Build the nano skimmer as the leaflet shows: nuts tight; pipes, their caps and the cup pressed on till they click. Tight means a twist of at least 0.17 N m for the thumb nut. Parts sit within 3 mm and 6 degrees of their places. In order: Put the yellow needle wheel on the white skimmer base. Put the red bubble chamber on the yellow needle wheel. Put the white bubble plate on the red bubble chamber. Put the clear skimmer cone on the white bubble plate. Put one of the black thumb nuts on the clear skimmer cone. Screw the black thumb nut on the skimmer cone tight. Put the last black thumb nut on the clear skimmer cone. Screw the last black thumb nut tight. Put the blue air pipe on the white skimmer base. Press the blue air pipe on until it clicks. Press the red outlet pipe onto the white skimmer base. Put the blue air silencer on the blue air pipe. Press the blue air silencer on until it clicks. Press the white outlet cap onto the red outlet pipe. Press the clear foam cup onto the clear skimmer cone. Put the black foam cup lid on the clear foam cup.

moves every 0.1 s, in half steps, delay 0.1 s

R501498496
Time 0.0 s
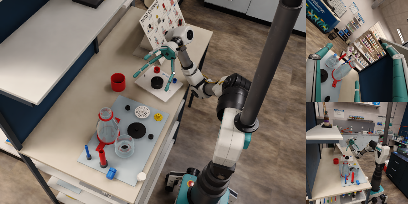C553 R510721455445507417421465550175t500404700i583548700m417548700e586796501

R503494497
R503484497e507488501
R503470497e510472501
R504456496501500501500e514456500
R504446496e514446500
R501436496e510436504
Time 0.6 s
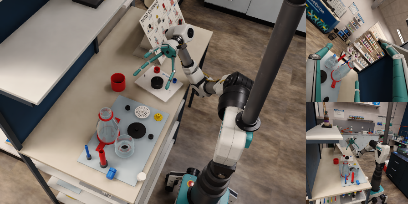C553 R511717455445507417421464549175t500404700i583548700m417548700e587792501

R501432496e509434506
R501432496e509434506
R501438499e510438501
R500442497e510442499
R500444497e510444499
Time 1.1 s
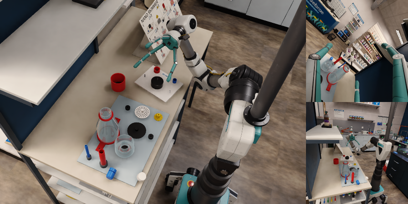C553 R511704454445507417421464549175t500404700i583548700m417548700e588778503

R501446496e511446497
R500446497e511446497
R500446497e511446497
R500446497e511444500
R500446497e511446500
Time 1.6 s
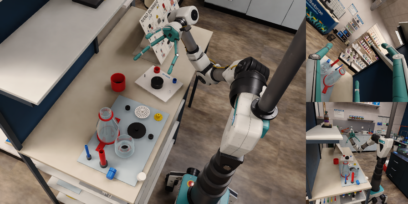C553 R511693455445507417421464549175t500404700i583548700m417548700e590766502

R500444497e510444501
R500444497e510444501
R501444496e510444501
R501444496e510444501
R501446496e511446500
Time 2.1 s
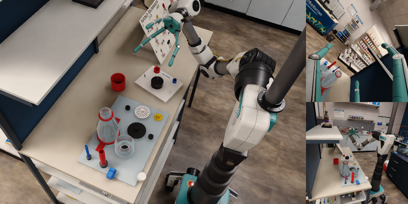C553 R510681455445507417421464549175t500404700i583548700m417548700e591754502

R500452497e516450498
R501464499e517460497
R503478497e514476500
hold
hold
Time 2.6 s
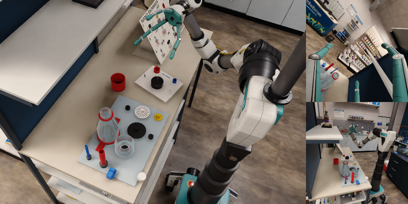C553 R510673455445507417421464549175t500404700i583548700m417548700e594744502

hold
B500500502
R501496496 B499501511
B496502526
B494504541
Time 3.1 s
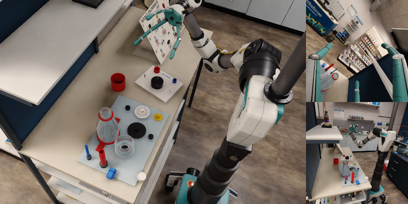C553 R510673454446507416420464548175t500404700i583548700m417548700e593744502

B492505554
B491506564
B490506570
B490506570
B490506567
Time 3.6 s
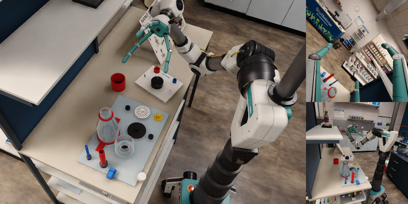C553 R502673429464507407412464531175t500404700i583548700m417548700e573744494

B491505559
B493504548
B495503534
B498502518
hold
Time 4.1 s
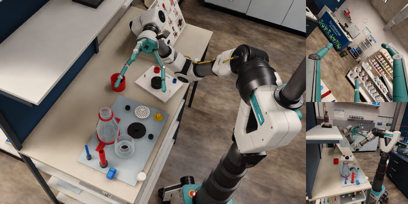C553 R499672405484507402408464513175t500404700i583548700m417548700e556744483

hold
hold
hold
hold
hold
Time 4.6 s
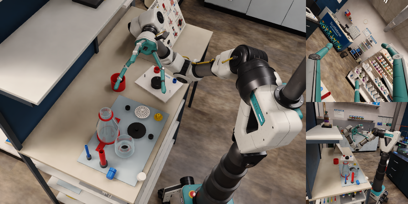C553 R499672405484507401407464512175t500404700i583548700m417548700e556744483

hold
R504500493503500497500
R503504486506500491500
R503508477508500486500
R501512470514502480500e487480516
R501518465518504473500e480472520
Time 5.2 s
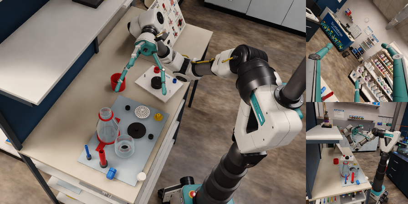C553 R499674402485511402406469511175t500404700i583548700m417548700e555743484

R501524462524506467500e478464526
R501534459527510462500e478456531
R501542459529514456500
R498550462532520453500
R496556468535528450500
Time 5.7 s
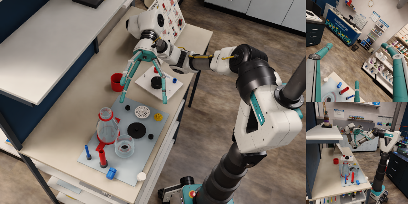C553 R499682395485532407401493514175t500404700i583548700m417548700e550735489

R494564477538536447500
R491572489538544447500e486426548
R489576503538552447500e492424551
R483580517535560450500e499420552
R480580534534568454500e506418554
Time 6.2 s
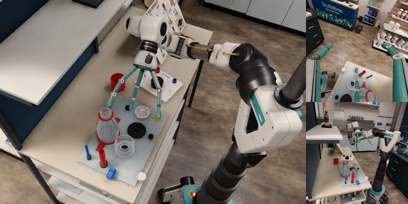C553 R496699393478562425413522544175t500404700i583548700m417548700e545720498

R479580550531576457500e513418552
R479578564528582463500e519416549
R478572577525588469500e526416554
R478568588522590474500e530418549
R481560599517592480500e537422545
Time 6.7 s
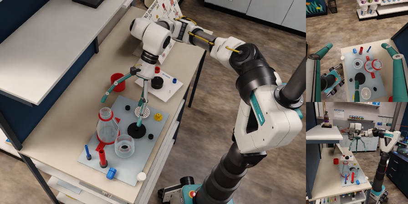C553 R490718408465583457459528587175t500404700i583548700m417548700e546703508

R482552606514590486500e543430545
R487546610510588490500e547434541
R491538609507586496500e550440541
R497532606504582501500e551446534
R499526600504576504500e548454531
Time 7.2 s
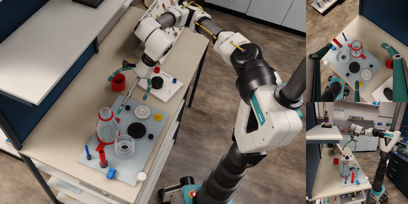C553 R486729433456589490522522595175t500404700i583548700m417548700e553688516

R504520593501568507500e548460525
R505516583501560507500e544466524
R508512572499552507500e543474519
R509510562499544507500e538476515
R507506549499536507500e533482512
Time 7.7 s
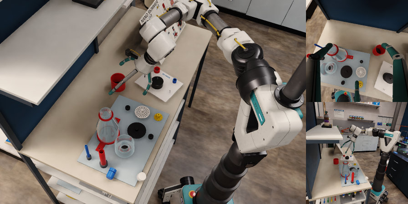C553 R486734453452587512562523575175t500404700i583548700m417548700e562681521

R507504535500526506500e527482513
R504500521500516503500e520490508
R504500510
R504498501500504500500
hold
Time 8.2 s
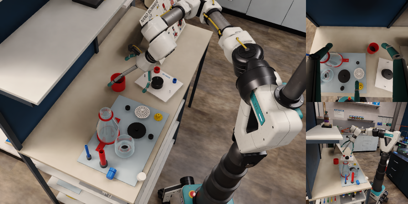C553 R487735460452586519572526565175t500404700i583548700m417548700e566678523

hold
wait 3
R503496494
hold
hold
R504496496
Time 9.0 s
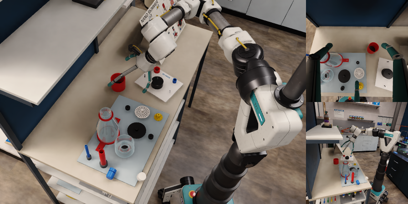C553 R487734460453586519572526564175t500404700i583548700m417548700e565678522

hold
hold
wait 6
R523500494499498499500t500504500i497498500m503498500
R544506490499498496500t500509500i492495500m508495500
R568526485497496492500t500512500i490494500m510494500
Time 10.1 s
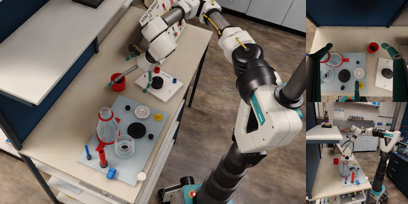C553 R488734460453586519572526564175t500405700i582547700m418547700e566678523

R582548482496494487500t500511500i490495500m510495500
R588568482493494484500t500511500i490495500m510495500
R588582482493494482500t500511500i491495500m509495500
R582590482493492479500t500511500i491494500m509494500
R575594484494492477500t500511500i491494500m509494500
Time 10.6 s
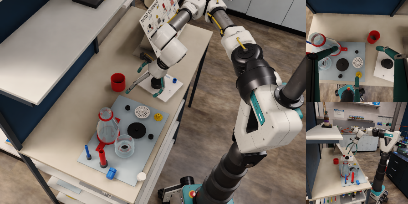C553 R504745456459590514572522566138t500425700i565538700m435538700e573677525

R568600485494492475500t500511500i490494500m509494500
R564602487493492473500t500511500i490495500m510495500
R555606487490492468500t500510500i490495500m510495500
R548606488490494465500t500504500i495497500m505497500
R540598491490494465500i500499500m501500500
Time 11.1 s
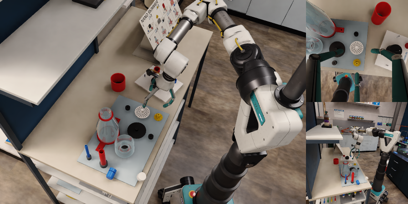C553 R519767453476597507571512570101t500444700i549529700m450529700e575679525

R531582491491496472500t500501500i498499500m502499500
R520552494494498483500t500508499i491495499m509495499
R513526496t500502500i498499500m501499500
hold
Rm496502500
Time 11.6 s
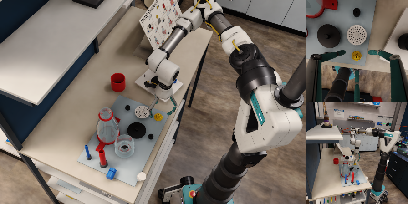C553 R526783452494600501570503571089t500448700i544525700m456526700e572684524

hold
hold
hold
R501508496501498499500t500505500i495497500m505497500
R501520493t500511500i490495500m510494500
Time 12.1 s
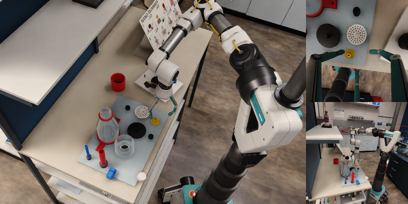C553 R526784452494600501570503571093t500447700i546526700m454527699e572684524

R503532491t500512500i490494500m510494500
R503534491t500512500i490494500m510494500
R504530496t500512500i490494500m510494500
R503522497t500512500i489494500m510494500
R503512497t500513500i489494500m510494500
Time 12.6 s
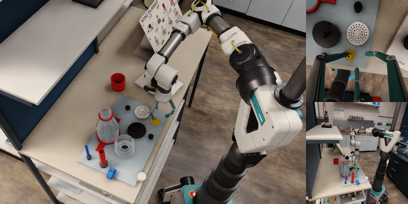C553 R526789451495600502570502572059t500465700i531518700m468518699e569688523

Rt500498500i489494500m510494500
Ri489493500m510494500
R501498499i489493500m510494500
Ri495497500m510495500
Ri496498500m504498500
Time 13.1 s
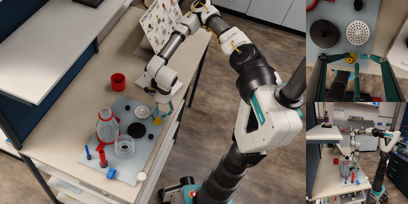C553 R526791451495600502570502572031t500467700i513507700m485509700e569689523

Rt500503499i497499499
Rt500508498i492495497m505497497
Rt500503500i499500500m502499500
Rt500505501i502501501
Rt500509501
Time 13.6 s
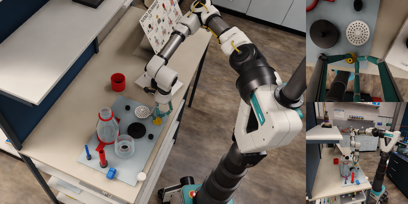C553 R526791451495600502570502572017t500472699i507504699m492505699e569688523

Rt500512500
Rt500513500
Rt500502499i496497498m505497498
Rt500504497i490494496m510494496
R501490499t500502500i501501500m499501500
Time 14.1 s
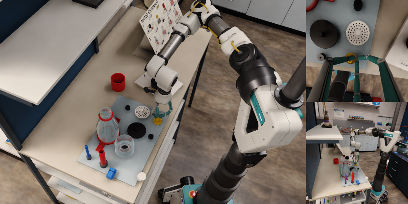C553 R526791451495600502570502572008t500487699i508504699m492505699e569688523

R496470501501502507500m496503502
R490446510506502520500
R482428530513504541500
R478422551520506556500
R474426575523508556500
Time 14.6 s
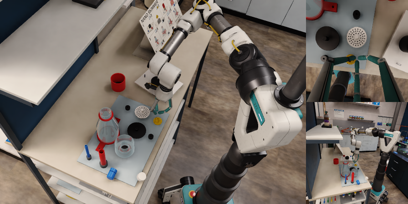C553 R523784453485599505570507571008t500489699i509505699m491505700e572684524

R471436592520510545500
R473448608519512527500
R477460618513512510500e583432506
R485472626507514493500e583436504
R497484629497512477500e582442499
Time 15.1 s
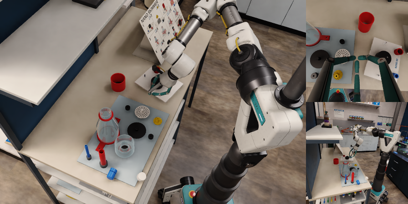C553 R516771474459589520571517568008t500489699i509505699m491505700e588670528

R509494627483512458500e566444498
R519500617470510448500e548458497
R528504595466508452500
R532508568470504465500
R527506538480502480500
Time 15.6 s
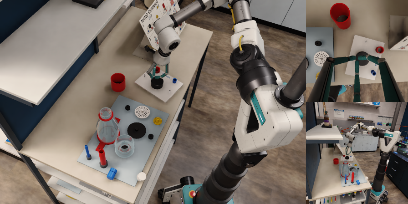C553 R520771499487598511580504560008t500489699i509505699m491505700e600660527

R516502515
hold
hold
R503498497
hold
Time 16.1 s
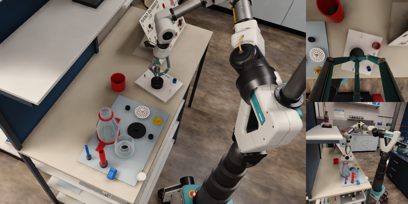C553 R523773504495600503580502559008t500489699i509505699m491505700e602658527

hold
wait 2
R484492479510500510500t500496500i504502501m496502500
R467486456521502524500t500490500i509505501m491505500
R460486427533502544500t500486500i513507500m487507500
R460488404537504559500t500484500i514508500m486508500
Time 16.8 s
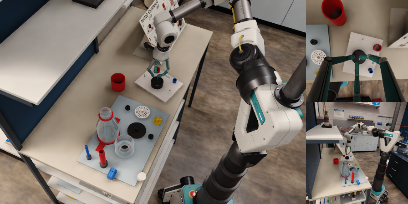C553 R520772501488599510580504559023t500481699i515509700m485509700e601659527

R467494383529502562500t500484500i515509500m485509500
R472498369513502555500t500484500i515509500m485509500
R486506363497502540500t500484500i515509500m485509500
R500514363486502523500t500484500i514508500m486508500
R516522367479504502500t500490500
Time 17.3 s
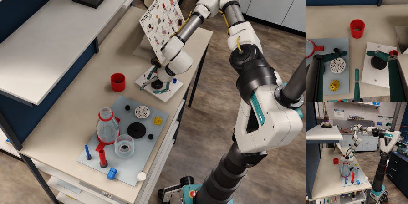C553 R512771477454586523577525559078t500454700i539523700m461523700e589668528

R529530374474504483500
R536536387471504458500
R542538401473504439500
R543536419478504437500
R546534436484504445500e445540476
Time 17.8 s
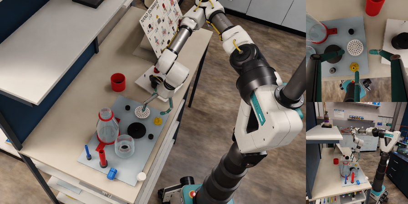C553 R519779452475597508583517552093t500447700i546526700m454527700e573683525

R535524459491502463500
R521512479
hold
hold
hold
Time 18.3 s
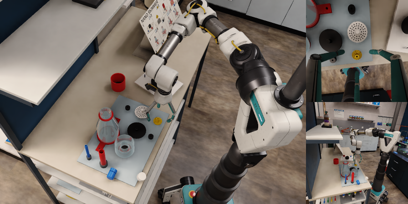C553 R526783445496600503586502551093t500447700i546526700m454527700e564689521

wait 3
R501510499t500503500i498499500m502499500
R501520499t500508500i493496500m507496500
R503532500t500512500i490494500m510494500
R501534499t500512500i490494500m510494500
R501530499t500512500i490494500m510494500
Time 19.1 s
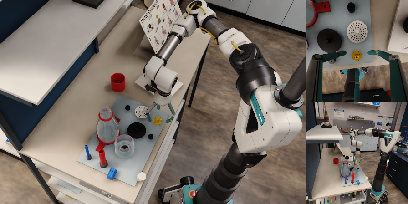C553 R525786445496600503586502551077t500455700i539523700m461523700e564690521

R503522497t500512500i489494500m511494500
R503514497t500512500i489494500m511494500
Rt500512500i489494500m511494500
Rt500512500i489493500m511493500
Rt500512500i489493500m511493500
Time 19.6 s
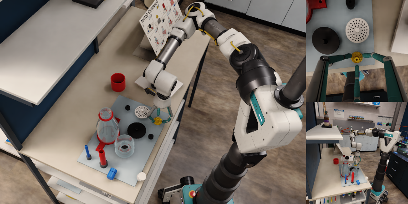C553 R525791445496600503586502551038t500476700i522513700m478513700e563692520

Rt500502499i498498499m503498499
Rt500506498i492496497m508496497
Rt500509497i489494496m511494496
Rt500510498i488493497m511494497
R501484501500500503500t500504500i495496499m505497499
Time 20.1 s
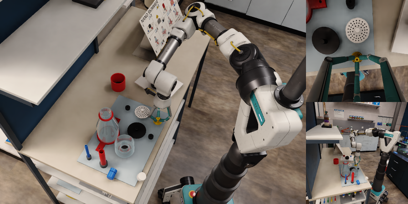C553 R525791445496600503586502551012t500488698i511507698m490506698e563692520

R503460506501500507500t500505499i493495498m506496498
R506436523504498516500t500506498i492494497m507496497
R509418545507496527500t500507497
R509416573512494534500
R506424596516494530500i492494496
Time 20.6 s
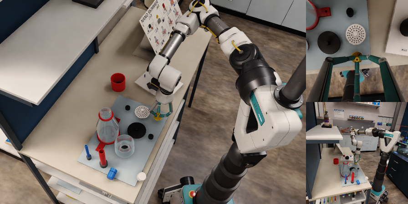C553 R525783449488599504585508552011t500488699i510507699m490506698e569686523

R505440612516494518500m508495497
R501454619514494508500t500507498i491493496
R498466624513496498500
R497476629508496491500m509495497
R495488630500494483500
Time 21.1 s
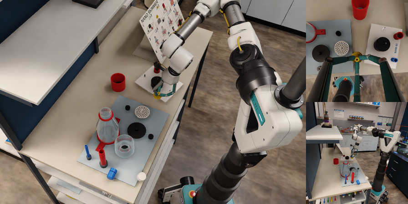C553 R525771472475596513581514557011t500488698i510506698m490506698e592667528

R494498634488494472500t500508497i490493496e559454494
R492508625481494470500
R491514606480496475500t500509497m509494496
R493516572484498485500i489492496m510494496
R497510540
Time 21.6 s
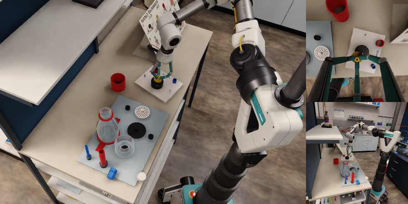C553 R525771499492599506581504559011t500488698i510506699m491506698e603658527

Ri489492495
hold
hold
hold
hold
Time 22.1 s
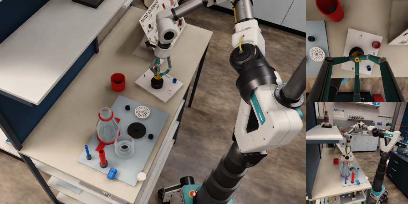C553 R524773504495600502581503559010t500488698i510506699m491506698e603658527

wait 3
R501504496501498496500
R500510494501498493500
R499518493
R500524497
R503530497
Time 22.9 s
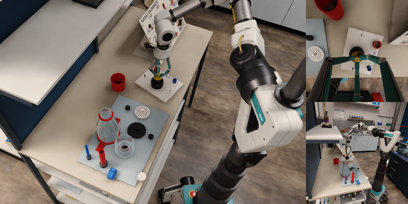C553 R524775503498600502580501560010t500488698i510506699m491506698e601659527

R503532497
R503528497
R501520499
R501510499
R501504499
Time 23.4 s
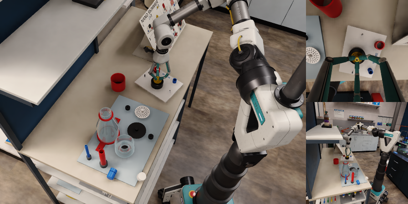C553 R524781503498600502580500560010t500488698i510506698m491506698e598662528

Ri489491495m510493495
hold
hold
Rt500504499i495495498m505497498
R501494496t500501500i500501500m500500501
R500474497503498503500t500499500i501501500m499501500
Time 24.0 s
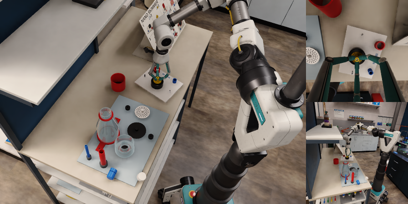C553 R524781503498600502580500560011t500488698i510506698m490505698e597662528

R496452496509494508500t500499500i501501500m499501500
R482438493524486524500t500498500i501500500m498501500
R467438488539476541500t500497500i502501500m498501500
R445450485550466549500t500491500i508504500m492505500e514498500
R426460484553458549500t500486501i513507501m487507501
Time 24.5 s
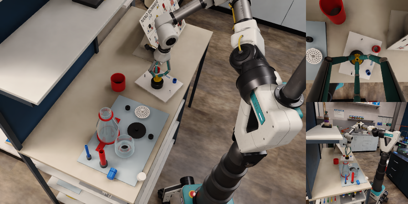C553 R521773504486598513576502565017t500485699i513508699m488507699e601658527

R399470485548448536500t500482501i516509501m484509501
R378478490540440519500t500482500i516509500m484509500
R366488494535436504500t500483500i515509500m484509500
R363496497531434494500t500483500i515509500m485509500
R363506497528436488500t500483500i515509500m485509500
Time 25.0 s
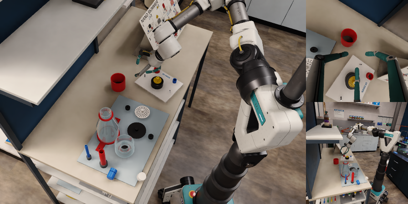C553 R498767503456584531546492588070t500458699i535521699m465520699e594665528

R367514495523442486500t500484500i515508500m485509500
R384522495520454489500t500484500i515508500m485509500
R409524495517466494500t500484500i515508500m485508500
R445518496511480500500t500484500i515509500m485508500
Rt500484500i514509500m485508500
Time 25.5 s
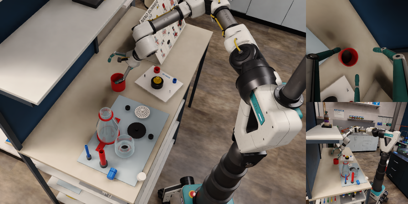C553 R471770502452584527508474596127t500430700i560535700m440535700e578678526

R494500497503496503500t500485500i513508500m486508500
hold
hold
hold
hold
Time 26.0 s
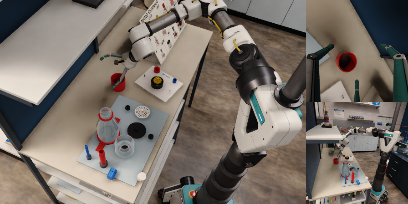C553 R467772502450582527504471596169t500409700i579546700m421546700e576680525

R504506499t500505500i496497500m505498500
R503516500t500511500i491495500m510495500
R503528500t500511500i491495500m510494500
R503532500t500511500i491495500m509494500
R503534497t500511500i491495500m509494500
R503530497t500511500i491495500m510495500
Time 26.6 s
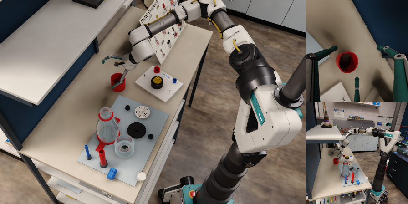C553 R467776503450582527504471596142t500423700i568539700m433539700e575681525

R503524497t500511500i491495500m510495500
R503516497t500511500i491495500m510495500
R503508497t500511500i491495500m510494500
Rt500511500i491494500m510494500
Rt500511500i491494500m510494500
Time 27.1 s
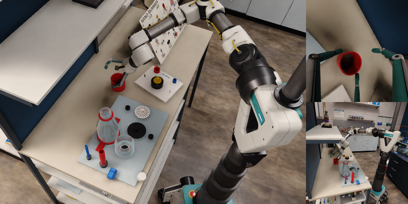C553 R468781502450582527504471596106t500442700i552531700m449530700e573683525

Rt500505500i491495500m504497500
Rt500504500i496498500m504498500
Rt500502500m502498500
R504484499500502503500t500506499i495497499m508495499
R507462499t500511498i489494498m513491498
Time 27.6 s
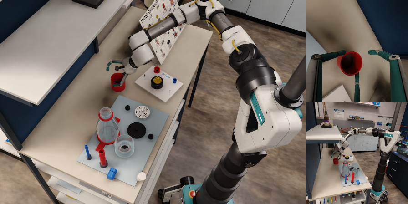C553 R468781502450582527504471596086t500451700i542524700m457526700e573683525

R521436498500506500500
R542416500499508499500t500511499i492495499m513488498
R568412502499512499500t500508500i499499500m508488499
R591416505500516500500t500506500i503502501m506489500
R606432503501518499500t500505500i506503501m504491500
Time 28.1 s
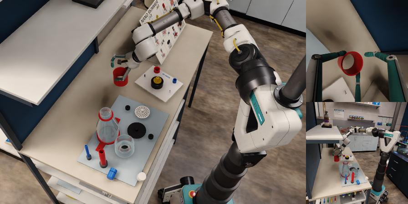C553 R473769503451582528508472596074t500453699i530517698m459528699e579676526

R615444503501518499500t500505500i505503501m504492500e578438506
R620460503500518497500t500504500i504502500m504493499
R626470506499518499500t500504500i503502500m504494499
R626482506500518500500t500504500m504495500
R626494506500516500500t500506499i499499500m507493499
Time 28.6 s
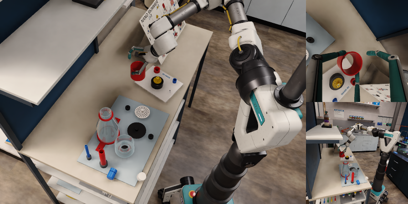C553 R497758505455582535520472594082t500452700i538522699m457526700e595663528

R615504503501514499500t500510499i492496499m513489498e568450488
R595514503501512499500t500512499i491495499m515488498e554464491
R566514501t500509499i495497499m511489498
R538510501t500507499i502501500m507490499
R517504500t500506500i505503501m505491500
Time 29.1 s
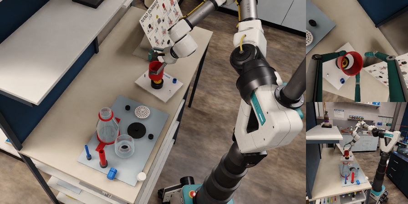C553 R519760506458582539529471591074t500453699i530518698m459527699e608653526

Rt500505500i506503501m504492500
Rt500504500i505503501m504493500
Rm504494500
Ri503501500
Ri500500499m506494499
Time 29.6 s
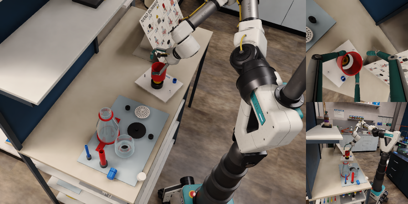C553 R521760507459582540530471591082t500452700i538522699m457526700e609652525

Rt500508499i495497499m511491498
Rt500511499i491495499m515488498
Rt500510499i494497500m512489499
Rt500508499i500500501m508489499
Rt500506499i504502500m505490499
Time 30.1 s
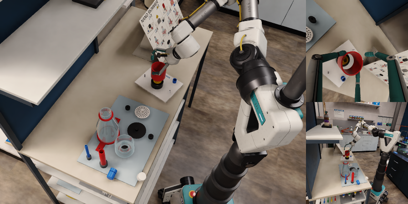C553 R521760507459582540530471591075t500453699i531518698m459527700e609652525

Rt500505500i505503501m504491500
R501498496t500504500i505503500m503493499
R503504494499500501500m503494499
R501510493497500503500t500504500i503502500m504495500
R501514493t500506500i498499500m508493500
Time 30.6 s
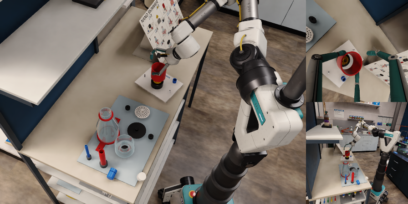C553 R521761506459582539530472591082t500452699i538522699m457526699e609652525

R501514496t500511499i492496499m514490498
R501522496t500512499i491495499m515489498
R500532497t500510499i496497500m511489499
R500546497t500508499i502501500m506489499
R503554497t500506499i505503500m504490499
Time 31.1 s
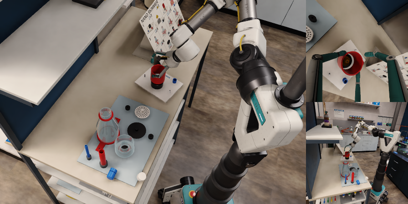C553 R521766506458582538530473591075t500453700i531518698m460527700e607654526

R503554497t500505500i506503501m503491500
R503550497t500504500i505503501m504493500
R500538497t500504500m504494500
R503528497t500504500i502502500m505495499
R501514499t500506500i498499500m508493499
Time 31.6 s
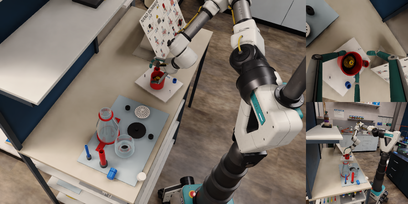C553 R521777506458582538530473591082t500452700i538522699m457526700e600660527

R503506497t500509499i494496499m512490498
Rt500511499i492495499m511488499
R501502499t500508499i497499499m508489499
Rt500506499i503502500m505490499
Rt500505500i505503501m503491500
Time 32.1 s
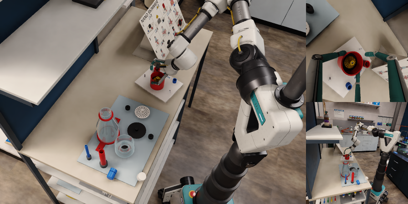C553 R521778506458582538530473591076t500453699i532519698m459527699e599661527

Rt500504500i505503501m502492500
Rm502493500
Rt500503500i503501500
Ri502501500m502494500
Rt500502500i501500500m501497500
Rt500501500i499500500m501500500
Rt500499500i499500500m499500500
Rt500498500i501501500m498500500
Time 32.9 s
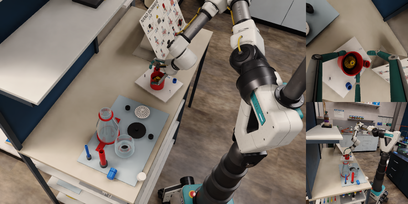C553 R521779506458582538530473591082t500452699i539522699m459528699e599661527

Rt500497500i502501500m497500500
Rt500497500i503502500m497501500
Rt500492500i510506500m493503500
Ri511506500m493502500
Rt500495500m496500500
hold
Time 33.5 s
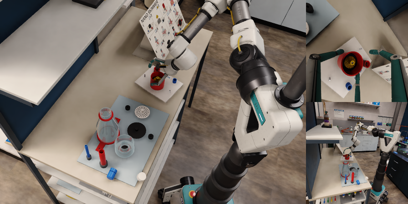C553 R521779506458582538530473591100t500443700i548528699m451531699e599661528

R501486496
R501466496m500499500
R500444489499500499500
R494432475496500501500
R485438446492498503500
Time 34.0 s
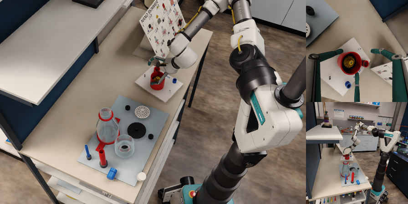C553 R521775506458582538530473591104t500442700i550529699m449529699e601659527

R475454417487498504500
R469476394484496504500
R467496383483496506500
R467512380482496507500
R467526383482496510500
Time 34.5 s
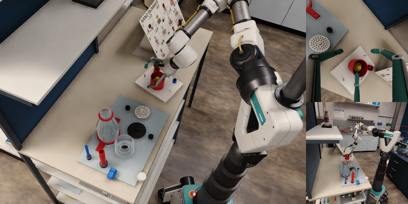C553 R516766489455584530529482594104t500442700i551529699m450529699e597662528

R469540389482496510500
R471556396482494507500
R477564410483496506500
R482564429486496506500
R488550452
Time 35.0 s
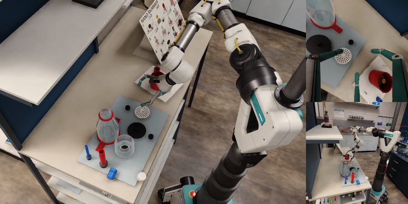C553 R508776466450585518527496596104t500442700i551529699m450529699e579678526

R496530473
hold
R501502496499500501500
hold
hold
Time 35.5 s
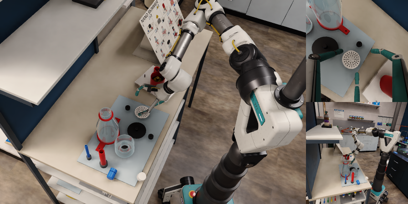C553 R506782459448584514526500597104t500442700i551529699m450529699e574684525

R503498497
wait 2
Rt500510500i491495500m509495500
Ri494497501m506497501
Rt500510499i495497501m505497501
Rt500509500i496497502m504497502
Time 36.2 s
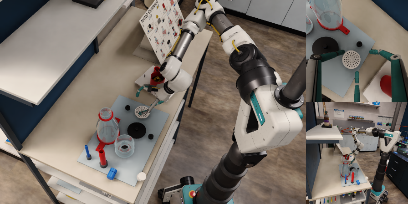C553 R507783459448584514526500597089t500450700i545526700m456526700e574684525

Rt500507500i495497501m505497501
Rt500506501i494497501m506497501
Rt500504500i494496500m506496500
Ri494496500m506496500
Ri494496500m506496500
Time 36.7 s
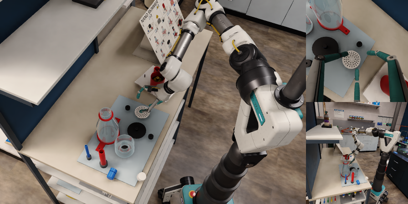C553 R507783459448584514526500597071t500461700i537522701m463522701e574684525

Ri494497500m506497500
Ri494497500m506497500
Ri495497500m506497500
Ri495497500m505497500
Ri495497500m505497500
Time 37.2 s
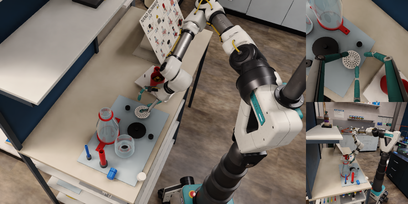C553 R507783459448584514526500597056t500462699i528516701m472516701e574684525

Ri495497500m505497500
Ri495497500m506497500
Ri495497500m506497500
Ri494497500m506497500
Ri494497499m506496499
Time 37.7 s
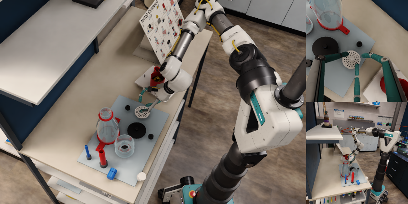C553 R507783459448584514526500597043t500462699i520512701m481511701e574684525

Ri494497499m506496499
Ri494496499m506496499
Ri495497499m506497499
Ri495497499m506497499
Ri495497499
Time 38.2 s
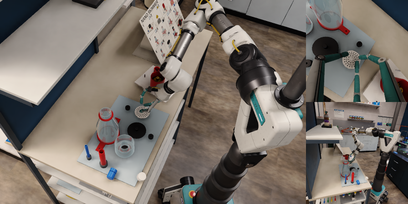C553 R507783459448584514526500597028t500462699i511506700m491505700e574684525

hold
hold
hold
R503510497t500505500i496498500m504498500
R503524497
R504536499t500505500i496498500
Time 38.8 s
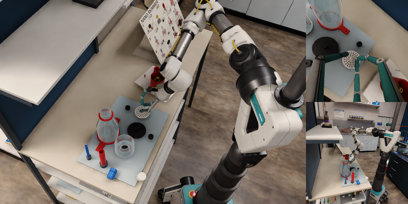C553 R506783459448584514526500597020t500463699i506503699m495503700e574684525

R504538499t500505500
R504532499t500505500
R503526497t500505500m503499499
Rt500505500
R501506499t500505500
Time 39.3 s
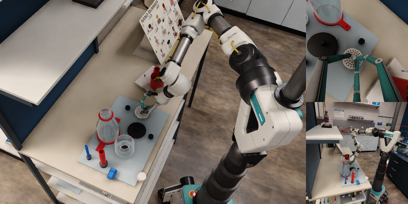C553 R507790459448584514526500597013t500472699i505502700m495502700e572688524

Rt500505500
Rt500505500
Rt500501500
Rt500504499i492496497m509496497
Rt500508497i487493494m514493494
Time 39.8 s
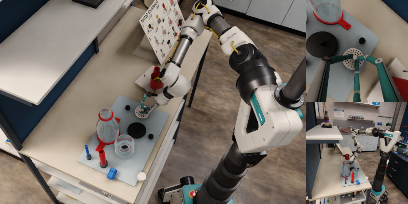C553 R507791459448584514526500597009t500478700i505502700m495502700e572689524

Rt500509497i485492493m515493493
Rt500509497m515493493
hold
hold
R503472503500502500500t500508498
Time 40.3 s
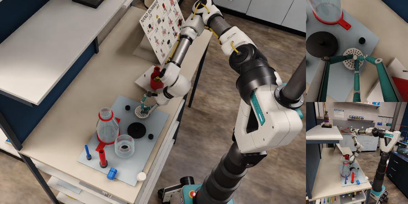C553 R507791459448584514526500597007t500480699i504501700m496501700e572689524

R507444510500506500500
R514416531501516499500
R526404554500524497500
R536410578500532497500
R543422596499536499500e598406518
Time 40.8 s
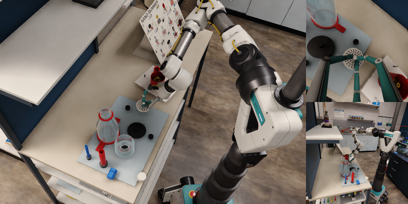C553 R509780464450585517533500594007t500479699i504501700m496501700e577681526

R549442607500540500500e608414513
R552458616500540500500e610416505
R555474618501540501500
R553488617501536501500
R546502601501528501500
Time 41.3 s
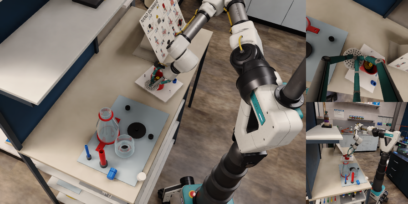C553 R519769488457585530557500582007t500480699i504501700m496501700e597663528

R536512583501520501500
R523512551501512501500
hold
hold
R501498499
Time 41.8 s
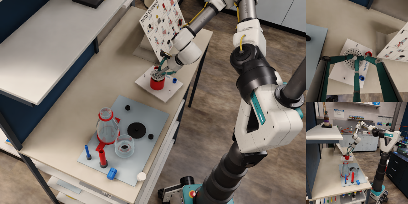C553 R526770504461584536569501573007t500480699i504501700m496501700e607655526

hold
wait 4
R501502499500500497500
R501506499499500493500
R500512500
R500516497
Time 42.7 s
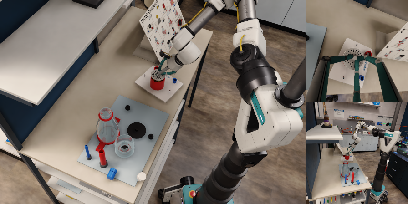C553 R526771505463585536569499573007t500480699i504501700m496501700e606656526

R500518497
R501514496
R501508499
hold
R501500499
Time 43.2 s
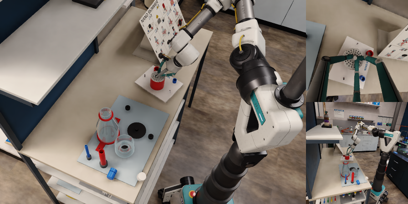C553 R526775505463586536569499573007t500479699i504501700m496501700e604657527

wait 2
Rt500496500i501502500m498502500
hold
Rt500497499
Rt500496500
R503500497t500495500m498502500
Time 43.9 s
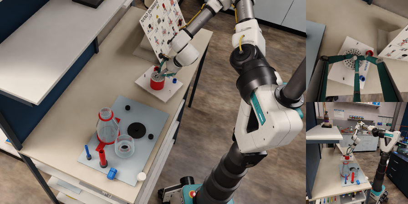C553 R526775505463586536569499573012t500476698i506503700m495502699e604657527

hold
Rm497503500
Rm497503501
Rm498502501
Rm499500501
Rm501498501
Rm502497500
Rm501497501
Rm499497501
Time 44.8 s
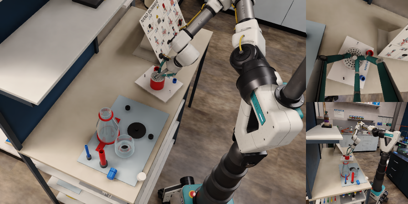C553 R526775505463586536569499573015t500471698i507503700m496502699e604657527

R500498497m498500501
Rt500508501i511507499m484510500
R500498497t500502501i516510499m476515499
R500492497t500494501i519511500m469519500
R503474497t500486500i517510500m464520500
R501450496t500484500i515509500m460521500
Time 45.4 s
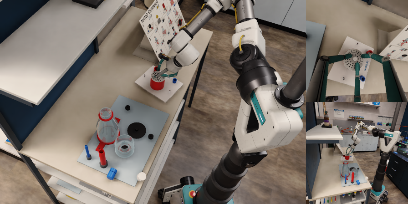C553 R526774505463586536569499573036t500472699i522513700m484511696e604657527

R496424490497502500500t500484500i515509500m459521499
R486406477494502503500t500484500i515509500m476512499
R470396456490502507500t500484500i515509500m497501502e537484491
R456400434489500511500t500484500i515509500m503498504
R441412417486502514500t500484500i515508500m499501503
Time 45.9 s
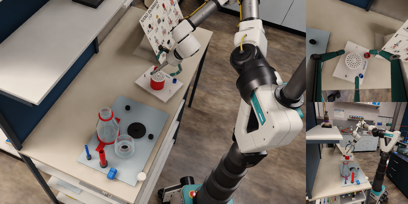C553 R524760502463586534569501572108t500445700i547527700m438535696e611652525

R433426406487502516500t500484500i515508500m492505502
R427438397486502517500t500485500i513508500m489506501
R424448395483502517500t500490500
R421456392480502517500m497502500
R423462390477502514500
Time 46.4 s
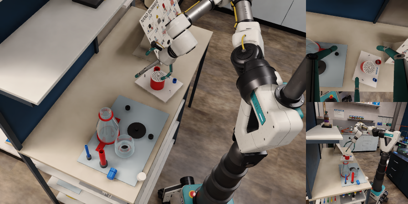C553 R509744482454585526569516570149t500419700i570541700m429540700e600661528

R421468389477502511500
R420474387476502510500
R420480387476502507500
R419482389472500503500
R417486390466500497500
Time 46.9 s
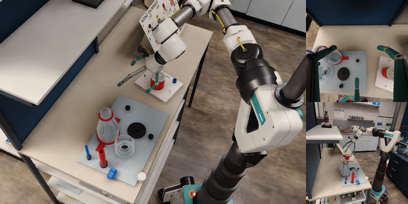C553 R492738459447584513569533565150t500418700i570541700m429541700e575675525

R416490392459498490500
R417498393453496485500
R417504396452494483500e442536468
R427512409456494485500e452534469
R440514424466494489500e460530472
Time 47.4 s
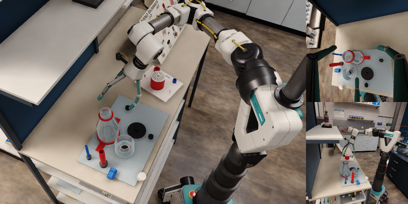C553 R474737435454588487571545554151t500418700i570541700m429541700e555686517

R463512449e476522482
R483506472490498499500e493506496
Re504498504
hold
hold
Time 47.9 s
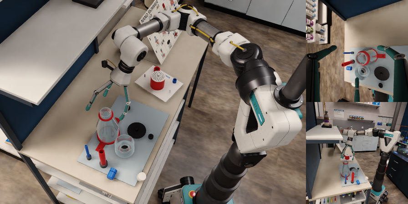C553 R466740424459587473572549548151t500418700i570541700m429541700e549690513

hold
hold
R503508497t500505500i497498500m504498500
R506520497t500511500i492495500m508495500
R506532497t500511500i491494500m509495500
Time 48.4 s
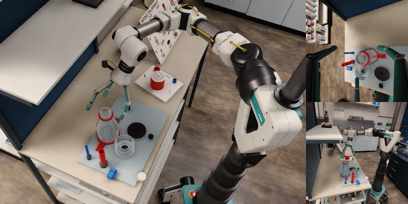C553 R466740424459587472572550548145t500422700i568540700m432540700e549690513

R506538497t500511500i491494500m509495500
R503540497t500511500i491495500m509495500
R503540497t500511500i491495500m509494500
R503538497t500511500i491495500m509494500
R503534497t500511500i490495500m510494500
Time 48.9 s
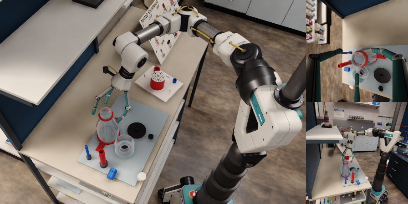C553 R466749423459587472572550548108t500441700i553530700m447530700e550692513

R503526497t500512500i490494500m510495500
R503518497t500512500i490494500m510495500
Rt500512500i490494500m510494500
Rt500512500i490494500m510494500
Rt500512500i489494500m510494500
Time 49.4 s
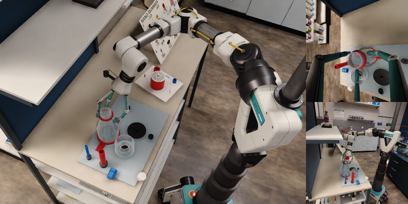C553 R466754423459587472572550548070t500461700i537521700m463521700e550694513

Rt500506500i489494500m511494500
R504498499t500502499i498499499m502499499
Rt500508497i492495497m508495497
R507484501499504499500t500517495i482489494m517490494
R510458507500508497500t500521494i476486492m524486492
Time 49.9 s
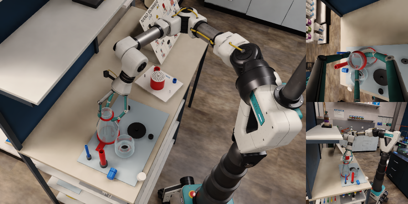C553 R466754423459587472572550548052t500469699i528516699m471517699e551694513

R521428521499520493500
R537406539498534487500t500517496i477485493m523485493
R554402562498548482500
R566408579501558479500
R573422589501564479500
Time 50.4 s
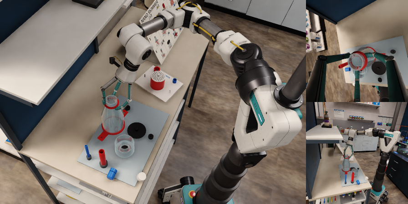C553 R472739432461590480584544531049t500472698i527517699m472517699e553688516

R576436594501570479500
R577446598503576480500
R579454600506580483500
R580460601507582487500
R581466603508582491500
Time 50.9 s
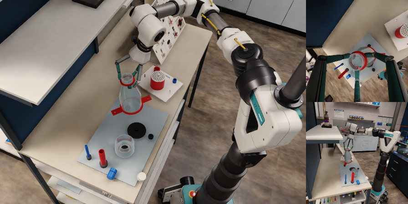C553 R488728454468595500593531483049t500472698i527516699m472517699e563680521

R583472604508582494500
R583478604511582497500
R583484604511580500500
R581490605513576504500
R581496605513570507500
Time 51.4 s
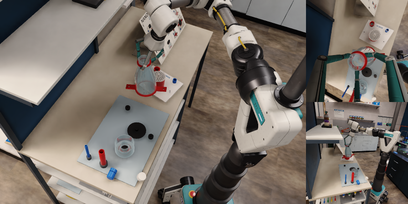C553 R506724478477595523569532435049t500472698i527516699m472516699e577672526

R583502607514564508500e622450510
R577508598513556510500e616454502
R567514586511544508500
R550512560507530507500t500516497m524486493
R529508534
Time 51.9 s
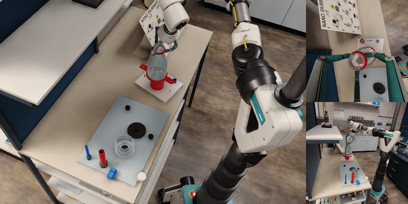C553 R522725500484591539535542416049t500472698i527516699m472517699e600663528

R514502511501508501500
hold
hold
hold
hold
Ri476487492
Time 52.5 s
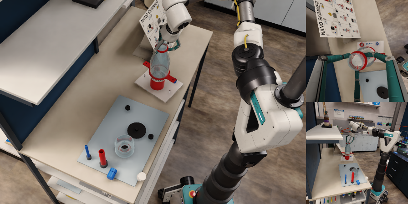C553 R525727504486590541530543415049t500472698i527516699m472517699e606661527

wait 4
R501494496
hold
hold
hold
R501504499
R500514503500500503500
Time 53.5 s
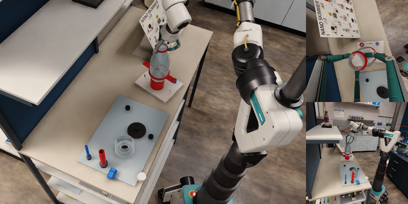C553 R524726503486590541530543415049t500472698i527517698m472517699e605661527

R500516503
R501516501
R501520496
R501532496t500515496m525487492
R501544496
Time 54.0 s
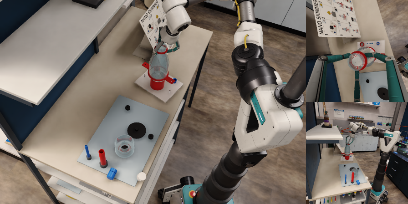C553 R524730504484590541529544415049t500472698i527517698m472517699e606660527

R503552497
R503552497
R503550497
R501538496
R501526496
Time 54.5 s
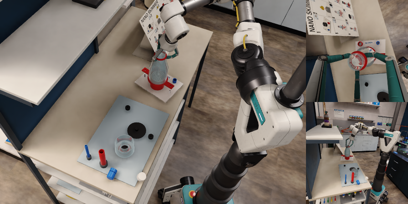C553 R524741504485590541529544415049t500472698i527517698m472517699e605660527

R503512497
R503504497
hold
hold
hold
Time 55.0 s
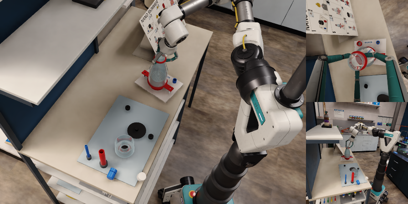C553 R524745504485590541529544415049t500472698i527517698m472517699e604660527

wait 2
R503502497
R503508497500502500500
R503516497
R500522497
R500526497
R503528497
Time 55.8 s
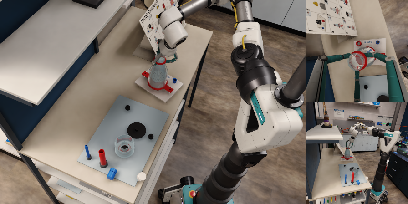C553 R524748504485590541529543415049t500472698i527517699m472517699e603661527

R503524497
R503518497
hold
R503502497
R503500497
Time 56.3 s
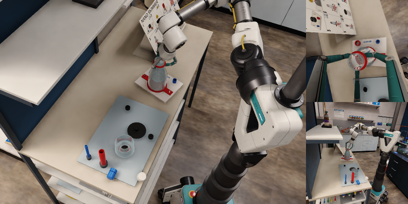C553 R524753504485590541529544415049t500472698i527516698m472517699e601661528

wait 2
R501502499t500508498i488494497m513493497
Rt500501500i500500501m500500501
Rt500499500i501501500m499501500
Rt500499500i501501500m499501500
Rt500498500i501501500m499501500
Rt500498500i502502500m498501500
Rt500490500i508505500m492505500
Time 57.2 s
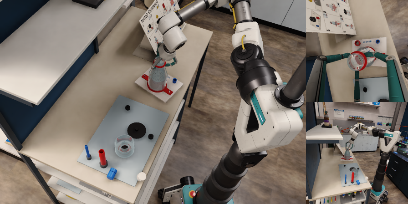C553 R524754504485590541529543415054t500469698i529517699m470517699e601661528

Rt500485501i512507501m487508501
Rt500485501i512507501m488507501
Rm494503500
Rt500496500
Ri501500500
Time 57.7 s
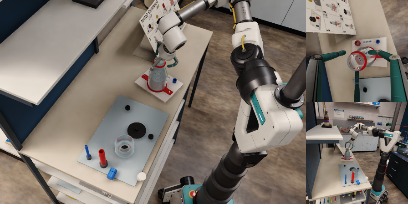C553 R524754504485590541529543415087t500451699i543525700m456525700e601662528

R501484496
R501460496
R501436496
R501418496499498501500e532490496
R487420479494494509500e531496497
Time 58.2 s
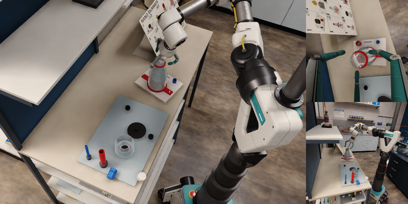C553 R524747504485590541529543415088t500449699i544525700m456525699e603661527

R466436452492488520500
R446468427489484531500
R433508411489478540500
R427542409489478537500
R429566410489478528500
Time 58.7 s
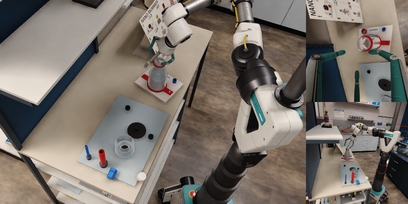C553 R513740492465588533530544415088t500449699i544525700m456525699e604662527

R430580414490478516500
R431590419492480509500
R436596423492480500500
R437600427491482489500
R440606435487484470500
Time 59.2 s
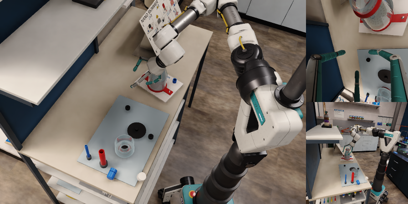C553 R498757475453586521538541417088t500449699i544525700m456525699e586671528

R440610444480484449500
R446608452474486441500
R454598461473488445500e412560461
R469574472480492461500
R484542485487496479500
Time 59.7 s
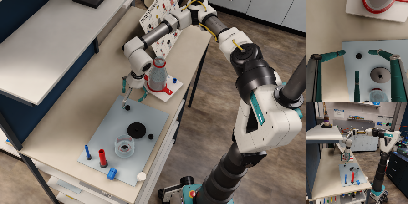C553 R488781463485599503556511418088t500449699i544525700m456525699e563687521

R496516493494498492500
R503502497
hold
R503498497
hold
hold
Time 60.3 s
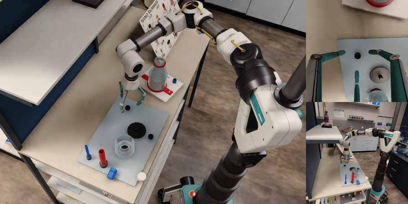C553 R487785462491600499558504419088t500449699i544525700m456525699e558690518

hold
hold
R503498500
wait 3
R503508497t500503500i498499500m503499500
R503522497t500509500i493496500m507496500
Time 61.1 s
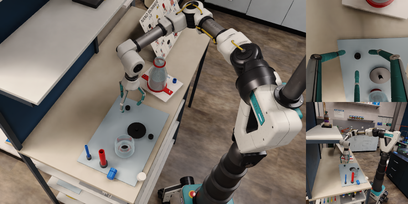C553 R487785462491600499558504419088t500450699i544525700m456525699e559690518

R503532497501500499500t500512500i490494500m510494500
R501536496t500512500i490494500m510494500
R501530496t500512500i489494500m510494500
R501524499t500512500i489494500m510494500
Rt500512500i489494500m510494500
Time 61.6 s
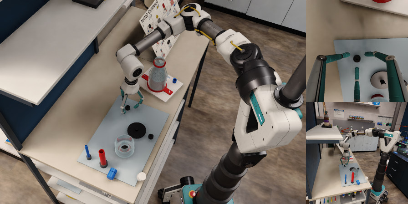C553 R487792462492600500558504419053t500468699i529517700m471517699e557692517

Rt500512500i489494500m510494500
R503500497t500511500i489494500m510494500
Rt500505500i495497500m508495500
Rt500503500i496497500m504498500
Rt500503499i496498498m503499499
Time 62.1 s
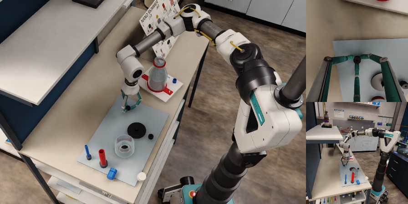C553 R487793462492600500558504419022t500483700i516509700m484509700e557693517

R507486496500502503500t500508497i489495496m508495496
R518464493501506507500t500512496i484492494m514492494
R544442493504514516500t500512496i484491494m516491494
R581432495509524528500i485490494
R612436503509532534500
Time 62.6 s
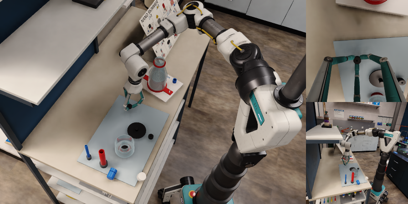C553 R490788461486599502553509416019t500486699i514508699m485509699e560690519

R630450513506540531500
R635462526502544521500i484491494m514491495
R632476537499548510500
R629486548496548501500
R624496560494548494500
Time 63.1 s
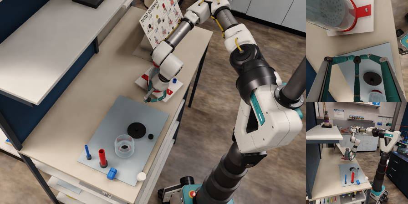C553 R515779467471595512524519405019t500486699i514508699m485509699e580677526

R615504571491546486500e599424505
R602512584486544475500e599426499
R581518591483538472500
R556522589481532476500
R533518569486522483500
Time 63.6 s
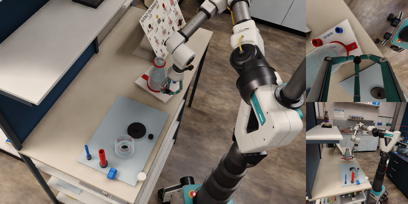C553 R538781483488599510495509401019t500486699i514508699m485509699e599662528

R514510542
R506504517496504496500
R503500503
hold
hold
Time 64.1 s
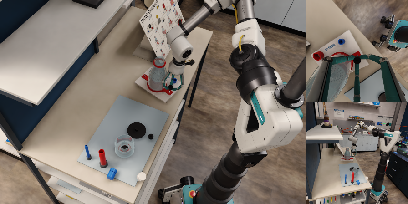C553 R542784490494600505488504401019t500486699i514508699m485509699e605657527

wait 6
R500498497
hold
hold
R499506499499500499500
R497512500497500500500
R497516500
R499514499i484491494m515490494
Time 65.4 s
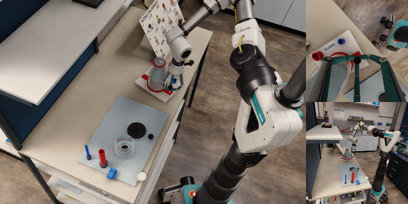C553 R541785491494600504488504401019t500486699i514508699m485509699e604658527

R500516497
R503518497
R503518497
R503520497
R503520500t500511497i487492496m516492495
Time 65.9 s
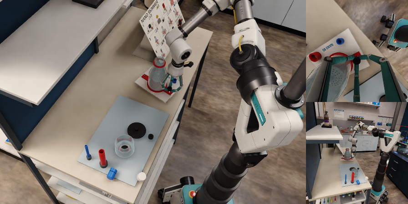C553 R541788491494600504488503401019t500485699i512508698m484507699e602659527

hold
Rt500509497i493494497m513494495
R503500497t500510497i491493496m513492495
Rt500511497i489493496m515491495
hold
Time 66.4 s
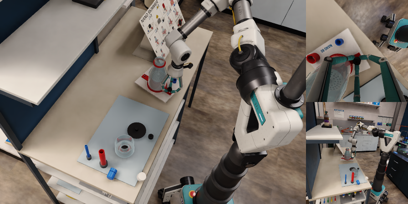C553 R541790491494600504488503401017t500486699i511507698m486508699e601660527

hold
R501494496
R500488497
R500482497
R500478497i490492496m514490494
R500480497
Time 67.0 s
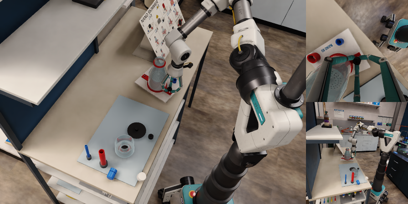C553 R541789491494600504488503401017t500486699i511507699m486508699e602660527

R501486499
R501492499
hold
hold
hold
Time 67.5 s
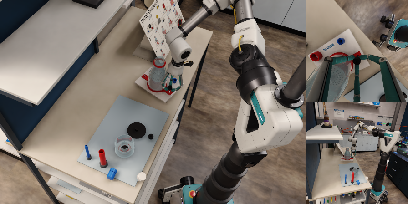C553 R541787491494600504488503401017t500486699i512506699m486508699e603658527

hold
hold
Rm513489494
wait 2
R504498496504500507500
R506498494510500513500
R507500493513500518500
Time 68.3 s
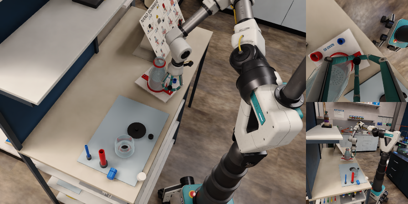C553 R541787491493600504488504401017t500485699i512506699m486507699e603658527

R507500493514500520500
R507502493514500520500
R507502493514500520500
R507502493514500520500
R507500493514500520500
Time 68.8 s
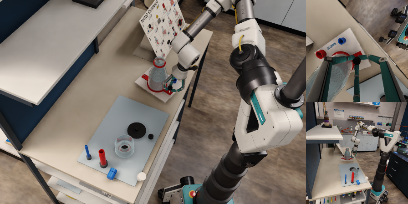C553 R541787491478596515487512402017t500485699i512506699m486507699e604658527

R506502494510500515500t499512496i491493497
R501506496
R500514497
R500518497
R500520497
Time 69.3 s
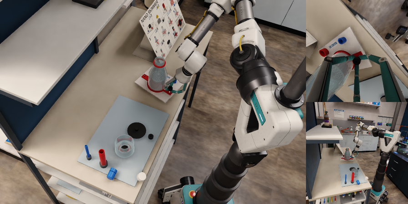C553 R541788491471593520485516402017t500485699i512506699m486507699e604660527

R501516499
R501510499
hold
R501504499
Rt499512496i493494498
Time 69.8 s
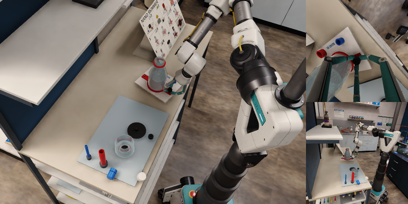C553 R541791490471593520485516402016t500485699i511506698m485507699e602662528

hold
hold
Re506504500
Rt499513495i495494498e517514500
Re523518500
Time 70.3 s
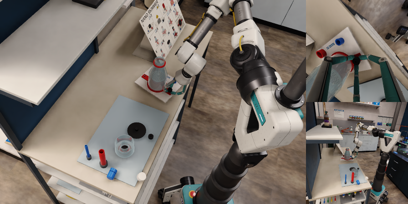C553 R541791490471593520485516402016t500485699i510506698m485506699e602662528

Re528522500
Re531522500
Re533526498
Rt499513496i496494499m515490494e535526498
Re534528497
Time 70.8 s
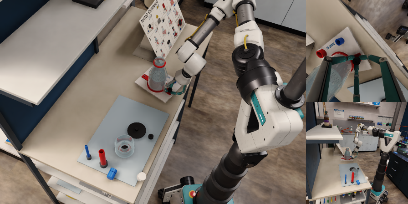C553 R541791491471593520485517402016t500485698i511506697m485507699e608666528

Re538532495
Re541532495
Re541536495
Re541538493
Rt500506498i498497500m507495497e538536493
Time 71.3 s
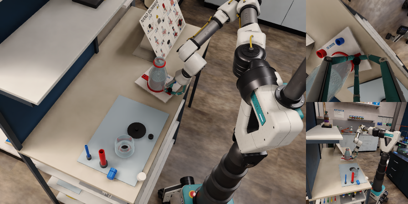C553 R541791491471593520485517402016t500485699i511506698m485507699e616673527

Rt500499500i499500500m500500501e534532494
Ri501501500m499500500
R500500497t500499500i502501500m499501500
R503496497503500503500t500498500i503501501m499501499
R508490494509502508500t500497500i504502501m498501500
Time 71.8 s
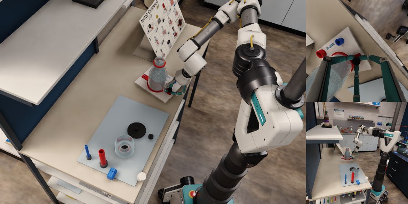C553 R541791491471593520485517402020t500483699i511506697m483508699e616673527

R514486494514502514500t500495500i509505502m496503500
R516480496517502517500t500495501i510506502e595562475
R514480494514502517500i506503501m498503500e644606448
R511484491510502513500e659626432
R507492487t500499500e624610434
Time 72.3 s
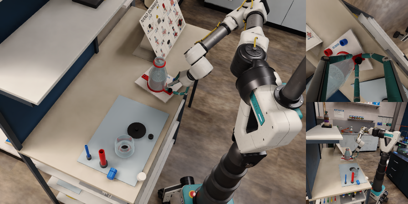C553 R543788492462588529482524405035t500476700i521512699m479512699e627680524

R500498489e572572453
Re541538473
Re524518484
hold
hold
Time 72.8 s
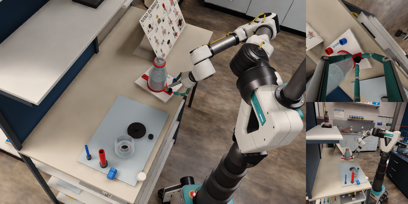C553 R543787490460587530482525405036t500476700i521512699m479512699e643696514

hold
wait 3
R497498497
hold
hold
hold
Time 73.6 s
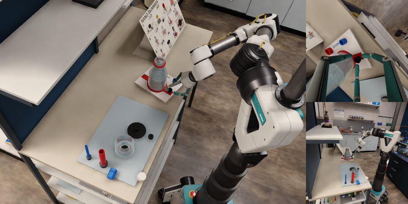C553 R543787490460587531482525405036t500476700i521512699m479512699e644697514

R499498499
R493496510
R487492518500498500500
R477492514
R470494499e472510509
R460498481
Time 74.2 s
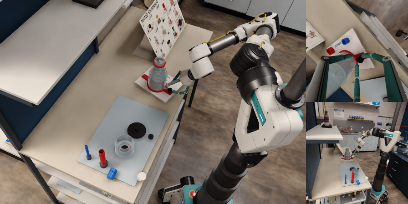C553 R542787493460587530482525405036t500476700i521512699m479512699e643696515

R459500468i496501500
R474500461i492503500e463534506
R494502463i488502500e525572463
R520502480i494500500e598606403
R537498500i499500500e636614365
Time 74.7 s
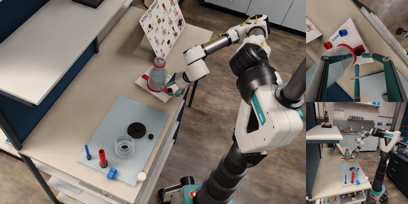C553 R536787488461587530483525405036t500476700i521512699m479512699e636703516

R543496517i502500500e622564382
R533496527e574504441
R512498534e524460504
R489500528e481452543
R472498512e450458560
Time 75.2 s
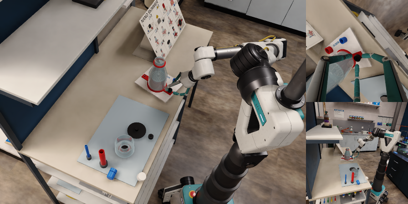C553 R543787490460587530483525405036t500476700i521512700m479512699e656714498

R462498490e430470566
R456498473e414480564
R464500462i494501500e424492549
R484500459i489501499e454498527
R508500472i489499499e517524480
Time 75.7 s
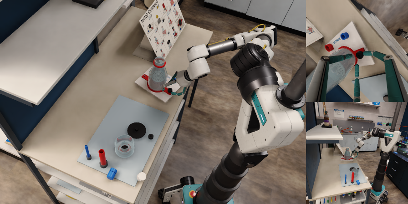C553 R537787490461587530483525405041t500476700i528514700m479512699e642708510

R530498493i498500500e581558420
R541498512i501500500e611562390
R540498522i502500500e594524419
R523496528e545478477
R500498531i501500500e500452528
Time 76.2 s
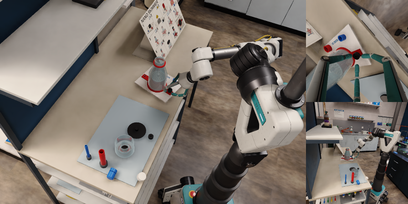C553 R541787489460587530482525405036t500476700i520512700m479512699e654717498

R479498521e464454554
R466500503e441464563
R459498482e423476564
R459498468e414484559
R474500461i492501500e437494539
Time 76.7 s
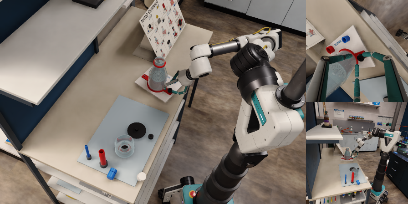C553 R539787492461587530482525405040t500476700i528511700m479512699e648709507

R495502462i488501499e477508509
R521500481i495499499e553544446
R537498503i500499500e602568396
R543496519e610546397
R533496527e570498449
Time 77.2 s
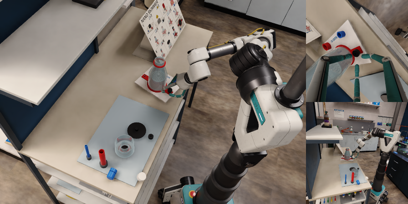C553 R539787487461587530482525405035t500476700i520512699m479512699e647714504

R512498531e521460507
R487498527e479452544
R472500512e450460560
R463500492e431470564
R457498475i498500500e413480563
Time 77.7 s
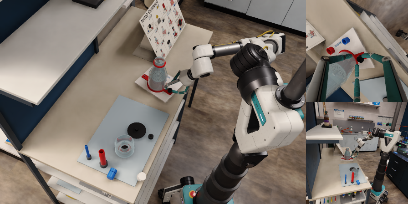C553 R541787493460587530482525405037t500476700i523512700m479512699e652710503

R463498464e424492549
R483500458i490502499e454498527
R507502470i489500498e515526479
R530500493i498500499e581558420
R541498512i501500500e611562390
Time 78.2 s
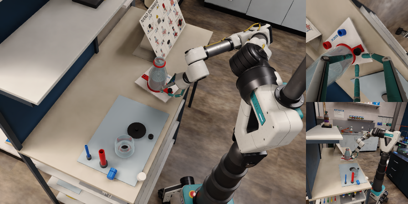C553 R536787487460587530482525405035t500476700i520513699m479512699e641709511

R541496524e594522419
R524496530e545476477
R500498531e500452528
R478498520e464454554
R466500503e440466561
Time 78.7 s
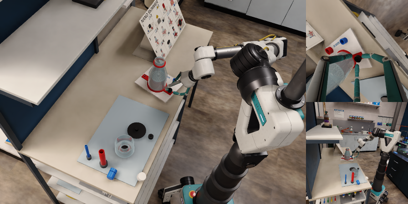C553 R543787491460587530482525405036t500476700i520512699m479512699e655713499

R459498482e423478564
R459498468e414486559
R473498459i492501500e435494540
R495502462i489500499e477506509
R521502481i496499500e553544446
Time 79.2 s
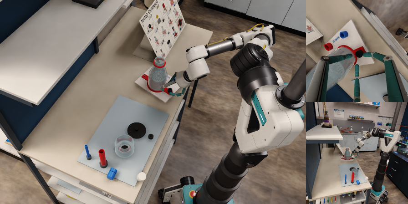C553 R536787489460587530482525405038t500476700i523513700m479512699e641708511

R537500503i500499500e604568397
R543496519i502500500e610546397
R533496527e570498449
R513496532i501500500e521458507
R489498528e479450544
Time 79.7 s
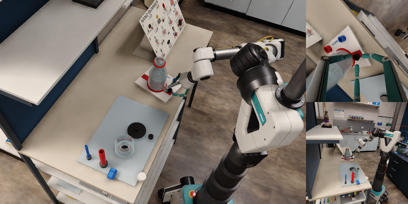C553 R542787489460587530482525405036t500476700i521512700m479512699e655716497

R470498513e450460560
R462500490e431472564
R457498472e416482563
R464498462i494501500e424492549
R484500459i489502499e454498527
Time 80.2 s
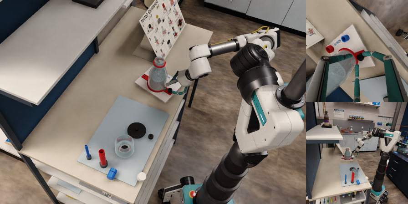C553 R539787491461587530482525405041t500476700i530510700m479512699e646709508

R508502472i489499499e517526477
R531500491i498500500e583558419
R540498511i502500500e611564390
R540496522e593522420
R523496531e545474480
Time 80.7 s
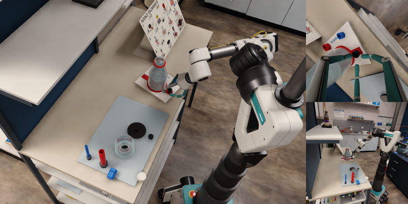C553 R540787487460587530482525405035t500476700i519512700m479512699e650716502

R500498534e500450528
R479498521e464454554
R466500503e440466561
R460498481e421478563
R459498468i496500500e414486559
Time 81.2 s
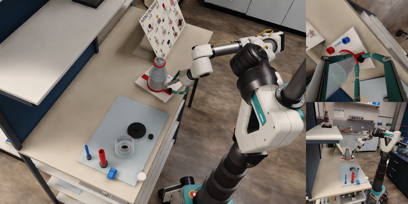C553 R541787492460587530482525405038t500476700i525512700m479512699e651710504

R473500459i492502500e435494540
R495500462i488501499e479508507
R522500480i495499499e555546444
R538498501i500499500e605570393
R541498518i502499500e608546399
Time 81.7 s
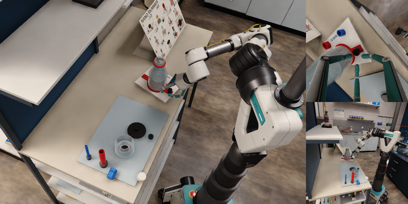C553 R537787487460587530483525405035t500476700i519513699m479512699e643711509

R533496518
R520498514
hold
hold
hold
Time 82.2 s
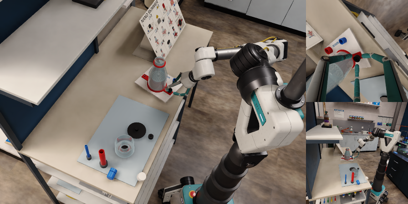C553 R543787490460587530482525405036t500476700i521512699m479512699e657716496

R500498497
hold
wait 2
R493496510e487478524
R486496523500502500500e476462544
R475496517e455458560
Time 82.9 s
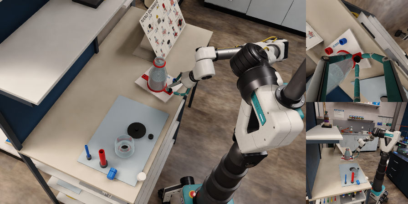C553 R543787490460587530482525405036t500476700i521512699m479512699e657715497

R467498502e437464564
R460498481e423476564
R459498468e414482561
R474500461i492503500e431484547
R491500460i488502499e466496520
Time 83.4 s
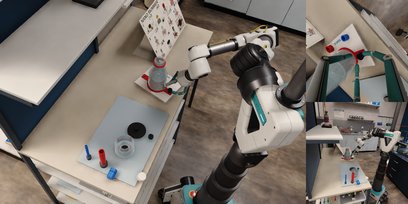C553 R538787490461587530482525405041t500476700i530511700m479512699e644708509

R505500472e496502501
R508498483i500499500
hold
Ri502500500
hold
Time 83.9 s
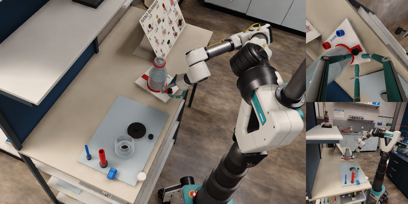C553 R537787486460587530481525405035t500476700i520512699m479512699e640709512

hold
hold
hold
R497498500 B499501500
R494498506 B498503500
R490498510 B497506500
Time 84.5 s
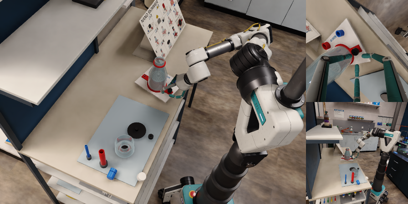C553 R537787486461587530482525405036t500476700i521513699m479512699e640709512

R486498514 B495509500
R483498517 B494511500
R480496520 B493512500
R479498524 B493512500
R476498527 B492512501
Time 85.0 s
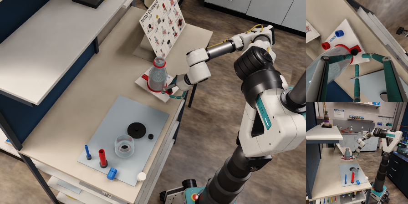C553 R538787485461587530482525405036t500476700i521513699m479512699e641708508

R476500530 B493512501
R479498527 B493512500
R480498523 B494511500
R485498519 B495509500
R487498516 B496506500
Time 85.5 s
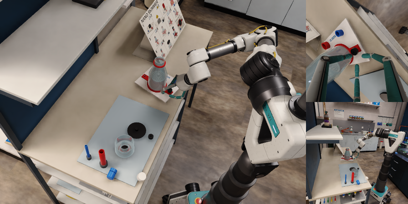C553 R537787485460587530482525405036t500476700i521513699m479512699e643706504

R490500510 B498504500
hold
hold
hold
hold
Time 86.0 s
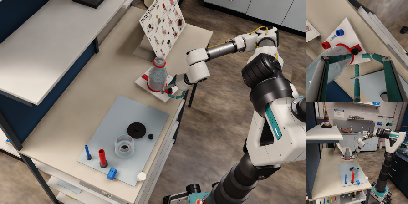C553 R537787486460587530482525405036t500476700i521513699m479512699e644705503

hold
R503498503
R520496528
R534496553e555456490
R523494545e528444505
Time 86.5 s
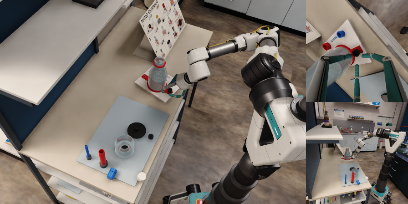C553 R538787488461587530482525405036t500476700i521513699m479512699e645705503

R496496518e487462518
R469496489i499498500e454488524
R459498471i497497500
R476498462i493499500
R498500462i489499499
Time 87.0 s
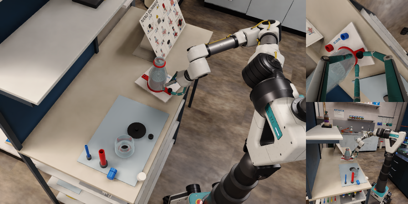C553 R537786490461587530482525405040t500476700i527513700m479512699e644699505

R534500486i495499499
R551498517i500501500
R538496538i502501500
R512498540
R483498523i501500500
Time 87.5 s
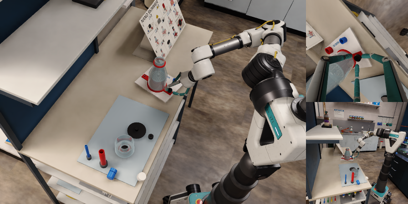C553 R543787491460587530482525405036t500476700i520512699m479512699e649697503

R467498502
R462498482
R459498468
R476500459i492502500
R497498460i489501499
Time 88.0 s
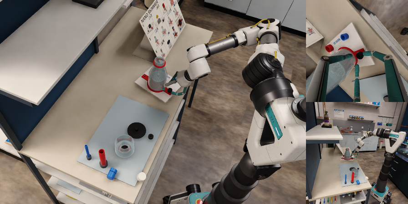C553 R537787490461587530482525405041t500476700i528513700m479512699e643697506

R534500486e541500484
R551496517i500499500e572486473
R538496538
R512496540
R483500523i501500500
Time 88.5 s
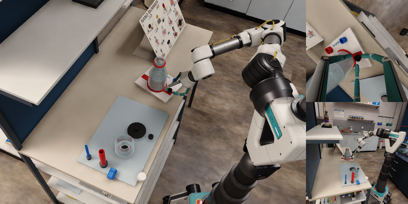C553 R543787491460587530482525405035t500476700i520512699m479512699e649697504

R467500502
R460498483
R460498469i497501500
R474500461i492503500
R497500460i489502499
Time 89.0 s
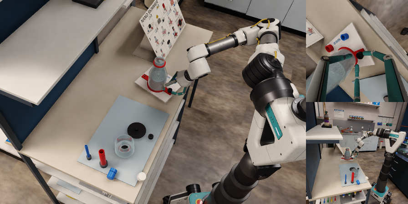C553 R537787490461587530482525405041t500476700i529512700m479512699e643697506

R531500486i494499499
R551496517i500499500
R538496538
R513496541
R483498523
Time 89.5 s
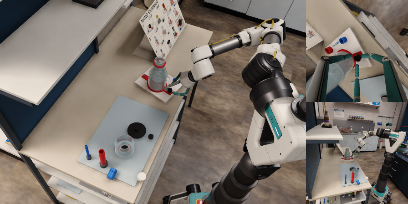C553 R543787491460587530482525405036t500476700i520512699m479512699e648696504

R467500502
R460498481e453518516
R460498469
R474498461i492503500
R497498460i489502499
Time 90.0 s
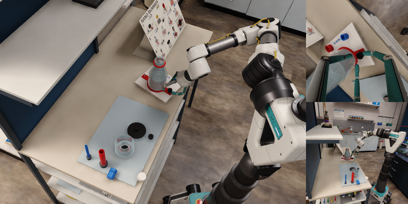C553 R538787490461587530482525405041t500476700i529513700m479512699e643697506

R531500486i493499499
R551498517i499499500
R538498538i501499500
R512498540i502500500
R483498523
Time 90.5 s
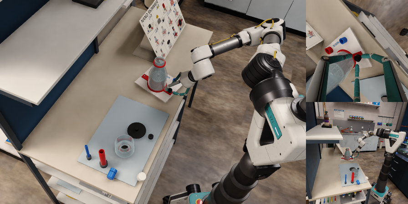C553 R543787491460587530482525405035t500476700i520512699m479512699e648696504

R467498502
R460498483
R460498469
R476498459i492502500
R498498459i488501499
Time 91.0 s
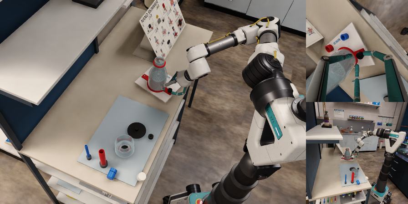C553 R537787490461587530482525405041t500476700i530513700m479512699e642696507

R531500486i492499499
R551498517i499500500e571486474
R538498538i502500500e566484475
R512496540e534484488
R485498524
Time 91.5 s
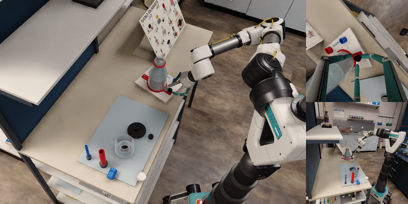C553 R543787491460587530482525405036t500476700i520513699m479512699e647695505

R467498502
R459498482
R459498468i497500500
R476500459i492502500
R498498462i488501499
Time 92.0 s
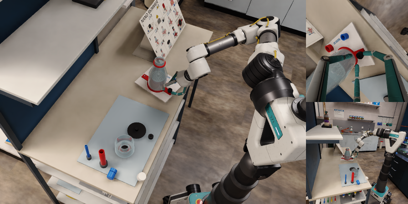C553 R537787490461587530482525405041t500476700i529513700m479512699e642695507

R532498487i492499499
R552498518i499499500
R540498536i502500500
R512498540
R483498523
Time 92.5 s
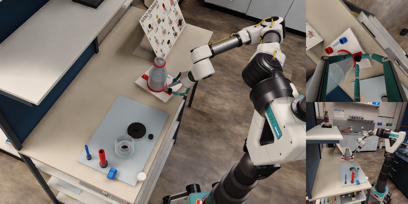C553 R543787491460587530482525405036t500476700i520512699m479512699e647694505

R467498502
R459498482e453518516
R459498468e446520517
R474498458i492502500
R497498460i488501500
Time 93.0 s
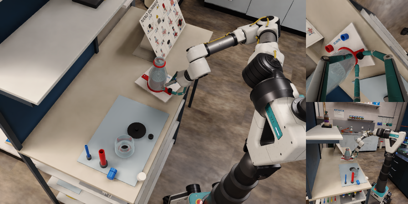C553 R538787490461587530482525405041t500476700i530512700m479512699e642695507

R531498486i492499499
R551498514i499500500
R545498522i502501500
R526498517i502500500
hold
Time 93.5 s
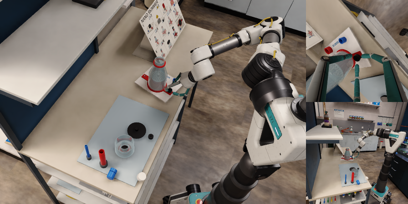C553 R543787490460587530482525405036t500476700i520512699m479512699e647694505

hold
hold
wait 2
R493498510
R486498520
R475498517
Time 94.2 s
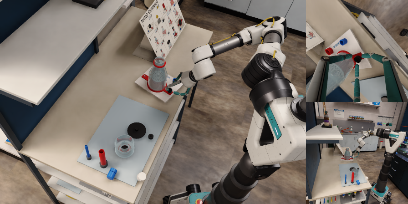C553 R543787491460587530482525405036t500476700i521512699m479512699e648694505

R467498502
R462498482
R459498468501498501500
R474498458i493503500
R498500459i489502500
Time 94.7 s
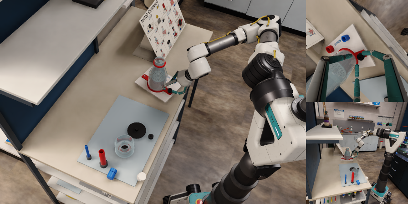C553 R538787491461587530482525405041t500476700i531507699m479512699e641694508

R531502486i490501499
R552498515i498501500e575488473
R540496536i501501500
R510496541
R480498526
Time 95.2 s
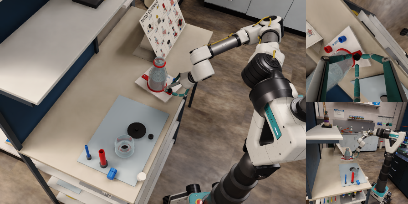C553 R543787490460587530482525405035t500476700i520512699m479512699e647694505

R466498503
R462498482
R459498468
R474498458i492503500
R498498459i488502500
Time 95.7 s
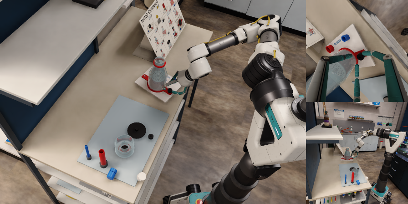C553 R538787491461587530482525405041t500476700i531510700m479512699e641694508

R534500486i492499499
R554498517i499500500
R538498538i502500500
R510498541
R482498524
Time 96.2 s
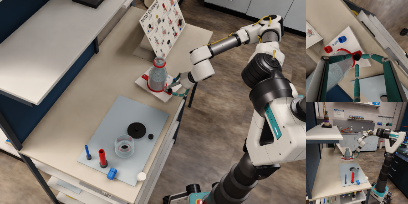C553 R543787490460586530482525405035t500476700i520512700m479512699e646693506

R466498503
R460498481e451516516
R459498468
R474498458i492503500
R498500459i488502499
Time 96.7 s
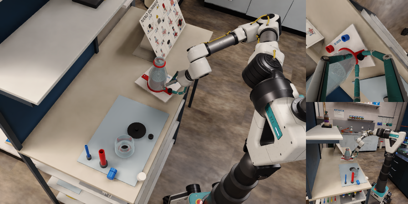C553 R538787491461587530482525405041t500476700i531509700m479512699e641693508

R532500484i491500499
R551498517i499500500
R538496538i501500500
R510498541i502500500
R482498524
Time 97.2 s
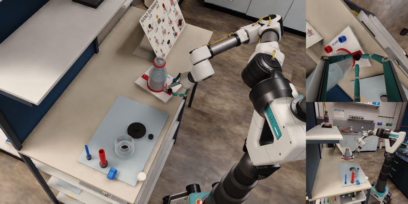C553 R543787491460586530482525405035t500476700i520512699m479512699e647692506

R466498503i501500500
R462498482
R460498469i496500500
R476498459i492502500
R498498459i488501499
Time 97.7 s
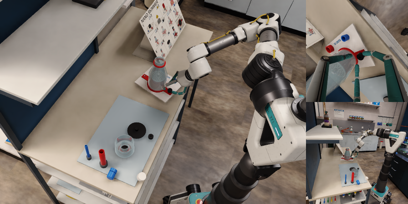C553 R538787491461587530483525405042t500476700i531511700m479512699e640692508

R532500484i492499499e538504484
R551498517i499500500
R538498538i502500500
R510498541
R482498524
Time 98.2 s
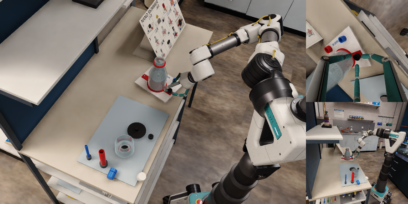C553 R542787490460586530482525405035t500476700i520512699m479512699e646692506

R466498503
R462498482
R460498469i496501500
R474498458i492502500
R498498459i488501499
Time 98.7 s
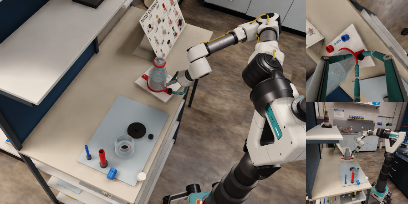C553 R538787491460587530483525405042t500476700i531511700m479512699e640692508

R532500484i492499499
R554498517i499500500
R538498538i501500500
R510498541i502500500
R482498524
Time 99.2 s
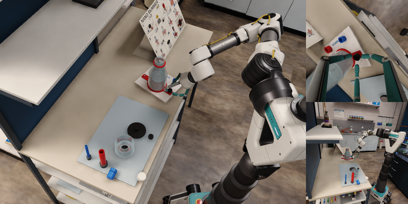C553 R543787490460586530482525405035t500476700i520512699m479512699e645691507

R466498503
R460498483
R459498468e444516517
R476498459i492502500e460518509
R498498459i488501500
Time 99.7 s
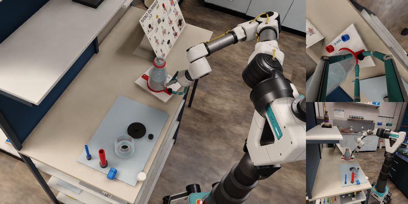C553 R538787491461587530482525405041t500476700i531511700m479512699e640691509

R532500484i492499499
R552498515i499500500
R538496538i502500500
R510498541
R482498524
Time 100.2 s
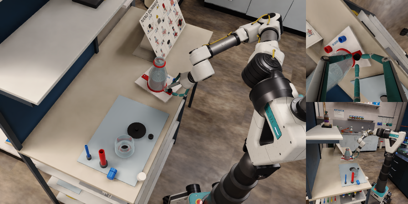C553 R542787490460586530482525405035t500476700i520512699m479512699e645691507

R466498503
R460498483
R460498469
R474500458i492502500
R497500458i489502500
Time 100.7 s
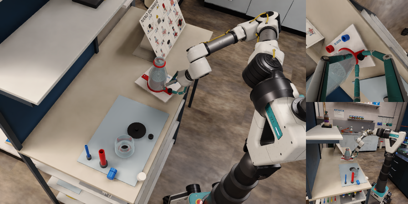C553 R538787491461587530482525405041t500476700i531508700m479512699e639691509

R530500484i489501499
R551498514i498501500
R545496522i501500500
R527498515
hold
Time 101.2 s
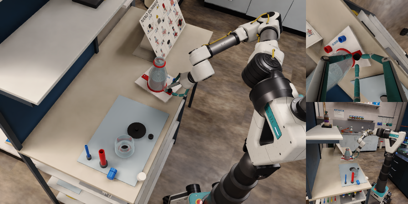C553 R543787489460586530482525405035t500476700i519512700m479512699e644690507

hold
R501498499
hold
hold
hold
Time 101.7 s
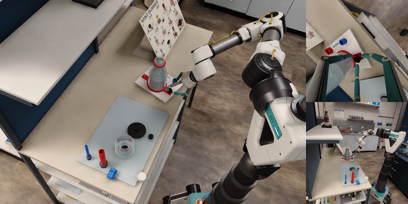C553 R544787490460586530482525405036t500476700i521512700m479512699e646689507

R490498513500502500500
R482498524
R472498520
R465498502e465506513
R459498482e451514516
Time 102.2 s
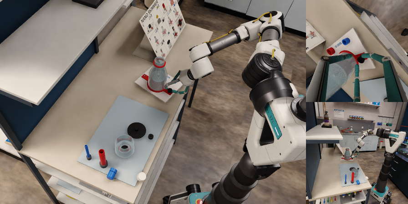C553 R541787493460587530482525405037t500476700i523512700m479512699e644689507

R459498468500500500500
R474498458i492503500
R500498458i486507500
R531500486i486503499
R552498515i498500499
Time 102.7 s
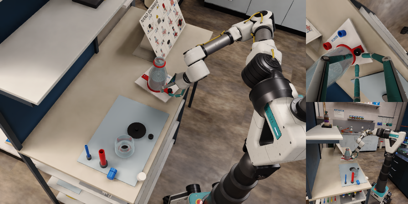C553 R537787487461587530482525405036t500476700i520513700m479512699e635691510

R538498538i502499500
R509498542
R480498526i502500500
R466498503
R459496482
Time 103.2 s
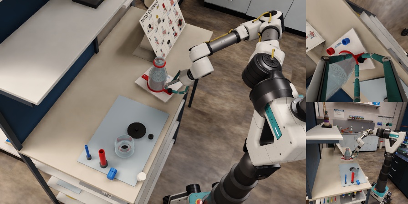C553 R541787493461587530482525405037t500476700i523512700m479512699e644689508

R459498468
R474498458i491502500e458514512
R500498458i487501499
R535500484i490499499
R554498517i499500500
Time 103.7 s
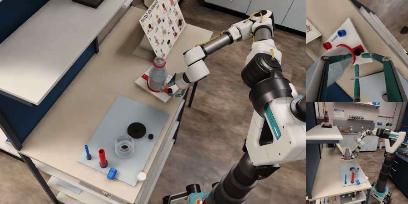C553 R537787487461587530482525405035t500476700i520512699m479512699e635691510

R538498538i502500500
R509498542
R480498526
R466498503
R459498482
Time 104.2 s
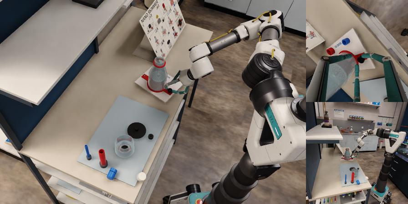C553 R541787493461587530482525405037t500476700i523512699m479512699e644688508

R459498468i496501500
R476498456i492502500
R498498456i488502500
R532500484i488501499e539504486
R552498518i498501500
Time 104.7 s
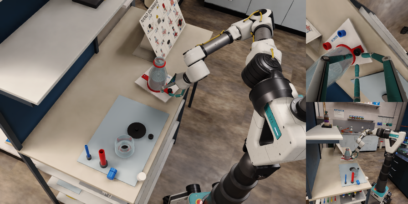C553 R537787487461587530482525405035t500476700i521511699m479512699e634690511

R540498539i501501500
R509498542
R479498524
R465498502i501500500
R459498482
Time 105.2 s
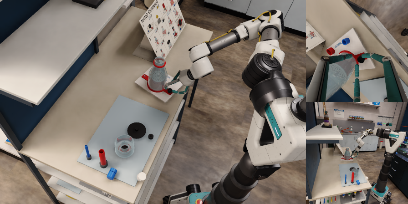C553 R541787493461587530482525405037t500476700i523512700m479512699e643688508

R460498469i496501500
R476498459i492503500
R500500458i488502500
R532500484i488501499
R552498515i498501500
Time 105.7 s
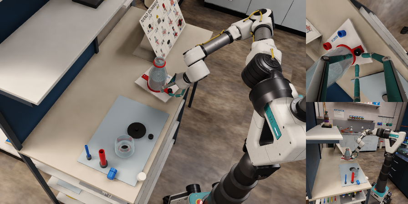C553 R537787487461587530482525405036t500476700i521511700m479512699e634689511

R538496538i501501500
R509498542
R479498524
R465498505i501500500
R459498482e452514515
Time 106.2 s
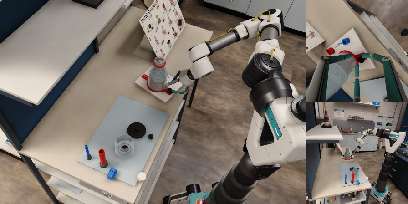C553 R541787493461587530482525405037t500476700i523512700m479512699e643687508

R459498468i496501500
R476500456i491502500
R500500458i487501499
R532500484i488500498
R554496517i498501500
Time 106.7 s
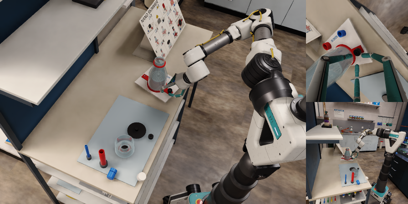C553 R537787487461587530482525405035t500476700i520511699m479512699e634689511

R538496538i502501500
R509498542
R479498524i502500500
R465498505
R459498482
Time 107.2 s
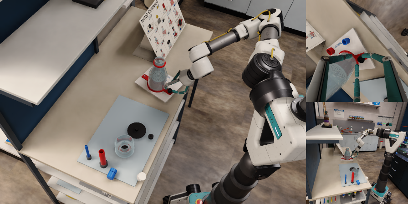C553 R541787493461587530482525405037t500476700i523512699m479512699e642687509

R459498468i496501500
R476500456i492502500
R500500458i488502500
R532500484i487502499
R554498517i497502500e578490475
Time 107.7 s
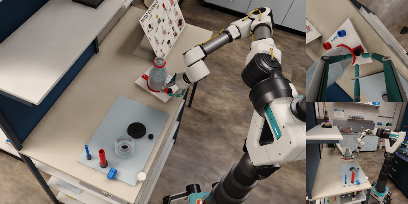C553 R537787487461587530482525405036t500476700i521510700m479512699e633688511

R538496538i501501500e571488477
R509498542
R479498524
R465498505i501500500
R459498482
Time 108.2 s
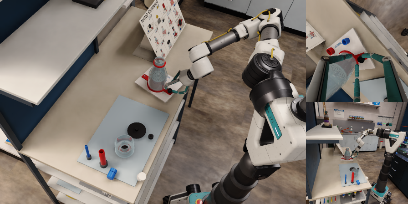C553 R541787493461587530482525405037t500476700i523512700m479512699e642687509

R459498468
R476498456i491502500
R500498458i488501499
R532500484i487500499
R552498512i498501500
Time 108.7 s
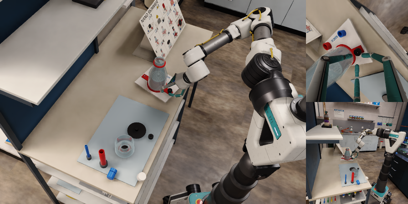C553 R537787487461587530482525405035t500476700i521511699m479512699e633688512

R545498522i501501500
R527498515i503500500
hold
Ri501500500
hold
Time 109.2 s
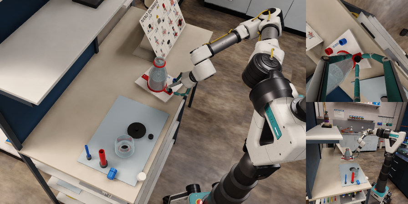C553 R544787490460587530482525405036t500476700i521512699m479512699e643686509

R501498499
hold
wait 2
R492498511
R482498524
R470498519
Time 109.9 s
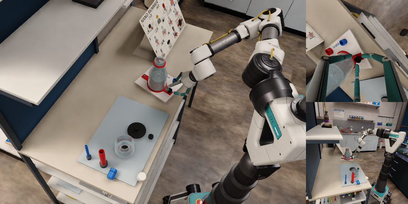C553 R543787491460587530482525405036t500476700i521512699m479512699e643686509

R465498502
R459498482
R459498468e445514516
R474498458i492503500
R498498456i488502500
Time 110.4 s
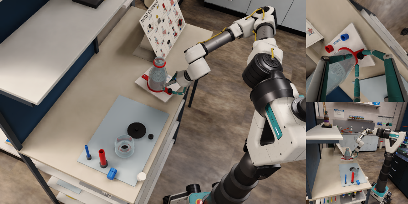C553 R538787490461587530482525405042t500476700i532509700m479512699e635686511

R532500484i487502499
R552498515i497501500
R538498538i501501500
R509498542
R480498526i502500500
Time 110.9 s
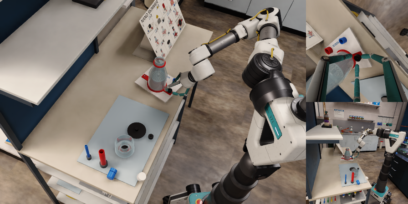C553 R543787491460587530482525405035t500476700i520512700m479512699e640686509

R466498503
R460498483
R459498468
R474500458i491502500
R500498458i487501499
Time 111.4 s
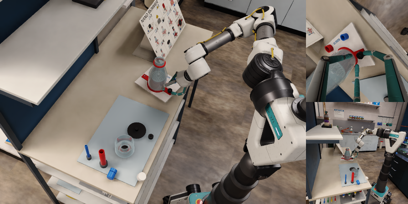C553 R537787490461587530482525405042t500476700i530513700m479512699e635686511

R535500484i491499499
R554498517i499500500e579492477
R538498538i502500500
R509496542
R480498526
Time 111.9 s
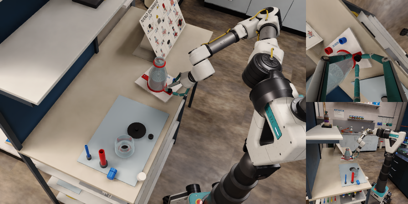C553 R543787491460587530482525405035t500476700i520512699m479512699e640686510

R466498503
R459498482
R459498468
R474500458i491502500
R498500459i488501500
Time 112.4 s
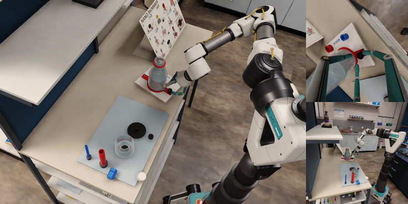C553 R538787490461587530482525405041t500476700i531511700m479512699e635686511

R532500484i491500499
R552496515501500501500i499501500
R538496538i501501500
R509498542i502500500
R480498526
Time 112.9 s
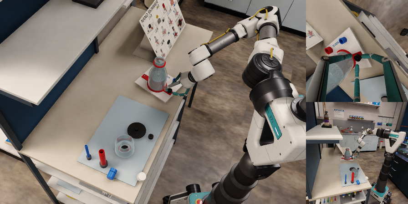C553 R543787491460586531482525405035t500476700i520512700m479512699e639685510

R466500503i501500500
R460498483
R459498468i495500500e444516515
R474498458i491502500
R498500456i488501500
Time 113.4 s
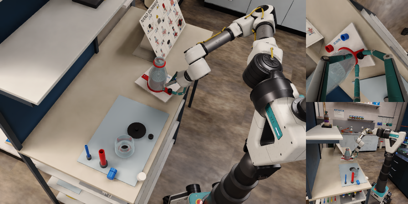C553 R538787490461587531482525405042t500476700i532510700m479512699e634685512

R532500484i488500499
R552498515i498501500
R538496538i501501500
R509498542i503500500
R480498526
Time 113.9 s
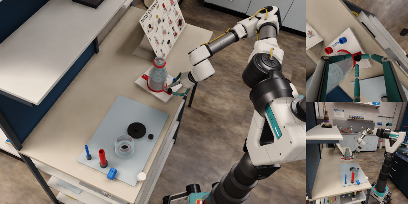C553 R543787491460586531482525405035t500476700i520512700m479512699e639685510

R466500503
R460498483
R457498469
R474498458i491502500
R498500456i488501499
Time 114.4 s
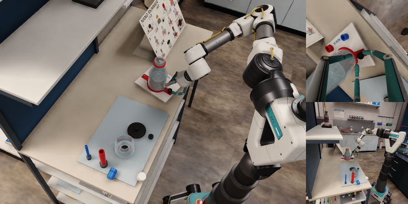C553 R538787490461587531482525405042t500476700i532510700m479512699e634685512

R532500484i488500499
R552498515i498501500
R538496538i501501500
R509496542i503500500
R480498526
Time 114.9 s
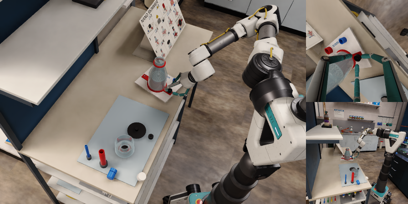C553 R543787491460586531482525405035t500476700i520512699m479512699e638684510

R466500503
R459498482e449510515
R459498468e442512516
R474498458i492503500e456514510
R498500456i486506500
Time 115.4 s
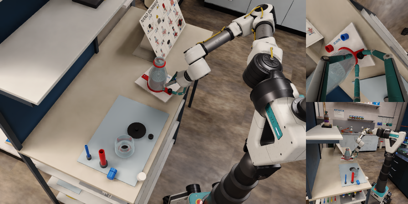C553 R538787490461587531482525405042t500476700i532509700m479512699e633684512

R524500481i489501499
R541500507499496499500i498500500
R531500522494480486500i502499500
R514504523488462472500
R496506518483450463500
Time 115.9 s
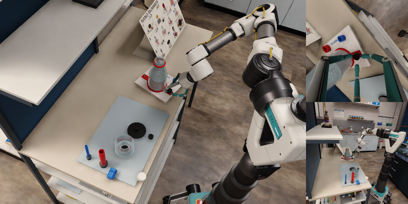C553 R542788489462589527489524404035t500476700i520512699m479512699e636684511

R486506514481446462500e458454514
R486502511483452469500
R489500506487462476500
R496500501493476484500
hold
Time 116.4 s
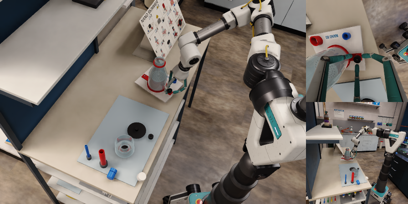C553 R541790490479598506525511404036t500476700i521512699m479512699e629674514

hold
R503498497499498499500
hold
hold
hold
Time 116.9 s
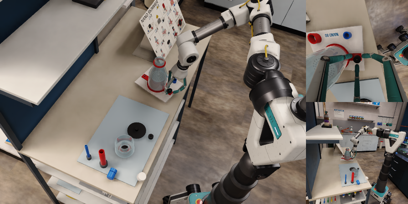C553 R541790490482598504529509405036t500476700i521512699m479512699e627674514

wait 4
R503498497
hold
hold
Rt500506500i495497500m504498500
Rt500511500i491495500m509495500
Rt500503499i496497499m504498499
Rt500507497i491494496m509495497
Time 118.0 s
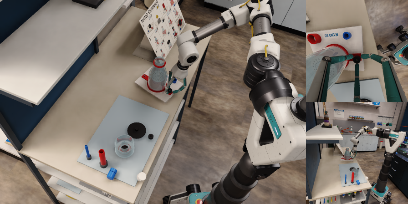C553 R541790490482598504529509405025t500482700i516510700m483510699e627674514

Rt500512496i485491494m514492495
Rt500508498i490494497m511494497
R500496497501514501500
R500498494501540501500
R500498492500570500500
R500498492500598500500i489494496m509493496e468518504
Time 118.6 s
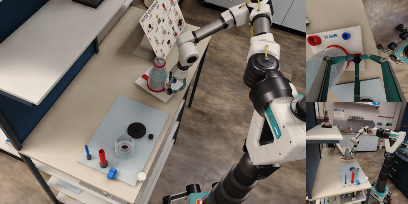C553 R541790490482598506522510403020t500484699i514508699m486509699e627674514

R497498492500614500500
R496498493500620500500i489496497
R497498494500600500500
R499498496500562500500
R500498497501528501500
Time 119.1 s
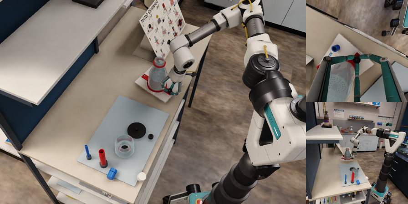C553 R541790490491598516450509414020t500483699i514507699m486509698e618677516

hold
hold
Rt500509497i487496496m510491496
Rt500507498i489497497m508493497
R503496497t500502499i496499499m503498499
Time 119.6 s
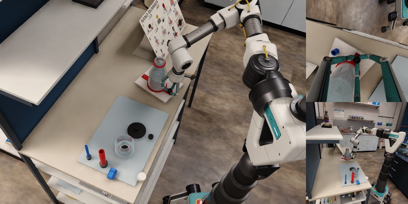C553 R541790490492598518439510421020t500483699i514507699m486509698e616677516

R503496497500494500500t500499500i501500500m500501500e511508497
R503496497500466500500t500499500m499501500
R503498500500432500500t500498500i502501500m499501500
R504498501500406500500t500498500i502501500m498501500
R506498503500394500500t500494500i506503500m495502500e551484494
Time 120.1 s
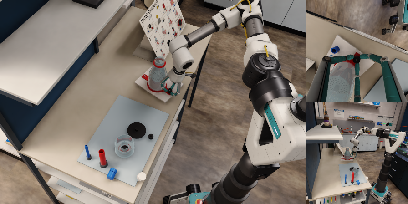C553 R541790490490598516453510412024t500481699i516508699m484510699e619678515

R506498503500392500500i505504500m495502500
R504498504500398500500
R503496503500426500500t500499501m498501501
hold
R500498497500484500500t500499500
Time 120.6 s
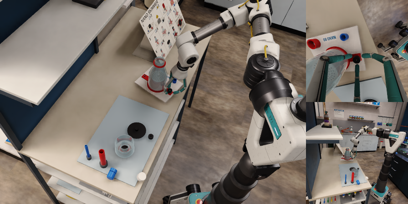C553 R541790490482598505523509403037t500475699i522512699m479513699e626674514

Rm499500500
hold
Ri501500500
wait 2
Rt500505500i496498500m505497500
Rt500510500i491495500m510494500
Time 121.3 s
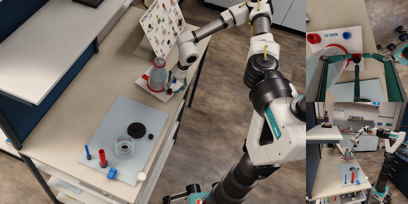C553 R541790490482598504529509405039t500474699i522512699m478513700e627673514

Rt500511500i490495500
Rt500503499i496498499m505497498
Rt500507498i492495497m510494496
Rt500510496i487493495m514492494
R500496497500514500500e503508500
R501496496501540501500t500507498i491495497m510494497
R500496494501570501500m510493496
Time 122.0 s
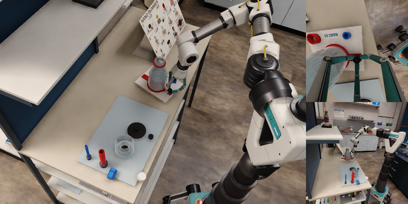C553 R541790490482598504528509404020t500483698i514508699m486509699e627673514

R499496493501598501500
R497496492500614500500m509492496e456520505
R496496493500620500500e449522506
R497496494500600500500
R499496496500562500500
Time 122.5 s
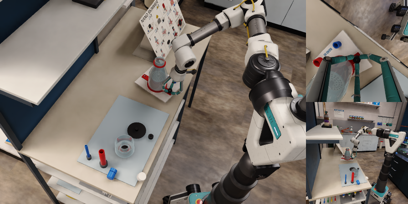C553 R541790490488598515463509408020t500483699i515507699m487509699e620677515

Ri489497497
R503496497500510500500t500509497i488497496m508491496
Rt500510497i486496496m510489496
Rt500511496i484495495m512488495
Rt500512496i483495494
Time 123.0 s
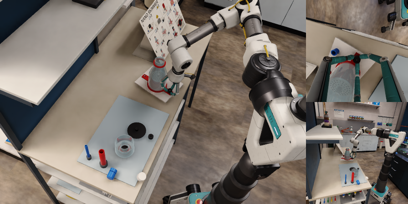C553 R541790490493598517439509421020t500483699i515507699m487509699e616678516

Rm512488494
Rm512487494
hold
R503494497
hold
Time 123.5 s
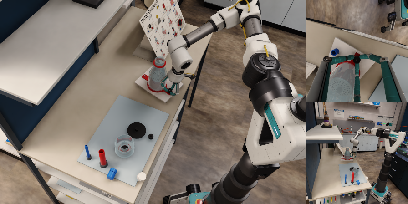C553 R541790490493598517439509421019t500483699i514507698m487508699e616678516

hold
Rt500506498i492497497m506493497
R503492497501494501500t500499500i500499500m501500500
R504494499501464501500i501500500m499500500
R506496500500430500500t500499500i501501500m499500500
R506496500500406500500t500498500i501501500m498501500e548488494
R507498501500394500500t500497500i502501500m498501500
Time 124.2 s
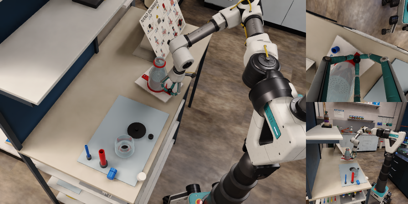C553 R541790490490598516453509412023t500482699i516508699m485509699e619677515

R504498501501392501500t500494500i505503500m494504500e548486494
R506498503501398501500i505504500m494503500
R501496501501426501500m496502500
Rt500499501
R501498499500484500500i501501501
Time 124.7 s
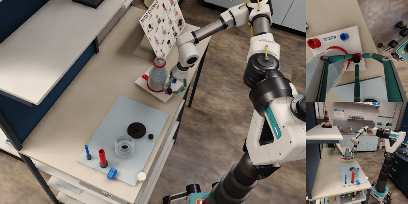C553 R542790490482598505523510403037t500475699i521512699m478513699e627674514

R500498497
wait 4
R500498497
hold
R499500499
hold
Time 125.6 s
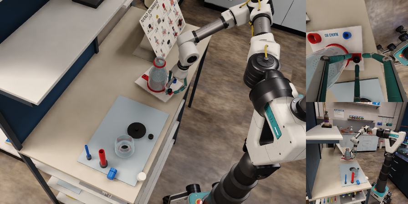C553 R541790490481598504530510405039t500475700i523513700m478513699e627673514

hold
hold
Rt500503500i497498500m502498500
Rt500509500i492495500m507496500
Rt500502499i498499499m502499499
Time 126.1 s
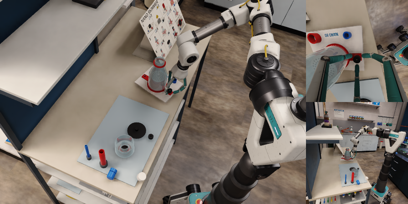C553 R541790490481598504530510405035t500477700i521512700m479512699e627673514

Rt500506498i492496497m507496498
Rt500503500i497499500m502499500
Rt500503501i498499501m502499501
Rt500501500i499499500m501499500
Rt500505497i492495496m508495497
Rt500511496i485491494m514492495
Rt500512496i485491494m515492495
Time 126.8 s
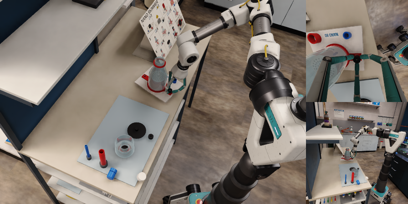C553 R541790490481598504530510405021t500483698i515509698m486508699e627673514

R500496497501504501500m513492495
R500498497500526500500t500507498i491494497m507495497
R500498494500554500500
R499498493500586500500m507494497e475518503
R497498492500608500500
R496498493500618500500i489497497
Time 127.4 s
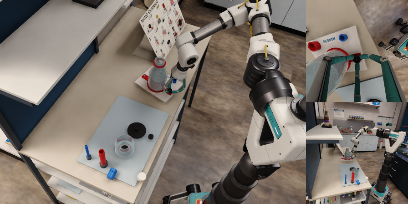C553 R541790490483598508505509401020t500483698i515507698m487510698e625675515

R496498493500616500500i488500497m505492498e446516506
R497498494501582499500t500509497i485501496m505489497e459514505
R497496497501546501500t500510497i484501496m506486497
Rt500512496i483502495m507484496
Ri482502495m507483495
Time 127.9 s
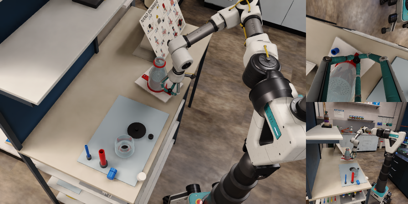C553 R541790490492598518441510420019t500483698i515504698m488512698e616678516

Ri482503495m507482495
R499498499500500500500m506481495
Rt500506498i491501498m504492498
R499496499t500501500i500499500m500501500
R500496500500480500500t500499500i501500500
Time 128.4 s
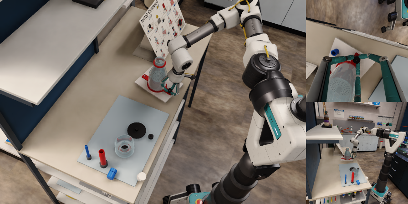C553 R541790490492598518439510421019t500483698i515504698m488511698e616678516

R501498501500446500500t500499500i501501500m498501500
R503498503500416500500t500498500i501502500m498501500
R503498503500398500500t500498500i501502500m497501500e548486494
R503498503500394500500t500494500i505505500m494501500
R503498503500392500500i505507501m493500501
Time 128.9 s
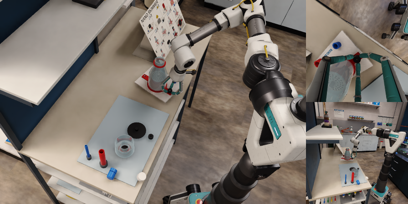C553 R541790490487598513474510404026t500480699i518506699m486513698e621676515

R503498503500410500500t500497501e530486496
R503498503500442500500t500499501i501503501m497500501
hold
Rm499500500
hold
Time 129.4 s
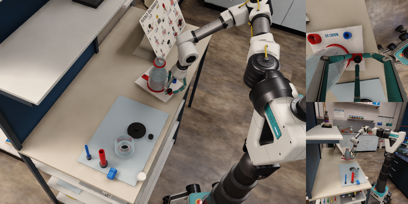C553 R541790491482598504529509405038t500475700i523513700m479513700e627674514

hold
Rt500503500i497499500m502498500
Rt500509500i492496500m507495500
Rt500502500i498499500m501499500
Rt500506498i492495498m507496498
Rt500511496i486492495m513492495
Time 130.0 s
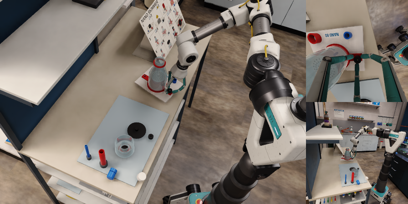C553 R541790491482598504530509405027t500481700i518510700m482510699e627674514

Rt500515496i482489494m518489494
R500498497t500509498i486492495m513493496
Rt500506499i489493496m510495497
R500498497501504501500
R501498496501526501500
R503498491501554501500i488494496
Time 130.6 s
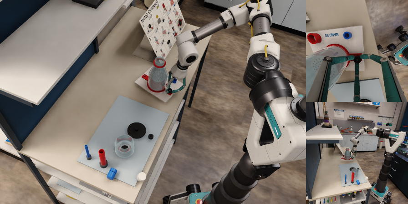C553 R541790491482598504529509405020t500485698i516509699m486508698e627674514

R501498490500586500500e479516504
R500498492500606500500e465522505
R499498490500618500500t500509497i486498496m508492497
R497498492500616500500t500511496i484501496m509488496
R496498493500584500500t500512496i482503496m510484495
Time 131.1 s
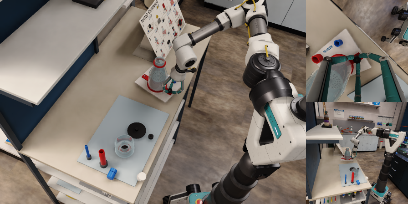C553 R541790490487598514472510404020t500484699i516503698m488512698e621677515

Ri482502495m510483494
Rt500513495i483503495m509482494
Rm508480494
Ri483504496m508479494
hold
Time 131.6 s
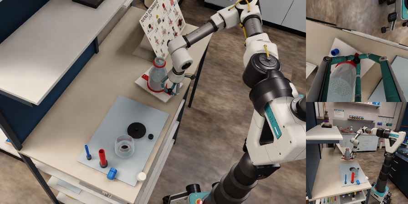C553 R541791490493598518440510421019t500484698i514504698m488512698e616678516

R499496499501492501500t500507498i492501498m505491497
R499496501501476501500t500501500i500499500m500501500
R499494501500458503500t500499500i501500500m499501500e532502496
R500494503500444500500t500499500i501501500m498501500
R504482499500448500500t500499500i500502500m498501500
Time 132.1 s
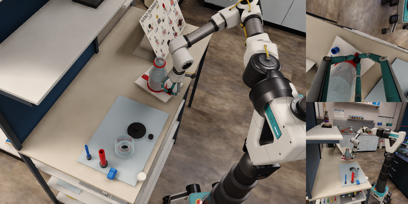C553 R541790490490598517449510415022t500482699i516504699m488513698e617677516

R511464491t500498499i500501499m497501500
R514448474503474500500t500491500i507506500m491503501
R508440449508462500500t500485501i513510501m486504501
R498446428516444501500t500482501i516512501m483506501
R485460415520430503500t500483500i515511500m483507500e465496505
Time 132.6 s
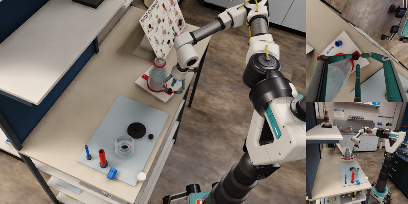C553 R542783487486598515476511404042t500472699i524511699m478516699e624676515

R478474414521422501500t500484500i514510500m484508500e446500506
R475484417521418501500e438502503
R475490420521418498500e432502506
R474494424518416496500i502501500
R474494427517416491500
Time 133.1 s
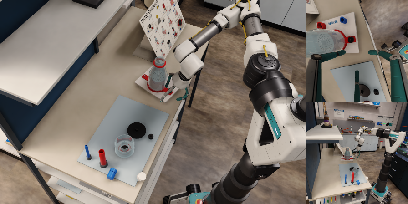C553 R537778470475595518529525408087t500450699i543525699m457525699e613676516

R474496429514416489500
R474498429514418489500
R473500431513418490500
R473502431513418490500
R473504431513416490500
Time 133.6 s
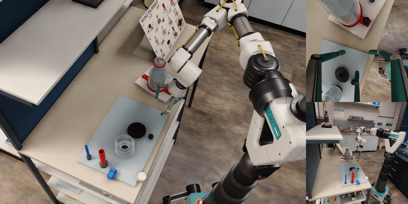C553 R531777455472595513578530445088t500449699i544525699m456526699e596676515

R471504432513416490500
R470506431510416487500
R470508431507416484500
R467508428503418480500e425500477
R464512428498420473500
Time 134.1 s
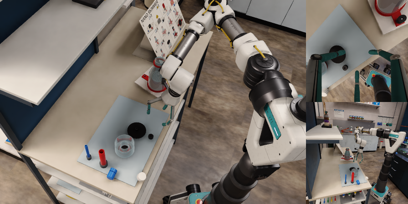C553 R525779441476597505597524503088t500449699i544525699m456526699e579678512

R461514425496422470500
R463520427493426470500
R467522431491436475500
R477518446491452483500
R488512466
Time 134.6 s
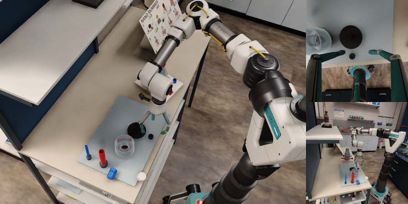C553 R518783425497600494584506554088t500449699i544525699m456526699e559679503

R498504484497488497500
hold
hold
hold
hold
hold
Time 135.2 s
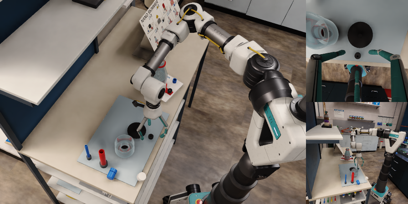C553 R516785421502600491577504563088t500449699i544525699m456526699e555680500

hold
hold
R504498499
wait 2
R504510499t500506500i495497500m505497500
R504522499t500511500i490494500m510494500
R504534499t500512500i490494500m510494500
R503538497501500501500t500512500i490494500m510494500e490506493
R501534499t500512500i490494500m510494500e491504494
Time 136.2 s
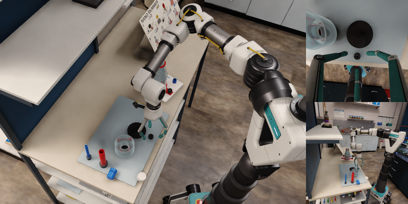C553 R517788421502600491577504563068t500460699i535520699m465520699e554682500

R501524499t500512500i490494500m510494500e496506496
R504514499t500512500i490494500m510494500
R504506499t500512500i490494500m510494500
Rt500505500i490494500m510494500
Rt500505500i496498500m504497500
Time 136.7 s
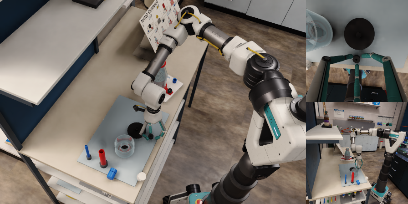C553 R517793421501600492577504563030t500480699i519511699m481511699e553683499

Rt500501500
Rt500506498i494497497m506497497
R497486500500498500500t500509497i487492495m513493495
R486466503500496500500t500512496i484491494m516492494
R468444519500492500500
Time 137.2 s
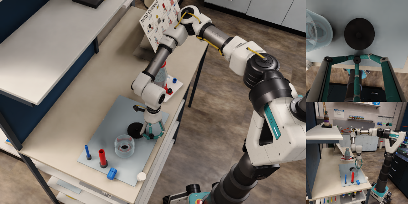C553 R517793421501600492577504564020t500484699i515509699m485508699e553683499

R448432539500488500500
R434432564501482499500
R430440585500478500500
R434454601501476501500
R440464609501474501500
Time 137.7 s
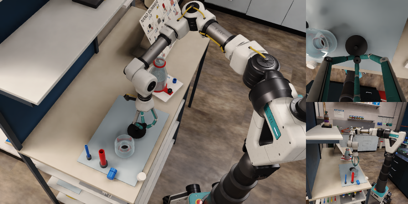C553 R506781431502600492570504571019t500485699i514509699m486508699e557679502

R447474616501472501500
R451480621500472500500e533492518
R457488623500470500500e531492517
R466494626501470501500e524494513
R473498627501470501500
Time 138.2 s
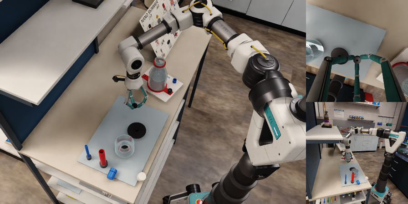C553 R495776456504600492555504583019t500485699i514509699m486508699e564677506

R481500630501470501500
R491504632501470501500
R501508630501470501500
R514512629503470500500
R526516627503472500500m516493495
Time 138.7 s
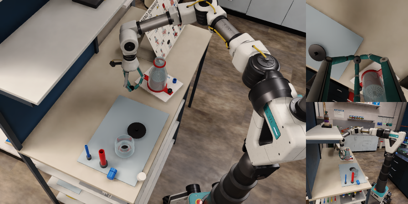C553 R490777483505600493536505593019t500485699i514509699m486508699e570677509

R541518621501474501500
R555520616500476500500
R566520601500478500500
R570518583501482501500
R560512556501488501500
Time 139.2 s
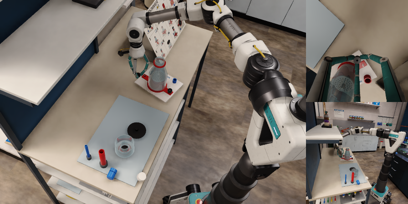C553 R499782509506600494518504598019t500485699i514508699m486509699e579678512

R540506531
hold
hold
R503496497
hold
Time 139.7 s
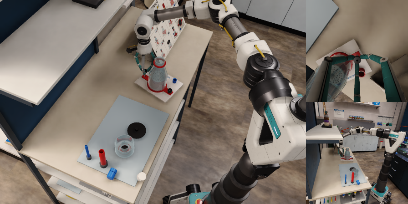C553 R506784517506600495512504599019t500485699i514508699m486509699e586677514

hold
hold
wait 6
R503502494501500499500
R504510490504500499500
R504514490
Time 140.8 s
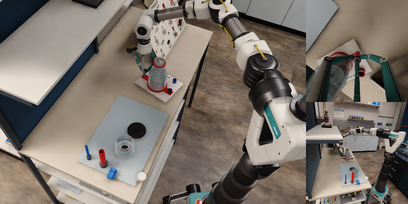C553 R507784517506600495512504599019t500485699i514508699m486509699e586677514

R503512494
R503514497
R503518497t500510497i485493495m516493494
R503518497
R503514497
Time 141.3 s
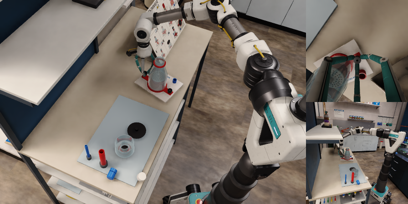C553 R507787516507600497512502599019t500485699i514509699m486509699e584678513

R503508497
hold
R503500497
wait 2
R503498497t500505498i492496497m508496497
Rt500501500i500500501m500500501
R503496497t500499500i501500500m499500500
R501496499497500497500t500498500i501501500m499501500
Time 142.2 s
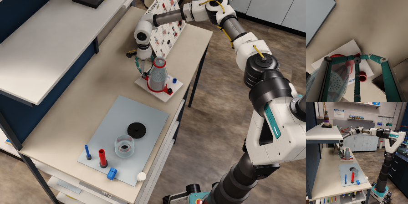C553 R507790516507600497512502599021t500485699i515510699m485510699e583678513

R496494504486500483500t500498500i501501499m499501499
R489490509474500469500t500497500i502501500m498501500
R482488510469500461500t500494500i504502500m496502500e369538447
R479486507467500459500t500494500m496502500e358550428
R483484503473502468500t500496501m497501500e369556427
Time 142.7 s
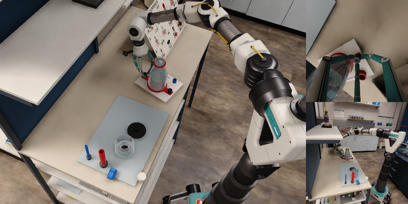C553 R506789517521597485513512598029t500480699i518511699m482511699e572681509

R490486499483500480500i501500500
hold
hold
hold
hold
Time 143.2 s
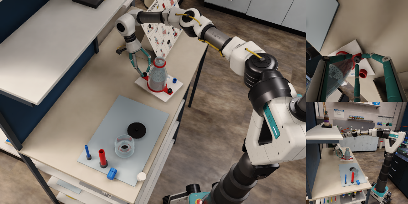C553 R504787517535590473516522596035t500476700i521512699m479512699e556687501

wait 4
R506496497
hold
hold
hold
R514492480500502500500
R524490470
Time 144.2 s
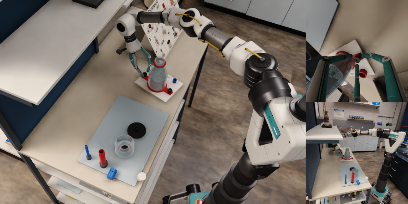C553 R505787517535590474516522596035t500476700i521512699m479512699e556687501

R532490476
R540492494
R544496512500500497500
R544498527500500497500
R529500539i489501499
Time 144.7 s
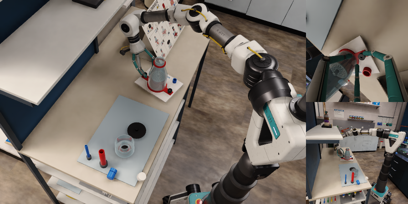C553 R510786515534590473517522596042t500476700i532510700m479512699e563684505

R503500540i485499499
R469498512i490498499
R449496475i499500500
R467498454i502501500
R500496449i503501500
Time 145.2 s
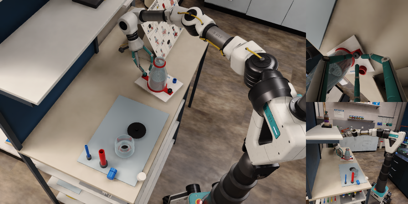C553 R506786518535590473517522596034t500476700i518512699m479512699e559687502

R527496470
R538494493
R544496512
R545498525i494499500
R529500539i489500500
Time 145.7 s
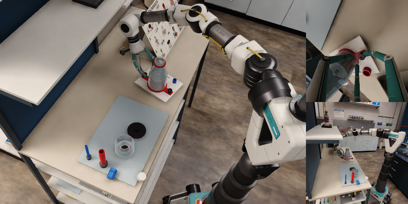C553 R510786515534590474517522596042t500476700i532512700m479512699e563684505

R503500540i484499499
R468496510
R449496475i500499500
R467496454i503500500
R498496451
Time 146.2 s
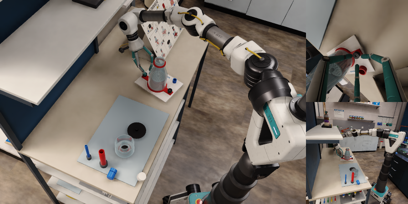C553 R506786518535590473517522596034t500476700i519511700m479512699e559687502

R527496470
R538496493
R544496512
R545498528i493501499
R529500539i489501499
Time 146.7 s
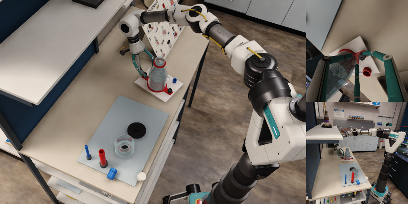C553 R510786515534590473517522596043t500476700i534509700m479512699e565684506

R505500541i485500499
R470498510i487500499
R450496476i498501500
R467496454i502502500e463506478
R498496451i504500500
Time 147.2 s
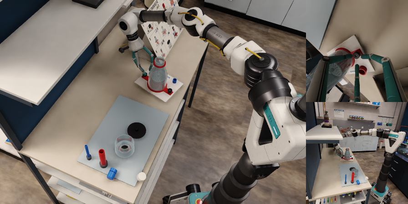C553 R506786517535590473517522596034t500476700i519512699m479512699e558687501

R527496470
R538496493
R544496512
R545498528i493500500
R529500539i489501500
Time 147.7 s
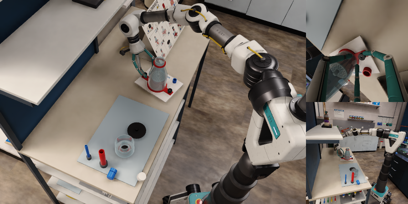C553 R510786515534590473517522596042t500476700i532510700m479512699e563684505

R505500541i485500499
R469498512i489499498
R449496475i499500500
R467498454i502501500
R498496451
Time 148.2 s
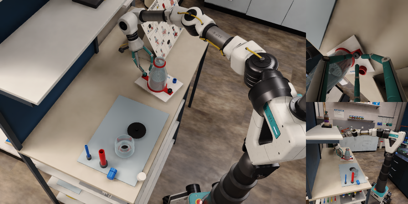C553 R506786518535590473517522596034t500476700i519512699m479512699e559687502

R527496470
R538494493
R544496512
R545498528
R527500538i489500499
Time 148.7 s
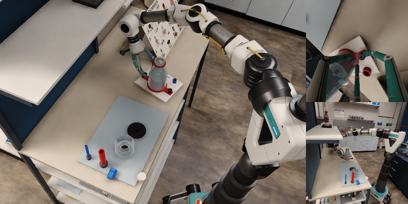C553 R510786515534590474517522596042t500476700i532511700m479512699e563684505

R502500538i484499499
R466496509i492498499
R450496476i500499500
R467496454i503501500
R498496451
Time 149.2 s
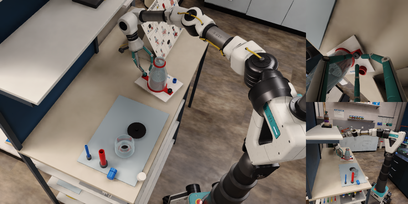C553 R506787518535590473517522596034t500476700i519511699m479512699e559687502

R527494470
R538496493
R545496514
R547498527i494500500
R529500539i489501500
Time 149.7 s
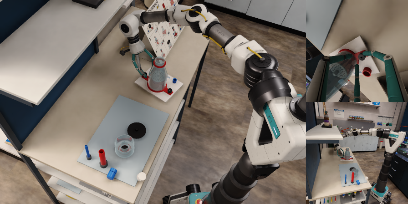C553 R510786515534590474517522596042t500476700i532510700m479512699e563685505

R503502540i485500499
R468500510i489498499
R449496475i499500500
R467496454i502501500e466504478
R500494452
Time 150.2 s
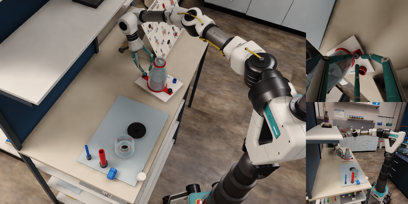C553 R506787518535590473517522596034t500476700i518512699m479512699e559687502

R527494470i502500500
R538496493
R545498514
R547498527i494500500
R529500539i489501499
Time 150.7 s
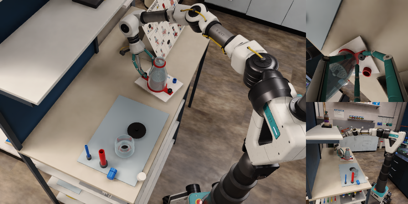C553 R509786515534590474517522596041t500476700i532509700m479512699e563684505

R505500541i486500499
R470500510i488499498
R450496479i499501500
R460496469i502501500
R480494478
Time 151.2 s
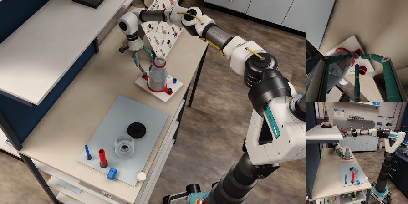C553 R506787519535590473517522596034t500476700i519512699m479512699e559687502

hold
R503496494
hold
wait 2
R510496482
R520496469
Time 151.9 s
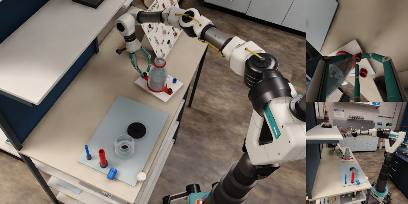C553 R505787517535590473517522596035t500476700i521512699m479512699e556687500

R528496474
R537496491
R543496514
R545498528500500500500i496501500
R529500539i491502500
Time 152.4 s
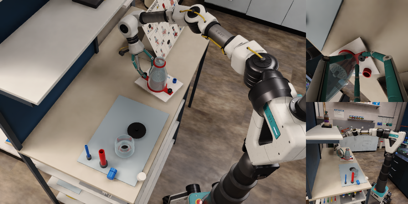C553 R509786514534590473517522596039t500476700i529509699m479512699e562684504

R505502541i488502500
R470500510i487501499
R449496475i498501500
R467496454i501501500
R498494451
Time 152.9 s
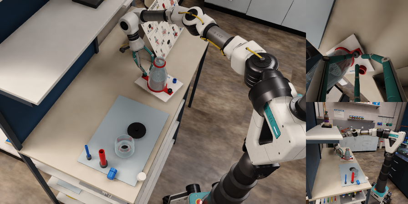C553 R507787519535590473517522596034t500476700i518513700m479512699e558687502

R527494470i502500500
R538496493
R543496514
R543498528i495500499
R526498539i490501499
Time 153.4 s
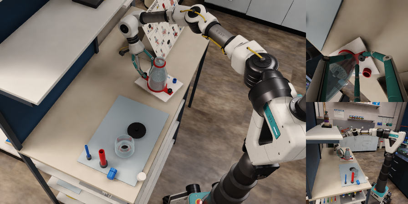C553 R509786514534590474517522596040t500476700i529511700m479512699e563684505

R502500541i486500499
R468498510i490499499
R450498476i499500500
R467496454i502501500
R498494451i503500500e500488500
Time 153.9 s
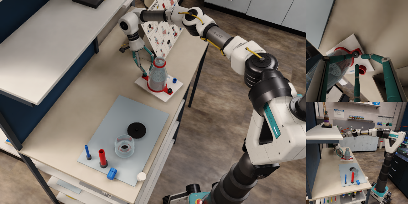C553 R507787519535590473517522596034t500476700i518512699m479512699e558687502

R527494470
R540496491
R544498512
R544498527
R527498541i491502500
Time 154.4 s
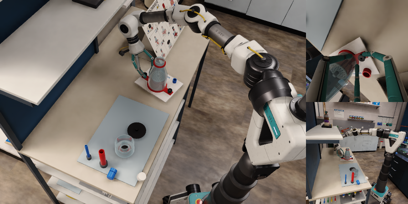C553 R509786514534590474517522596039t500476700i529510699m479512699e562684504

R503498542i487501500
R469498512i489500499
R450498476i499500500
R467496451
R498494451i503500500
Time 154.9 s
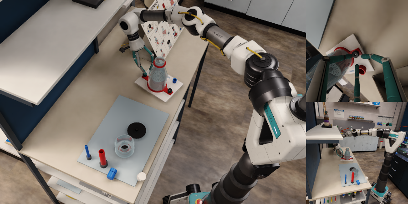C553 R507787519535590473517522596034t500476700i518512700m479512699e558687502

R527494470
R538496493
R543498514
R544498527i495501500
R527498538i491502500
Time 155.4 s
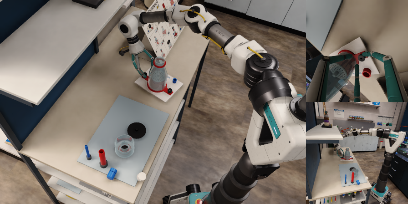C553 R509786514534590474517522596039t500476700i528510700m479512699e562684504

R505498541i487501499
R469498512i490499498
R450496476i499500499
R467496454i502500500
R498496451
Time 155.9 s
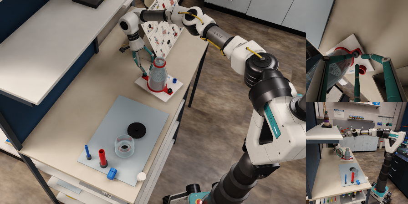C553 R507787519535590473517522596034t500476700i518512699m479512699e558687502

R525496469
R538496493
R543496514
R544498529
R527498541i491502500
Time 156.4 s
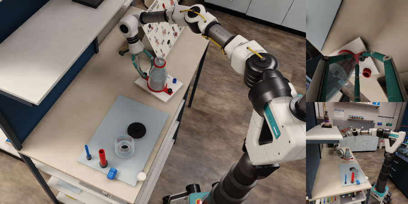C553 R509786514534590474517522596040t500476700i529510700m479512699e562684504

R503498540i487501499
R468498510i491500499
R449496475i499500500
R467496454i502500500
R500494452
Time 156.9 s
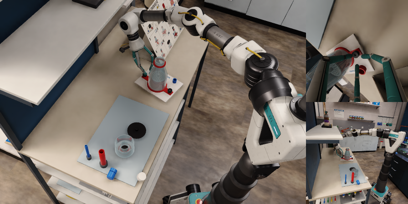C553 R507787519535590473517522596034t500476700i519513699m479512699e558687502

R527496470
R540496491
R543496514
R543498528
R526498539i491502500
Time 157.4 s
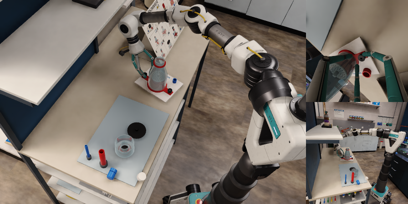C553 R509786514534590474517522596040t500476700i529511700m479512699e563685504

R502500541i487501499
R468498510i490500499
R450496476i499500500
R469496452i502500500e467502479
R500494452
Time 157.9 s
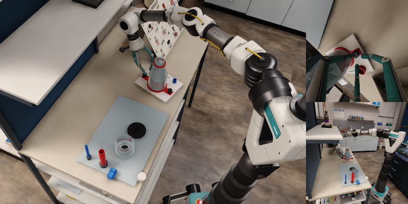C553 R507787519535590473517522596034t500476700i518513699m479512699e558687501

R527494470
R537496491
R543498514
R544498527
R529498539i492502500
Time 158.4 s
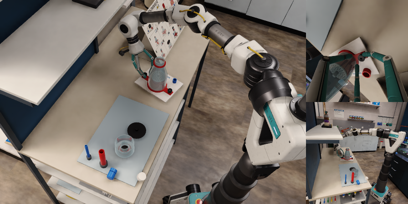C553 R508787515534590474517522596039t500476700i528511700m479512699e562684504

R505498541i488501499
R470498513i490500499
R450498479i499500500
R459496468i502500500
hold
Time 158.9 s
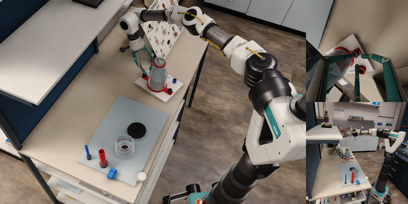C553 R507787520535590473517522596034t500476700i519512699m479512699e558687501

R496494490
hold
hold
hold
hold
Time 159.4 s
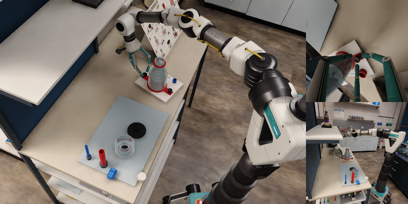C553 R504787517535590473517522596035t500476700i521512699m479512699e555687500

hold
R515496479
R525496466
R537496471
R542496491
R544496512
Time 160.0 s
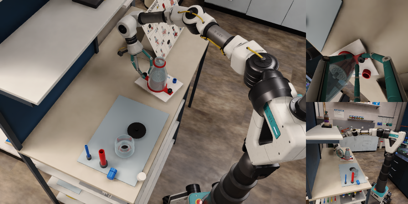C553 R507787514535590474517522596037t500476700i524512700m479512699e559685503

R545498528i495501500
R526498539i491502500
R503500542i487501499
R470498510i485500498
R450498476i497501500
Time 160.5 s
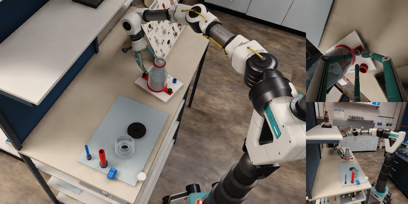C553 R511787520534590473517522596035t500476700i521511699m479512699e563685505

R469496452i501501500
R498496451i503500500
R527494470i502500500
R538494493
R543496514
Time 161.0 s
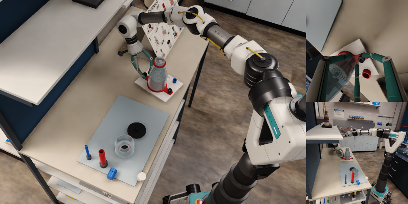C553 R507787514535590474517522596037t500476700i524512700m479512699e560685503

R544498527
R529500539i490502499
R505500541i486501499
R469498512i488499499
R449496475i499500500
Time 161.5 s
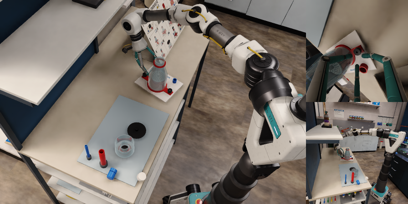C553 R511787520535590473517522596035t500476700i520512699m479512699e563685505

R469498452i502500500
R498496451i503500500
R527496470
R538496493e524486515
R543496514e526494514
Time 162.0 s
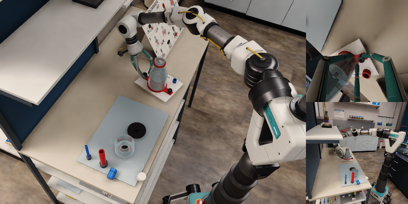C553 R507787514535590474517522596037t500476700i524512700m479512699e560685503

R545498528i495500500e518496510
R529498539i491502500e494514494
R503500542i487501499
R469498512i485500498
R450496476i498501500
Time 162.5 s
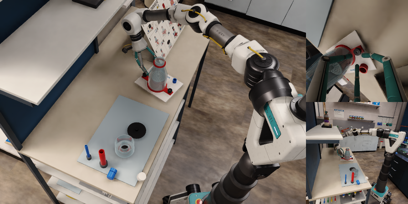C553 R511787520535590473517522596035t500476700i521511699m479512699e563684505

R469496452i502501500
R500494449
R527494470
R538496493
R543498514
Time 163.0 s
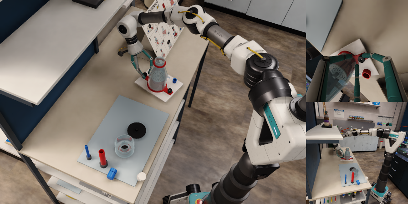C553 R507787514535590474517522596038t500476700i524513700m479512699e560685503

R544498527i494500500
R529498539i490502500
R505500541i486500499
R468498510i488499498
R449498478i499500500
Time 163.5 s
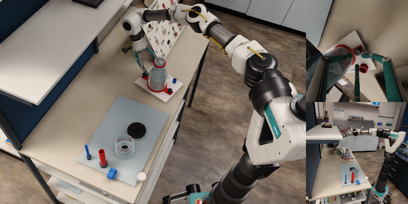C553 R511787520535590473517522596035t500476700i520512699m479512699e563685505

R466496452i502501500
R500494452i503500500
R527494470i502500500
R540494491
R544498512
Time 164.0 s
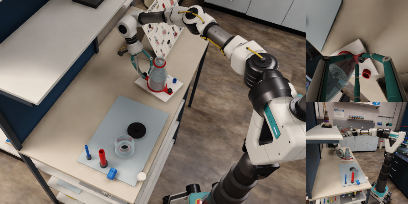C553 R507787514535590474517522596037t500476700i524513700m479512699e560685503

R544498527i495500500
R527500541i490502500
R503500542i487501499
R472500512i486501498
R450496476i498500500
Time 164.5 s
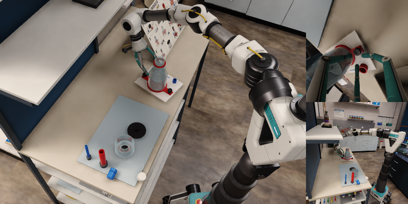C553 R511787520534590473517522596035t500476700i520511699m479512699e563685505

R469496452i502501500
R498496451e500490500
R525496469i502500500
R540496491
R544496512
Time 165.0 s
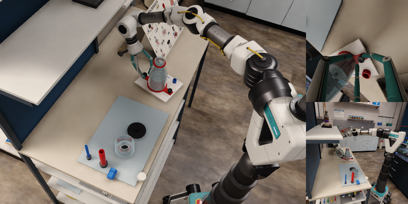C553 R507787514535590474517522596037t500476700i524512700m479512699e559685503

R545498528i495500500
R529498539i490501500
R503500542i486500499
R469498512i488499498
R449496475i499500500
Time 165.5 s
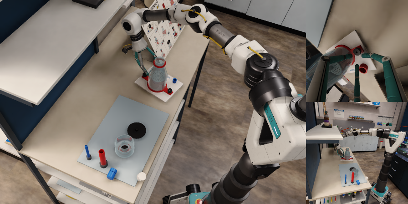C553 R511787520535590473517522596035t500476700i520511700m479512699e563684505

R469496452i502501500
R500496449
R527496470
R538496493
R543496514
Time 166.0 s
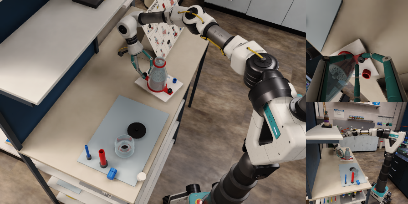C553 R507787514535590474517522596037t500476700i524512700m479512699e559685503

R545498528
R529498539i491502500
R503500542i487501499
R470498513i487500499
R452496481i498500500
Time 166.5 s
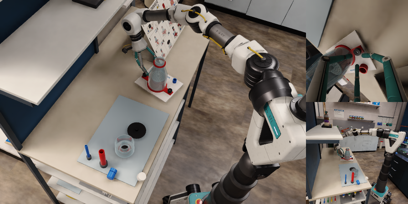C553 R511787520535590473517522596035t500476700i520511699m479512699e563685505

R460496469i502501500
R480494478i503500500
hold
R503496494
hold
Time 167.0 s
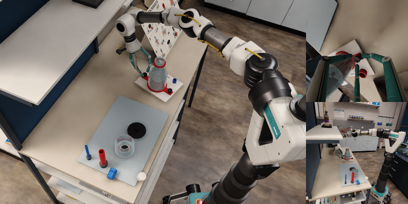C553 R504787517535590473517522596035t500476700i521512699m479512699e556687500

hold
hold
hold
R513494482
R522494469
R532494473
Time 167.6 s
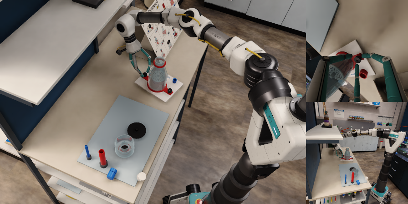C553 R505787516535590474517522596036t500476700i521512699m479512699e556687500

R540494491
R543496514
R544498527
R526498539i491502499
R503498540i486501499
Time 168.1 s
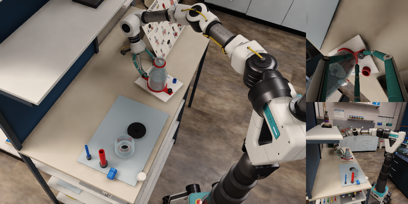C553 R511787516534590474516522596042t500476700i532511700m479512699e564684505

R468498510i488499499
R450498476i498500500
R469496452i502500500
R501494450e500490503
R527494470i502500500
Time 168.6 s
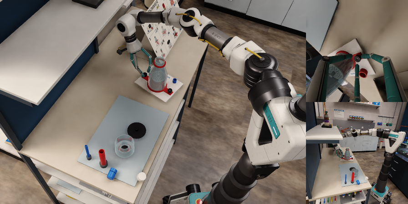C553 R505787516535590473517522596035t500476700i520512699m479512699e557687501

R538496493
R543498514
R544498527
R529498539i491502500
R503498540i487501499
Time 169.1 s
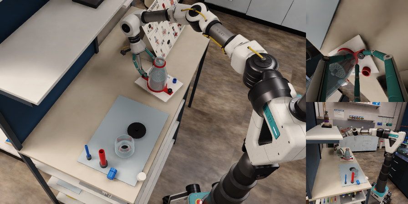C553 R511787516534590474516522596042t500476700i533511700m479512699e563683505

R469498512i488500499
R450498476i498500500
R467496454i502500500
R500496449
R525494469
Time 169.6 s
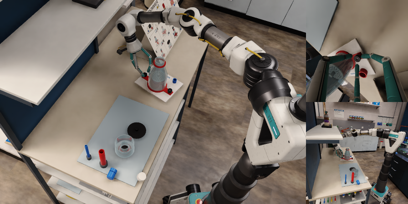C553 R505787516535590473517522596035t500476700i520512699m479512699e557686501

R540496491
R543496514
R545498528i495500500
R527498541i491502500
R503500542i487501499
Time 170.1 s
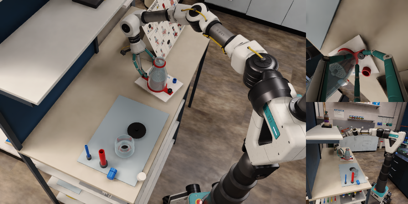C553 R510787516534590474516522596042t500476700i533510701m479512699e563683505

R470498510i486500498
R450496476i498500499
R469496452i502501500
R500496452
R527496470
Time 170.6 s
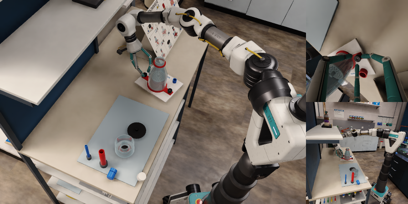C553 R505787516535590473517522596035t500476700i520512699m479512699e557687501

R540496491
R543496514
R544498527i495500500
R527498538i490501500
R503498540i486500499
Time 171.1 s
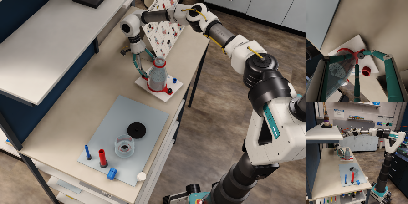C553 R511787516534590474516522596042t500476700i533511701m479512699e564684505

R469498512i488499498
R450498476i499500500e435522458
R467496454i502501500
R498494451i503500500
R527494470i502500500
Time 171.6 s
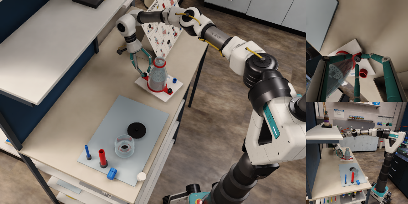C553 R505787516535590473517522596035t500476700i520512699m479512699e557686501

R540496491
R543496514
R545498528i495501500
R527500541i491502500
R505500544i488502499
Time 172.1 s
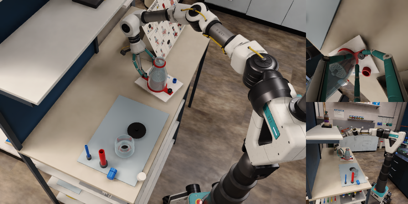C553 R510786516534590474516522596042t500476700i533508700m479512699e563683505

R472500512i485501498
R450496476i497501500
R467496451i501502500
R500494449
R527494470i502500500
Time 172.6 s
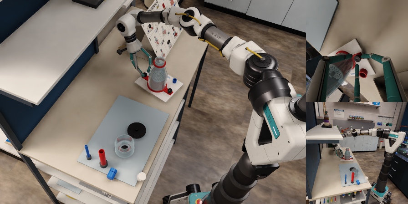C553 R505787516535590473517522596035t500476700i520512699m479512699e557686501

R538496493
R544498515
R545498528
R529500539i491502500
R505500541i487501499
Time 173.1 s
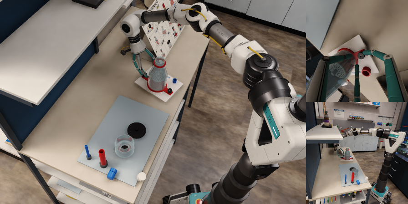C553 R511787516534590474516522596043t500476700i533511700m479512699e563683505

R469498512i487500499
R450496479i498500500
R459496468i502501500
R480494478i503500500
hold
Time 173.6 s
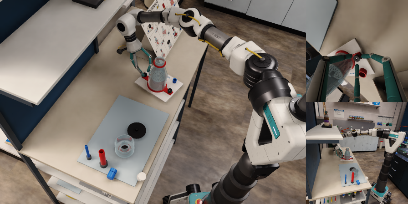C553 R505787517535590473517522596035t500476700i520512699m479512699e556687501

R501496496
hold
hold
hold
hold
R515496481
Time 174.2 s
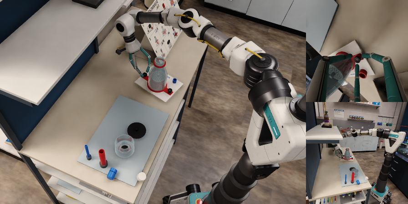C553 R504787517535590473517522596035t500476700i521512699m479512699e555687500

R525496469
R537494474
R541494493499498501500
R544496512
R545498528500500500500
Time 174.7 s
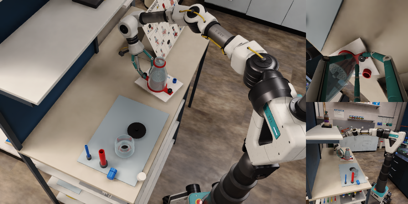C553 R508787514534590474516522596039t500476700i528512700m479512699e561684504

R526500539i490501499
R502500541i486500499
R468498510i488499498
R450496476i498500500
R469496452i502501500e462506479
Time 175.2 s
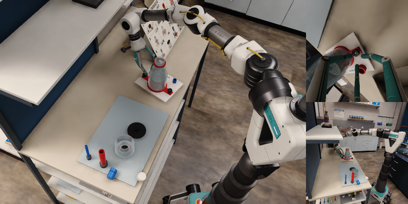C553 R508787520534590473517522596034t500476700i518512699m479512699e561686503

R501494450
R527494470
R538496493
R543496514
R545498528
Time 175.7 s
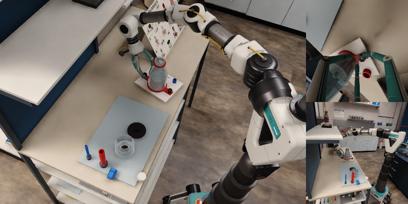C553 R508787514534590474516522596039t500476700i527511700m479512699e561683504

R529500539i490502500
R502500541i486500499
R468498510i489499499
R449496475i499500500
R469496452i502500500
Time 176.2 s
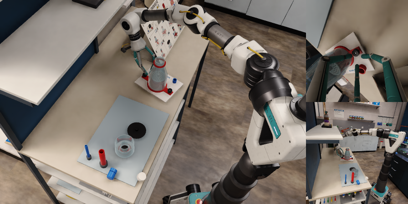C553 R509787520534590473517522596034t500476700i518512699m479512699e560685503

R500494452i503500500
R527494470
R538496493
R543498514
R544498527i495500500
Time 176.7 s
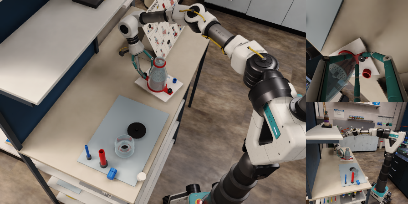C553 R508787514534590474516522596039t500476700i527511700m479512699e561683504

R529500539i490502500
R503500542i487501499
R469498512i486499498
R449496475i498500500
R469496452i502501500
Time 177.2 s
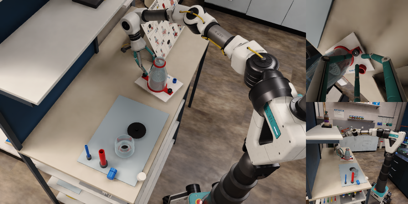C553 R508787520534590473517522596034t500476700i518512699m479512699e560685503

R501496450
R527494470i502500500
R538494493
R543496514
R544498527
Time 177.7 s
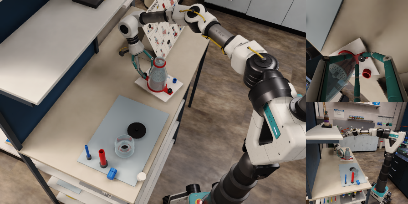C553 R508787514534590474516522596039t500476700i528512700m479512699e561684504

R527500538i490500499
R502500541i486500499
R469498512i488499498
R450496476i499500500
R469496452i502501500e464506479
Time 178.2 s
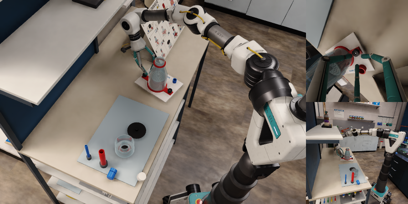C553 R508787520534590473517522596034t500476700i518512699m479512699e561685503

R500496449e497490500
R527494470
R538496493
R544496515
R545498528
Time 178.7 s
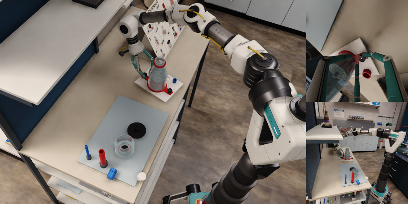C553 R508787514534590474516522596039t500476700i527512700m479512699e561683504

R529500539i491502500
R503500542i487500499
R469498512i488499499
R449496475i498500500
R467496451i501501500
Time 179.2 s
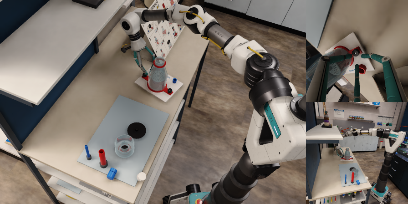C553 R509787520534590473517522596034t500476700i518512699m479512699e560685503

R498494451i503500500
R527494470
R538496493
R543498514
R544498529i495501500
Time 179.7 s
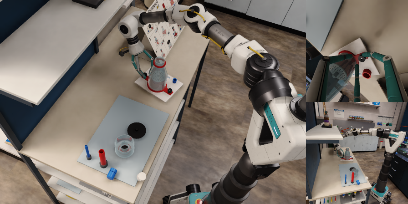C553 R508787514534590474516522596039t500476700i527510700m479512699e561683504

R527500541i491502500
R505500544i488502500
R472500512i485502499
R452496475i497502499
R467496451i501502500
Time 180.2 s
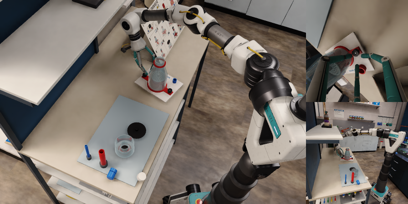C553 R508787520534590473517522596034t500476700i518512700m479512699e560685503

R500496449i503500500
R527494470
R538494493
R543496514
R544498527
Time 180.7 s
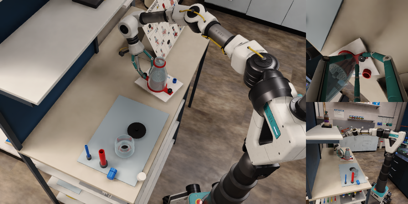C553 R508787514534590474516522596039t500476700i528512700m479512699e561684504

R527500541i490501499
R505500544i487501499
R479498516i485500498
R463496483500496500500i498500500
R473500471504480510500i502501500e486490492
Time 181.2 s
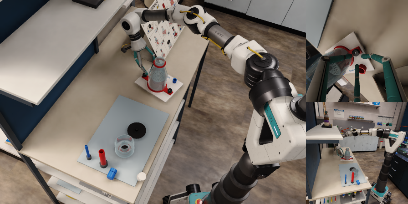C553 R509787520534590473516522596034t500476700i517512699m479512699e561685503

R493502473510462521500
R507504482514448528500
R511506483516444532500
R510506484513450530500
R506502486509462523500
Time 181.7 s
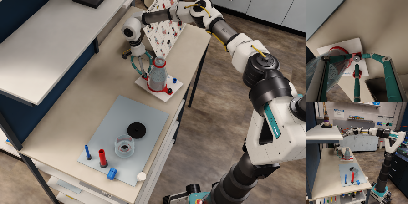C553 R507789517525596490484514598035t500476700i521513699m479512699e567679507

R506500491506476514500
R503498494
hold
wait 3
Rt500503500i499498500m502498500
Rt500506500i494496500m507496500
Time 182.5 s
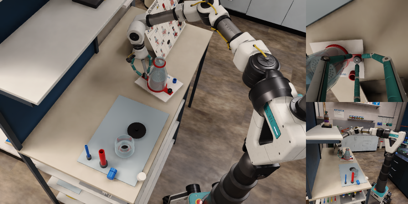C553 R507790516518598496470509595036t500476700i521513699m479512699e574678510

Ri491495500m508495500
Rt500506500i496498500m504498500
Rt500501500i501500500m501499500
Rt500505498i495497498m507496497
Rt500509496i487493495m514492495
Ri488493496
R503496497500506500500
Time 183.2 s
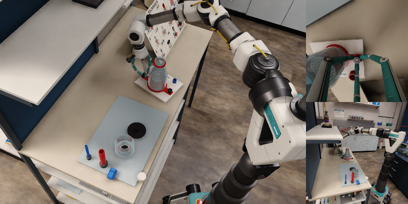C553 R507790516518598496470509595020t500484699i514508699m485508699e574678510

R503496500499528499500
R504496501499558499500
R504496504499588499500
R507496504500608500500
R507496504500618500500t500508498i488495497m511492496
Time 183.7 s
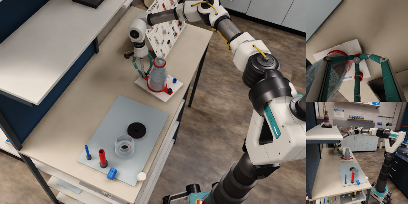C553 R507790517516598490504510599020t500484698i515507699m486509699e575678510

R509496503500614500500
R506496500500582500500
hold
R503496497500516500500
hold
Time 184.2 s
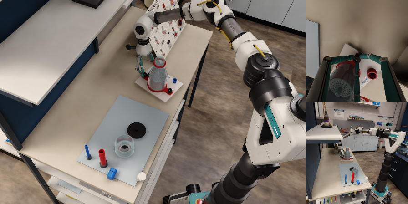C553 R507790517507598482561510579020t500484699i514507699m486508699e581679512

hold
Ri488496496m511491496
Rt500504499i494498498m505496498
R503494497t500501500i500499500m500501500
R503494497500480500500t500499500i501500500m499501500
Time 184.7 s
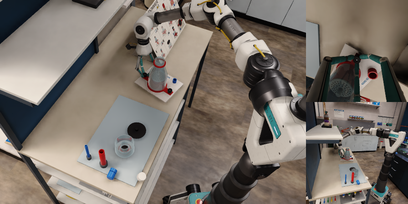C553 R507790517507598482561510578021t500483699i515508699m485508700e581678512

R501496496500446500500t500498500i501501500m499501500
R500498494500416500500t500498500i502501500m499501500
R499498493500398500500t500498500i502501500m498501500e455500486
R499496493500392500500t500494500i506503500m494503500
R499496493500392500500i505503500
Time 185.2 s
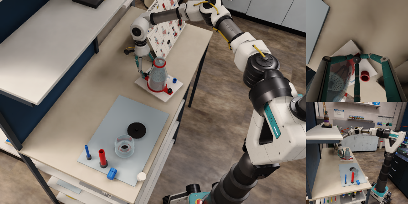C553 R507790517514598487519510598028t500480699i518509699m483510700e577679511

R501496493501410499500t500496500
R503496494500442500500i501501500
hold
R503496497500492500500i500501500
hold
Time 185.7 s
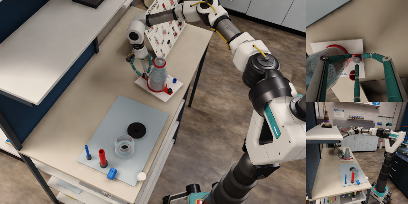C553 R507790517519598495471510595038t500474699i522512700m478513700e574678510

hold
hold
R504496499
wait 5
R501496499
hold
hold
hold
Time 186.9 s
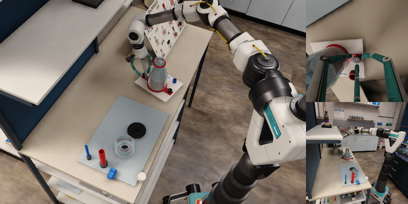C553 R506790517519598496471510595038t500474699i522513700m478513700e573678510

Rt500502500i498498500m503498500
Rt500508500i493496500m508496500
Rt500503500i498499500m501499500
Rt500505499i493496498m507496498
Rt500502500i498499500m503498500
Rt500504500i497498500m504498500
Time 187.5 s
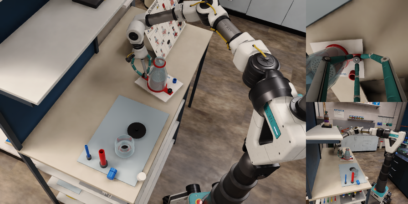C553 R506790517519598496471510595027t500480699i517510699m483510699e573678510

Rt500499501i497499501m499501501
Rt500501500i498499500m503498499
R503498497t500506498i493496498m509495497
Rt500508497i492495496m511494496
R503498497500504500500t500508497i490494496m511493496
R503496497500528500500t500508498i489494496m512493496
R503496500500556500500t500508498
R504496501501586501500
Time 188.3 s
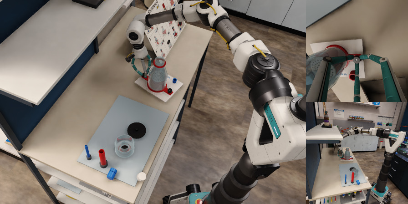C553 R506790517519598495474510596020t500483699i514508699m486509699e573678510

R506498503501608501500
R507496501501618501500
R507496501500614500500
R506496500500582500500
hold
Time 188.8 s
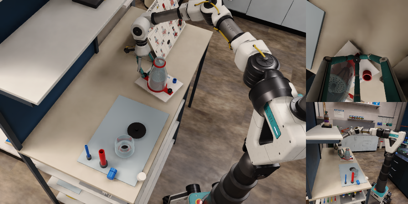C553 R507790517511598485545509589020t500483699i514508699m486509699e579679512

hold
hold
hold
Rt500506498i491496497m510493496
R503494497499494501500t500502499i497499499m503498499
R501496496499466501500t500499500i501500500m499500500
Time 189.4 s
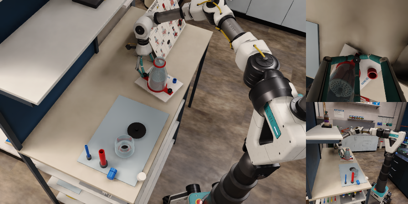C553 R507790517508598483561509579020t500483699i514508699m486509699e581679512

R500496494500432500500t500499500i501500500m499501500
R499498493500404500500t500498500i502501500m499501500e456500488
R499498493500394500500t500498500i502501500m499502500
R500496494500392500500t500494500i505503500m495503500
R500496494500398500500i506503500m494503500
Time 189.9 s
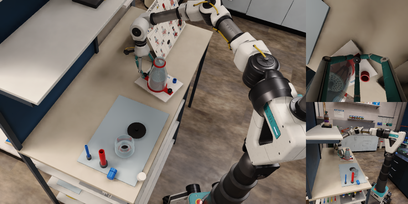C553 R506790517514598487519510598026t500480699i516510699m484510700e576678511

R503496494500426500500t500496501
hold
hold
R503496497500496500500
hold
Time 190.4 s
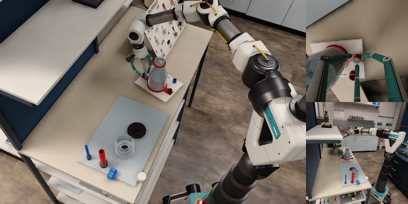C553 R506790517518598495472510595038t500475700i522513699m478513700e574678510

hold
hold
Rt500506500i496498501m505496500
Rt500512500i491495501m510494500
Rt500506500i491495500m505497500
Rm505497500
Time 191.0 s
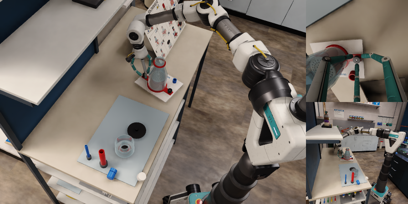C553 R506790517518598495471510595027t500481700i518511700m483510700e573678510

Rt500505498i496498498m505497498
Rt500511497i491495497m511493496
Rt500513496i489493496m513492495
hold
R503496500501514501500t500511496
R504496501501540501500i489494496
R504494501500570500500
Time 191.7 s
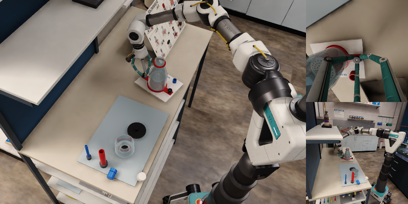C553 R507790517518598495475510596020t500484699i514508699m486509700e574678510

R506494503500596500500t500512496i487493495m513490494
R507496504500612500500t500511497i488494496m511491495
R509496503500620500500
R508494500500600500500i489494496
R507494499500562500500
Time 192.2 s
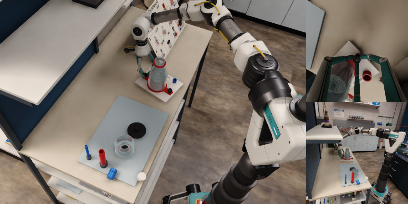C553 R507790517510598484545509589020t500484699i514508699m486508699e578679512

R504494499500528500500
hold
hold
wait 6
R503492497t500505498i494497498m506495498
R503492497500494500500t500501500i500500501m500500501
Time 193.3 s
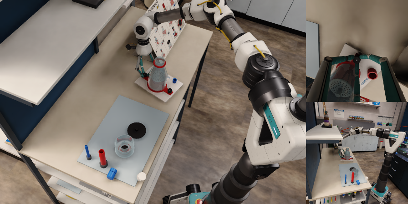C553 R507790517507598483561510579020t500484699i514508699m486508699e581679513

R501492496500464500500t500499500i501500500m499500500
R501494496500430500500t500499500i501501500m499501500e462498490
R500496494500406500500t500498500i502501499m498501499
R499496493500394500500t500498500m498502500
R500496492500392500500t500493500i506503500m494504500
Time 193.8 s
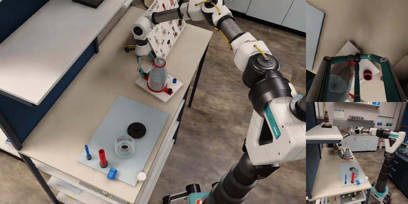C553 R507790517512598486533510594025t500481700i516509700m484510700e578678512

R501496490500398500500m495503500
R501496493501428499500
R501496496501460499500i502501500
hold
hold
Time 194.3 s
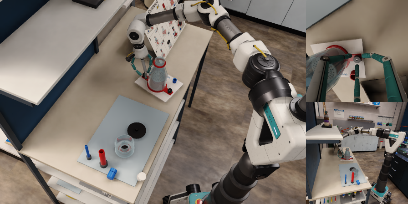C553 R507790517518598496472509596038t500474700i522512700m478513700e574678510

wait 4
R503498497
hold
hold
hold
Rt500504500i497498500m503498500
Rt500509500i492496500m508495500
Rt500502499i498499499m502498499
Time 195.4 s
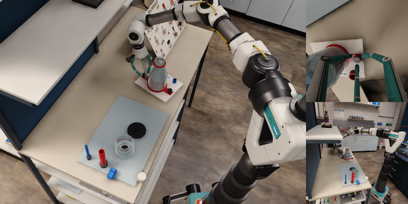C553 R507790517519598496471509595034t500477700i521512700m480512700e574678510

Rt500506498i492496498m508495498
Rt500503500i498499500m502499500
Ri497498501m503499501
Rt500501500i497498499m503498499
Rt500506497i490494496m510494496
Rt500511495i484491493m516490493
Rt500511496
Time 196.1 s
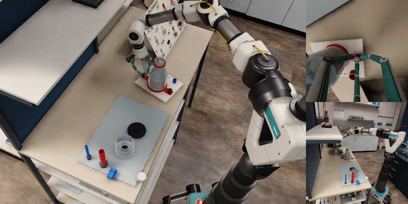C553 R507790517519598496471509595021t500483699i515508699m486508699e574678510

R503496497499504501500
R504498499499526501500
R504498499499556501500
R506498500500586500500
R506498500500608500500
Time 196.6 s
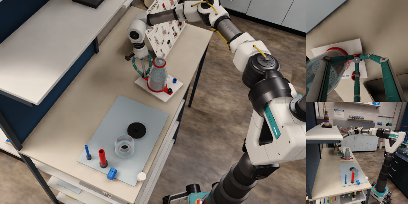C553 R507790517517598492489510599020t500483698i514508698m486508699e574678510

R507498501500618500500
R507496501500614500500
R506496500500582500500
hold
R503498497i485494495m515490494
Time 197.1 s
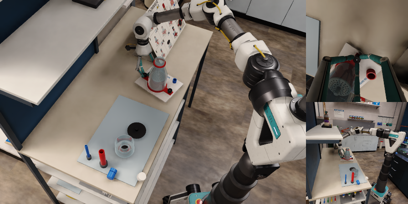C553 R507790517508598483558509581020t500483698i514508698m486509699e580679512

R503498497499504501500
hold
Rm514488494
hold
R501496496t500505499i492496498m507494498
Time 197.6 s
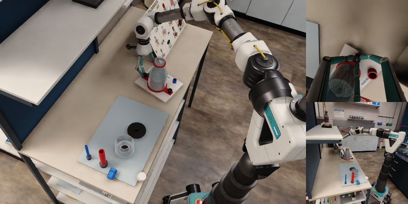C553 R507790517507598482561510579020t500483698i514508698m486509699e582679513

Rt500501500i500499500m500501500
R501496496500480500500t500499500i501500500m500501500
R500498494500448500500t500498500i501501500m499501500
R499498493501416499500t500498500i501501500m499501500e457500486
R499498493501398499500t500497500i502501500m498501500
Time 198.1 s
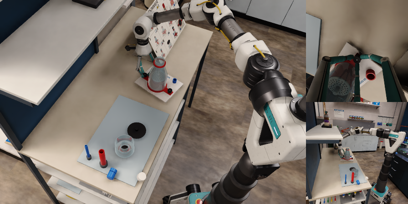C553 R507790517510598483547510588024t500481698i516510699m484510699e580679512

R499496493501392499500t500496500i505503500m495503500
R499496493501392499500t500495501i505503500m495502500
R501496493500412500500
R501496496500444500500t500498501i502501501
R503496497t500499500m499500500
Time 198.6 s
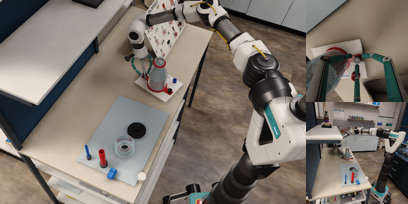C553 R506790516518598495477510597037t500475699i521513699m479513699e574679510

hold
R503496497500498500500
hold
hold
Rt500502500i497498500m502499500
Rt500508500i492495500m507496500
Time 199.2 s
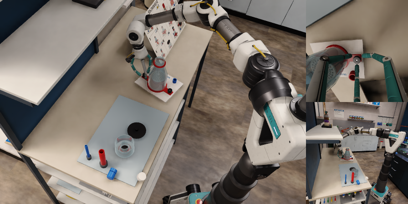C553 R506790516519598496470510595038t500475699i522513700m478513699e573679510

Rt500503500i499499499m502499500
Rt500505499i493496498m507496498
Rt500502500i498498500m502499500
Rt500504501i497498501m503498501
Rt500503501i502501501m498501501
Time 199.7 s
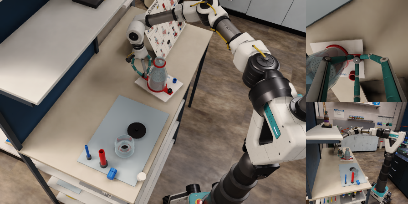C553 R506790516519598496471510595024t500482700i515509699m483510700e573679510

Rt500501499i498499499m502499499
Rt500505498i491495497m509495497
Rt500511496i485491495m515491495
R503496497500504500500t500513496i483490494m517490494
R504496499500526500500i484491494
R507496501500554500500t500512496i484492494
R507496504500586500500m517490493
R507496504500608500500i483493494m515489494
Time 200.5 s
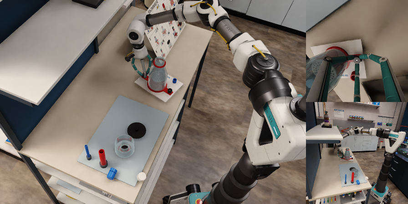C553 R506790516518598493483510598019t500485699i514506699m485509699e574679510

R509496503500618500500t500510497i485495495m511490496
R509496503501614501500i484496495m510489496
R508496500500582500500
Rt500511496i482496494m511487495
R503496497500516500500t500513495i480496493
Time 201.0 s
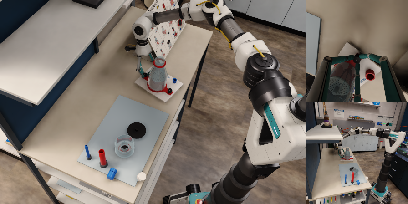C553 R507790517508598483555510583019t500484699i515505699m487510699e581679512

Rm510486495
Rt500512496i480497494
hold
Rt500506498i490499497m505492497
R503494497t500501500i500499500m501500500
R503494497500482500500t500499500i501500500m499500500
R501496496500448500500t500499500i501501500m499500500e467498493
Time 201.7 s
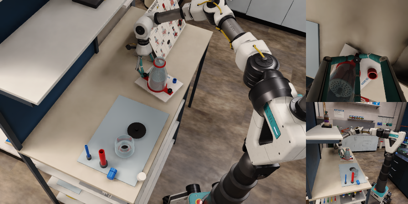C553 R507790517507598483560509579021t500483699i516505699m487511699e581679512

R499496496500418500500t500498500i501502500m498501500
R497496494500400500500t500498500i501502500m497502500
R499496493500394500500t500494500i505505500m493503500
R501496493500392500500t500494500i504505500
R501496493500410500500i503504500m495501500
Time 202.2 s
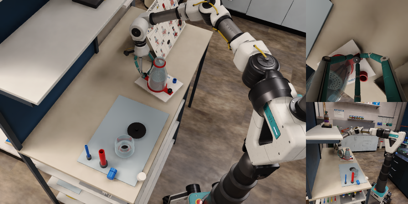C553 R507790517515598489511510599030t500479699i520508699m482513699e576678511

R501496496501444499500i501502500
R503496497501474499500m499499500
R503496497i500501500
hold
hold
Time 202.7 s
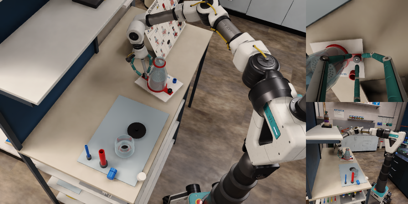C553 R507790517519598496471509595039t500475699i523512699m477513699e574678510

Rt500502500i498499500m502499500
Rt500507500i493496500m507496500
Rt500511500i490494500m510494500
Rt500502499i497498499m503498499
Rt500506498i492496497m508496497
Rt500511496i486492494m513492494
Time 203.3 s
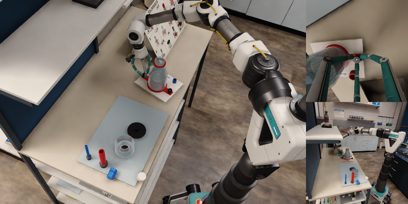C553 R507790517519598496471509595022t500482698i515508698m485509698e574678510

R503496497500504500500t500513496i484491494m515491494
R504496499500526500500m514491495
R506496500499552501500
R506496503499584501500t500511497m514490495
R506496503500606500500i485493495m513489495
R507496501500618500500i483495495m511488495
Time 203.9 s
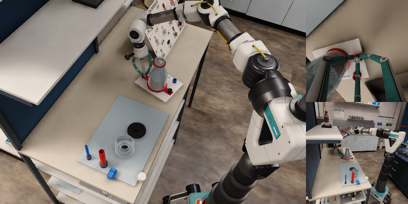C553 R507790517517598491495510599020t500483698i515506698m488510698e575679511

R507496501500614500500i482498495m509487496
R506496500500582500500i481501495m507484496
R507496499500544500500i482503495m507481495
Ri483505496m506479495
hold
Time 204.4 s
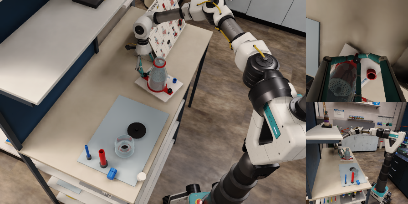C553 R507790517508598482559510580019t500484698i514502698m490513698e581679512

Rt500511496i482507496m505478495
hold
R506498494500490500500t500506498i492501498m504492498
R506498494500474500500t500501500i501499500m501501500
R504498493501456499500t500499500i501499500m500501500
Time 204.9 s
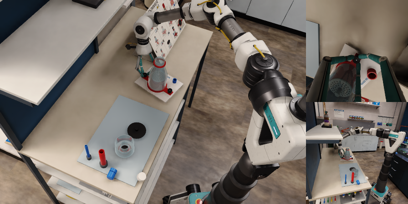C553 R507790517507598482559510580019t500483698i514504698m489512698e581679512

R504496493501444499500t500498500i501500500m499501500e466498492
R499484496500448500500t500498500i501501500m498501500
R492462503t500498500i501501500m497501500
R476438502506486506500t500492500i508507500m491502500
R457418489516496515500t500486501i512511501m485504501
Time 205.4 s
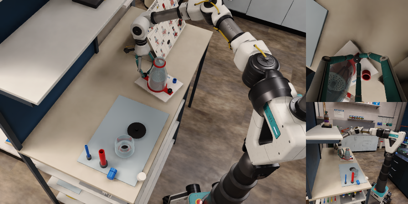C553 R506787517512598486530510595027t500479699i518505698m486515698e578677512

R442414462527500532500t500482501i515513501m482506501
R436418431540500548500t500483501i514511501m483506501
R434430407544502560500t500490500
R436438392546502568500i504503500
R437448382537502568500
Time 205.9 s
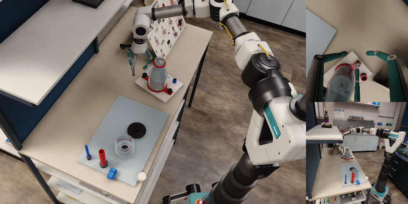C553 R493773510489599507529497596073t500456700i537521700m464522700e587675514

R438456375527500563500m499500500
R440462373516498552500
R441468375506498540500
R442470376496496527500
R442474376489496517500e421488478
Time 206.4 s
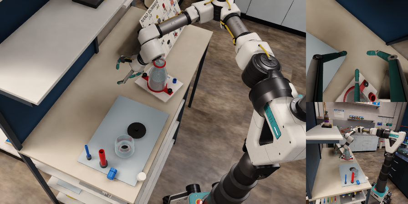C553 R477763487450583525532491594075t500456699i538522700m462522700e585675514

R445476376485496510500e418486472
R447478375484496507500e413482465
R449480372483496506500
R451482370483496506500
R454484370482496502500
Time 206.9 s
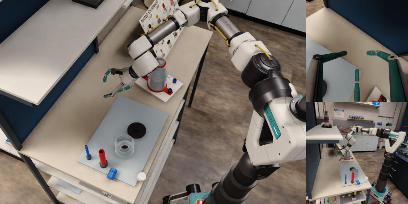C553 R464759460442580516530503595075t500456699i538522700m462522700e567672507

R454486370482496496500
R455488369483496486500
R457490367484496476500e403484424
R458492366486498466500
R458492363490498459500
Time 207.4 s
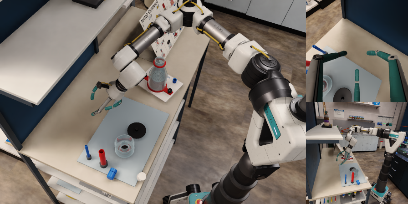C553 R454757432447585504529513595075t500456699i538522700m462522700e547670495

R464496360494500455500
R469500357500500455500
R481506363501502462500
R491508376504502473500
R501510408506502483500
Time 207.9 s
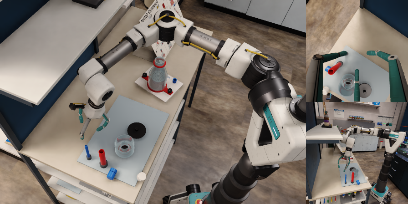C553 R448758403475597501532507594075t500456699i538522700m462522700e524669468

R504504448503500491500
R504500479
hold
hold
hold
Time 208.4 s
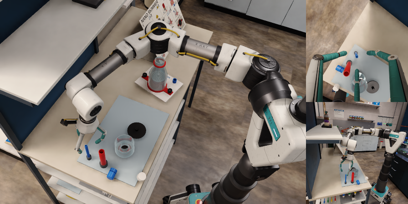C553 R448759392484599503533503594075t500456699i538522700m462522700e518670456

R503498497
hold
hold
R501510499t500506500i495497500m505497500
R499524499t500511500i490495500m510494500e497508494
R499538499501502501500t500512500i489494500m510494500
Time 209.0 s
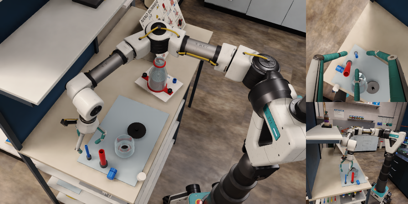C553 R448760392483599503533503594068t500459699i535520700m465520700e518671456

R499542499t500512500i489494500m511494500
R501538499t500512500i489494500m511494500
R503528497t500512500i489494500m511494500
R503516497t500512500i489494500m511494500
Rt500512500i489494500m511494500
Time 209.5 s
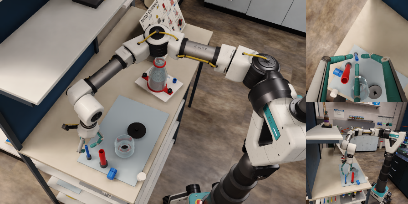C553 R447768392483598503534503594027t500480700i517510700m483510700e517673454

Rt500503499i495497498m505497498
Rt500508497i490494496m510494496
Rt500501500i499499500m501499500
Rt500505499i494496499m506497499
R501484499t500509498i488493496m512493496
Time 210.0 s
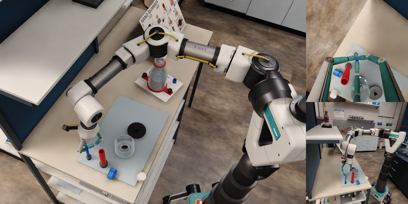C553 R447769392483598503534503594010t500488699i510506699m490506699e517674454

R501462499t500512495i484491493m515491493
R520442508499500504500t500512496
R550436524497500506500t500511496m514492494
R581444549497500511500
R601456569497502514500
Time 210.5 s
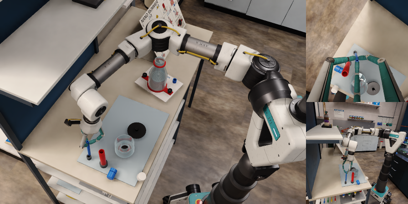C553 R451761394480598503534504594007t500490698i508505699m492505698e519670458

R608468581497502517500
R611476587497502517500
R610482588500502517500
R608486590502504516500e604494611
R607490591502504513500
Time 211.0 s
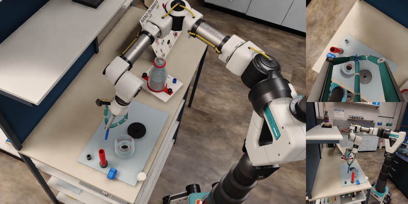C553 R472755412468595501534510593007t500490698i508505699m492505698e536666484

R605492593503504508500
R603494595506504506500
R600494595507504501500
R597496595508506497500
R596496597510506496500
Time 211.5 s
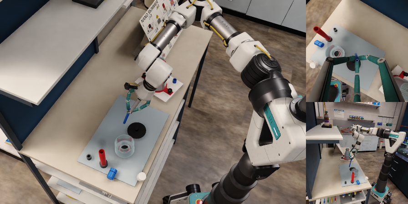C553 R493753432462592505536510593007t500490698i508505699m492505698e560668503

R594498598510506496500
R593498600510506496500
R593500600508506494500
R591502601508506494500
R590504603508506491500e670546516
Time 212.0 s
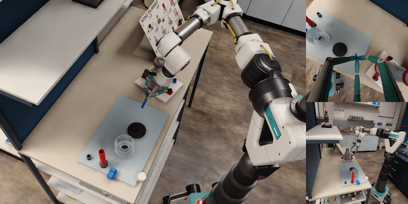C553 R513754454465593512540504592007t500490698i508505699m492505698e589675514

R589504604507506490500
R584504605504504487500
R581506608500504486500
R580508613497504486500e647526468
R577508615493504484500e634524464
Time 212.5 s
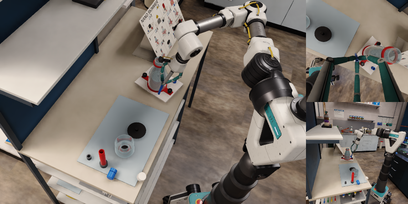C553 R531755477473595515543498590007t500490698i508505699m492505698e622683515

R572510618490502485500e616520462
R566512621489502486500e597514464
R556514617490502490500e576508468
R546516607491502494500e556506474
R530512580493502496500
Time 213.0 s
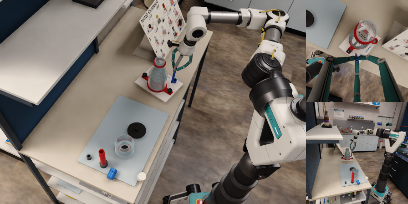C553 R546758502482598508545501589007t500490698i508505699m492505698e646686507

R516508547
R506502520
hold
hold
hold
hold
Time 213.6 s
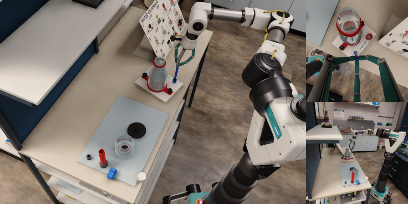C553 R549760510484599505545503589007t500490698i508505699m492505698e651686505

hold
hold
Rt500510497i484490492
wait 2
Ri485491493m514493494
hold
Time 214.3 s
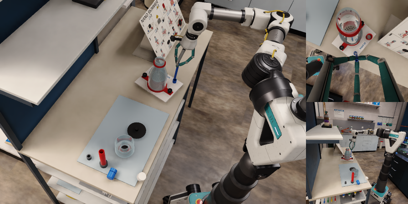C553 R549760510484599506545502589007t500489699i508505698m492505698e651686505

R497498497
hold
hold
R499498499
hold
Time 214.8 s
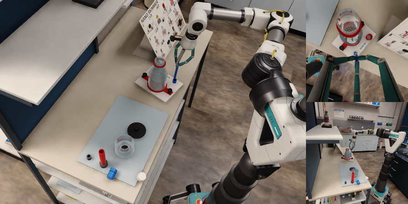C553 R549760510484599506545502589007t500489699i508505699m492505698e650686505

hold
R497502497496500496500
R496508499491500494500
R496518499
R497524500
R500526497499498499500
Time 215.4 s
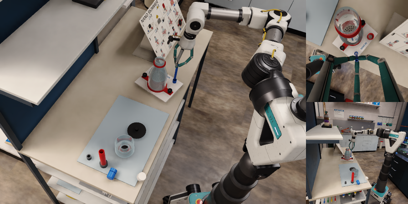C553 R548762510486599502545505589007t500489699i508505699m492505698e648686506

R500528497e493508501
R500524497e494512500
R499518499e497510500
hold
R500504497
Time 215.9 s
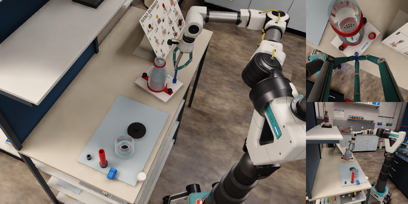C553 R548768510487599501545505589007t500489699i508505698m492505698e647687506

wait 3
Rt500505498i492496497m507496497
R501496499t500500501i500500501m500500501
R501482499t500499500i501500500m499500500
R500468497t500499500i501501500m499501500
R499464496500502494500t500498499i501501499m499501499
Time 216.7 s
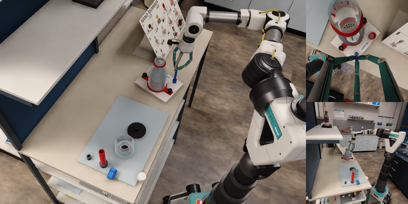C553 R548767510487599501545505589010t500488700i510505699m491506699e647687506

R499468496500502492500t500497500i502501500m498501500
R497478497500502492500t500494500i505503500m495503500
Ri505503501m494503501
Ri504502500
Ri502501500
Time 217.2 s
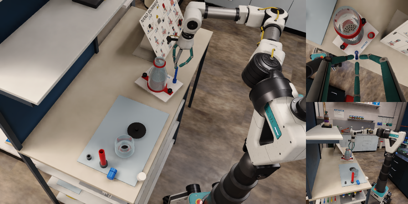C553 R548762510491600501546503589022t500482699i514508699m486509699e645685508

hold
hold
hold
hold
hold
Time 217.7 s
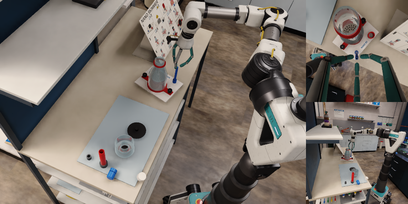C553 R548762510491600501546503589025t500481699i516509699m484509699e645685508

Rt500504500i496498500m504498500
hold
Rt500504500i496498500m504498500
Rt500504500i496498500m504498500
Rt500504500i496498500m504498500
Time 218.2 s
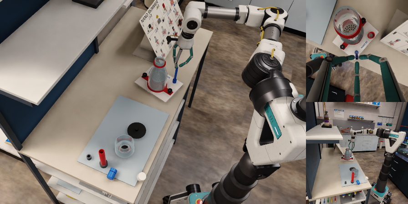C553 R548762510491600501546503589015t500486699i512507699m488507699e645685508

Rt500504500i496498500m504497500
Rt500504500i496498500m504497500
Rt500504500i496498500m504497500
Rt500504500i496498500m504498500
Rt500504500i496498500m504498500
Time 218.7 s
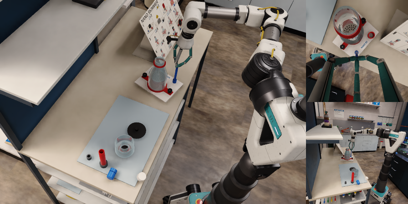C553 R548762510491600501546503589000t500493699i506504700m495503700e645685508

R500498497500500497500t500504500i496498500
R500502497t500502499i496497498m505497498
R500510497t500505498i493496497m508496497e492504503
R500518497i493496497e500510500
R500524497m508496497
R503530497
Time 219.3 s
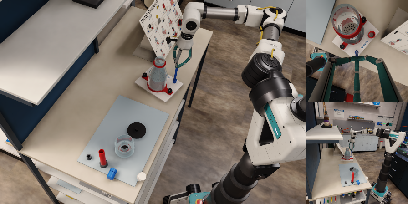C553 R548763510492600501546503589000t500494699i505503700m496502700e644685508

R503536500t500508497i489494496m511494496
R503542500
R504546501
Ri489494497
R503546503
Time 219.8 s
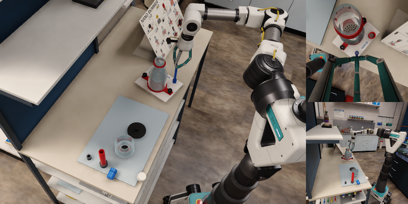C553 R548764509490599502546503589000t500494698i506503698m496502698e644685508

hold
R503546503
hold
hold
R504528501t500506499i491495498m508495498
R504512501t500496500i501501500m498501500e500502500
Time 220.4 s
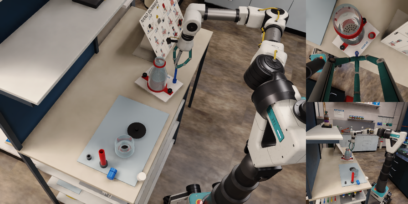C553 R548764510490599502546503589000t500494698i506503698m496502698e643685508

R503500503t500484501i513508501m486508501e501506499
R503488500t500479502i518511502m481511502e501504499
R499484496t500477503i517510502m484509501e500500500
Rt500491500i507504500m493504500
Rt500499500
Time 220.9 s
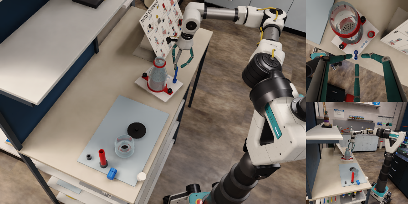C553 R549763511492600501546503589039t500473700i522513700m478512700e644686508

Rt500502500
hold
hold
R500506497t500505500i496498500m505498500
R500514497t500511500i491495500m509495500
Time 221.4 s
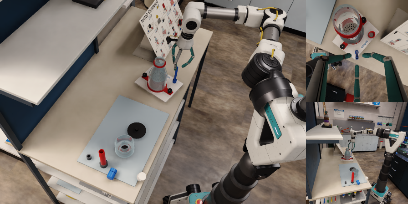C553 R549762510492600501546503589042t500472700i524514699m476513699e644685508

R500524497t500512500i490494500m510494500
R500526497t500512500i490494500m510494500
R501520499t500503499i497498499m503498499
Rt500507498i492495497m508495497
R501500499t500503500i497498500m503499500
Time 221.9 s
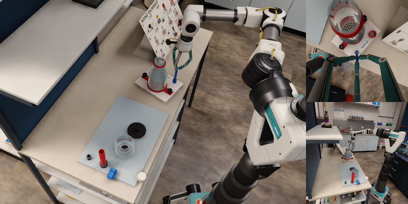C553 R549767510492600501546503589012t500488699i511506699m489506699e644685508

R500492497t500503500i497498500m503498500
Rt500507497i491495497m508495497
R500492497t500511495i486492494m513492494
hold
hold
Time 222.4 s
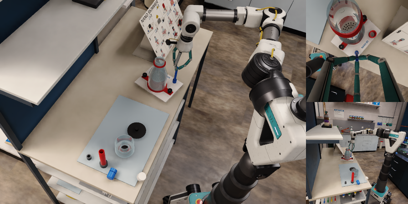C553 R549767510492600501546503589007t500490699i509505699m492505698e644685508

hold
R500496497t500505498i493496497m506496497
R500498497t500499500i500499500m501500500
Ri501500500m499500500
R501496499t500499500i502501500m499501500
R500476497t500498500i502501500m498501500e500502500
R497450494501500501500t500497500i502501500m498501500e500500500
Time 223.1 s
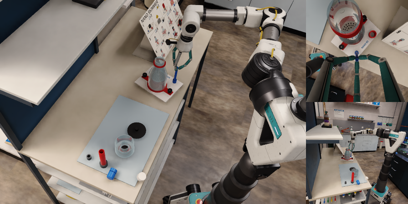C553 R549766510492600501546503589011t500488699i511506699m490506699e643685508

R480420480510500507500t500492500i507504500m492505500e494496503
R463404464518502513500t500486500i512507500m487507500e483498506
R443406441526504520500t500483500i515509500m484509500
R430418420530504527500t500482501i516509501m484509501
R423438404530504532500t500483500i515509500m485509500
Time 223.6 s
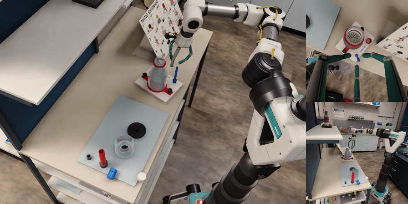C553 R541750505484598512547497588048t500469699i526515699m474515699e642684509

R420454396529502537500t500483500i515509500m485509500e432494520
R419468392522502538500t500484500i515509500m485509500e425498522
R419480389513500538500t500488500i512507500m488507500e412496518
R419488389503500534500t500493500e403488516
R420494387495500528500e391478514
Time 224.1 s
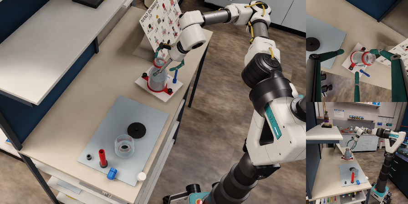C553 R523742484461587528550494586100t500443699i549528700m451528699e626682514

R420498387489498523500e386476508
R420502387485498516500
R420504387482498513500
R423508387479498510500
R426512387480496509500
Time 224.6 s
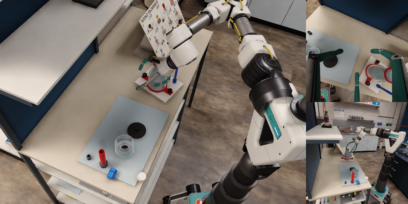C553 R505742461448583521549509586103t500442699i550529700m450529699e599676516

R427514386479496507500
R428516385480496506500
R428518385479498504500
R430518383480498497500e385480449
R430518383482498490500e385480440
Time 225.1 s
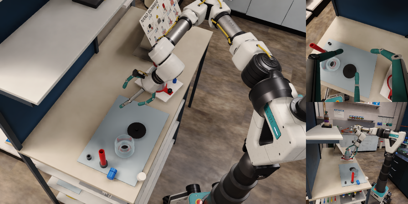C553 R488745437445583508547523585103t500442699i550529700m450529699e571670509

R431518382484500482500e381480427
R431520379486500475500e382488417
R434522376491502469500e378490399
R437522373494502466500
R442524370498502465500
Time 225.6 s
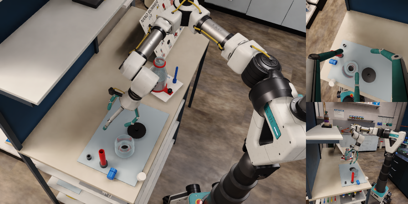C553 R474751411459591500552523582103t500442699i550529700m450529699e544666492

R449524372503502466500
R462522381504502473500
R475520397504502482500
R490512431
R497506463501502496500
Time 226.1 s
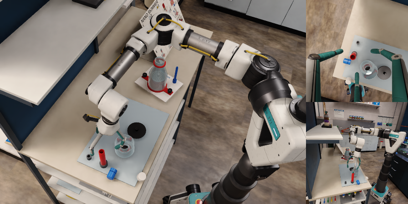C553 R465757386480598502557510582103t500442699i550529700m450529699e520668462

hold
hold
hold
hold
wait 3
R504496499
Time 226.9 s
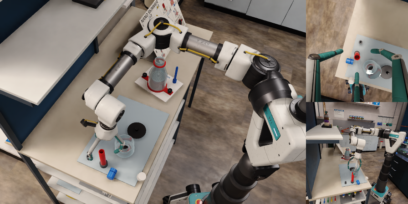C553 R465757384481598502558509581103t500442699i550529700m450529699e520669460

hold
hold
R504498499
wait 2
R501508499t500506500i495497500m505497500
R501520499t500512500i490494500m510494500
R500532500499500501500t500512500i490494500m511494500
R499536499t500512500i490494500m511494500
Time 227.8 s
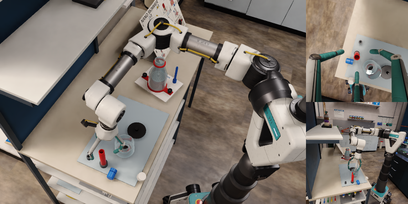C553 R465759385481598502558509581091t500448699i545526700m455526699e520669460

R500538500t500512500i490494500m510494500
R501536499t500512500i490494500m510494500
R501528499t500512500i489494500m510494500e497508494
R503520497t500512500i489494500m510494500e499508496
R503510497t500512500i489494500m510494500e500504500
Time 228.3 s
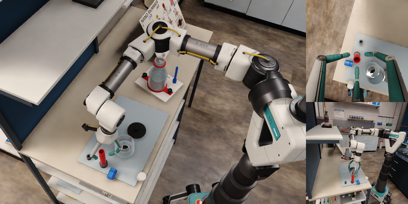C553 R465766385480598502558510581052t500469699i529516700m472516699e519673460

Rt500512500i489494500m510494500
Rt500501500i495497500m505497500
Rt500505499i493496498m506497498
Rt500511496i486492494m513493495
Rt500518494i479488491m520489492
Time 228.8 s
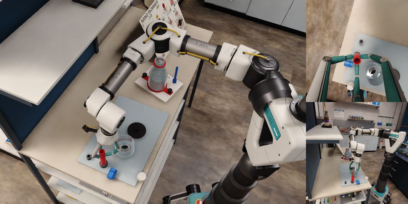C553 R465768385480598502558510581024t500481699i516509699m484509699e519673459

R504484499m520489492
R504462499
R497442514500500503500
R488434547497500509500
R487436582496500518500
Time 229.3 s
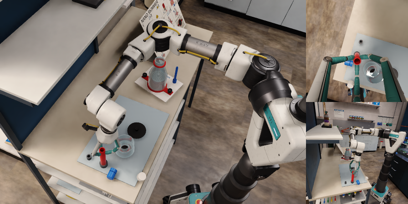C553 R465764385480598502558510581019t500485698i514508698m485508698e520671460

R494444612495502525500
R507452624496502533500
R515458630499502535500
R522464629502502535500e607492617
R526468627506504534500
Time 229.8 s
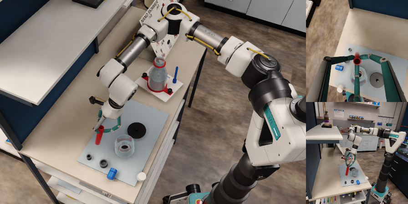C553 R462752407462593499555523580019t500485698i514508698m485509698e534667483

R528472626509504531500
R531474626513506527500
R534476626514506520500
R536478626516508510500
R538478627516508504500t500513496i480489492m521490492
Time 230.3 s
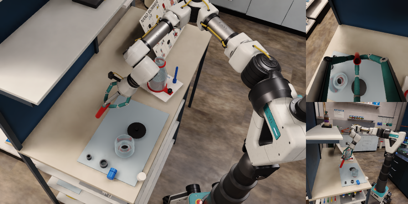C553 R467746435443582506552530580019t500485698i514508698m485509698e557668502

R539480626517508500500
R542484626517508497500
R545488623516508496500
R548490623514510494500
R550492623514510494500
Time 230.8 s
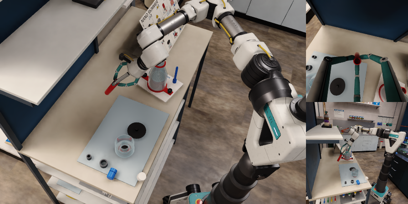C553 R475743463443581518556521580019t500485698i514508698m486509698e578672512

R555496624516508493500
R558498621514508491500
R560502618510508487500e596526511
R565506617504508482500e591528508
R566510615497506477500i479490492
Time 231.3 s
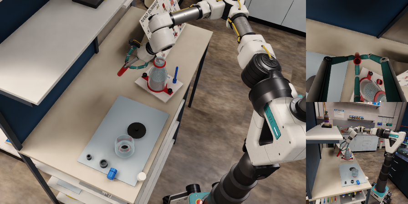C553 R486742490450581529561511578019t500485698i514508698m486509698e598676516

R570516614490504473500
R574522610483504472500
R581528605479502470500
R587534597474502472500e561516495
R593540588472500475500e558522492
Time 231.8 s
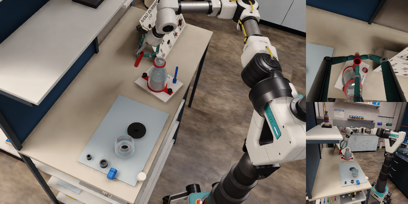C553 R502748513467592523565505576019t500485698i514509698m485509698e614680516

R594548576472500480500
R591550559477500486500
R571542539486500492500
R545526519493500496500
hold
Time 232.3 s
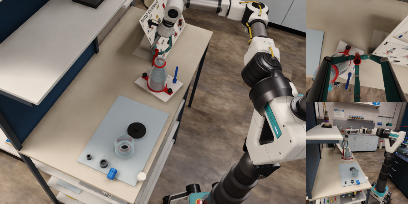C553 R522758528480598505566510574019t500485698i514509698m485509698e626683514

R506500500499500499500
hold
hold
hold
hold
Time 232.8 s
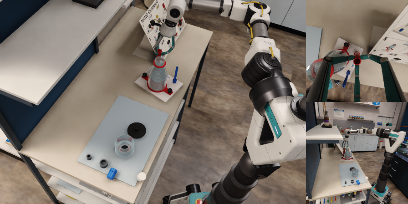C553 R524759529481598504566510574019t500485698i514509698m485509698e627683514

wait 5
R500498497
hold
hold
R497500494500500494500i479491492m522490492
R496504493499500490500
R494506494
R497510497500500494500
R501514499
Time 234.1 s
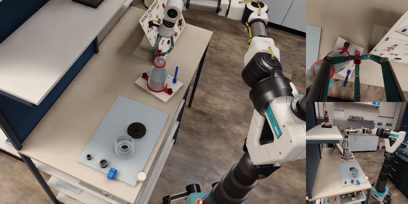C553 R523760528485599503566508574019t500486698i514509698m485509698e624682514

R503518497
R501520496
R500522497
R500518497e497508500
R501514499
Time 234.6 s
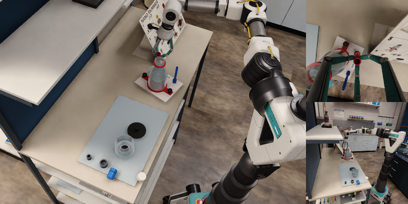C553 R523765528486599503567507574019t500486698i514509698m485509698e622682515

hold
R503502497
R503502497t500512497i479490492m522491492
hold
hold
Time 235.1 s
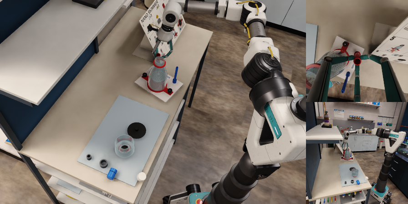C553 R523767528485599503567507574019t500486698i514509698m485510698e622683515

hold
Rt500519493i470485487m531485486
R501506499t500521492i468483485m533484484
R501510499m534483484
R503514497
R504520499i467484485m532484485
R504526499i468484485
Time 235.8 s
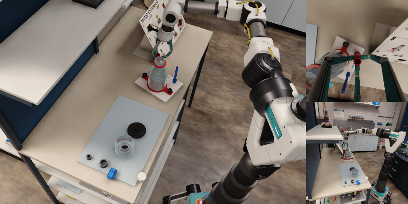C553 R523767528485599504567507574018t500486698i514509698m486510698e622683515

R503532500i468485486
R504534501t500522491i469482486m529481487
R504536501
R503536503
hold
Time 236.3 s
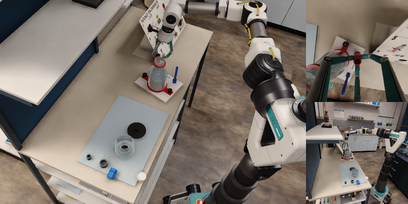C553 R523768528484599504567508574018t500486697i515508698m487509696e622683515

R501534501
hold
hold
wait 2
R501518501
R503506503
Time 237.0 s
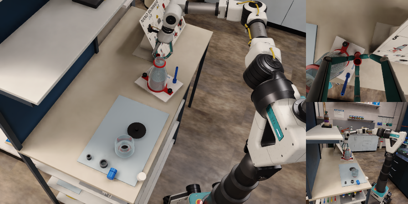C553 R523769528484599504567508574018t500486697i515507698m487508696e621683515

R501498501
R501492501
R499490499
hold
R500490497
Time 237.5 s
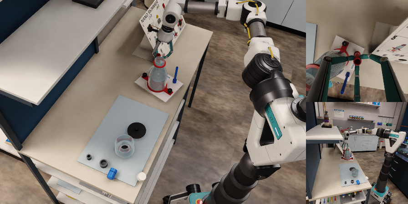C553 R524768529486599503566507574018t500486697i515507699m486508698e622682515

hold
hold
R500494497t500517494i476487490m523487490
R500496497t500506498i492495497m508495497
R500498497t500499500i501500500m499500500
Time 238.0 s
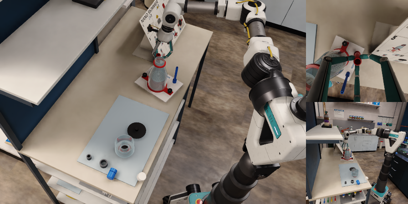C553 R524768528486599503567507574019t500486697i515508699m486509698e622682515

R500494497t500499500i501501500m499500500e497506500
R500476497t500498500i501501500m499500500e497508500
R500450497t500498500i501501500m499500500e504508499
R500420492504498501500t500494500i505503500m496503500
R500398483510496501500t500487501i510506500m489507501
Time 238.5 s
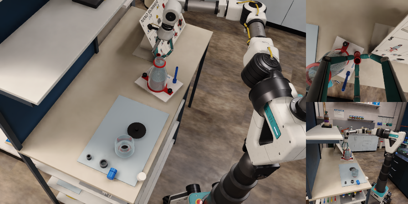C553 R523763529485599503567507574026t500483698i517509699m482510698e623683514

R495386465518492504500t500483501i514509500m484509501
R490382445526490508500t500481501i515509500m483509501e503494500
R482392418533488512500t500482501i515509500m485508500e501498501
R478408397534488517500t500482501i515509500m486508500e490498501
R472432380531486520500t500484500i514508500m487508500e480494503
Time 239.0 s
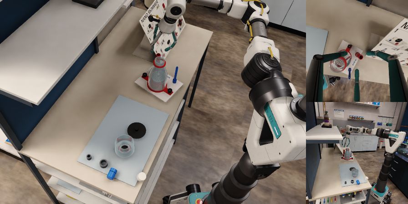C553 R521741520479596518562499579079t500454699i539522699m460523699e624682514

R471452370528484522500m492505500e476490504
R468474364521482524500e472494506
R469490363516480524500e465494505
R468504362509478523500i501501500e455494503
R468512364503476520500
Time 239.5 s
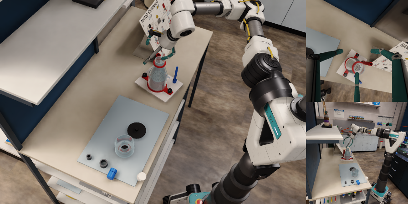C553 R513733494461587531552493585104t500441699i550529699m450529699e618680515

R466520366497476514500
R466524369496474510500
R465530370494474506500
R465534370493474504500
R465538370493476501500
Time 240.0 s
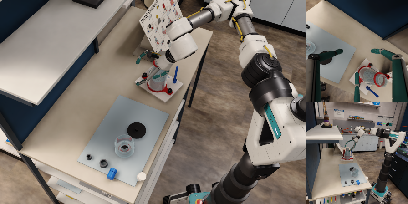C553 R503738463448583521535498594104t500441699i551529699m450529699e597675516

R466542372493476501500
R465544373493476501500
R466546374493474501500
R468548376493476501500
R468550376494476500500
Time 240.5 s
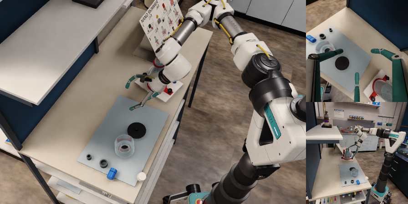C553 R496747438445583509520502598104t500441699i551529699m450529699e576672511

R465552376499478493500
R464552374503478486500e365490418
R461554374511482474500e352486391
R459552373518484465500e349486365
R458554372527488453500e349500337
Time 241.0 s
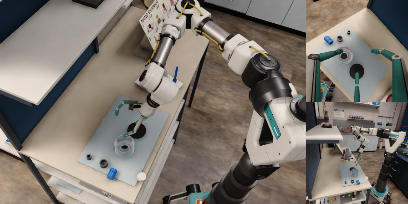C553 R488759412452588503505499600104t500441699i551529699m450529699e547672495

R457554370534490446500e357508312
R457554373539492443500e375524290
R461556377543494442500
R465552387542496446500
R469550397538496453500
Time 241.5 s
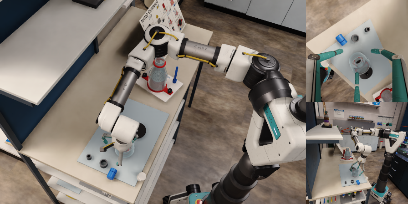C553 R480772388490596526493473596104t500441699i551529699m450529699e517674454

R471546407535496459500
R474542415529498464500
R475540422525498472500
R481534434520498480500
R488522455511498489500
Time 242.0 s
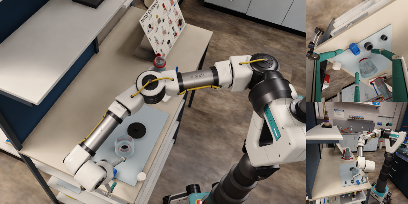C553 R476781371517586548481455587104t500441699i551529699m450529699e512687409

hold
R499502496
hold
hold
hold
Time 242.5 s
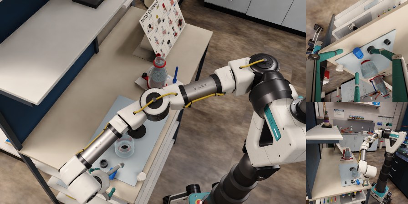C553 R475783367519584551478453586104t500441699i551529699m450529699e516692394

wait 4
R504498499
hold
hold
hold
R510492504
R517486508
R523486511
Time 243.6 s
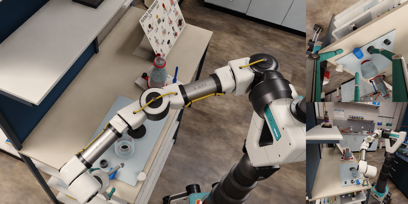C553 R475783367519584551479453586104t500441699i551529699m450529699e516692395

R524490513
R520494508
R513496504503500500500
hold
hold
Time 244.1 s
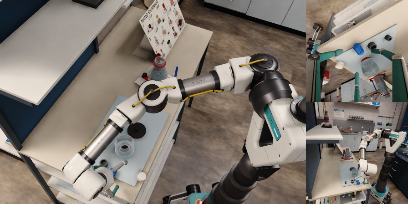C553 R479782369519584551478453586104t500441699i551529699m450529699e514690401

R503498500500500500500
hold
R503498500
hold
hold
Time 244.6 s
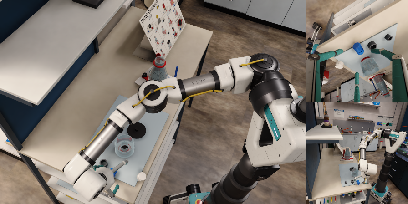C553 R479782369519584551478453585104t500441699i551529699m450529699e514690401

Rt500510500i499500500m509495500
Rt500506501m506497501
Rt500505501m505497501
Rt500504501m504497501
Rt500506501m505497501
Rt500506501m505497501
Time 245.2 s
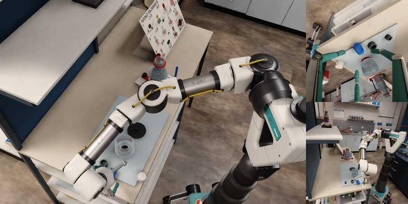C553 R479782369519584551478453585091t500451700i550530699m458524701e514690401

Rt500506501m505497501
Rt500506500m506497500
Rt500507500m506497500
Rt500507500m506497500
Rt500506500m505497500
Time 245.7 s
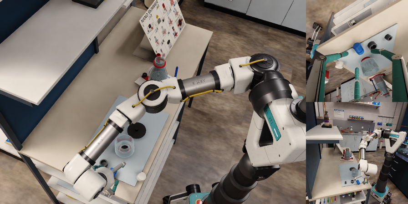C553 R479782369519584551478453585077t500462701i550530699m467519701e514690401

Rt500506500m505497500
Rt500506500m505497500
Rt500506500m505497500
Rt500506500m506496500
Rt500506500m505497500
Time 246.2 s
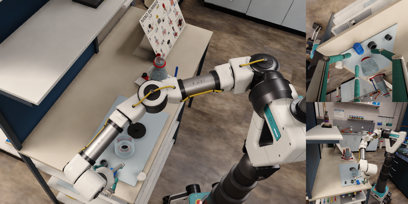C553 R479782369519584551478453585064t500472701i550530699m475515701e514690401

Rt500506500m505497500
Rt500506500m506497500
Rt500506500m506497500
Rt500507499m506496499
Rt500507499m506496499
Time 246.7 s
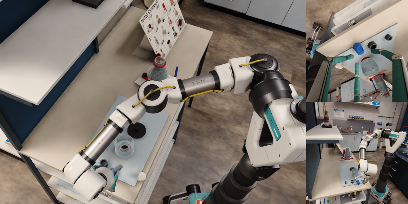C553 R479782369519584551478453585050t500482701i550530699m484509701e514690401

Rt500507499m506496499
Rt500506499m506497499
Rt500505499m505497499
hold
hold
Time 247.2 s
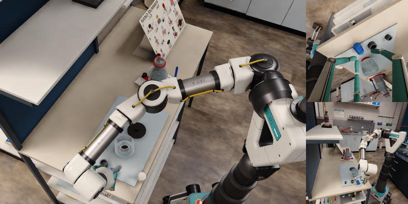C553 R479782369519584551478453585036t500493699i550530699m493504700e514690401

hold
R504508499t500504500i496497500m504498500
R504520499500498500500
R501532499i496497500
R501538499i496497500
R501538499i496497500m503497499
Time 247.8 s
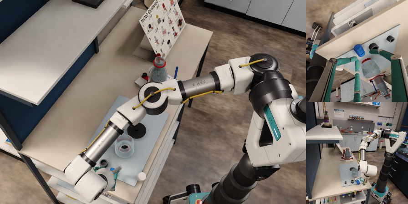C553 R479785369519584551478453585030t500495700i546526699m495504700e514691400

R501536499i496498500
R503528500i495498500
R503520497i495498500
R503510497i496498500
Ri496497500
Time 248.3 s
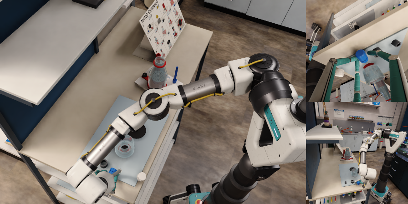C553 R479792369519584551478453585024t500495700i539523699m495504701e516696397

Ri496497500
R503498500i496497500
Ri496498500
Rt500504499m505496498
R503484500t500510496i489494498m513492494
R503462500t500516493i481489496m520487490
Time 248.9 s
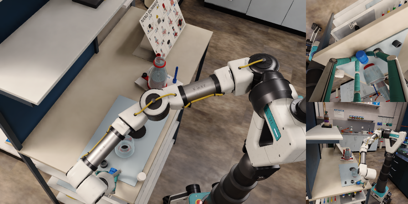C553 R479793369518584551478453585021t500495700i535520700m495504701e516696397

R503434508t500518492i478488495m523486488
R504410527i479488495
R509396551t500516493
R516394572
R523398587
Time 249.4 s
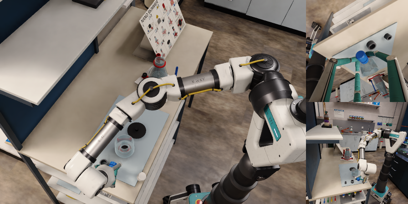C553 R479780373518584551478453585018t500498699i533518699m497504700e513688406

R530402595e492418616
R536408600e499412615
R540414604e509404605
R543420607501502499500e521414613
R546424607500502500500e529426616
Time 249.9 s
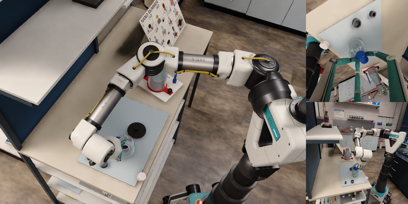C553 R485760393517584551478453585018t500498699i533518699m497504700e511670431

R549428610497506509500
R552432613494510520500
R556434617490514530500
R560438618488518538500
R563442618483520543500
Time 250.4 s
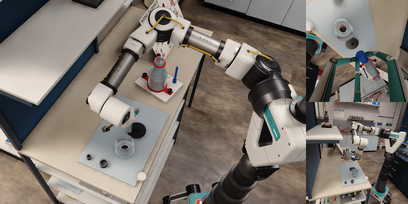C553 R494746417511587548486454588018t500498699i533518699m497504700e521656460

R565448617479522547500
R567452620478524548500
R569456621475526551500
R569464618474528550500
R567472611471526547500
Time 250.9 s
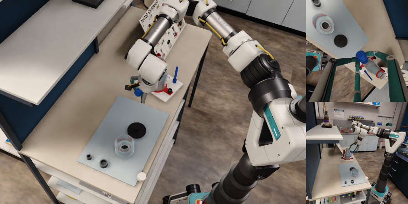C553 R506735442486593534514468594018t500498699i533518699m497504700e553655497

R567480603471524544500
R564486597471524541500e755638557
R564492594472522540500e766632521
R563496596471522538500e777610484
R564502597471522538500e784584448
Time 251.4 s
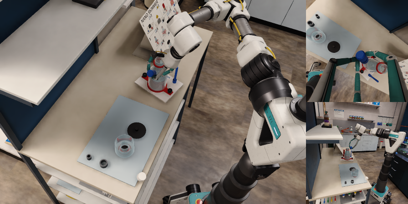C553 R517731463461590517537498593018t500498699i533518699m497504700e603680516

R569508598469522537500e785552416
R573518603466522537500e775526383
R574526604464520537500e746516361
R563526587469516531500e680504377
R546522559478512523500e615476414
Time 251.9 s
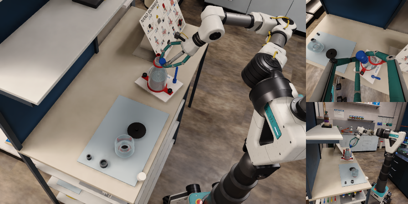C553 R530734483439579504546531583018t500498699i533518699m497504700e659691499

R529520534485506516500e569410456
R519520524487504513500
R517518522489504511500e511322494
R519514521489504511500e493320499
R519514524487506510500e473322504
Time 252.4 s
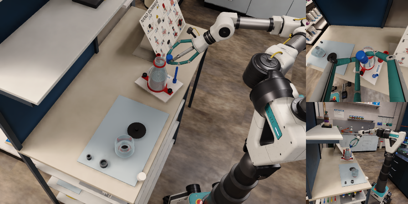C553 R537738492429570497545548575018t500498699i533518699m497504700e677677486

R516516532490510510500e475380500
R514518531492508509500e484442499
R517520528496506507500e494476497
R513516521496504507500e496488499
R513516518496504507500e496488499
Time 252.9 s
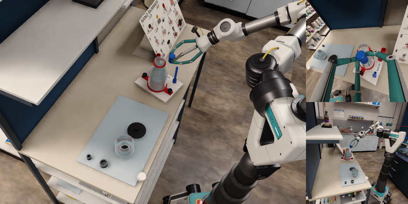C553 R540741497425566494544557569018t500498699i533518699m497504700e673650487

R516522515494504506500e497492500
R519526515493504504500e499498501
R517524514493504504500e500506503
R514520514494504506500e503512503
R511516511494504506500e501516504
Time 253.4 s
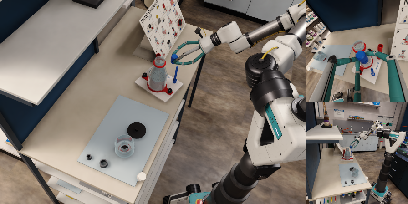C553 R544746501422562492543562565018t500498699i533518699m497504700e673648486

R517524514492504506500e504526504
R528544522487504510500e509550506
R536560527483504511500e514564506
R528550520487504510500
R514528508
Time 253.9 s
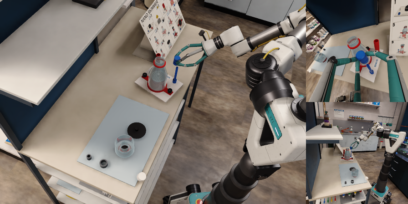C553 R548753505418556490541570559018t500498699i533518699m497504700e676655485

hold
hold
hold
hold
hold
hold
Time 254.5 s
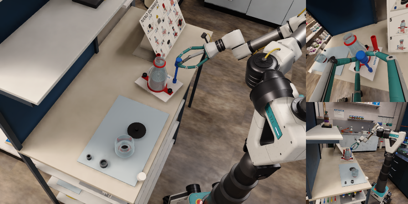C553 R550756506417554489540572557018t500498699i533518699m497504700e677660485

hold
hold
hold
R497498497
R494498497
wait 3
R499498496
hold
R499500496499500499500
R497502494496500493500e480484517
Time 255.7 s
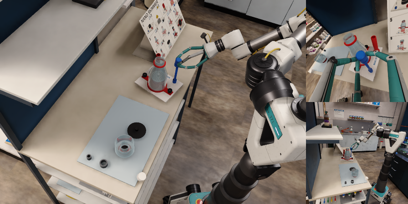C553 R550757506417554489540572557018t500498699i533518699m497504700e677660485

R494504492491500486500e469474526
R496506493e472480523
R496510496e485496516
R499516496e493518510
R500520497e499530507
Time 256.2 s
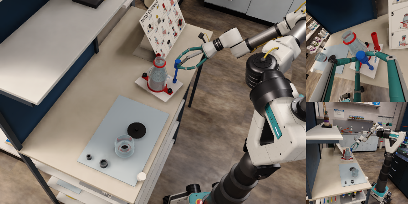C553 R550758505420559487544572554018t500498699i533518699m497504700e673657488

R500520497e500532506
R497516497e500526506
R497512497e496520507
Re497514506
Re494512506
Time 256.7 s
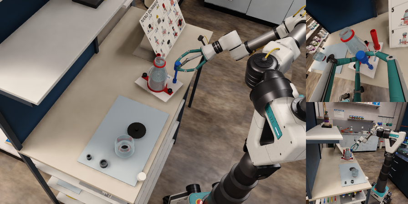C553 R550762505420559487544572554018t500498699i534518699m497504700e674662488

hold
hold
hold
Rt500515494i479490495m520486489
R497496497t500499498i487495497m505495495
R497478497t500468502i503504500m476511501
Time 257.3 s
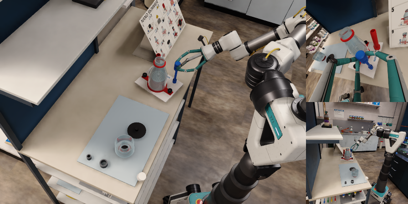C553 R550762505420559487544572554018t500497699i534517699m497504700e675663488

R499456496t500456502i515511500m456524500
R499436496t500454501i518512501m457525501
R500428497500498497500t500476499i512507500m476514499
R497432500504498490500
R493444504510500482500
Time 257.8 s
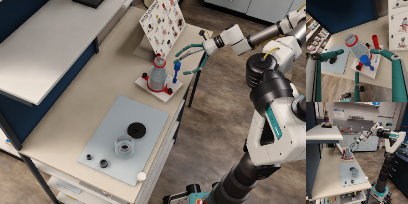C553 R550752505421560487545571554101t500443700i550529700m451528700e674655486

R487464504517500466500
R484482504522500455500e383366528
R483496503524498447500e350358529
R482502502525498449500e332368520
R484504502524498450500e316378507
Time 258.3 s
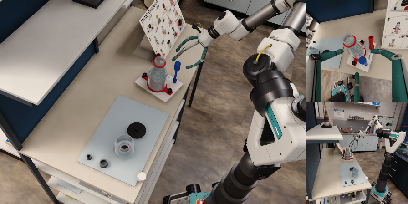C553 R549748507441581495562548562102t500443700i550529699m450529700e657629489

R486504500522498452500e305390493
R487506499521498453500e292402478
R487508499519498455500e285420462
R487510499518498456500e289440452
R489510497518498459500e302462445
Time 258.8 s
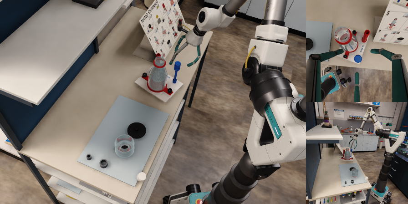C553 R548751509472596509572515568102t500443700i550529699m450529700e616604486

R491510497514498469500e351484457
Re412498475
hold
R506498497500500497500
hold
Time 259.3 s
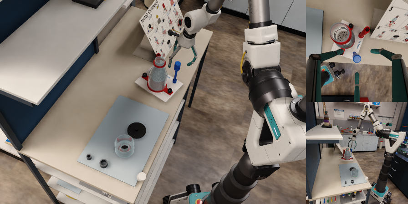C553 R548753509489598515572497569102t500443700i550529699m450529700e588598477

hold
R501498499
hold
hold
hold
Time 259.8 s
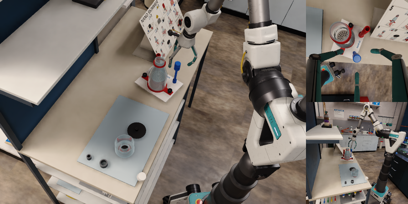C553 R548753509490598515572497569102t500443700i550529699m450529700e587598476

hold
hold
R504496499
R507496499
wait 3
R501498499i499500500
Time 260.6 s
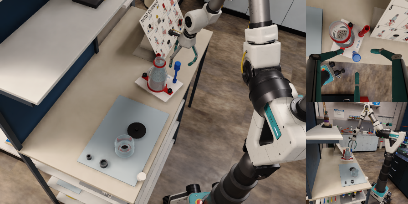C553 R549753510490598515572497569102t500443700i550529699m450529700e587598476

R501504499t500506500i495497500m505497500
R504514499501500501500t500511500i490494500m510494500
R504522499t500512500i490494500m510494500
R504526499t500512500i490494500m510494500
R503526500t500512500i490494500m511494500
R501524499t500512500i490494500m511494500
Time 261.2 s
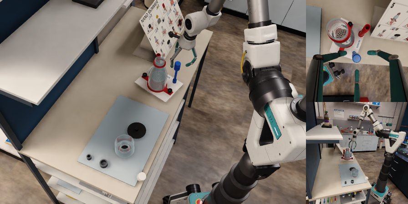C553 R549756510489598516572497569075t500457700i538522699m461522700e587600479

R501518499t500513500i490494500m511494500
R503514497t500513500i490494500m511494500
Rt500513500i489494500m511494500
Rt500506500i490494500m505497500
Ri496498500m505497500
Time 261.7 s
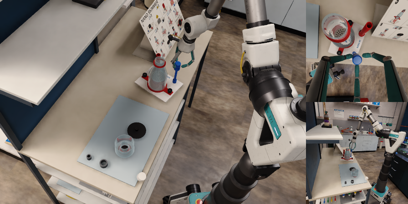C553 R549760510489598516572497569034t500479700i522512700m479512700e585603482

Rt500504499i497499499m504497499
Rt500511496i490495496m512494496
Rt500516495i483490494m517490494
Rt500522492i475485489m526484488
R501500499t500526490i469481486m532480485
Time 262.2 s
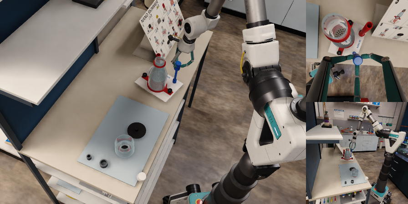C553 R549760510489598516572497569027t500482699i518511699m482511700e585603482

R501504499t500526490i468481485m533480484
R501510499t500527490i468480485m533479484
R504516499t500528489i466479483m535477482
R504522499t500529488i464479482m536476481
R504528499m535476482
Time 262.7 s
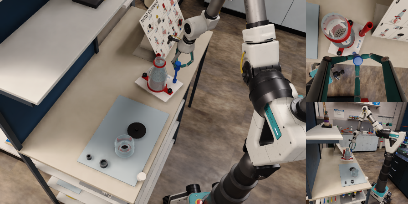C553 R549761510489598516572497569025t500483698i518510699m484511699e584604483

R503534500m536478483
R503536500t500530489
R501538501
R503538503
hold
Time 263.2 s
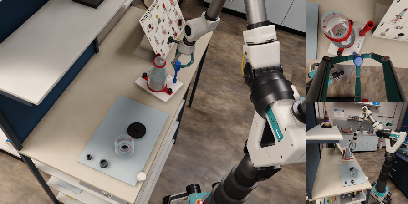C553 R549763509488598517572497569025t500484697i519509698m486513698e584606485

hold
hold
R501516501
R503504503
R503496503
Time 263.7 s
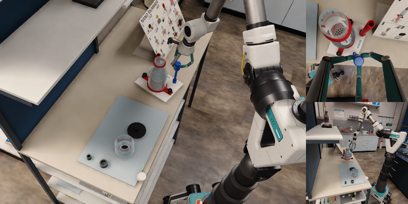C553 R549764509488598516572497569025t500483697i521507698m489515697e584607486

R503492503
R501490501500502500500
hold
hold
R503490500
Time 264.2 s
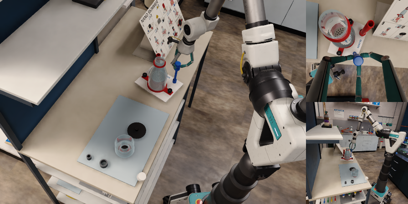C553 R549763510489598515572497569025t500483698i520507699m488515698e584606484

hold
hold
hold
hold
hold
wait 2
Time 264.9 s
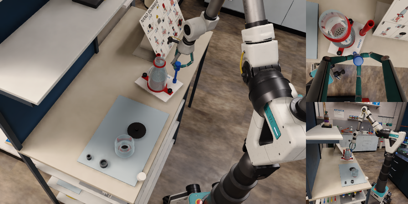C553 R549763509489598515573497569025t500483698i520507699m488514698e584605484

Re509508511
hold
R503492503
Re514508514
Ri462482483m532475483
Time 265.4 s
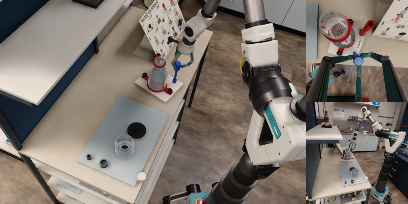C553 R549763510489598515572497569025t500483698i520507699m488515698e584605484

Re520510517
hold
Re524510518
hold
Re530514521
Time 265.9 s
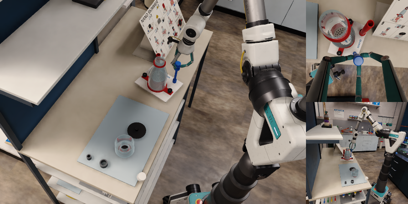C553 R549763510489598515573497569025t500483698i520507699m488515698e586606486

Re534514522
Re538516527
Re541518527
Re543520528
Re548524531
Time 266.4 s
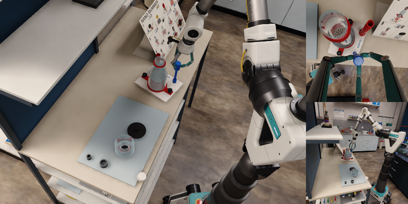C553 R549763510489598515573497569025t500483698i521507699m489515698e592608489

Re553526532
Re557530533
Re561536535
Re565540536
Re565544536
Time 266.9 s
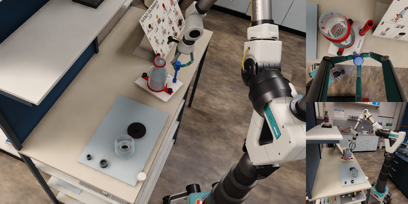C553 R549763510489598515572497569025t500483698i521507699m489515698e601613494

Re564548535
Re564550532
Re562552531
Re561556529
Re560558528
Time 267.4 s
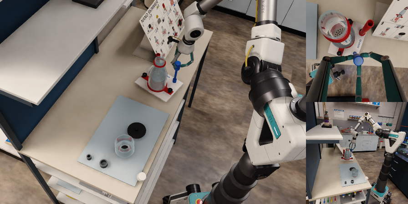C553 R549763510489598515573497569025t500483698i521507699m489515698e614622501

Re557560525
Re554560522
Re550560521
Re547560518
Re544562515
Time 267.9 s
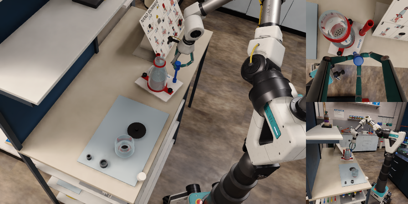C553 R549763510489598515572497569025t500483698i521507699m489515698e626634506

Re543564514
Re541564512
R503492497e540566511
Rt500528489i463483483m531477483e534564508
R503494497t500514496i482491494m515488494e525552505
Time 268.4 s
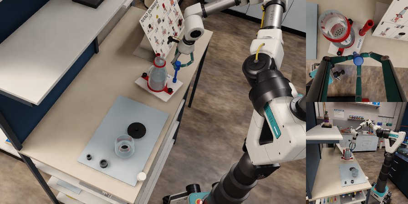C553 R549763510489598515572497569025t500483698i521507699m489515698e634647508

R501496496t500500501i500500501m500500501e513534504
R501498496t500499500i501501500m499500500
R503500497t500499499i501501499m499501499
R503488497t500499499i501501499m498501499
R503464497t500498500i502502500m497501500
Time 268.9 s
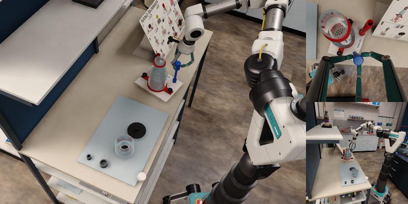C553 R549763510489598516572497569031t500480698i524508699m487516698e638654509

R498442487t500490500i506506500m490502501
R494430472t500483501i509509500m484503502
R484440442499500501500t500482501i512511500m481505501
R475458408499498504500t500483501i513510500m482507501e480508509
R469480383499498504500t500484500i514510500m483508500e459520519
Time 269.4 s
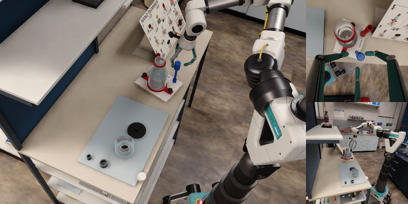C553 R548752505488598516572498569067t500460699i536519700m467521699e640651508

R465494370497498506500t500487500i511507500m487506500e442528524
R465504367497498506500e424530526
R465510365497498506500t500497500e408538528
R466514366497498506500
R466516366496498507500
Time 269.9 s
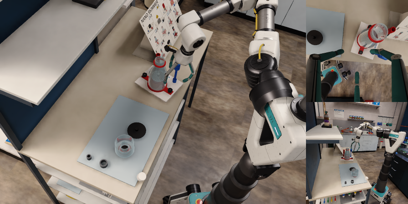C553 R540752478484598514571502570099t500444700i548528700m452528699e626657513

R465518367496498507500m499500500
R466520366496498507500
R466524366496498507500
R468526367497498509500
R469526369497498509500
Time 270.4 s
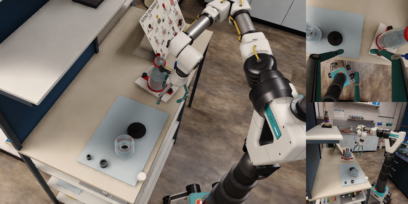C553 R532756450479597511570507571099t500444700i549528700m451528699e598670516

R469526369497498509500
R469528369497498509500e354574440
R469532369497498509500
R468532370497498509500
R471536370496498507500
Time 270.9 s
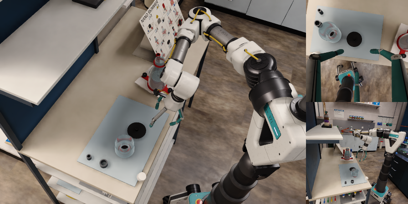C553 R524763423473596509569512572099t500444700i549528700m451528699e563687505

R471536370496498507500
R471540373497498506500
R471542373499498507500
R471546373499498507500
R471548376497498509500e437542393
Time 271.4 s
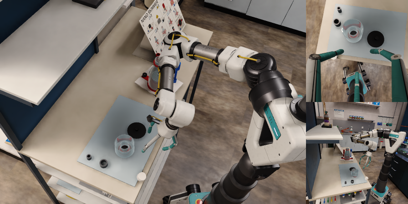C553 R517771396469595507567516572099t500444700i549528700m451528699e539703482

R472554377e447536397
R474554390497498506500e460532407
R478552403497498506500
R484540431
R493524459
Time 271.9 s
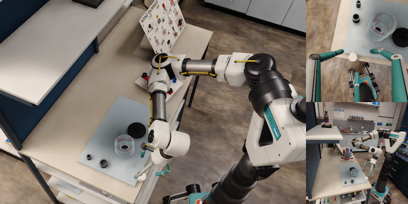C553 R510783373465593506566520573099t500444700i549528700m451528699e528712459

hold
hold
hold
hold
hold
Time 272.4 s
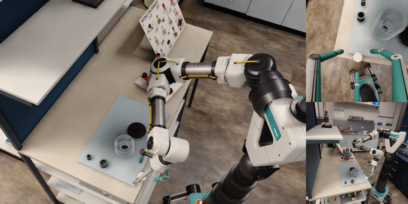C553 R509785370464593505565521573099t500444700i549528700m451528699e527714454

R503510500501500504500t500503500i497499500m503499500
R503520500504498507500t500509500i492496500m508496500
R501532501506498508500t500512500i490494500m510494500
R499534501506500508500t500512500i490494500m510494500
R496530501t500512500i490494500m510494500
R497522500t500512500i489494500m510494500
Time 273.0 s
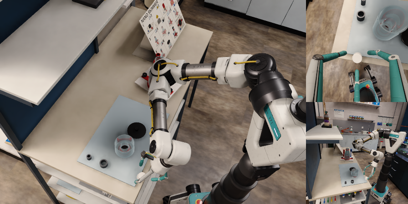C553 R509789370460592507564522574075t500457700i538522700m462522700e527716453

Rt500512500i489494500m510494500
R501504499t500512500i489494500m511494500
Rt500512500i489494500m511494500
Rt500505500i495497500m505497500
Rt500504500i496497500m504497500
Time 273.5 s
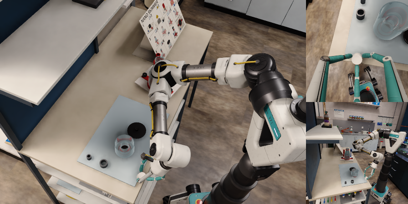C553 R508793370459591508564522574035t500477700i521512700m479512700e528718453

R501498499t500505498i494496498m506497498
Rt500511496i486492495m513492495
Rt500517494i479488491m521488492
R500498500i478487492m521488492
Ri479487492
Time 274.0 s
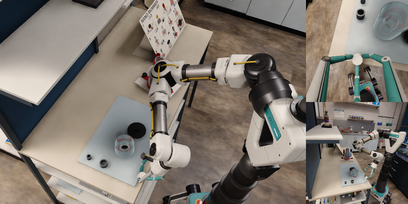C553 R508793371459591508564522574030t500480699i519511699m481511699e528718453

hold
hold
R500474503
R500446511497498500500
R495418534492498500500
R489404559486496503500
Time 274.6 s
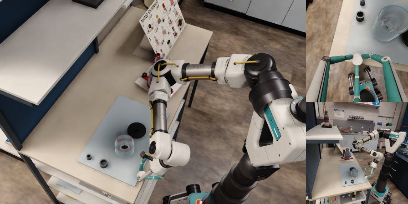C553 R508789371459591508564522574030t500480699i519511699m481511699e528716454

R484400582483496506500
R485406598483496509500
R485412606486496511500
R487420610490498513500
R488424612496498513500
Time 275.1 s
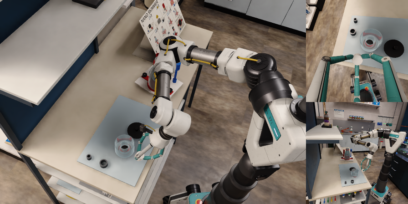C553 R504770387456590496561533572030t500480699i519511699m481511699e537702479

R490430613500500514500m522489492
R488436615507502513500
R490438616511502511500
R491442617514504508500
R492444619517504506500
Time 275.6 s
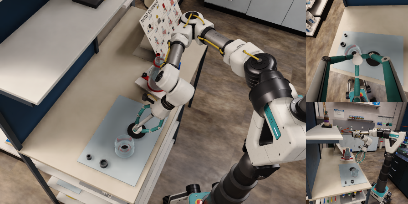C553 R501756412447585497557538573030t500480698i519511699m481511699e557688501

R494448620520506503500
R495452622520506500500
R497456623520506500500
R498458624518506498500
R500462626520506497500t500515496i478488492
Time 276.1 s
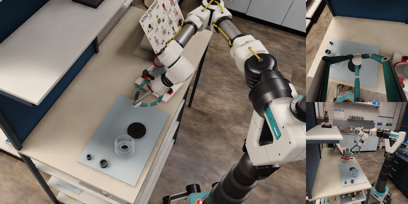C553 R499745439446584509559530575030t500480698i519511699m481511699e577678511

R502466626520506497500
R504470627518506496500
R508476629517506494500e596468513
R512480630514506491500e595474509
R514484631510504487500e591476505
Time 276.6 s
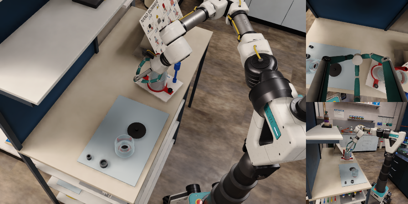C553 R500739467449583522563518576030t500480699i519512699m481511699e597670516

R519490631504502482500e579476499
R522496634498502476500e574478499
R527504633490502473500e559484497
R531512631484500470500e545488497
R538522627477500469500e531492497
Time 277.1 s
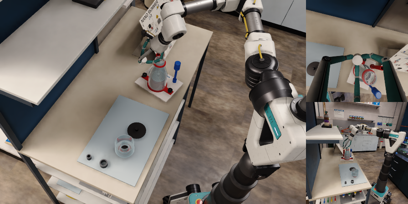C553 R504738496461589525566508575030t500480699i519512699m481511699e612666516

R545532623473498468500e518496498
R553546617469498469500
R559556606467498471500
R562562589472498478500
R559560569479498485500
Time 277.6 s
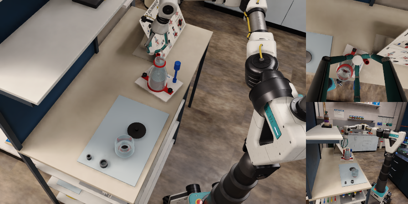C553 R515747520483598505567507574030t500480699i519512699m481511699e616665515

R543542542487498490500
hold
R509504503
hold
hold
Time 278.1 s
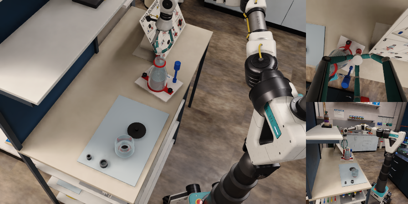C553 R523755529491599494567510574030t500480699i519512699m481511699e617665515

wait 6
R501496496
hold
hold
hold
R501502496503500497500
R499506496504500496500t500514496i478489491m523489491
R499516496
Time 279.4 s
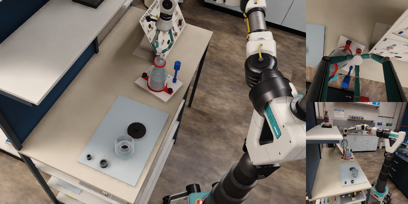C553 R523755529491600495567509574030t500480699i519512699m481511699e616665515

R499522496
R503522497
R503518497
R503510497500500500500
R503506497
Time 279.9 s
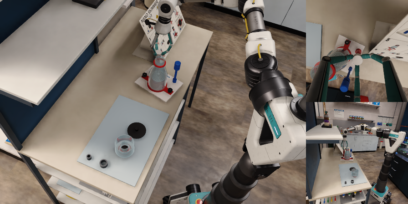C553 R523760529493600497567507574030t500480699i519512699m481512699e614665516

hold
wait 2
R500502497t500522493i467482486m533483486
R500504497t500529489i459478480m540478480
R501508499t500529489i458478479m541478479
R501514499
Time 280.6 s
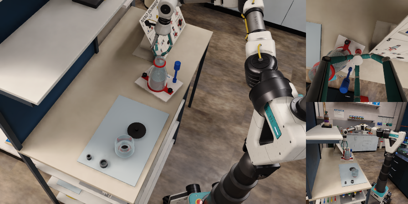C553 R523761529493600496567507574029t500481698i519512699m481511699e614665516

R501520499i458477479
R501526499
R501532499i459478480
R501536499t500531488i460476481m539477481
R501538499
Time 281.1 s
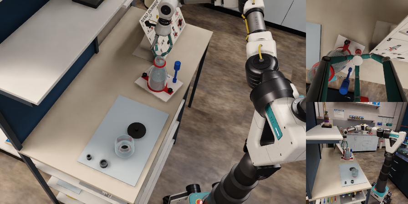C553 R523762529492600497567508574028t500482698i519511698m481511698e614665516

R501540499
hold
hold
hold
R501520499
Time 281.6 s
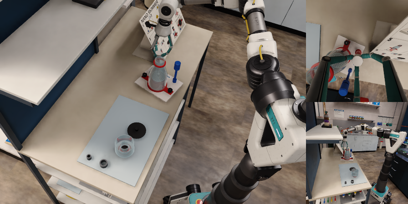C553 R523763529491600497567508574028t500482698i519510698m481510698e613665516

R501508499
R500498497e496510501
R500492497
R500490497
R503490497
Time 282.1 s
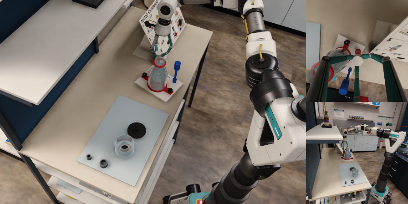C553 R523762529493600497567507574028t500481698i518511698m480510699e614666516

hold
hold
hold
R501494496t500516495i479488493m521488493
R501496496t500499500i499500500m500500501
R503498497i501500500m499500500
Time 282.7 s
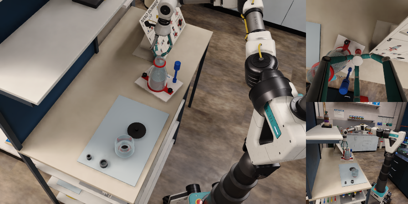C553 R523762529493600497567507574029t500481698i519511698m480511699e614666516

R503496497t500499500i501500500m499500500
R503478497t500499500i501500500m499500499
R503454491501500501500t500498499i502501499m499501499
R507430470509500506500t500489500i508504500m493505499
R511418441518500513500t500484501i512507500m488507500
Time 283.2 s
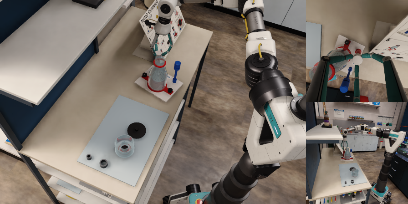C553 R523759529493600497567507574035t500478698i521512699m478512699e615666516

R512428405531502522500t500482501i515509501m485509501
R508444381538502529500t500483501i515509501m485509501e561474487
R502466364541502535500t500483500i515509500m485509500e541486490
R496482359537500536500t500483500i515509500m486509500e518498496
R489494357530500538500t500483500i515509500m485509500e492506503
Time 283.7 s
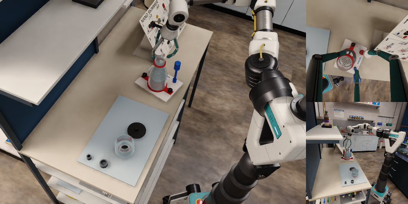C553 R523746512478596518567501574087t500450699i543525700m456525700e626660513

R486504360520498534500t500484500i515508500m485509500e469514509
R482508364509496528500t500484500i514508500m485508500
R479512367499496521500t500484500i514508500m486508500
R478516369490496516500t500484500i514508500m486508500
R476518370486496511500t500487500i511506500m490506500
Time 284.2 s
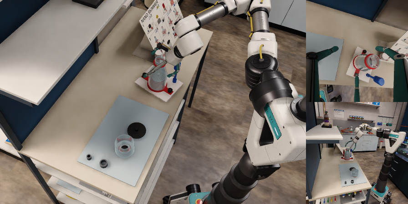C553 R519746484456584531565506576144t500422700i568539700m432539700e618664515

R474522373483494509500t500493500
R472524374482494507500t500498500i502501500
R471526376480492506500
R468528376482494504500
R467528377480494500500
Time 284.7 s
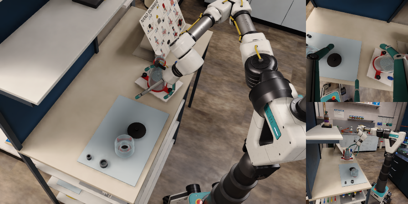C553 R512751457449584519561519576169t500409700i579545700m421545700e596671516

R462530379480494494500
R458532380480494486500e387540461
R455532380481496479500e381538453
R448534382486496472500
R444536383490498468500
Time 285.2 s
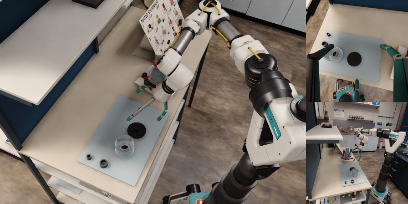C553 R504758431454589505560527575169t500409700i579545700m421545700e570681508

R438540386495498465500
R437540390501500465500
R438538406503500472500
R446534424504500482500
R464522451504500490500
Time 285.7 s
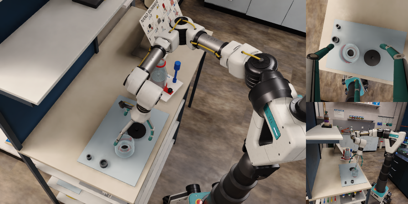C553 R492767408477597502565513575169t500409700i579545700m421545700e542691488

R483512475
R496502490500500500500
hold
hold
hold
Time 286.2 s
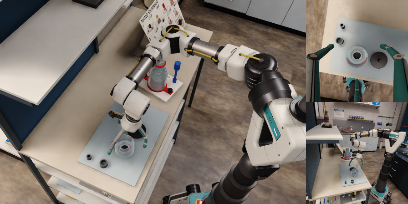C553 R487771402482598504565509575169t500409700i579545700m421545700e535694481

hold
R501510499t500505500i496498500m504498500
R501522499t500511500i491495500m509495500
R501536499t500512500i490495500m509495500
R503542497t500511500i491495500m509495500
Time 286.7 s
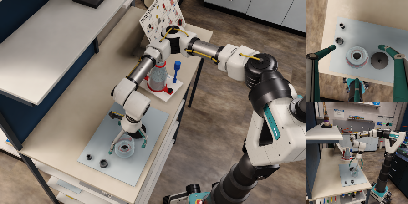C553 R487773402481598503565510575152t500418700i572541700m429541700e536694481

R503542497t500511500i491495500m509495500
R503540497t500511500i491494500m509495500
R501530499t500511500i491494500m509495500
R503524500t500511500i491495500m509495500
Rt500512500i490495500m509495500
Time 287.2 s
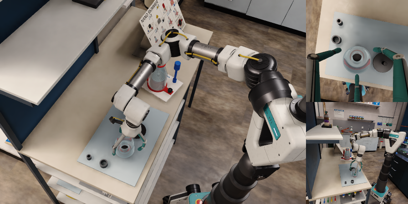C553 R487781402482598504565510575117t500437700i557532700m443533700e536698480

Rt500512500i490495500m509495500
Rt500512500i490494500m509494500
R503498497t500505500i490494500m510494500
Rt500501500i499499500m501499500
Rt500507499i494496499m506497499
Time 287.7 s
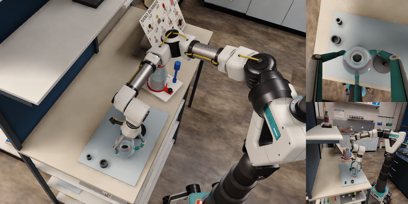C553 R487783402481598503565510575088t500451700i544525700m455526700e536699480

Rt500514498i485491498m514492498
R501492499t500517497i480488497m519489497
R504470501500502503500t500515498
R507440507497502509500
R514410523494502520500m518488497e534452553
R524390541493502530500
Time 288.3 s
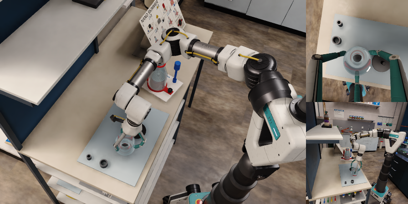C553 R487775404477597502565514574082t500455699i541524699m457525699e538695483

R533386561493504538500
R542390575495506542500
R545400586499508541500
R546408593502508535500i483492497
R545418597506508525500
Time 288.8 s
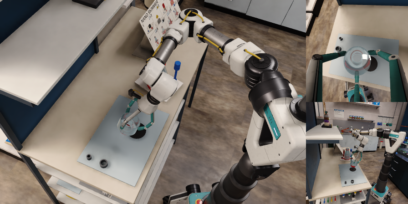C553 R492755418453588501562533571080t500456699i540523699m457524699e553686499

R543424601510510515500
R545432606511512506500m519490498
R546438610514512500500
R546444613514514497500
R546448616516514496500
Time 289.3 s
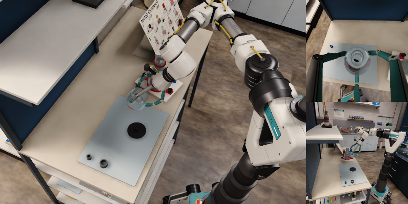C553 R501740441446583510564533569079t500456699i539523699m457525699e577676511

R546454616514514494500t500510499i485493498
R546458618513512490500
R545462620508512483500e626474512
R545466623503512477500t500509499i486494498m518490498e613482502
R542472626496510470500i486495498m517490498
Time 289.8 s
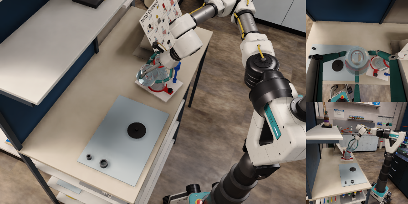C553 R511731467453586522572522565079t500457699i539523699m457525699e602669516

R542478628488510466500
R542484631481508465500
R542490628477506466500e564490492
R538500616477504475500e555494492
R533506594483504483500e545498494
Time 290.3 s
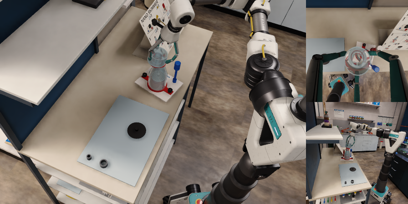C553 R521729494477596514580511559079t500456699i539524699m457524699e620666515

R523506559
R513502530
Rt500510499i485493498m519490497
Rt500511499i484492498m520490497
R501498496500500500500i484491498
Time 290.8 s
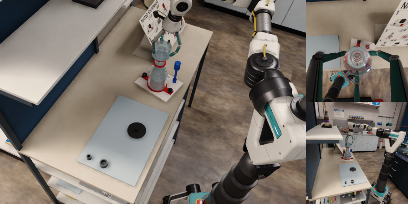C553 R525730504482598508581510557081t500456699i539525699m457525699e626665514

hold
Ri483490497
R500496497
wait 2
R499502496500500497500
R494506494499500496500
R494510494
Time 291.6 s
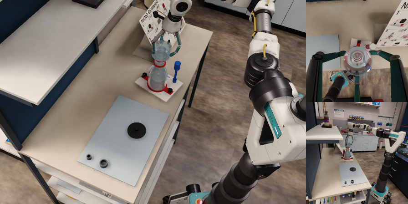C553 R525731504482598508581510557084t500454699i542526699m457525699e625665514

R496512496500500497500i480488497m518489497
R500518497
R503522497
R503524497
R503520497i481487497m519490497
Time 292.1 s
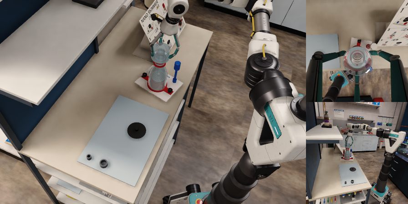C553 R524734504485599508582508557084t500454699i542526699m457525699e623665515

R501512496
R501506496
hold
R501500499
hold
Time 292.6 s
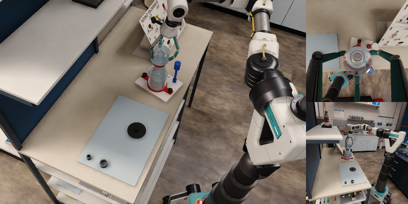C553 R524738504484598508582509557084t500454699i542526699m457525699e623665515

hold
Rt499524496i468479493m531483494
R501504499t500535492i456472487m544475488
R501510499t500536492i455471486m545475487
R501518499m545474487
R501526499i454471486
R501532499
R501540499t500536492i454473487m543473488
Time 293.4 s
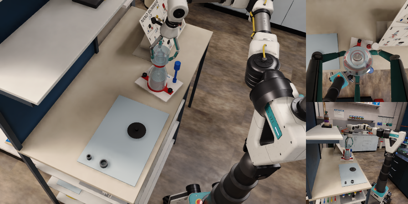C553 R524738503484598508582509557083t500455699i543525699m459526699e623665515

R500546500
R500548500
R497548500
hold
R497540503
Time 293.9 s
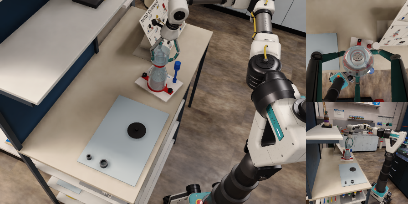C553 R525740503484598508582509557082t500455698i545526699m462524697e623665514

hold
hold
hold
R497522503
R497508503e500508500
R497498503
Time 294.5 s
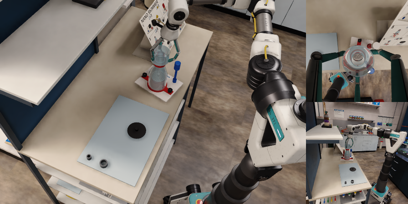C553 R525741503484598508582509557082t500454698i545526699m462524697e623665515

R497490503
R499488501
R497488500
hold
Ri455470487m543475488
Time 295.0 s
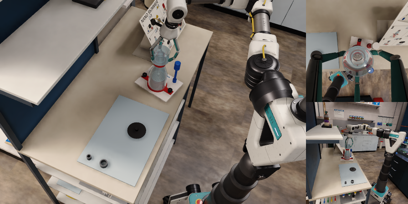C553 R524740503486599507581508558082t500455698i543527699m460524698e623666515

hold
hold
R500492500t500518497i477484496m523487496
R500494500t500501500i499500500m500500501
R500496500t500499500i501501500m499500500
R500494500t500499500i501501500m499500500
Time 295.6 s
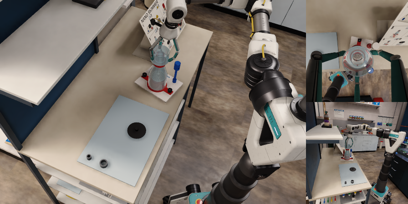C553 R524740503485599507581508558085t500453698i544528699m458525699e623666515

R501476499t500499500i501501500m499500500
R501452499t500498500i502501500m499501500
R501430496t500490500i507503500m494504500
R500424489503498503500t500489500i507502500m492505500
R493442456511494511500t500494501i504500500m494503501
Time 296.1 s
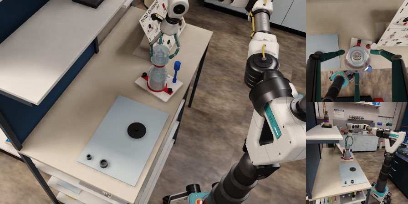C553 R524732504484598508582508557099t500445699i549530699m452528699e623665515

R485468421523490522500i500499500m499501501e497506500
R478504391533486532500e493506501
R475532377537482539500m501499500e483510503
R474552376531478537500
R474562379523474531500
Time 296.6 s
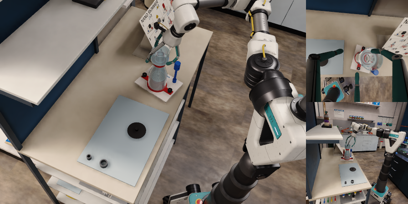C553 R519730487465590524574511566104t500442699i551530699m450529700e621666515

R474568384513472518500
R472574388504472510500
R471578393501472504500
R472580397500470500500
R472584400499470499500
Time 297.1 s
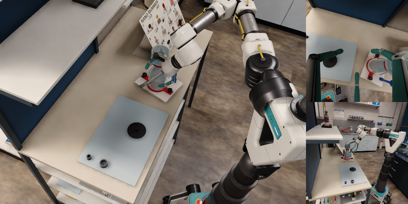C553 R511745464450584523558513580104t500442699i551530699m450529700e604669516

R474586404500472497500
R474592407501474496500
R477594410506476494500
R477600413510478496500
R480602418516482498500e385568449
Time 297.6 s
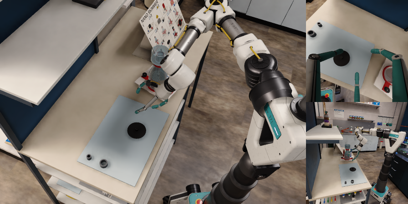C553 R505764444449585514542510590104t500442699i551530699m450529700e581678512

R485598429517486500500
R488584444516490501500
R495556465510494501500
R500528480
hold
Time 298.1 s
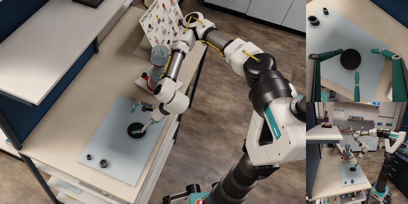C553 R501782432448583518534501594104t500442699i551530699m450529700e559692501

R503500497501500501500
hold
hold
hold
Rt500520500i482489500m519489500
Ri486492502m514492502
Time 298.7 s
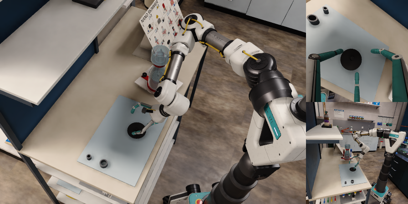C553 R501782432447583519534500594104t500442699i551530699m450529700e558693500

Ri487492502m513492502
Ri488493502m512493502
Rt500501500i487492500m514492500
Ri486492500m515492499
Ri486492499m515492498
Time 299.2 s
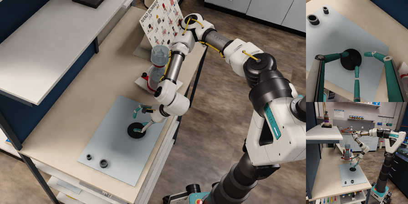C553 R501782432447583519534500594053t500462700i527516702m474515702e558693500

Ri486492499m514492499
Ri487493498m511493498
hold
Rm503498499
Ri499499500
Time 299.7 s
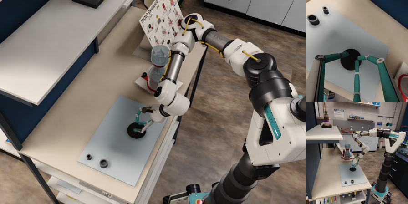C553 R501782432447583519534500594023t500462700i506504700m493504699e558693500

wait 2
R501510499t500505500i496498500m504498500
R500524500
R500536500t500505500
R500538500t500505500
R501534499t500505500
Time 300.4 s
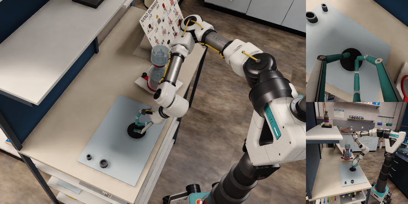C553 R501787432448583519534500594016t500468700i505502701m495502700e558695500

R501526499t500505500
R503514497t500505500
Rt500505500
Rt500505500
Rt500503499i493497497m506498498
Rt500506497i488494494m511494495
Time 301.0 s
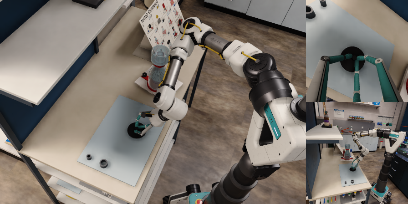C553 R501791432447583519534500594010t500476700i505502701m495502700e558697499

Rt500509497i485492493m514493494
Rm514493494
R501492499t500508498
R501470499
R503440503500502500500
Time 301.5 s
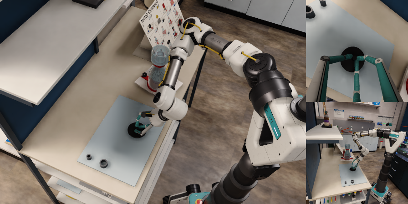C553 R501791432448583519534500594008t500477698i504501700m496501700e558697499

R506406508500506500500
R509384517501510499500
R513374530501512499500
R516372538501514499500
R520374548500514500500
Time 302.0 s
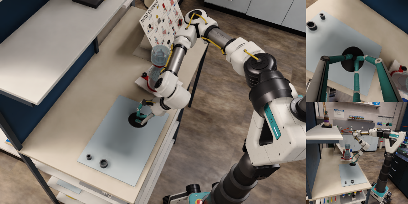C553 R502771436449583522539500592008t500478698i504501700m496501700e561690503

R523378556499516499500
R526384565500516500500
R527390572500518500500
R530396580500518500500
R530402586500518500500
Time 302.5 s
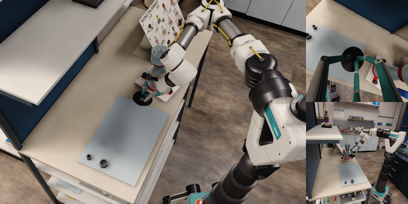C553 R507746450452584527549500587008t500478698i504501700m496501700e575678511

R533408592500518500500
R535414596501518499500e625470522
R538424602503518500500e630478516
R539430606501518501500e636484507
R542442611501516501500e643488500
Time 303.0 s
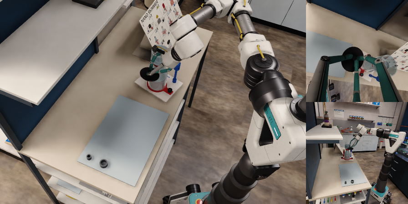C553 R514728471456584533560500580007t500478698i504501700m496501700e598670516

R543454616501516501500e641494493
R545470620501514501500
R542486617501514501500
R536506603501512501500
R530520580
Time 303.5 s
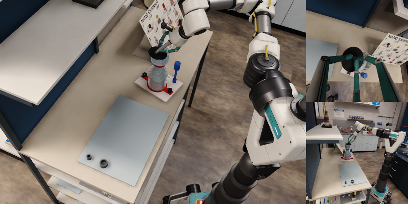C553 R523721496459583538568500573007t500478698i504501700m496501700e626668514

R519520549501504501500
R510512524
hold
hold
hold
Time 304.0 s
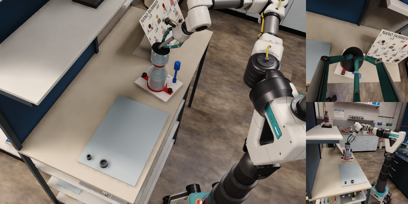C553 R526725505460583539570501571007t500478698i504500700m496501700e637667511

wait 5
R499502499501500496500
R497508500503500491500
R497514500503500491500
R499518499
R501516499
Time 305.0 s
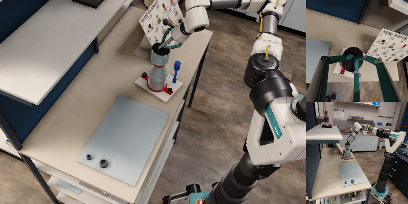C553 R526726506463584540570497571007t500478698i504500700m496501700e635667512

R503512497e504504499
Re504508499
R500502497
R500500497
hold
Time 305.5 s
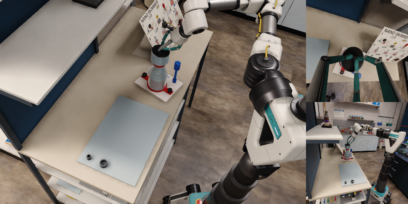C553 R526729506463584540570497571007t500478698i504500700m496501700e634667512

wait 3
R500500497
hold
hold
Rt500496500i502503500m499503500
hold
hold
Rt500495500
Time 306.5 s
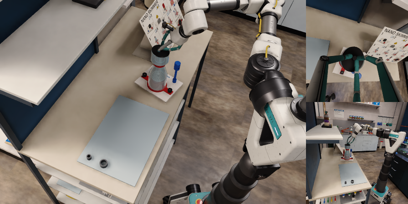C553 R526729506463584540570497571012t500475698i506502700m495502699e634667512

Rt500495500m499501500
Rt500495500
Rm498501500
Rm498501501
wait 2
Rt500505501i516510500m480511500
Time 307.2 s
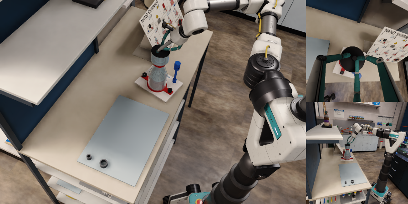C553 R526729506463584540570497571018t500468698i506503700m494503699e634667512

R500494497t500500501i521513500m471516499
R500478497t500493501i522513500m464520499
R503462497t500486500i518510499m461521499
R504444496t500484500i516509499m459521498
R510434487t500487500i513507500m466517498
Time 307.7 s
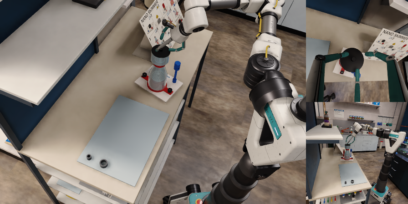C553 R526725506463584540570497571073t500459699i535520699m458525696e634667512

R524432464t500492500m494503501
R541440439m513493504e504508499
R553458420m518490504
R557474416
R550492426m505497501
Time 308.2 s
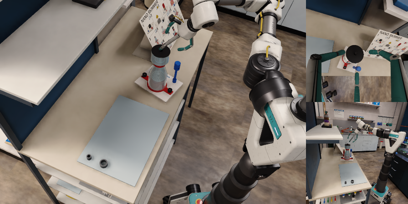C553 R533714496463584540570497571092t500449699i545526700m452527699e634668512

R541504442m502499500
R525506463
hold
R504500490
hold
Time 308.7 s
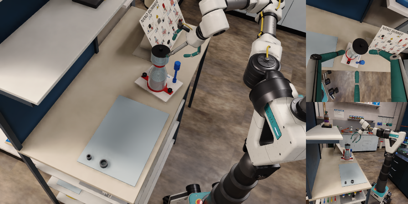C553 R539714487463584540570497571090t500449699i545526700m455526699e634668512

hold
hold
hold
hold
hold
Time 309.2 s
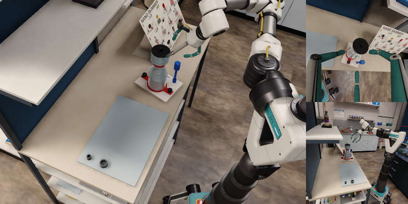C553 R539714487463584540570497571090t500449699i545526700m455526699e634668512

hold
hold
hold
hold
hold
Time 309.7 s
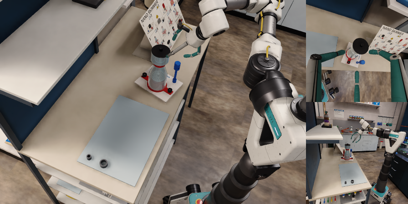C553 R539714487463584540570497571090t500449699i545526700m455526699e634668512

done
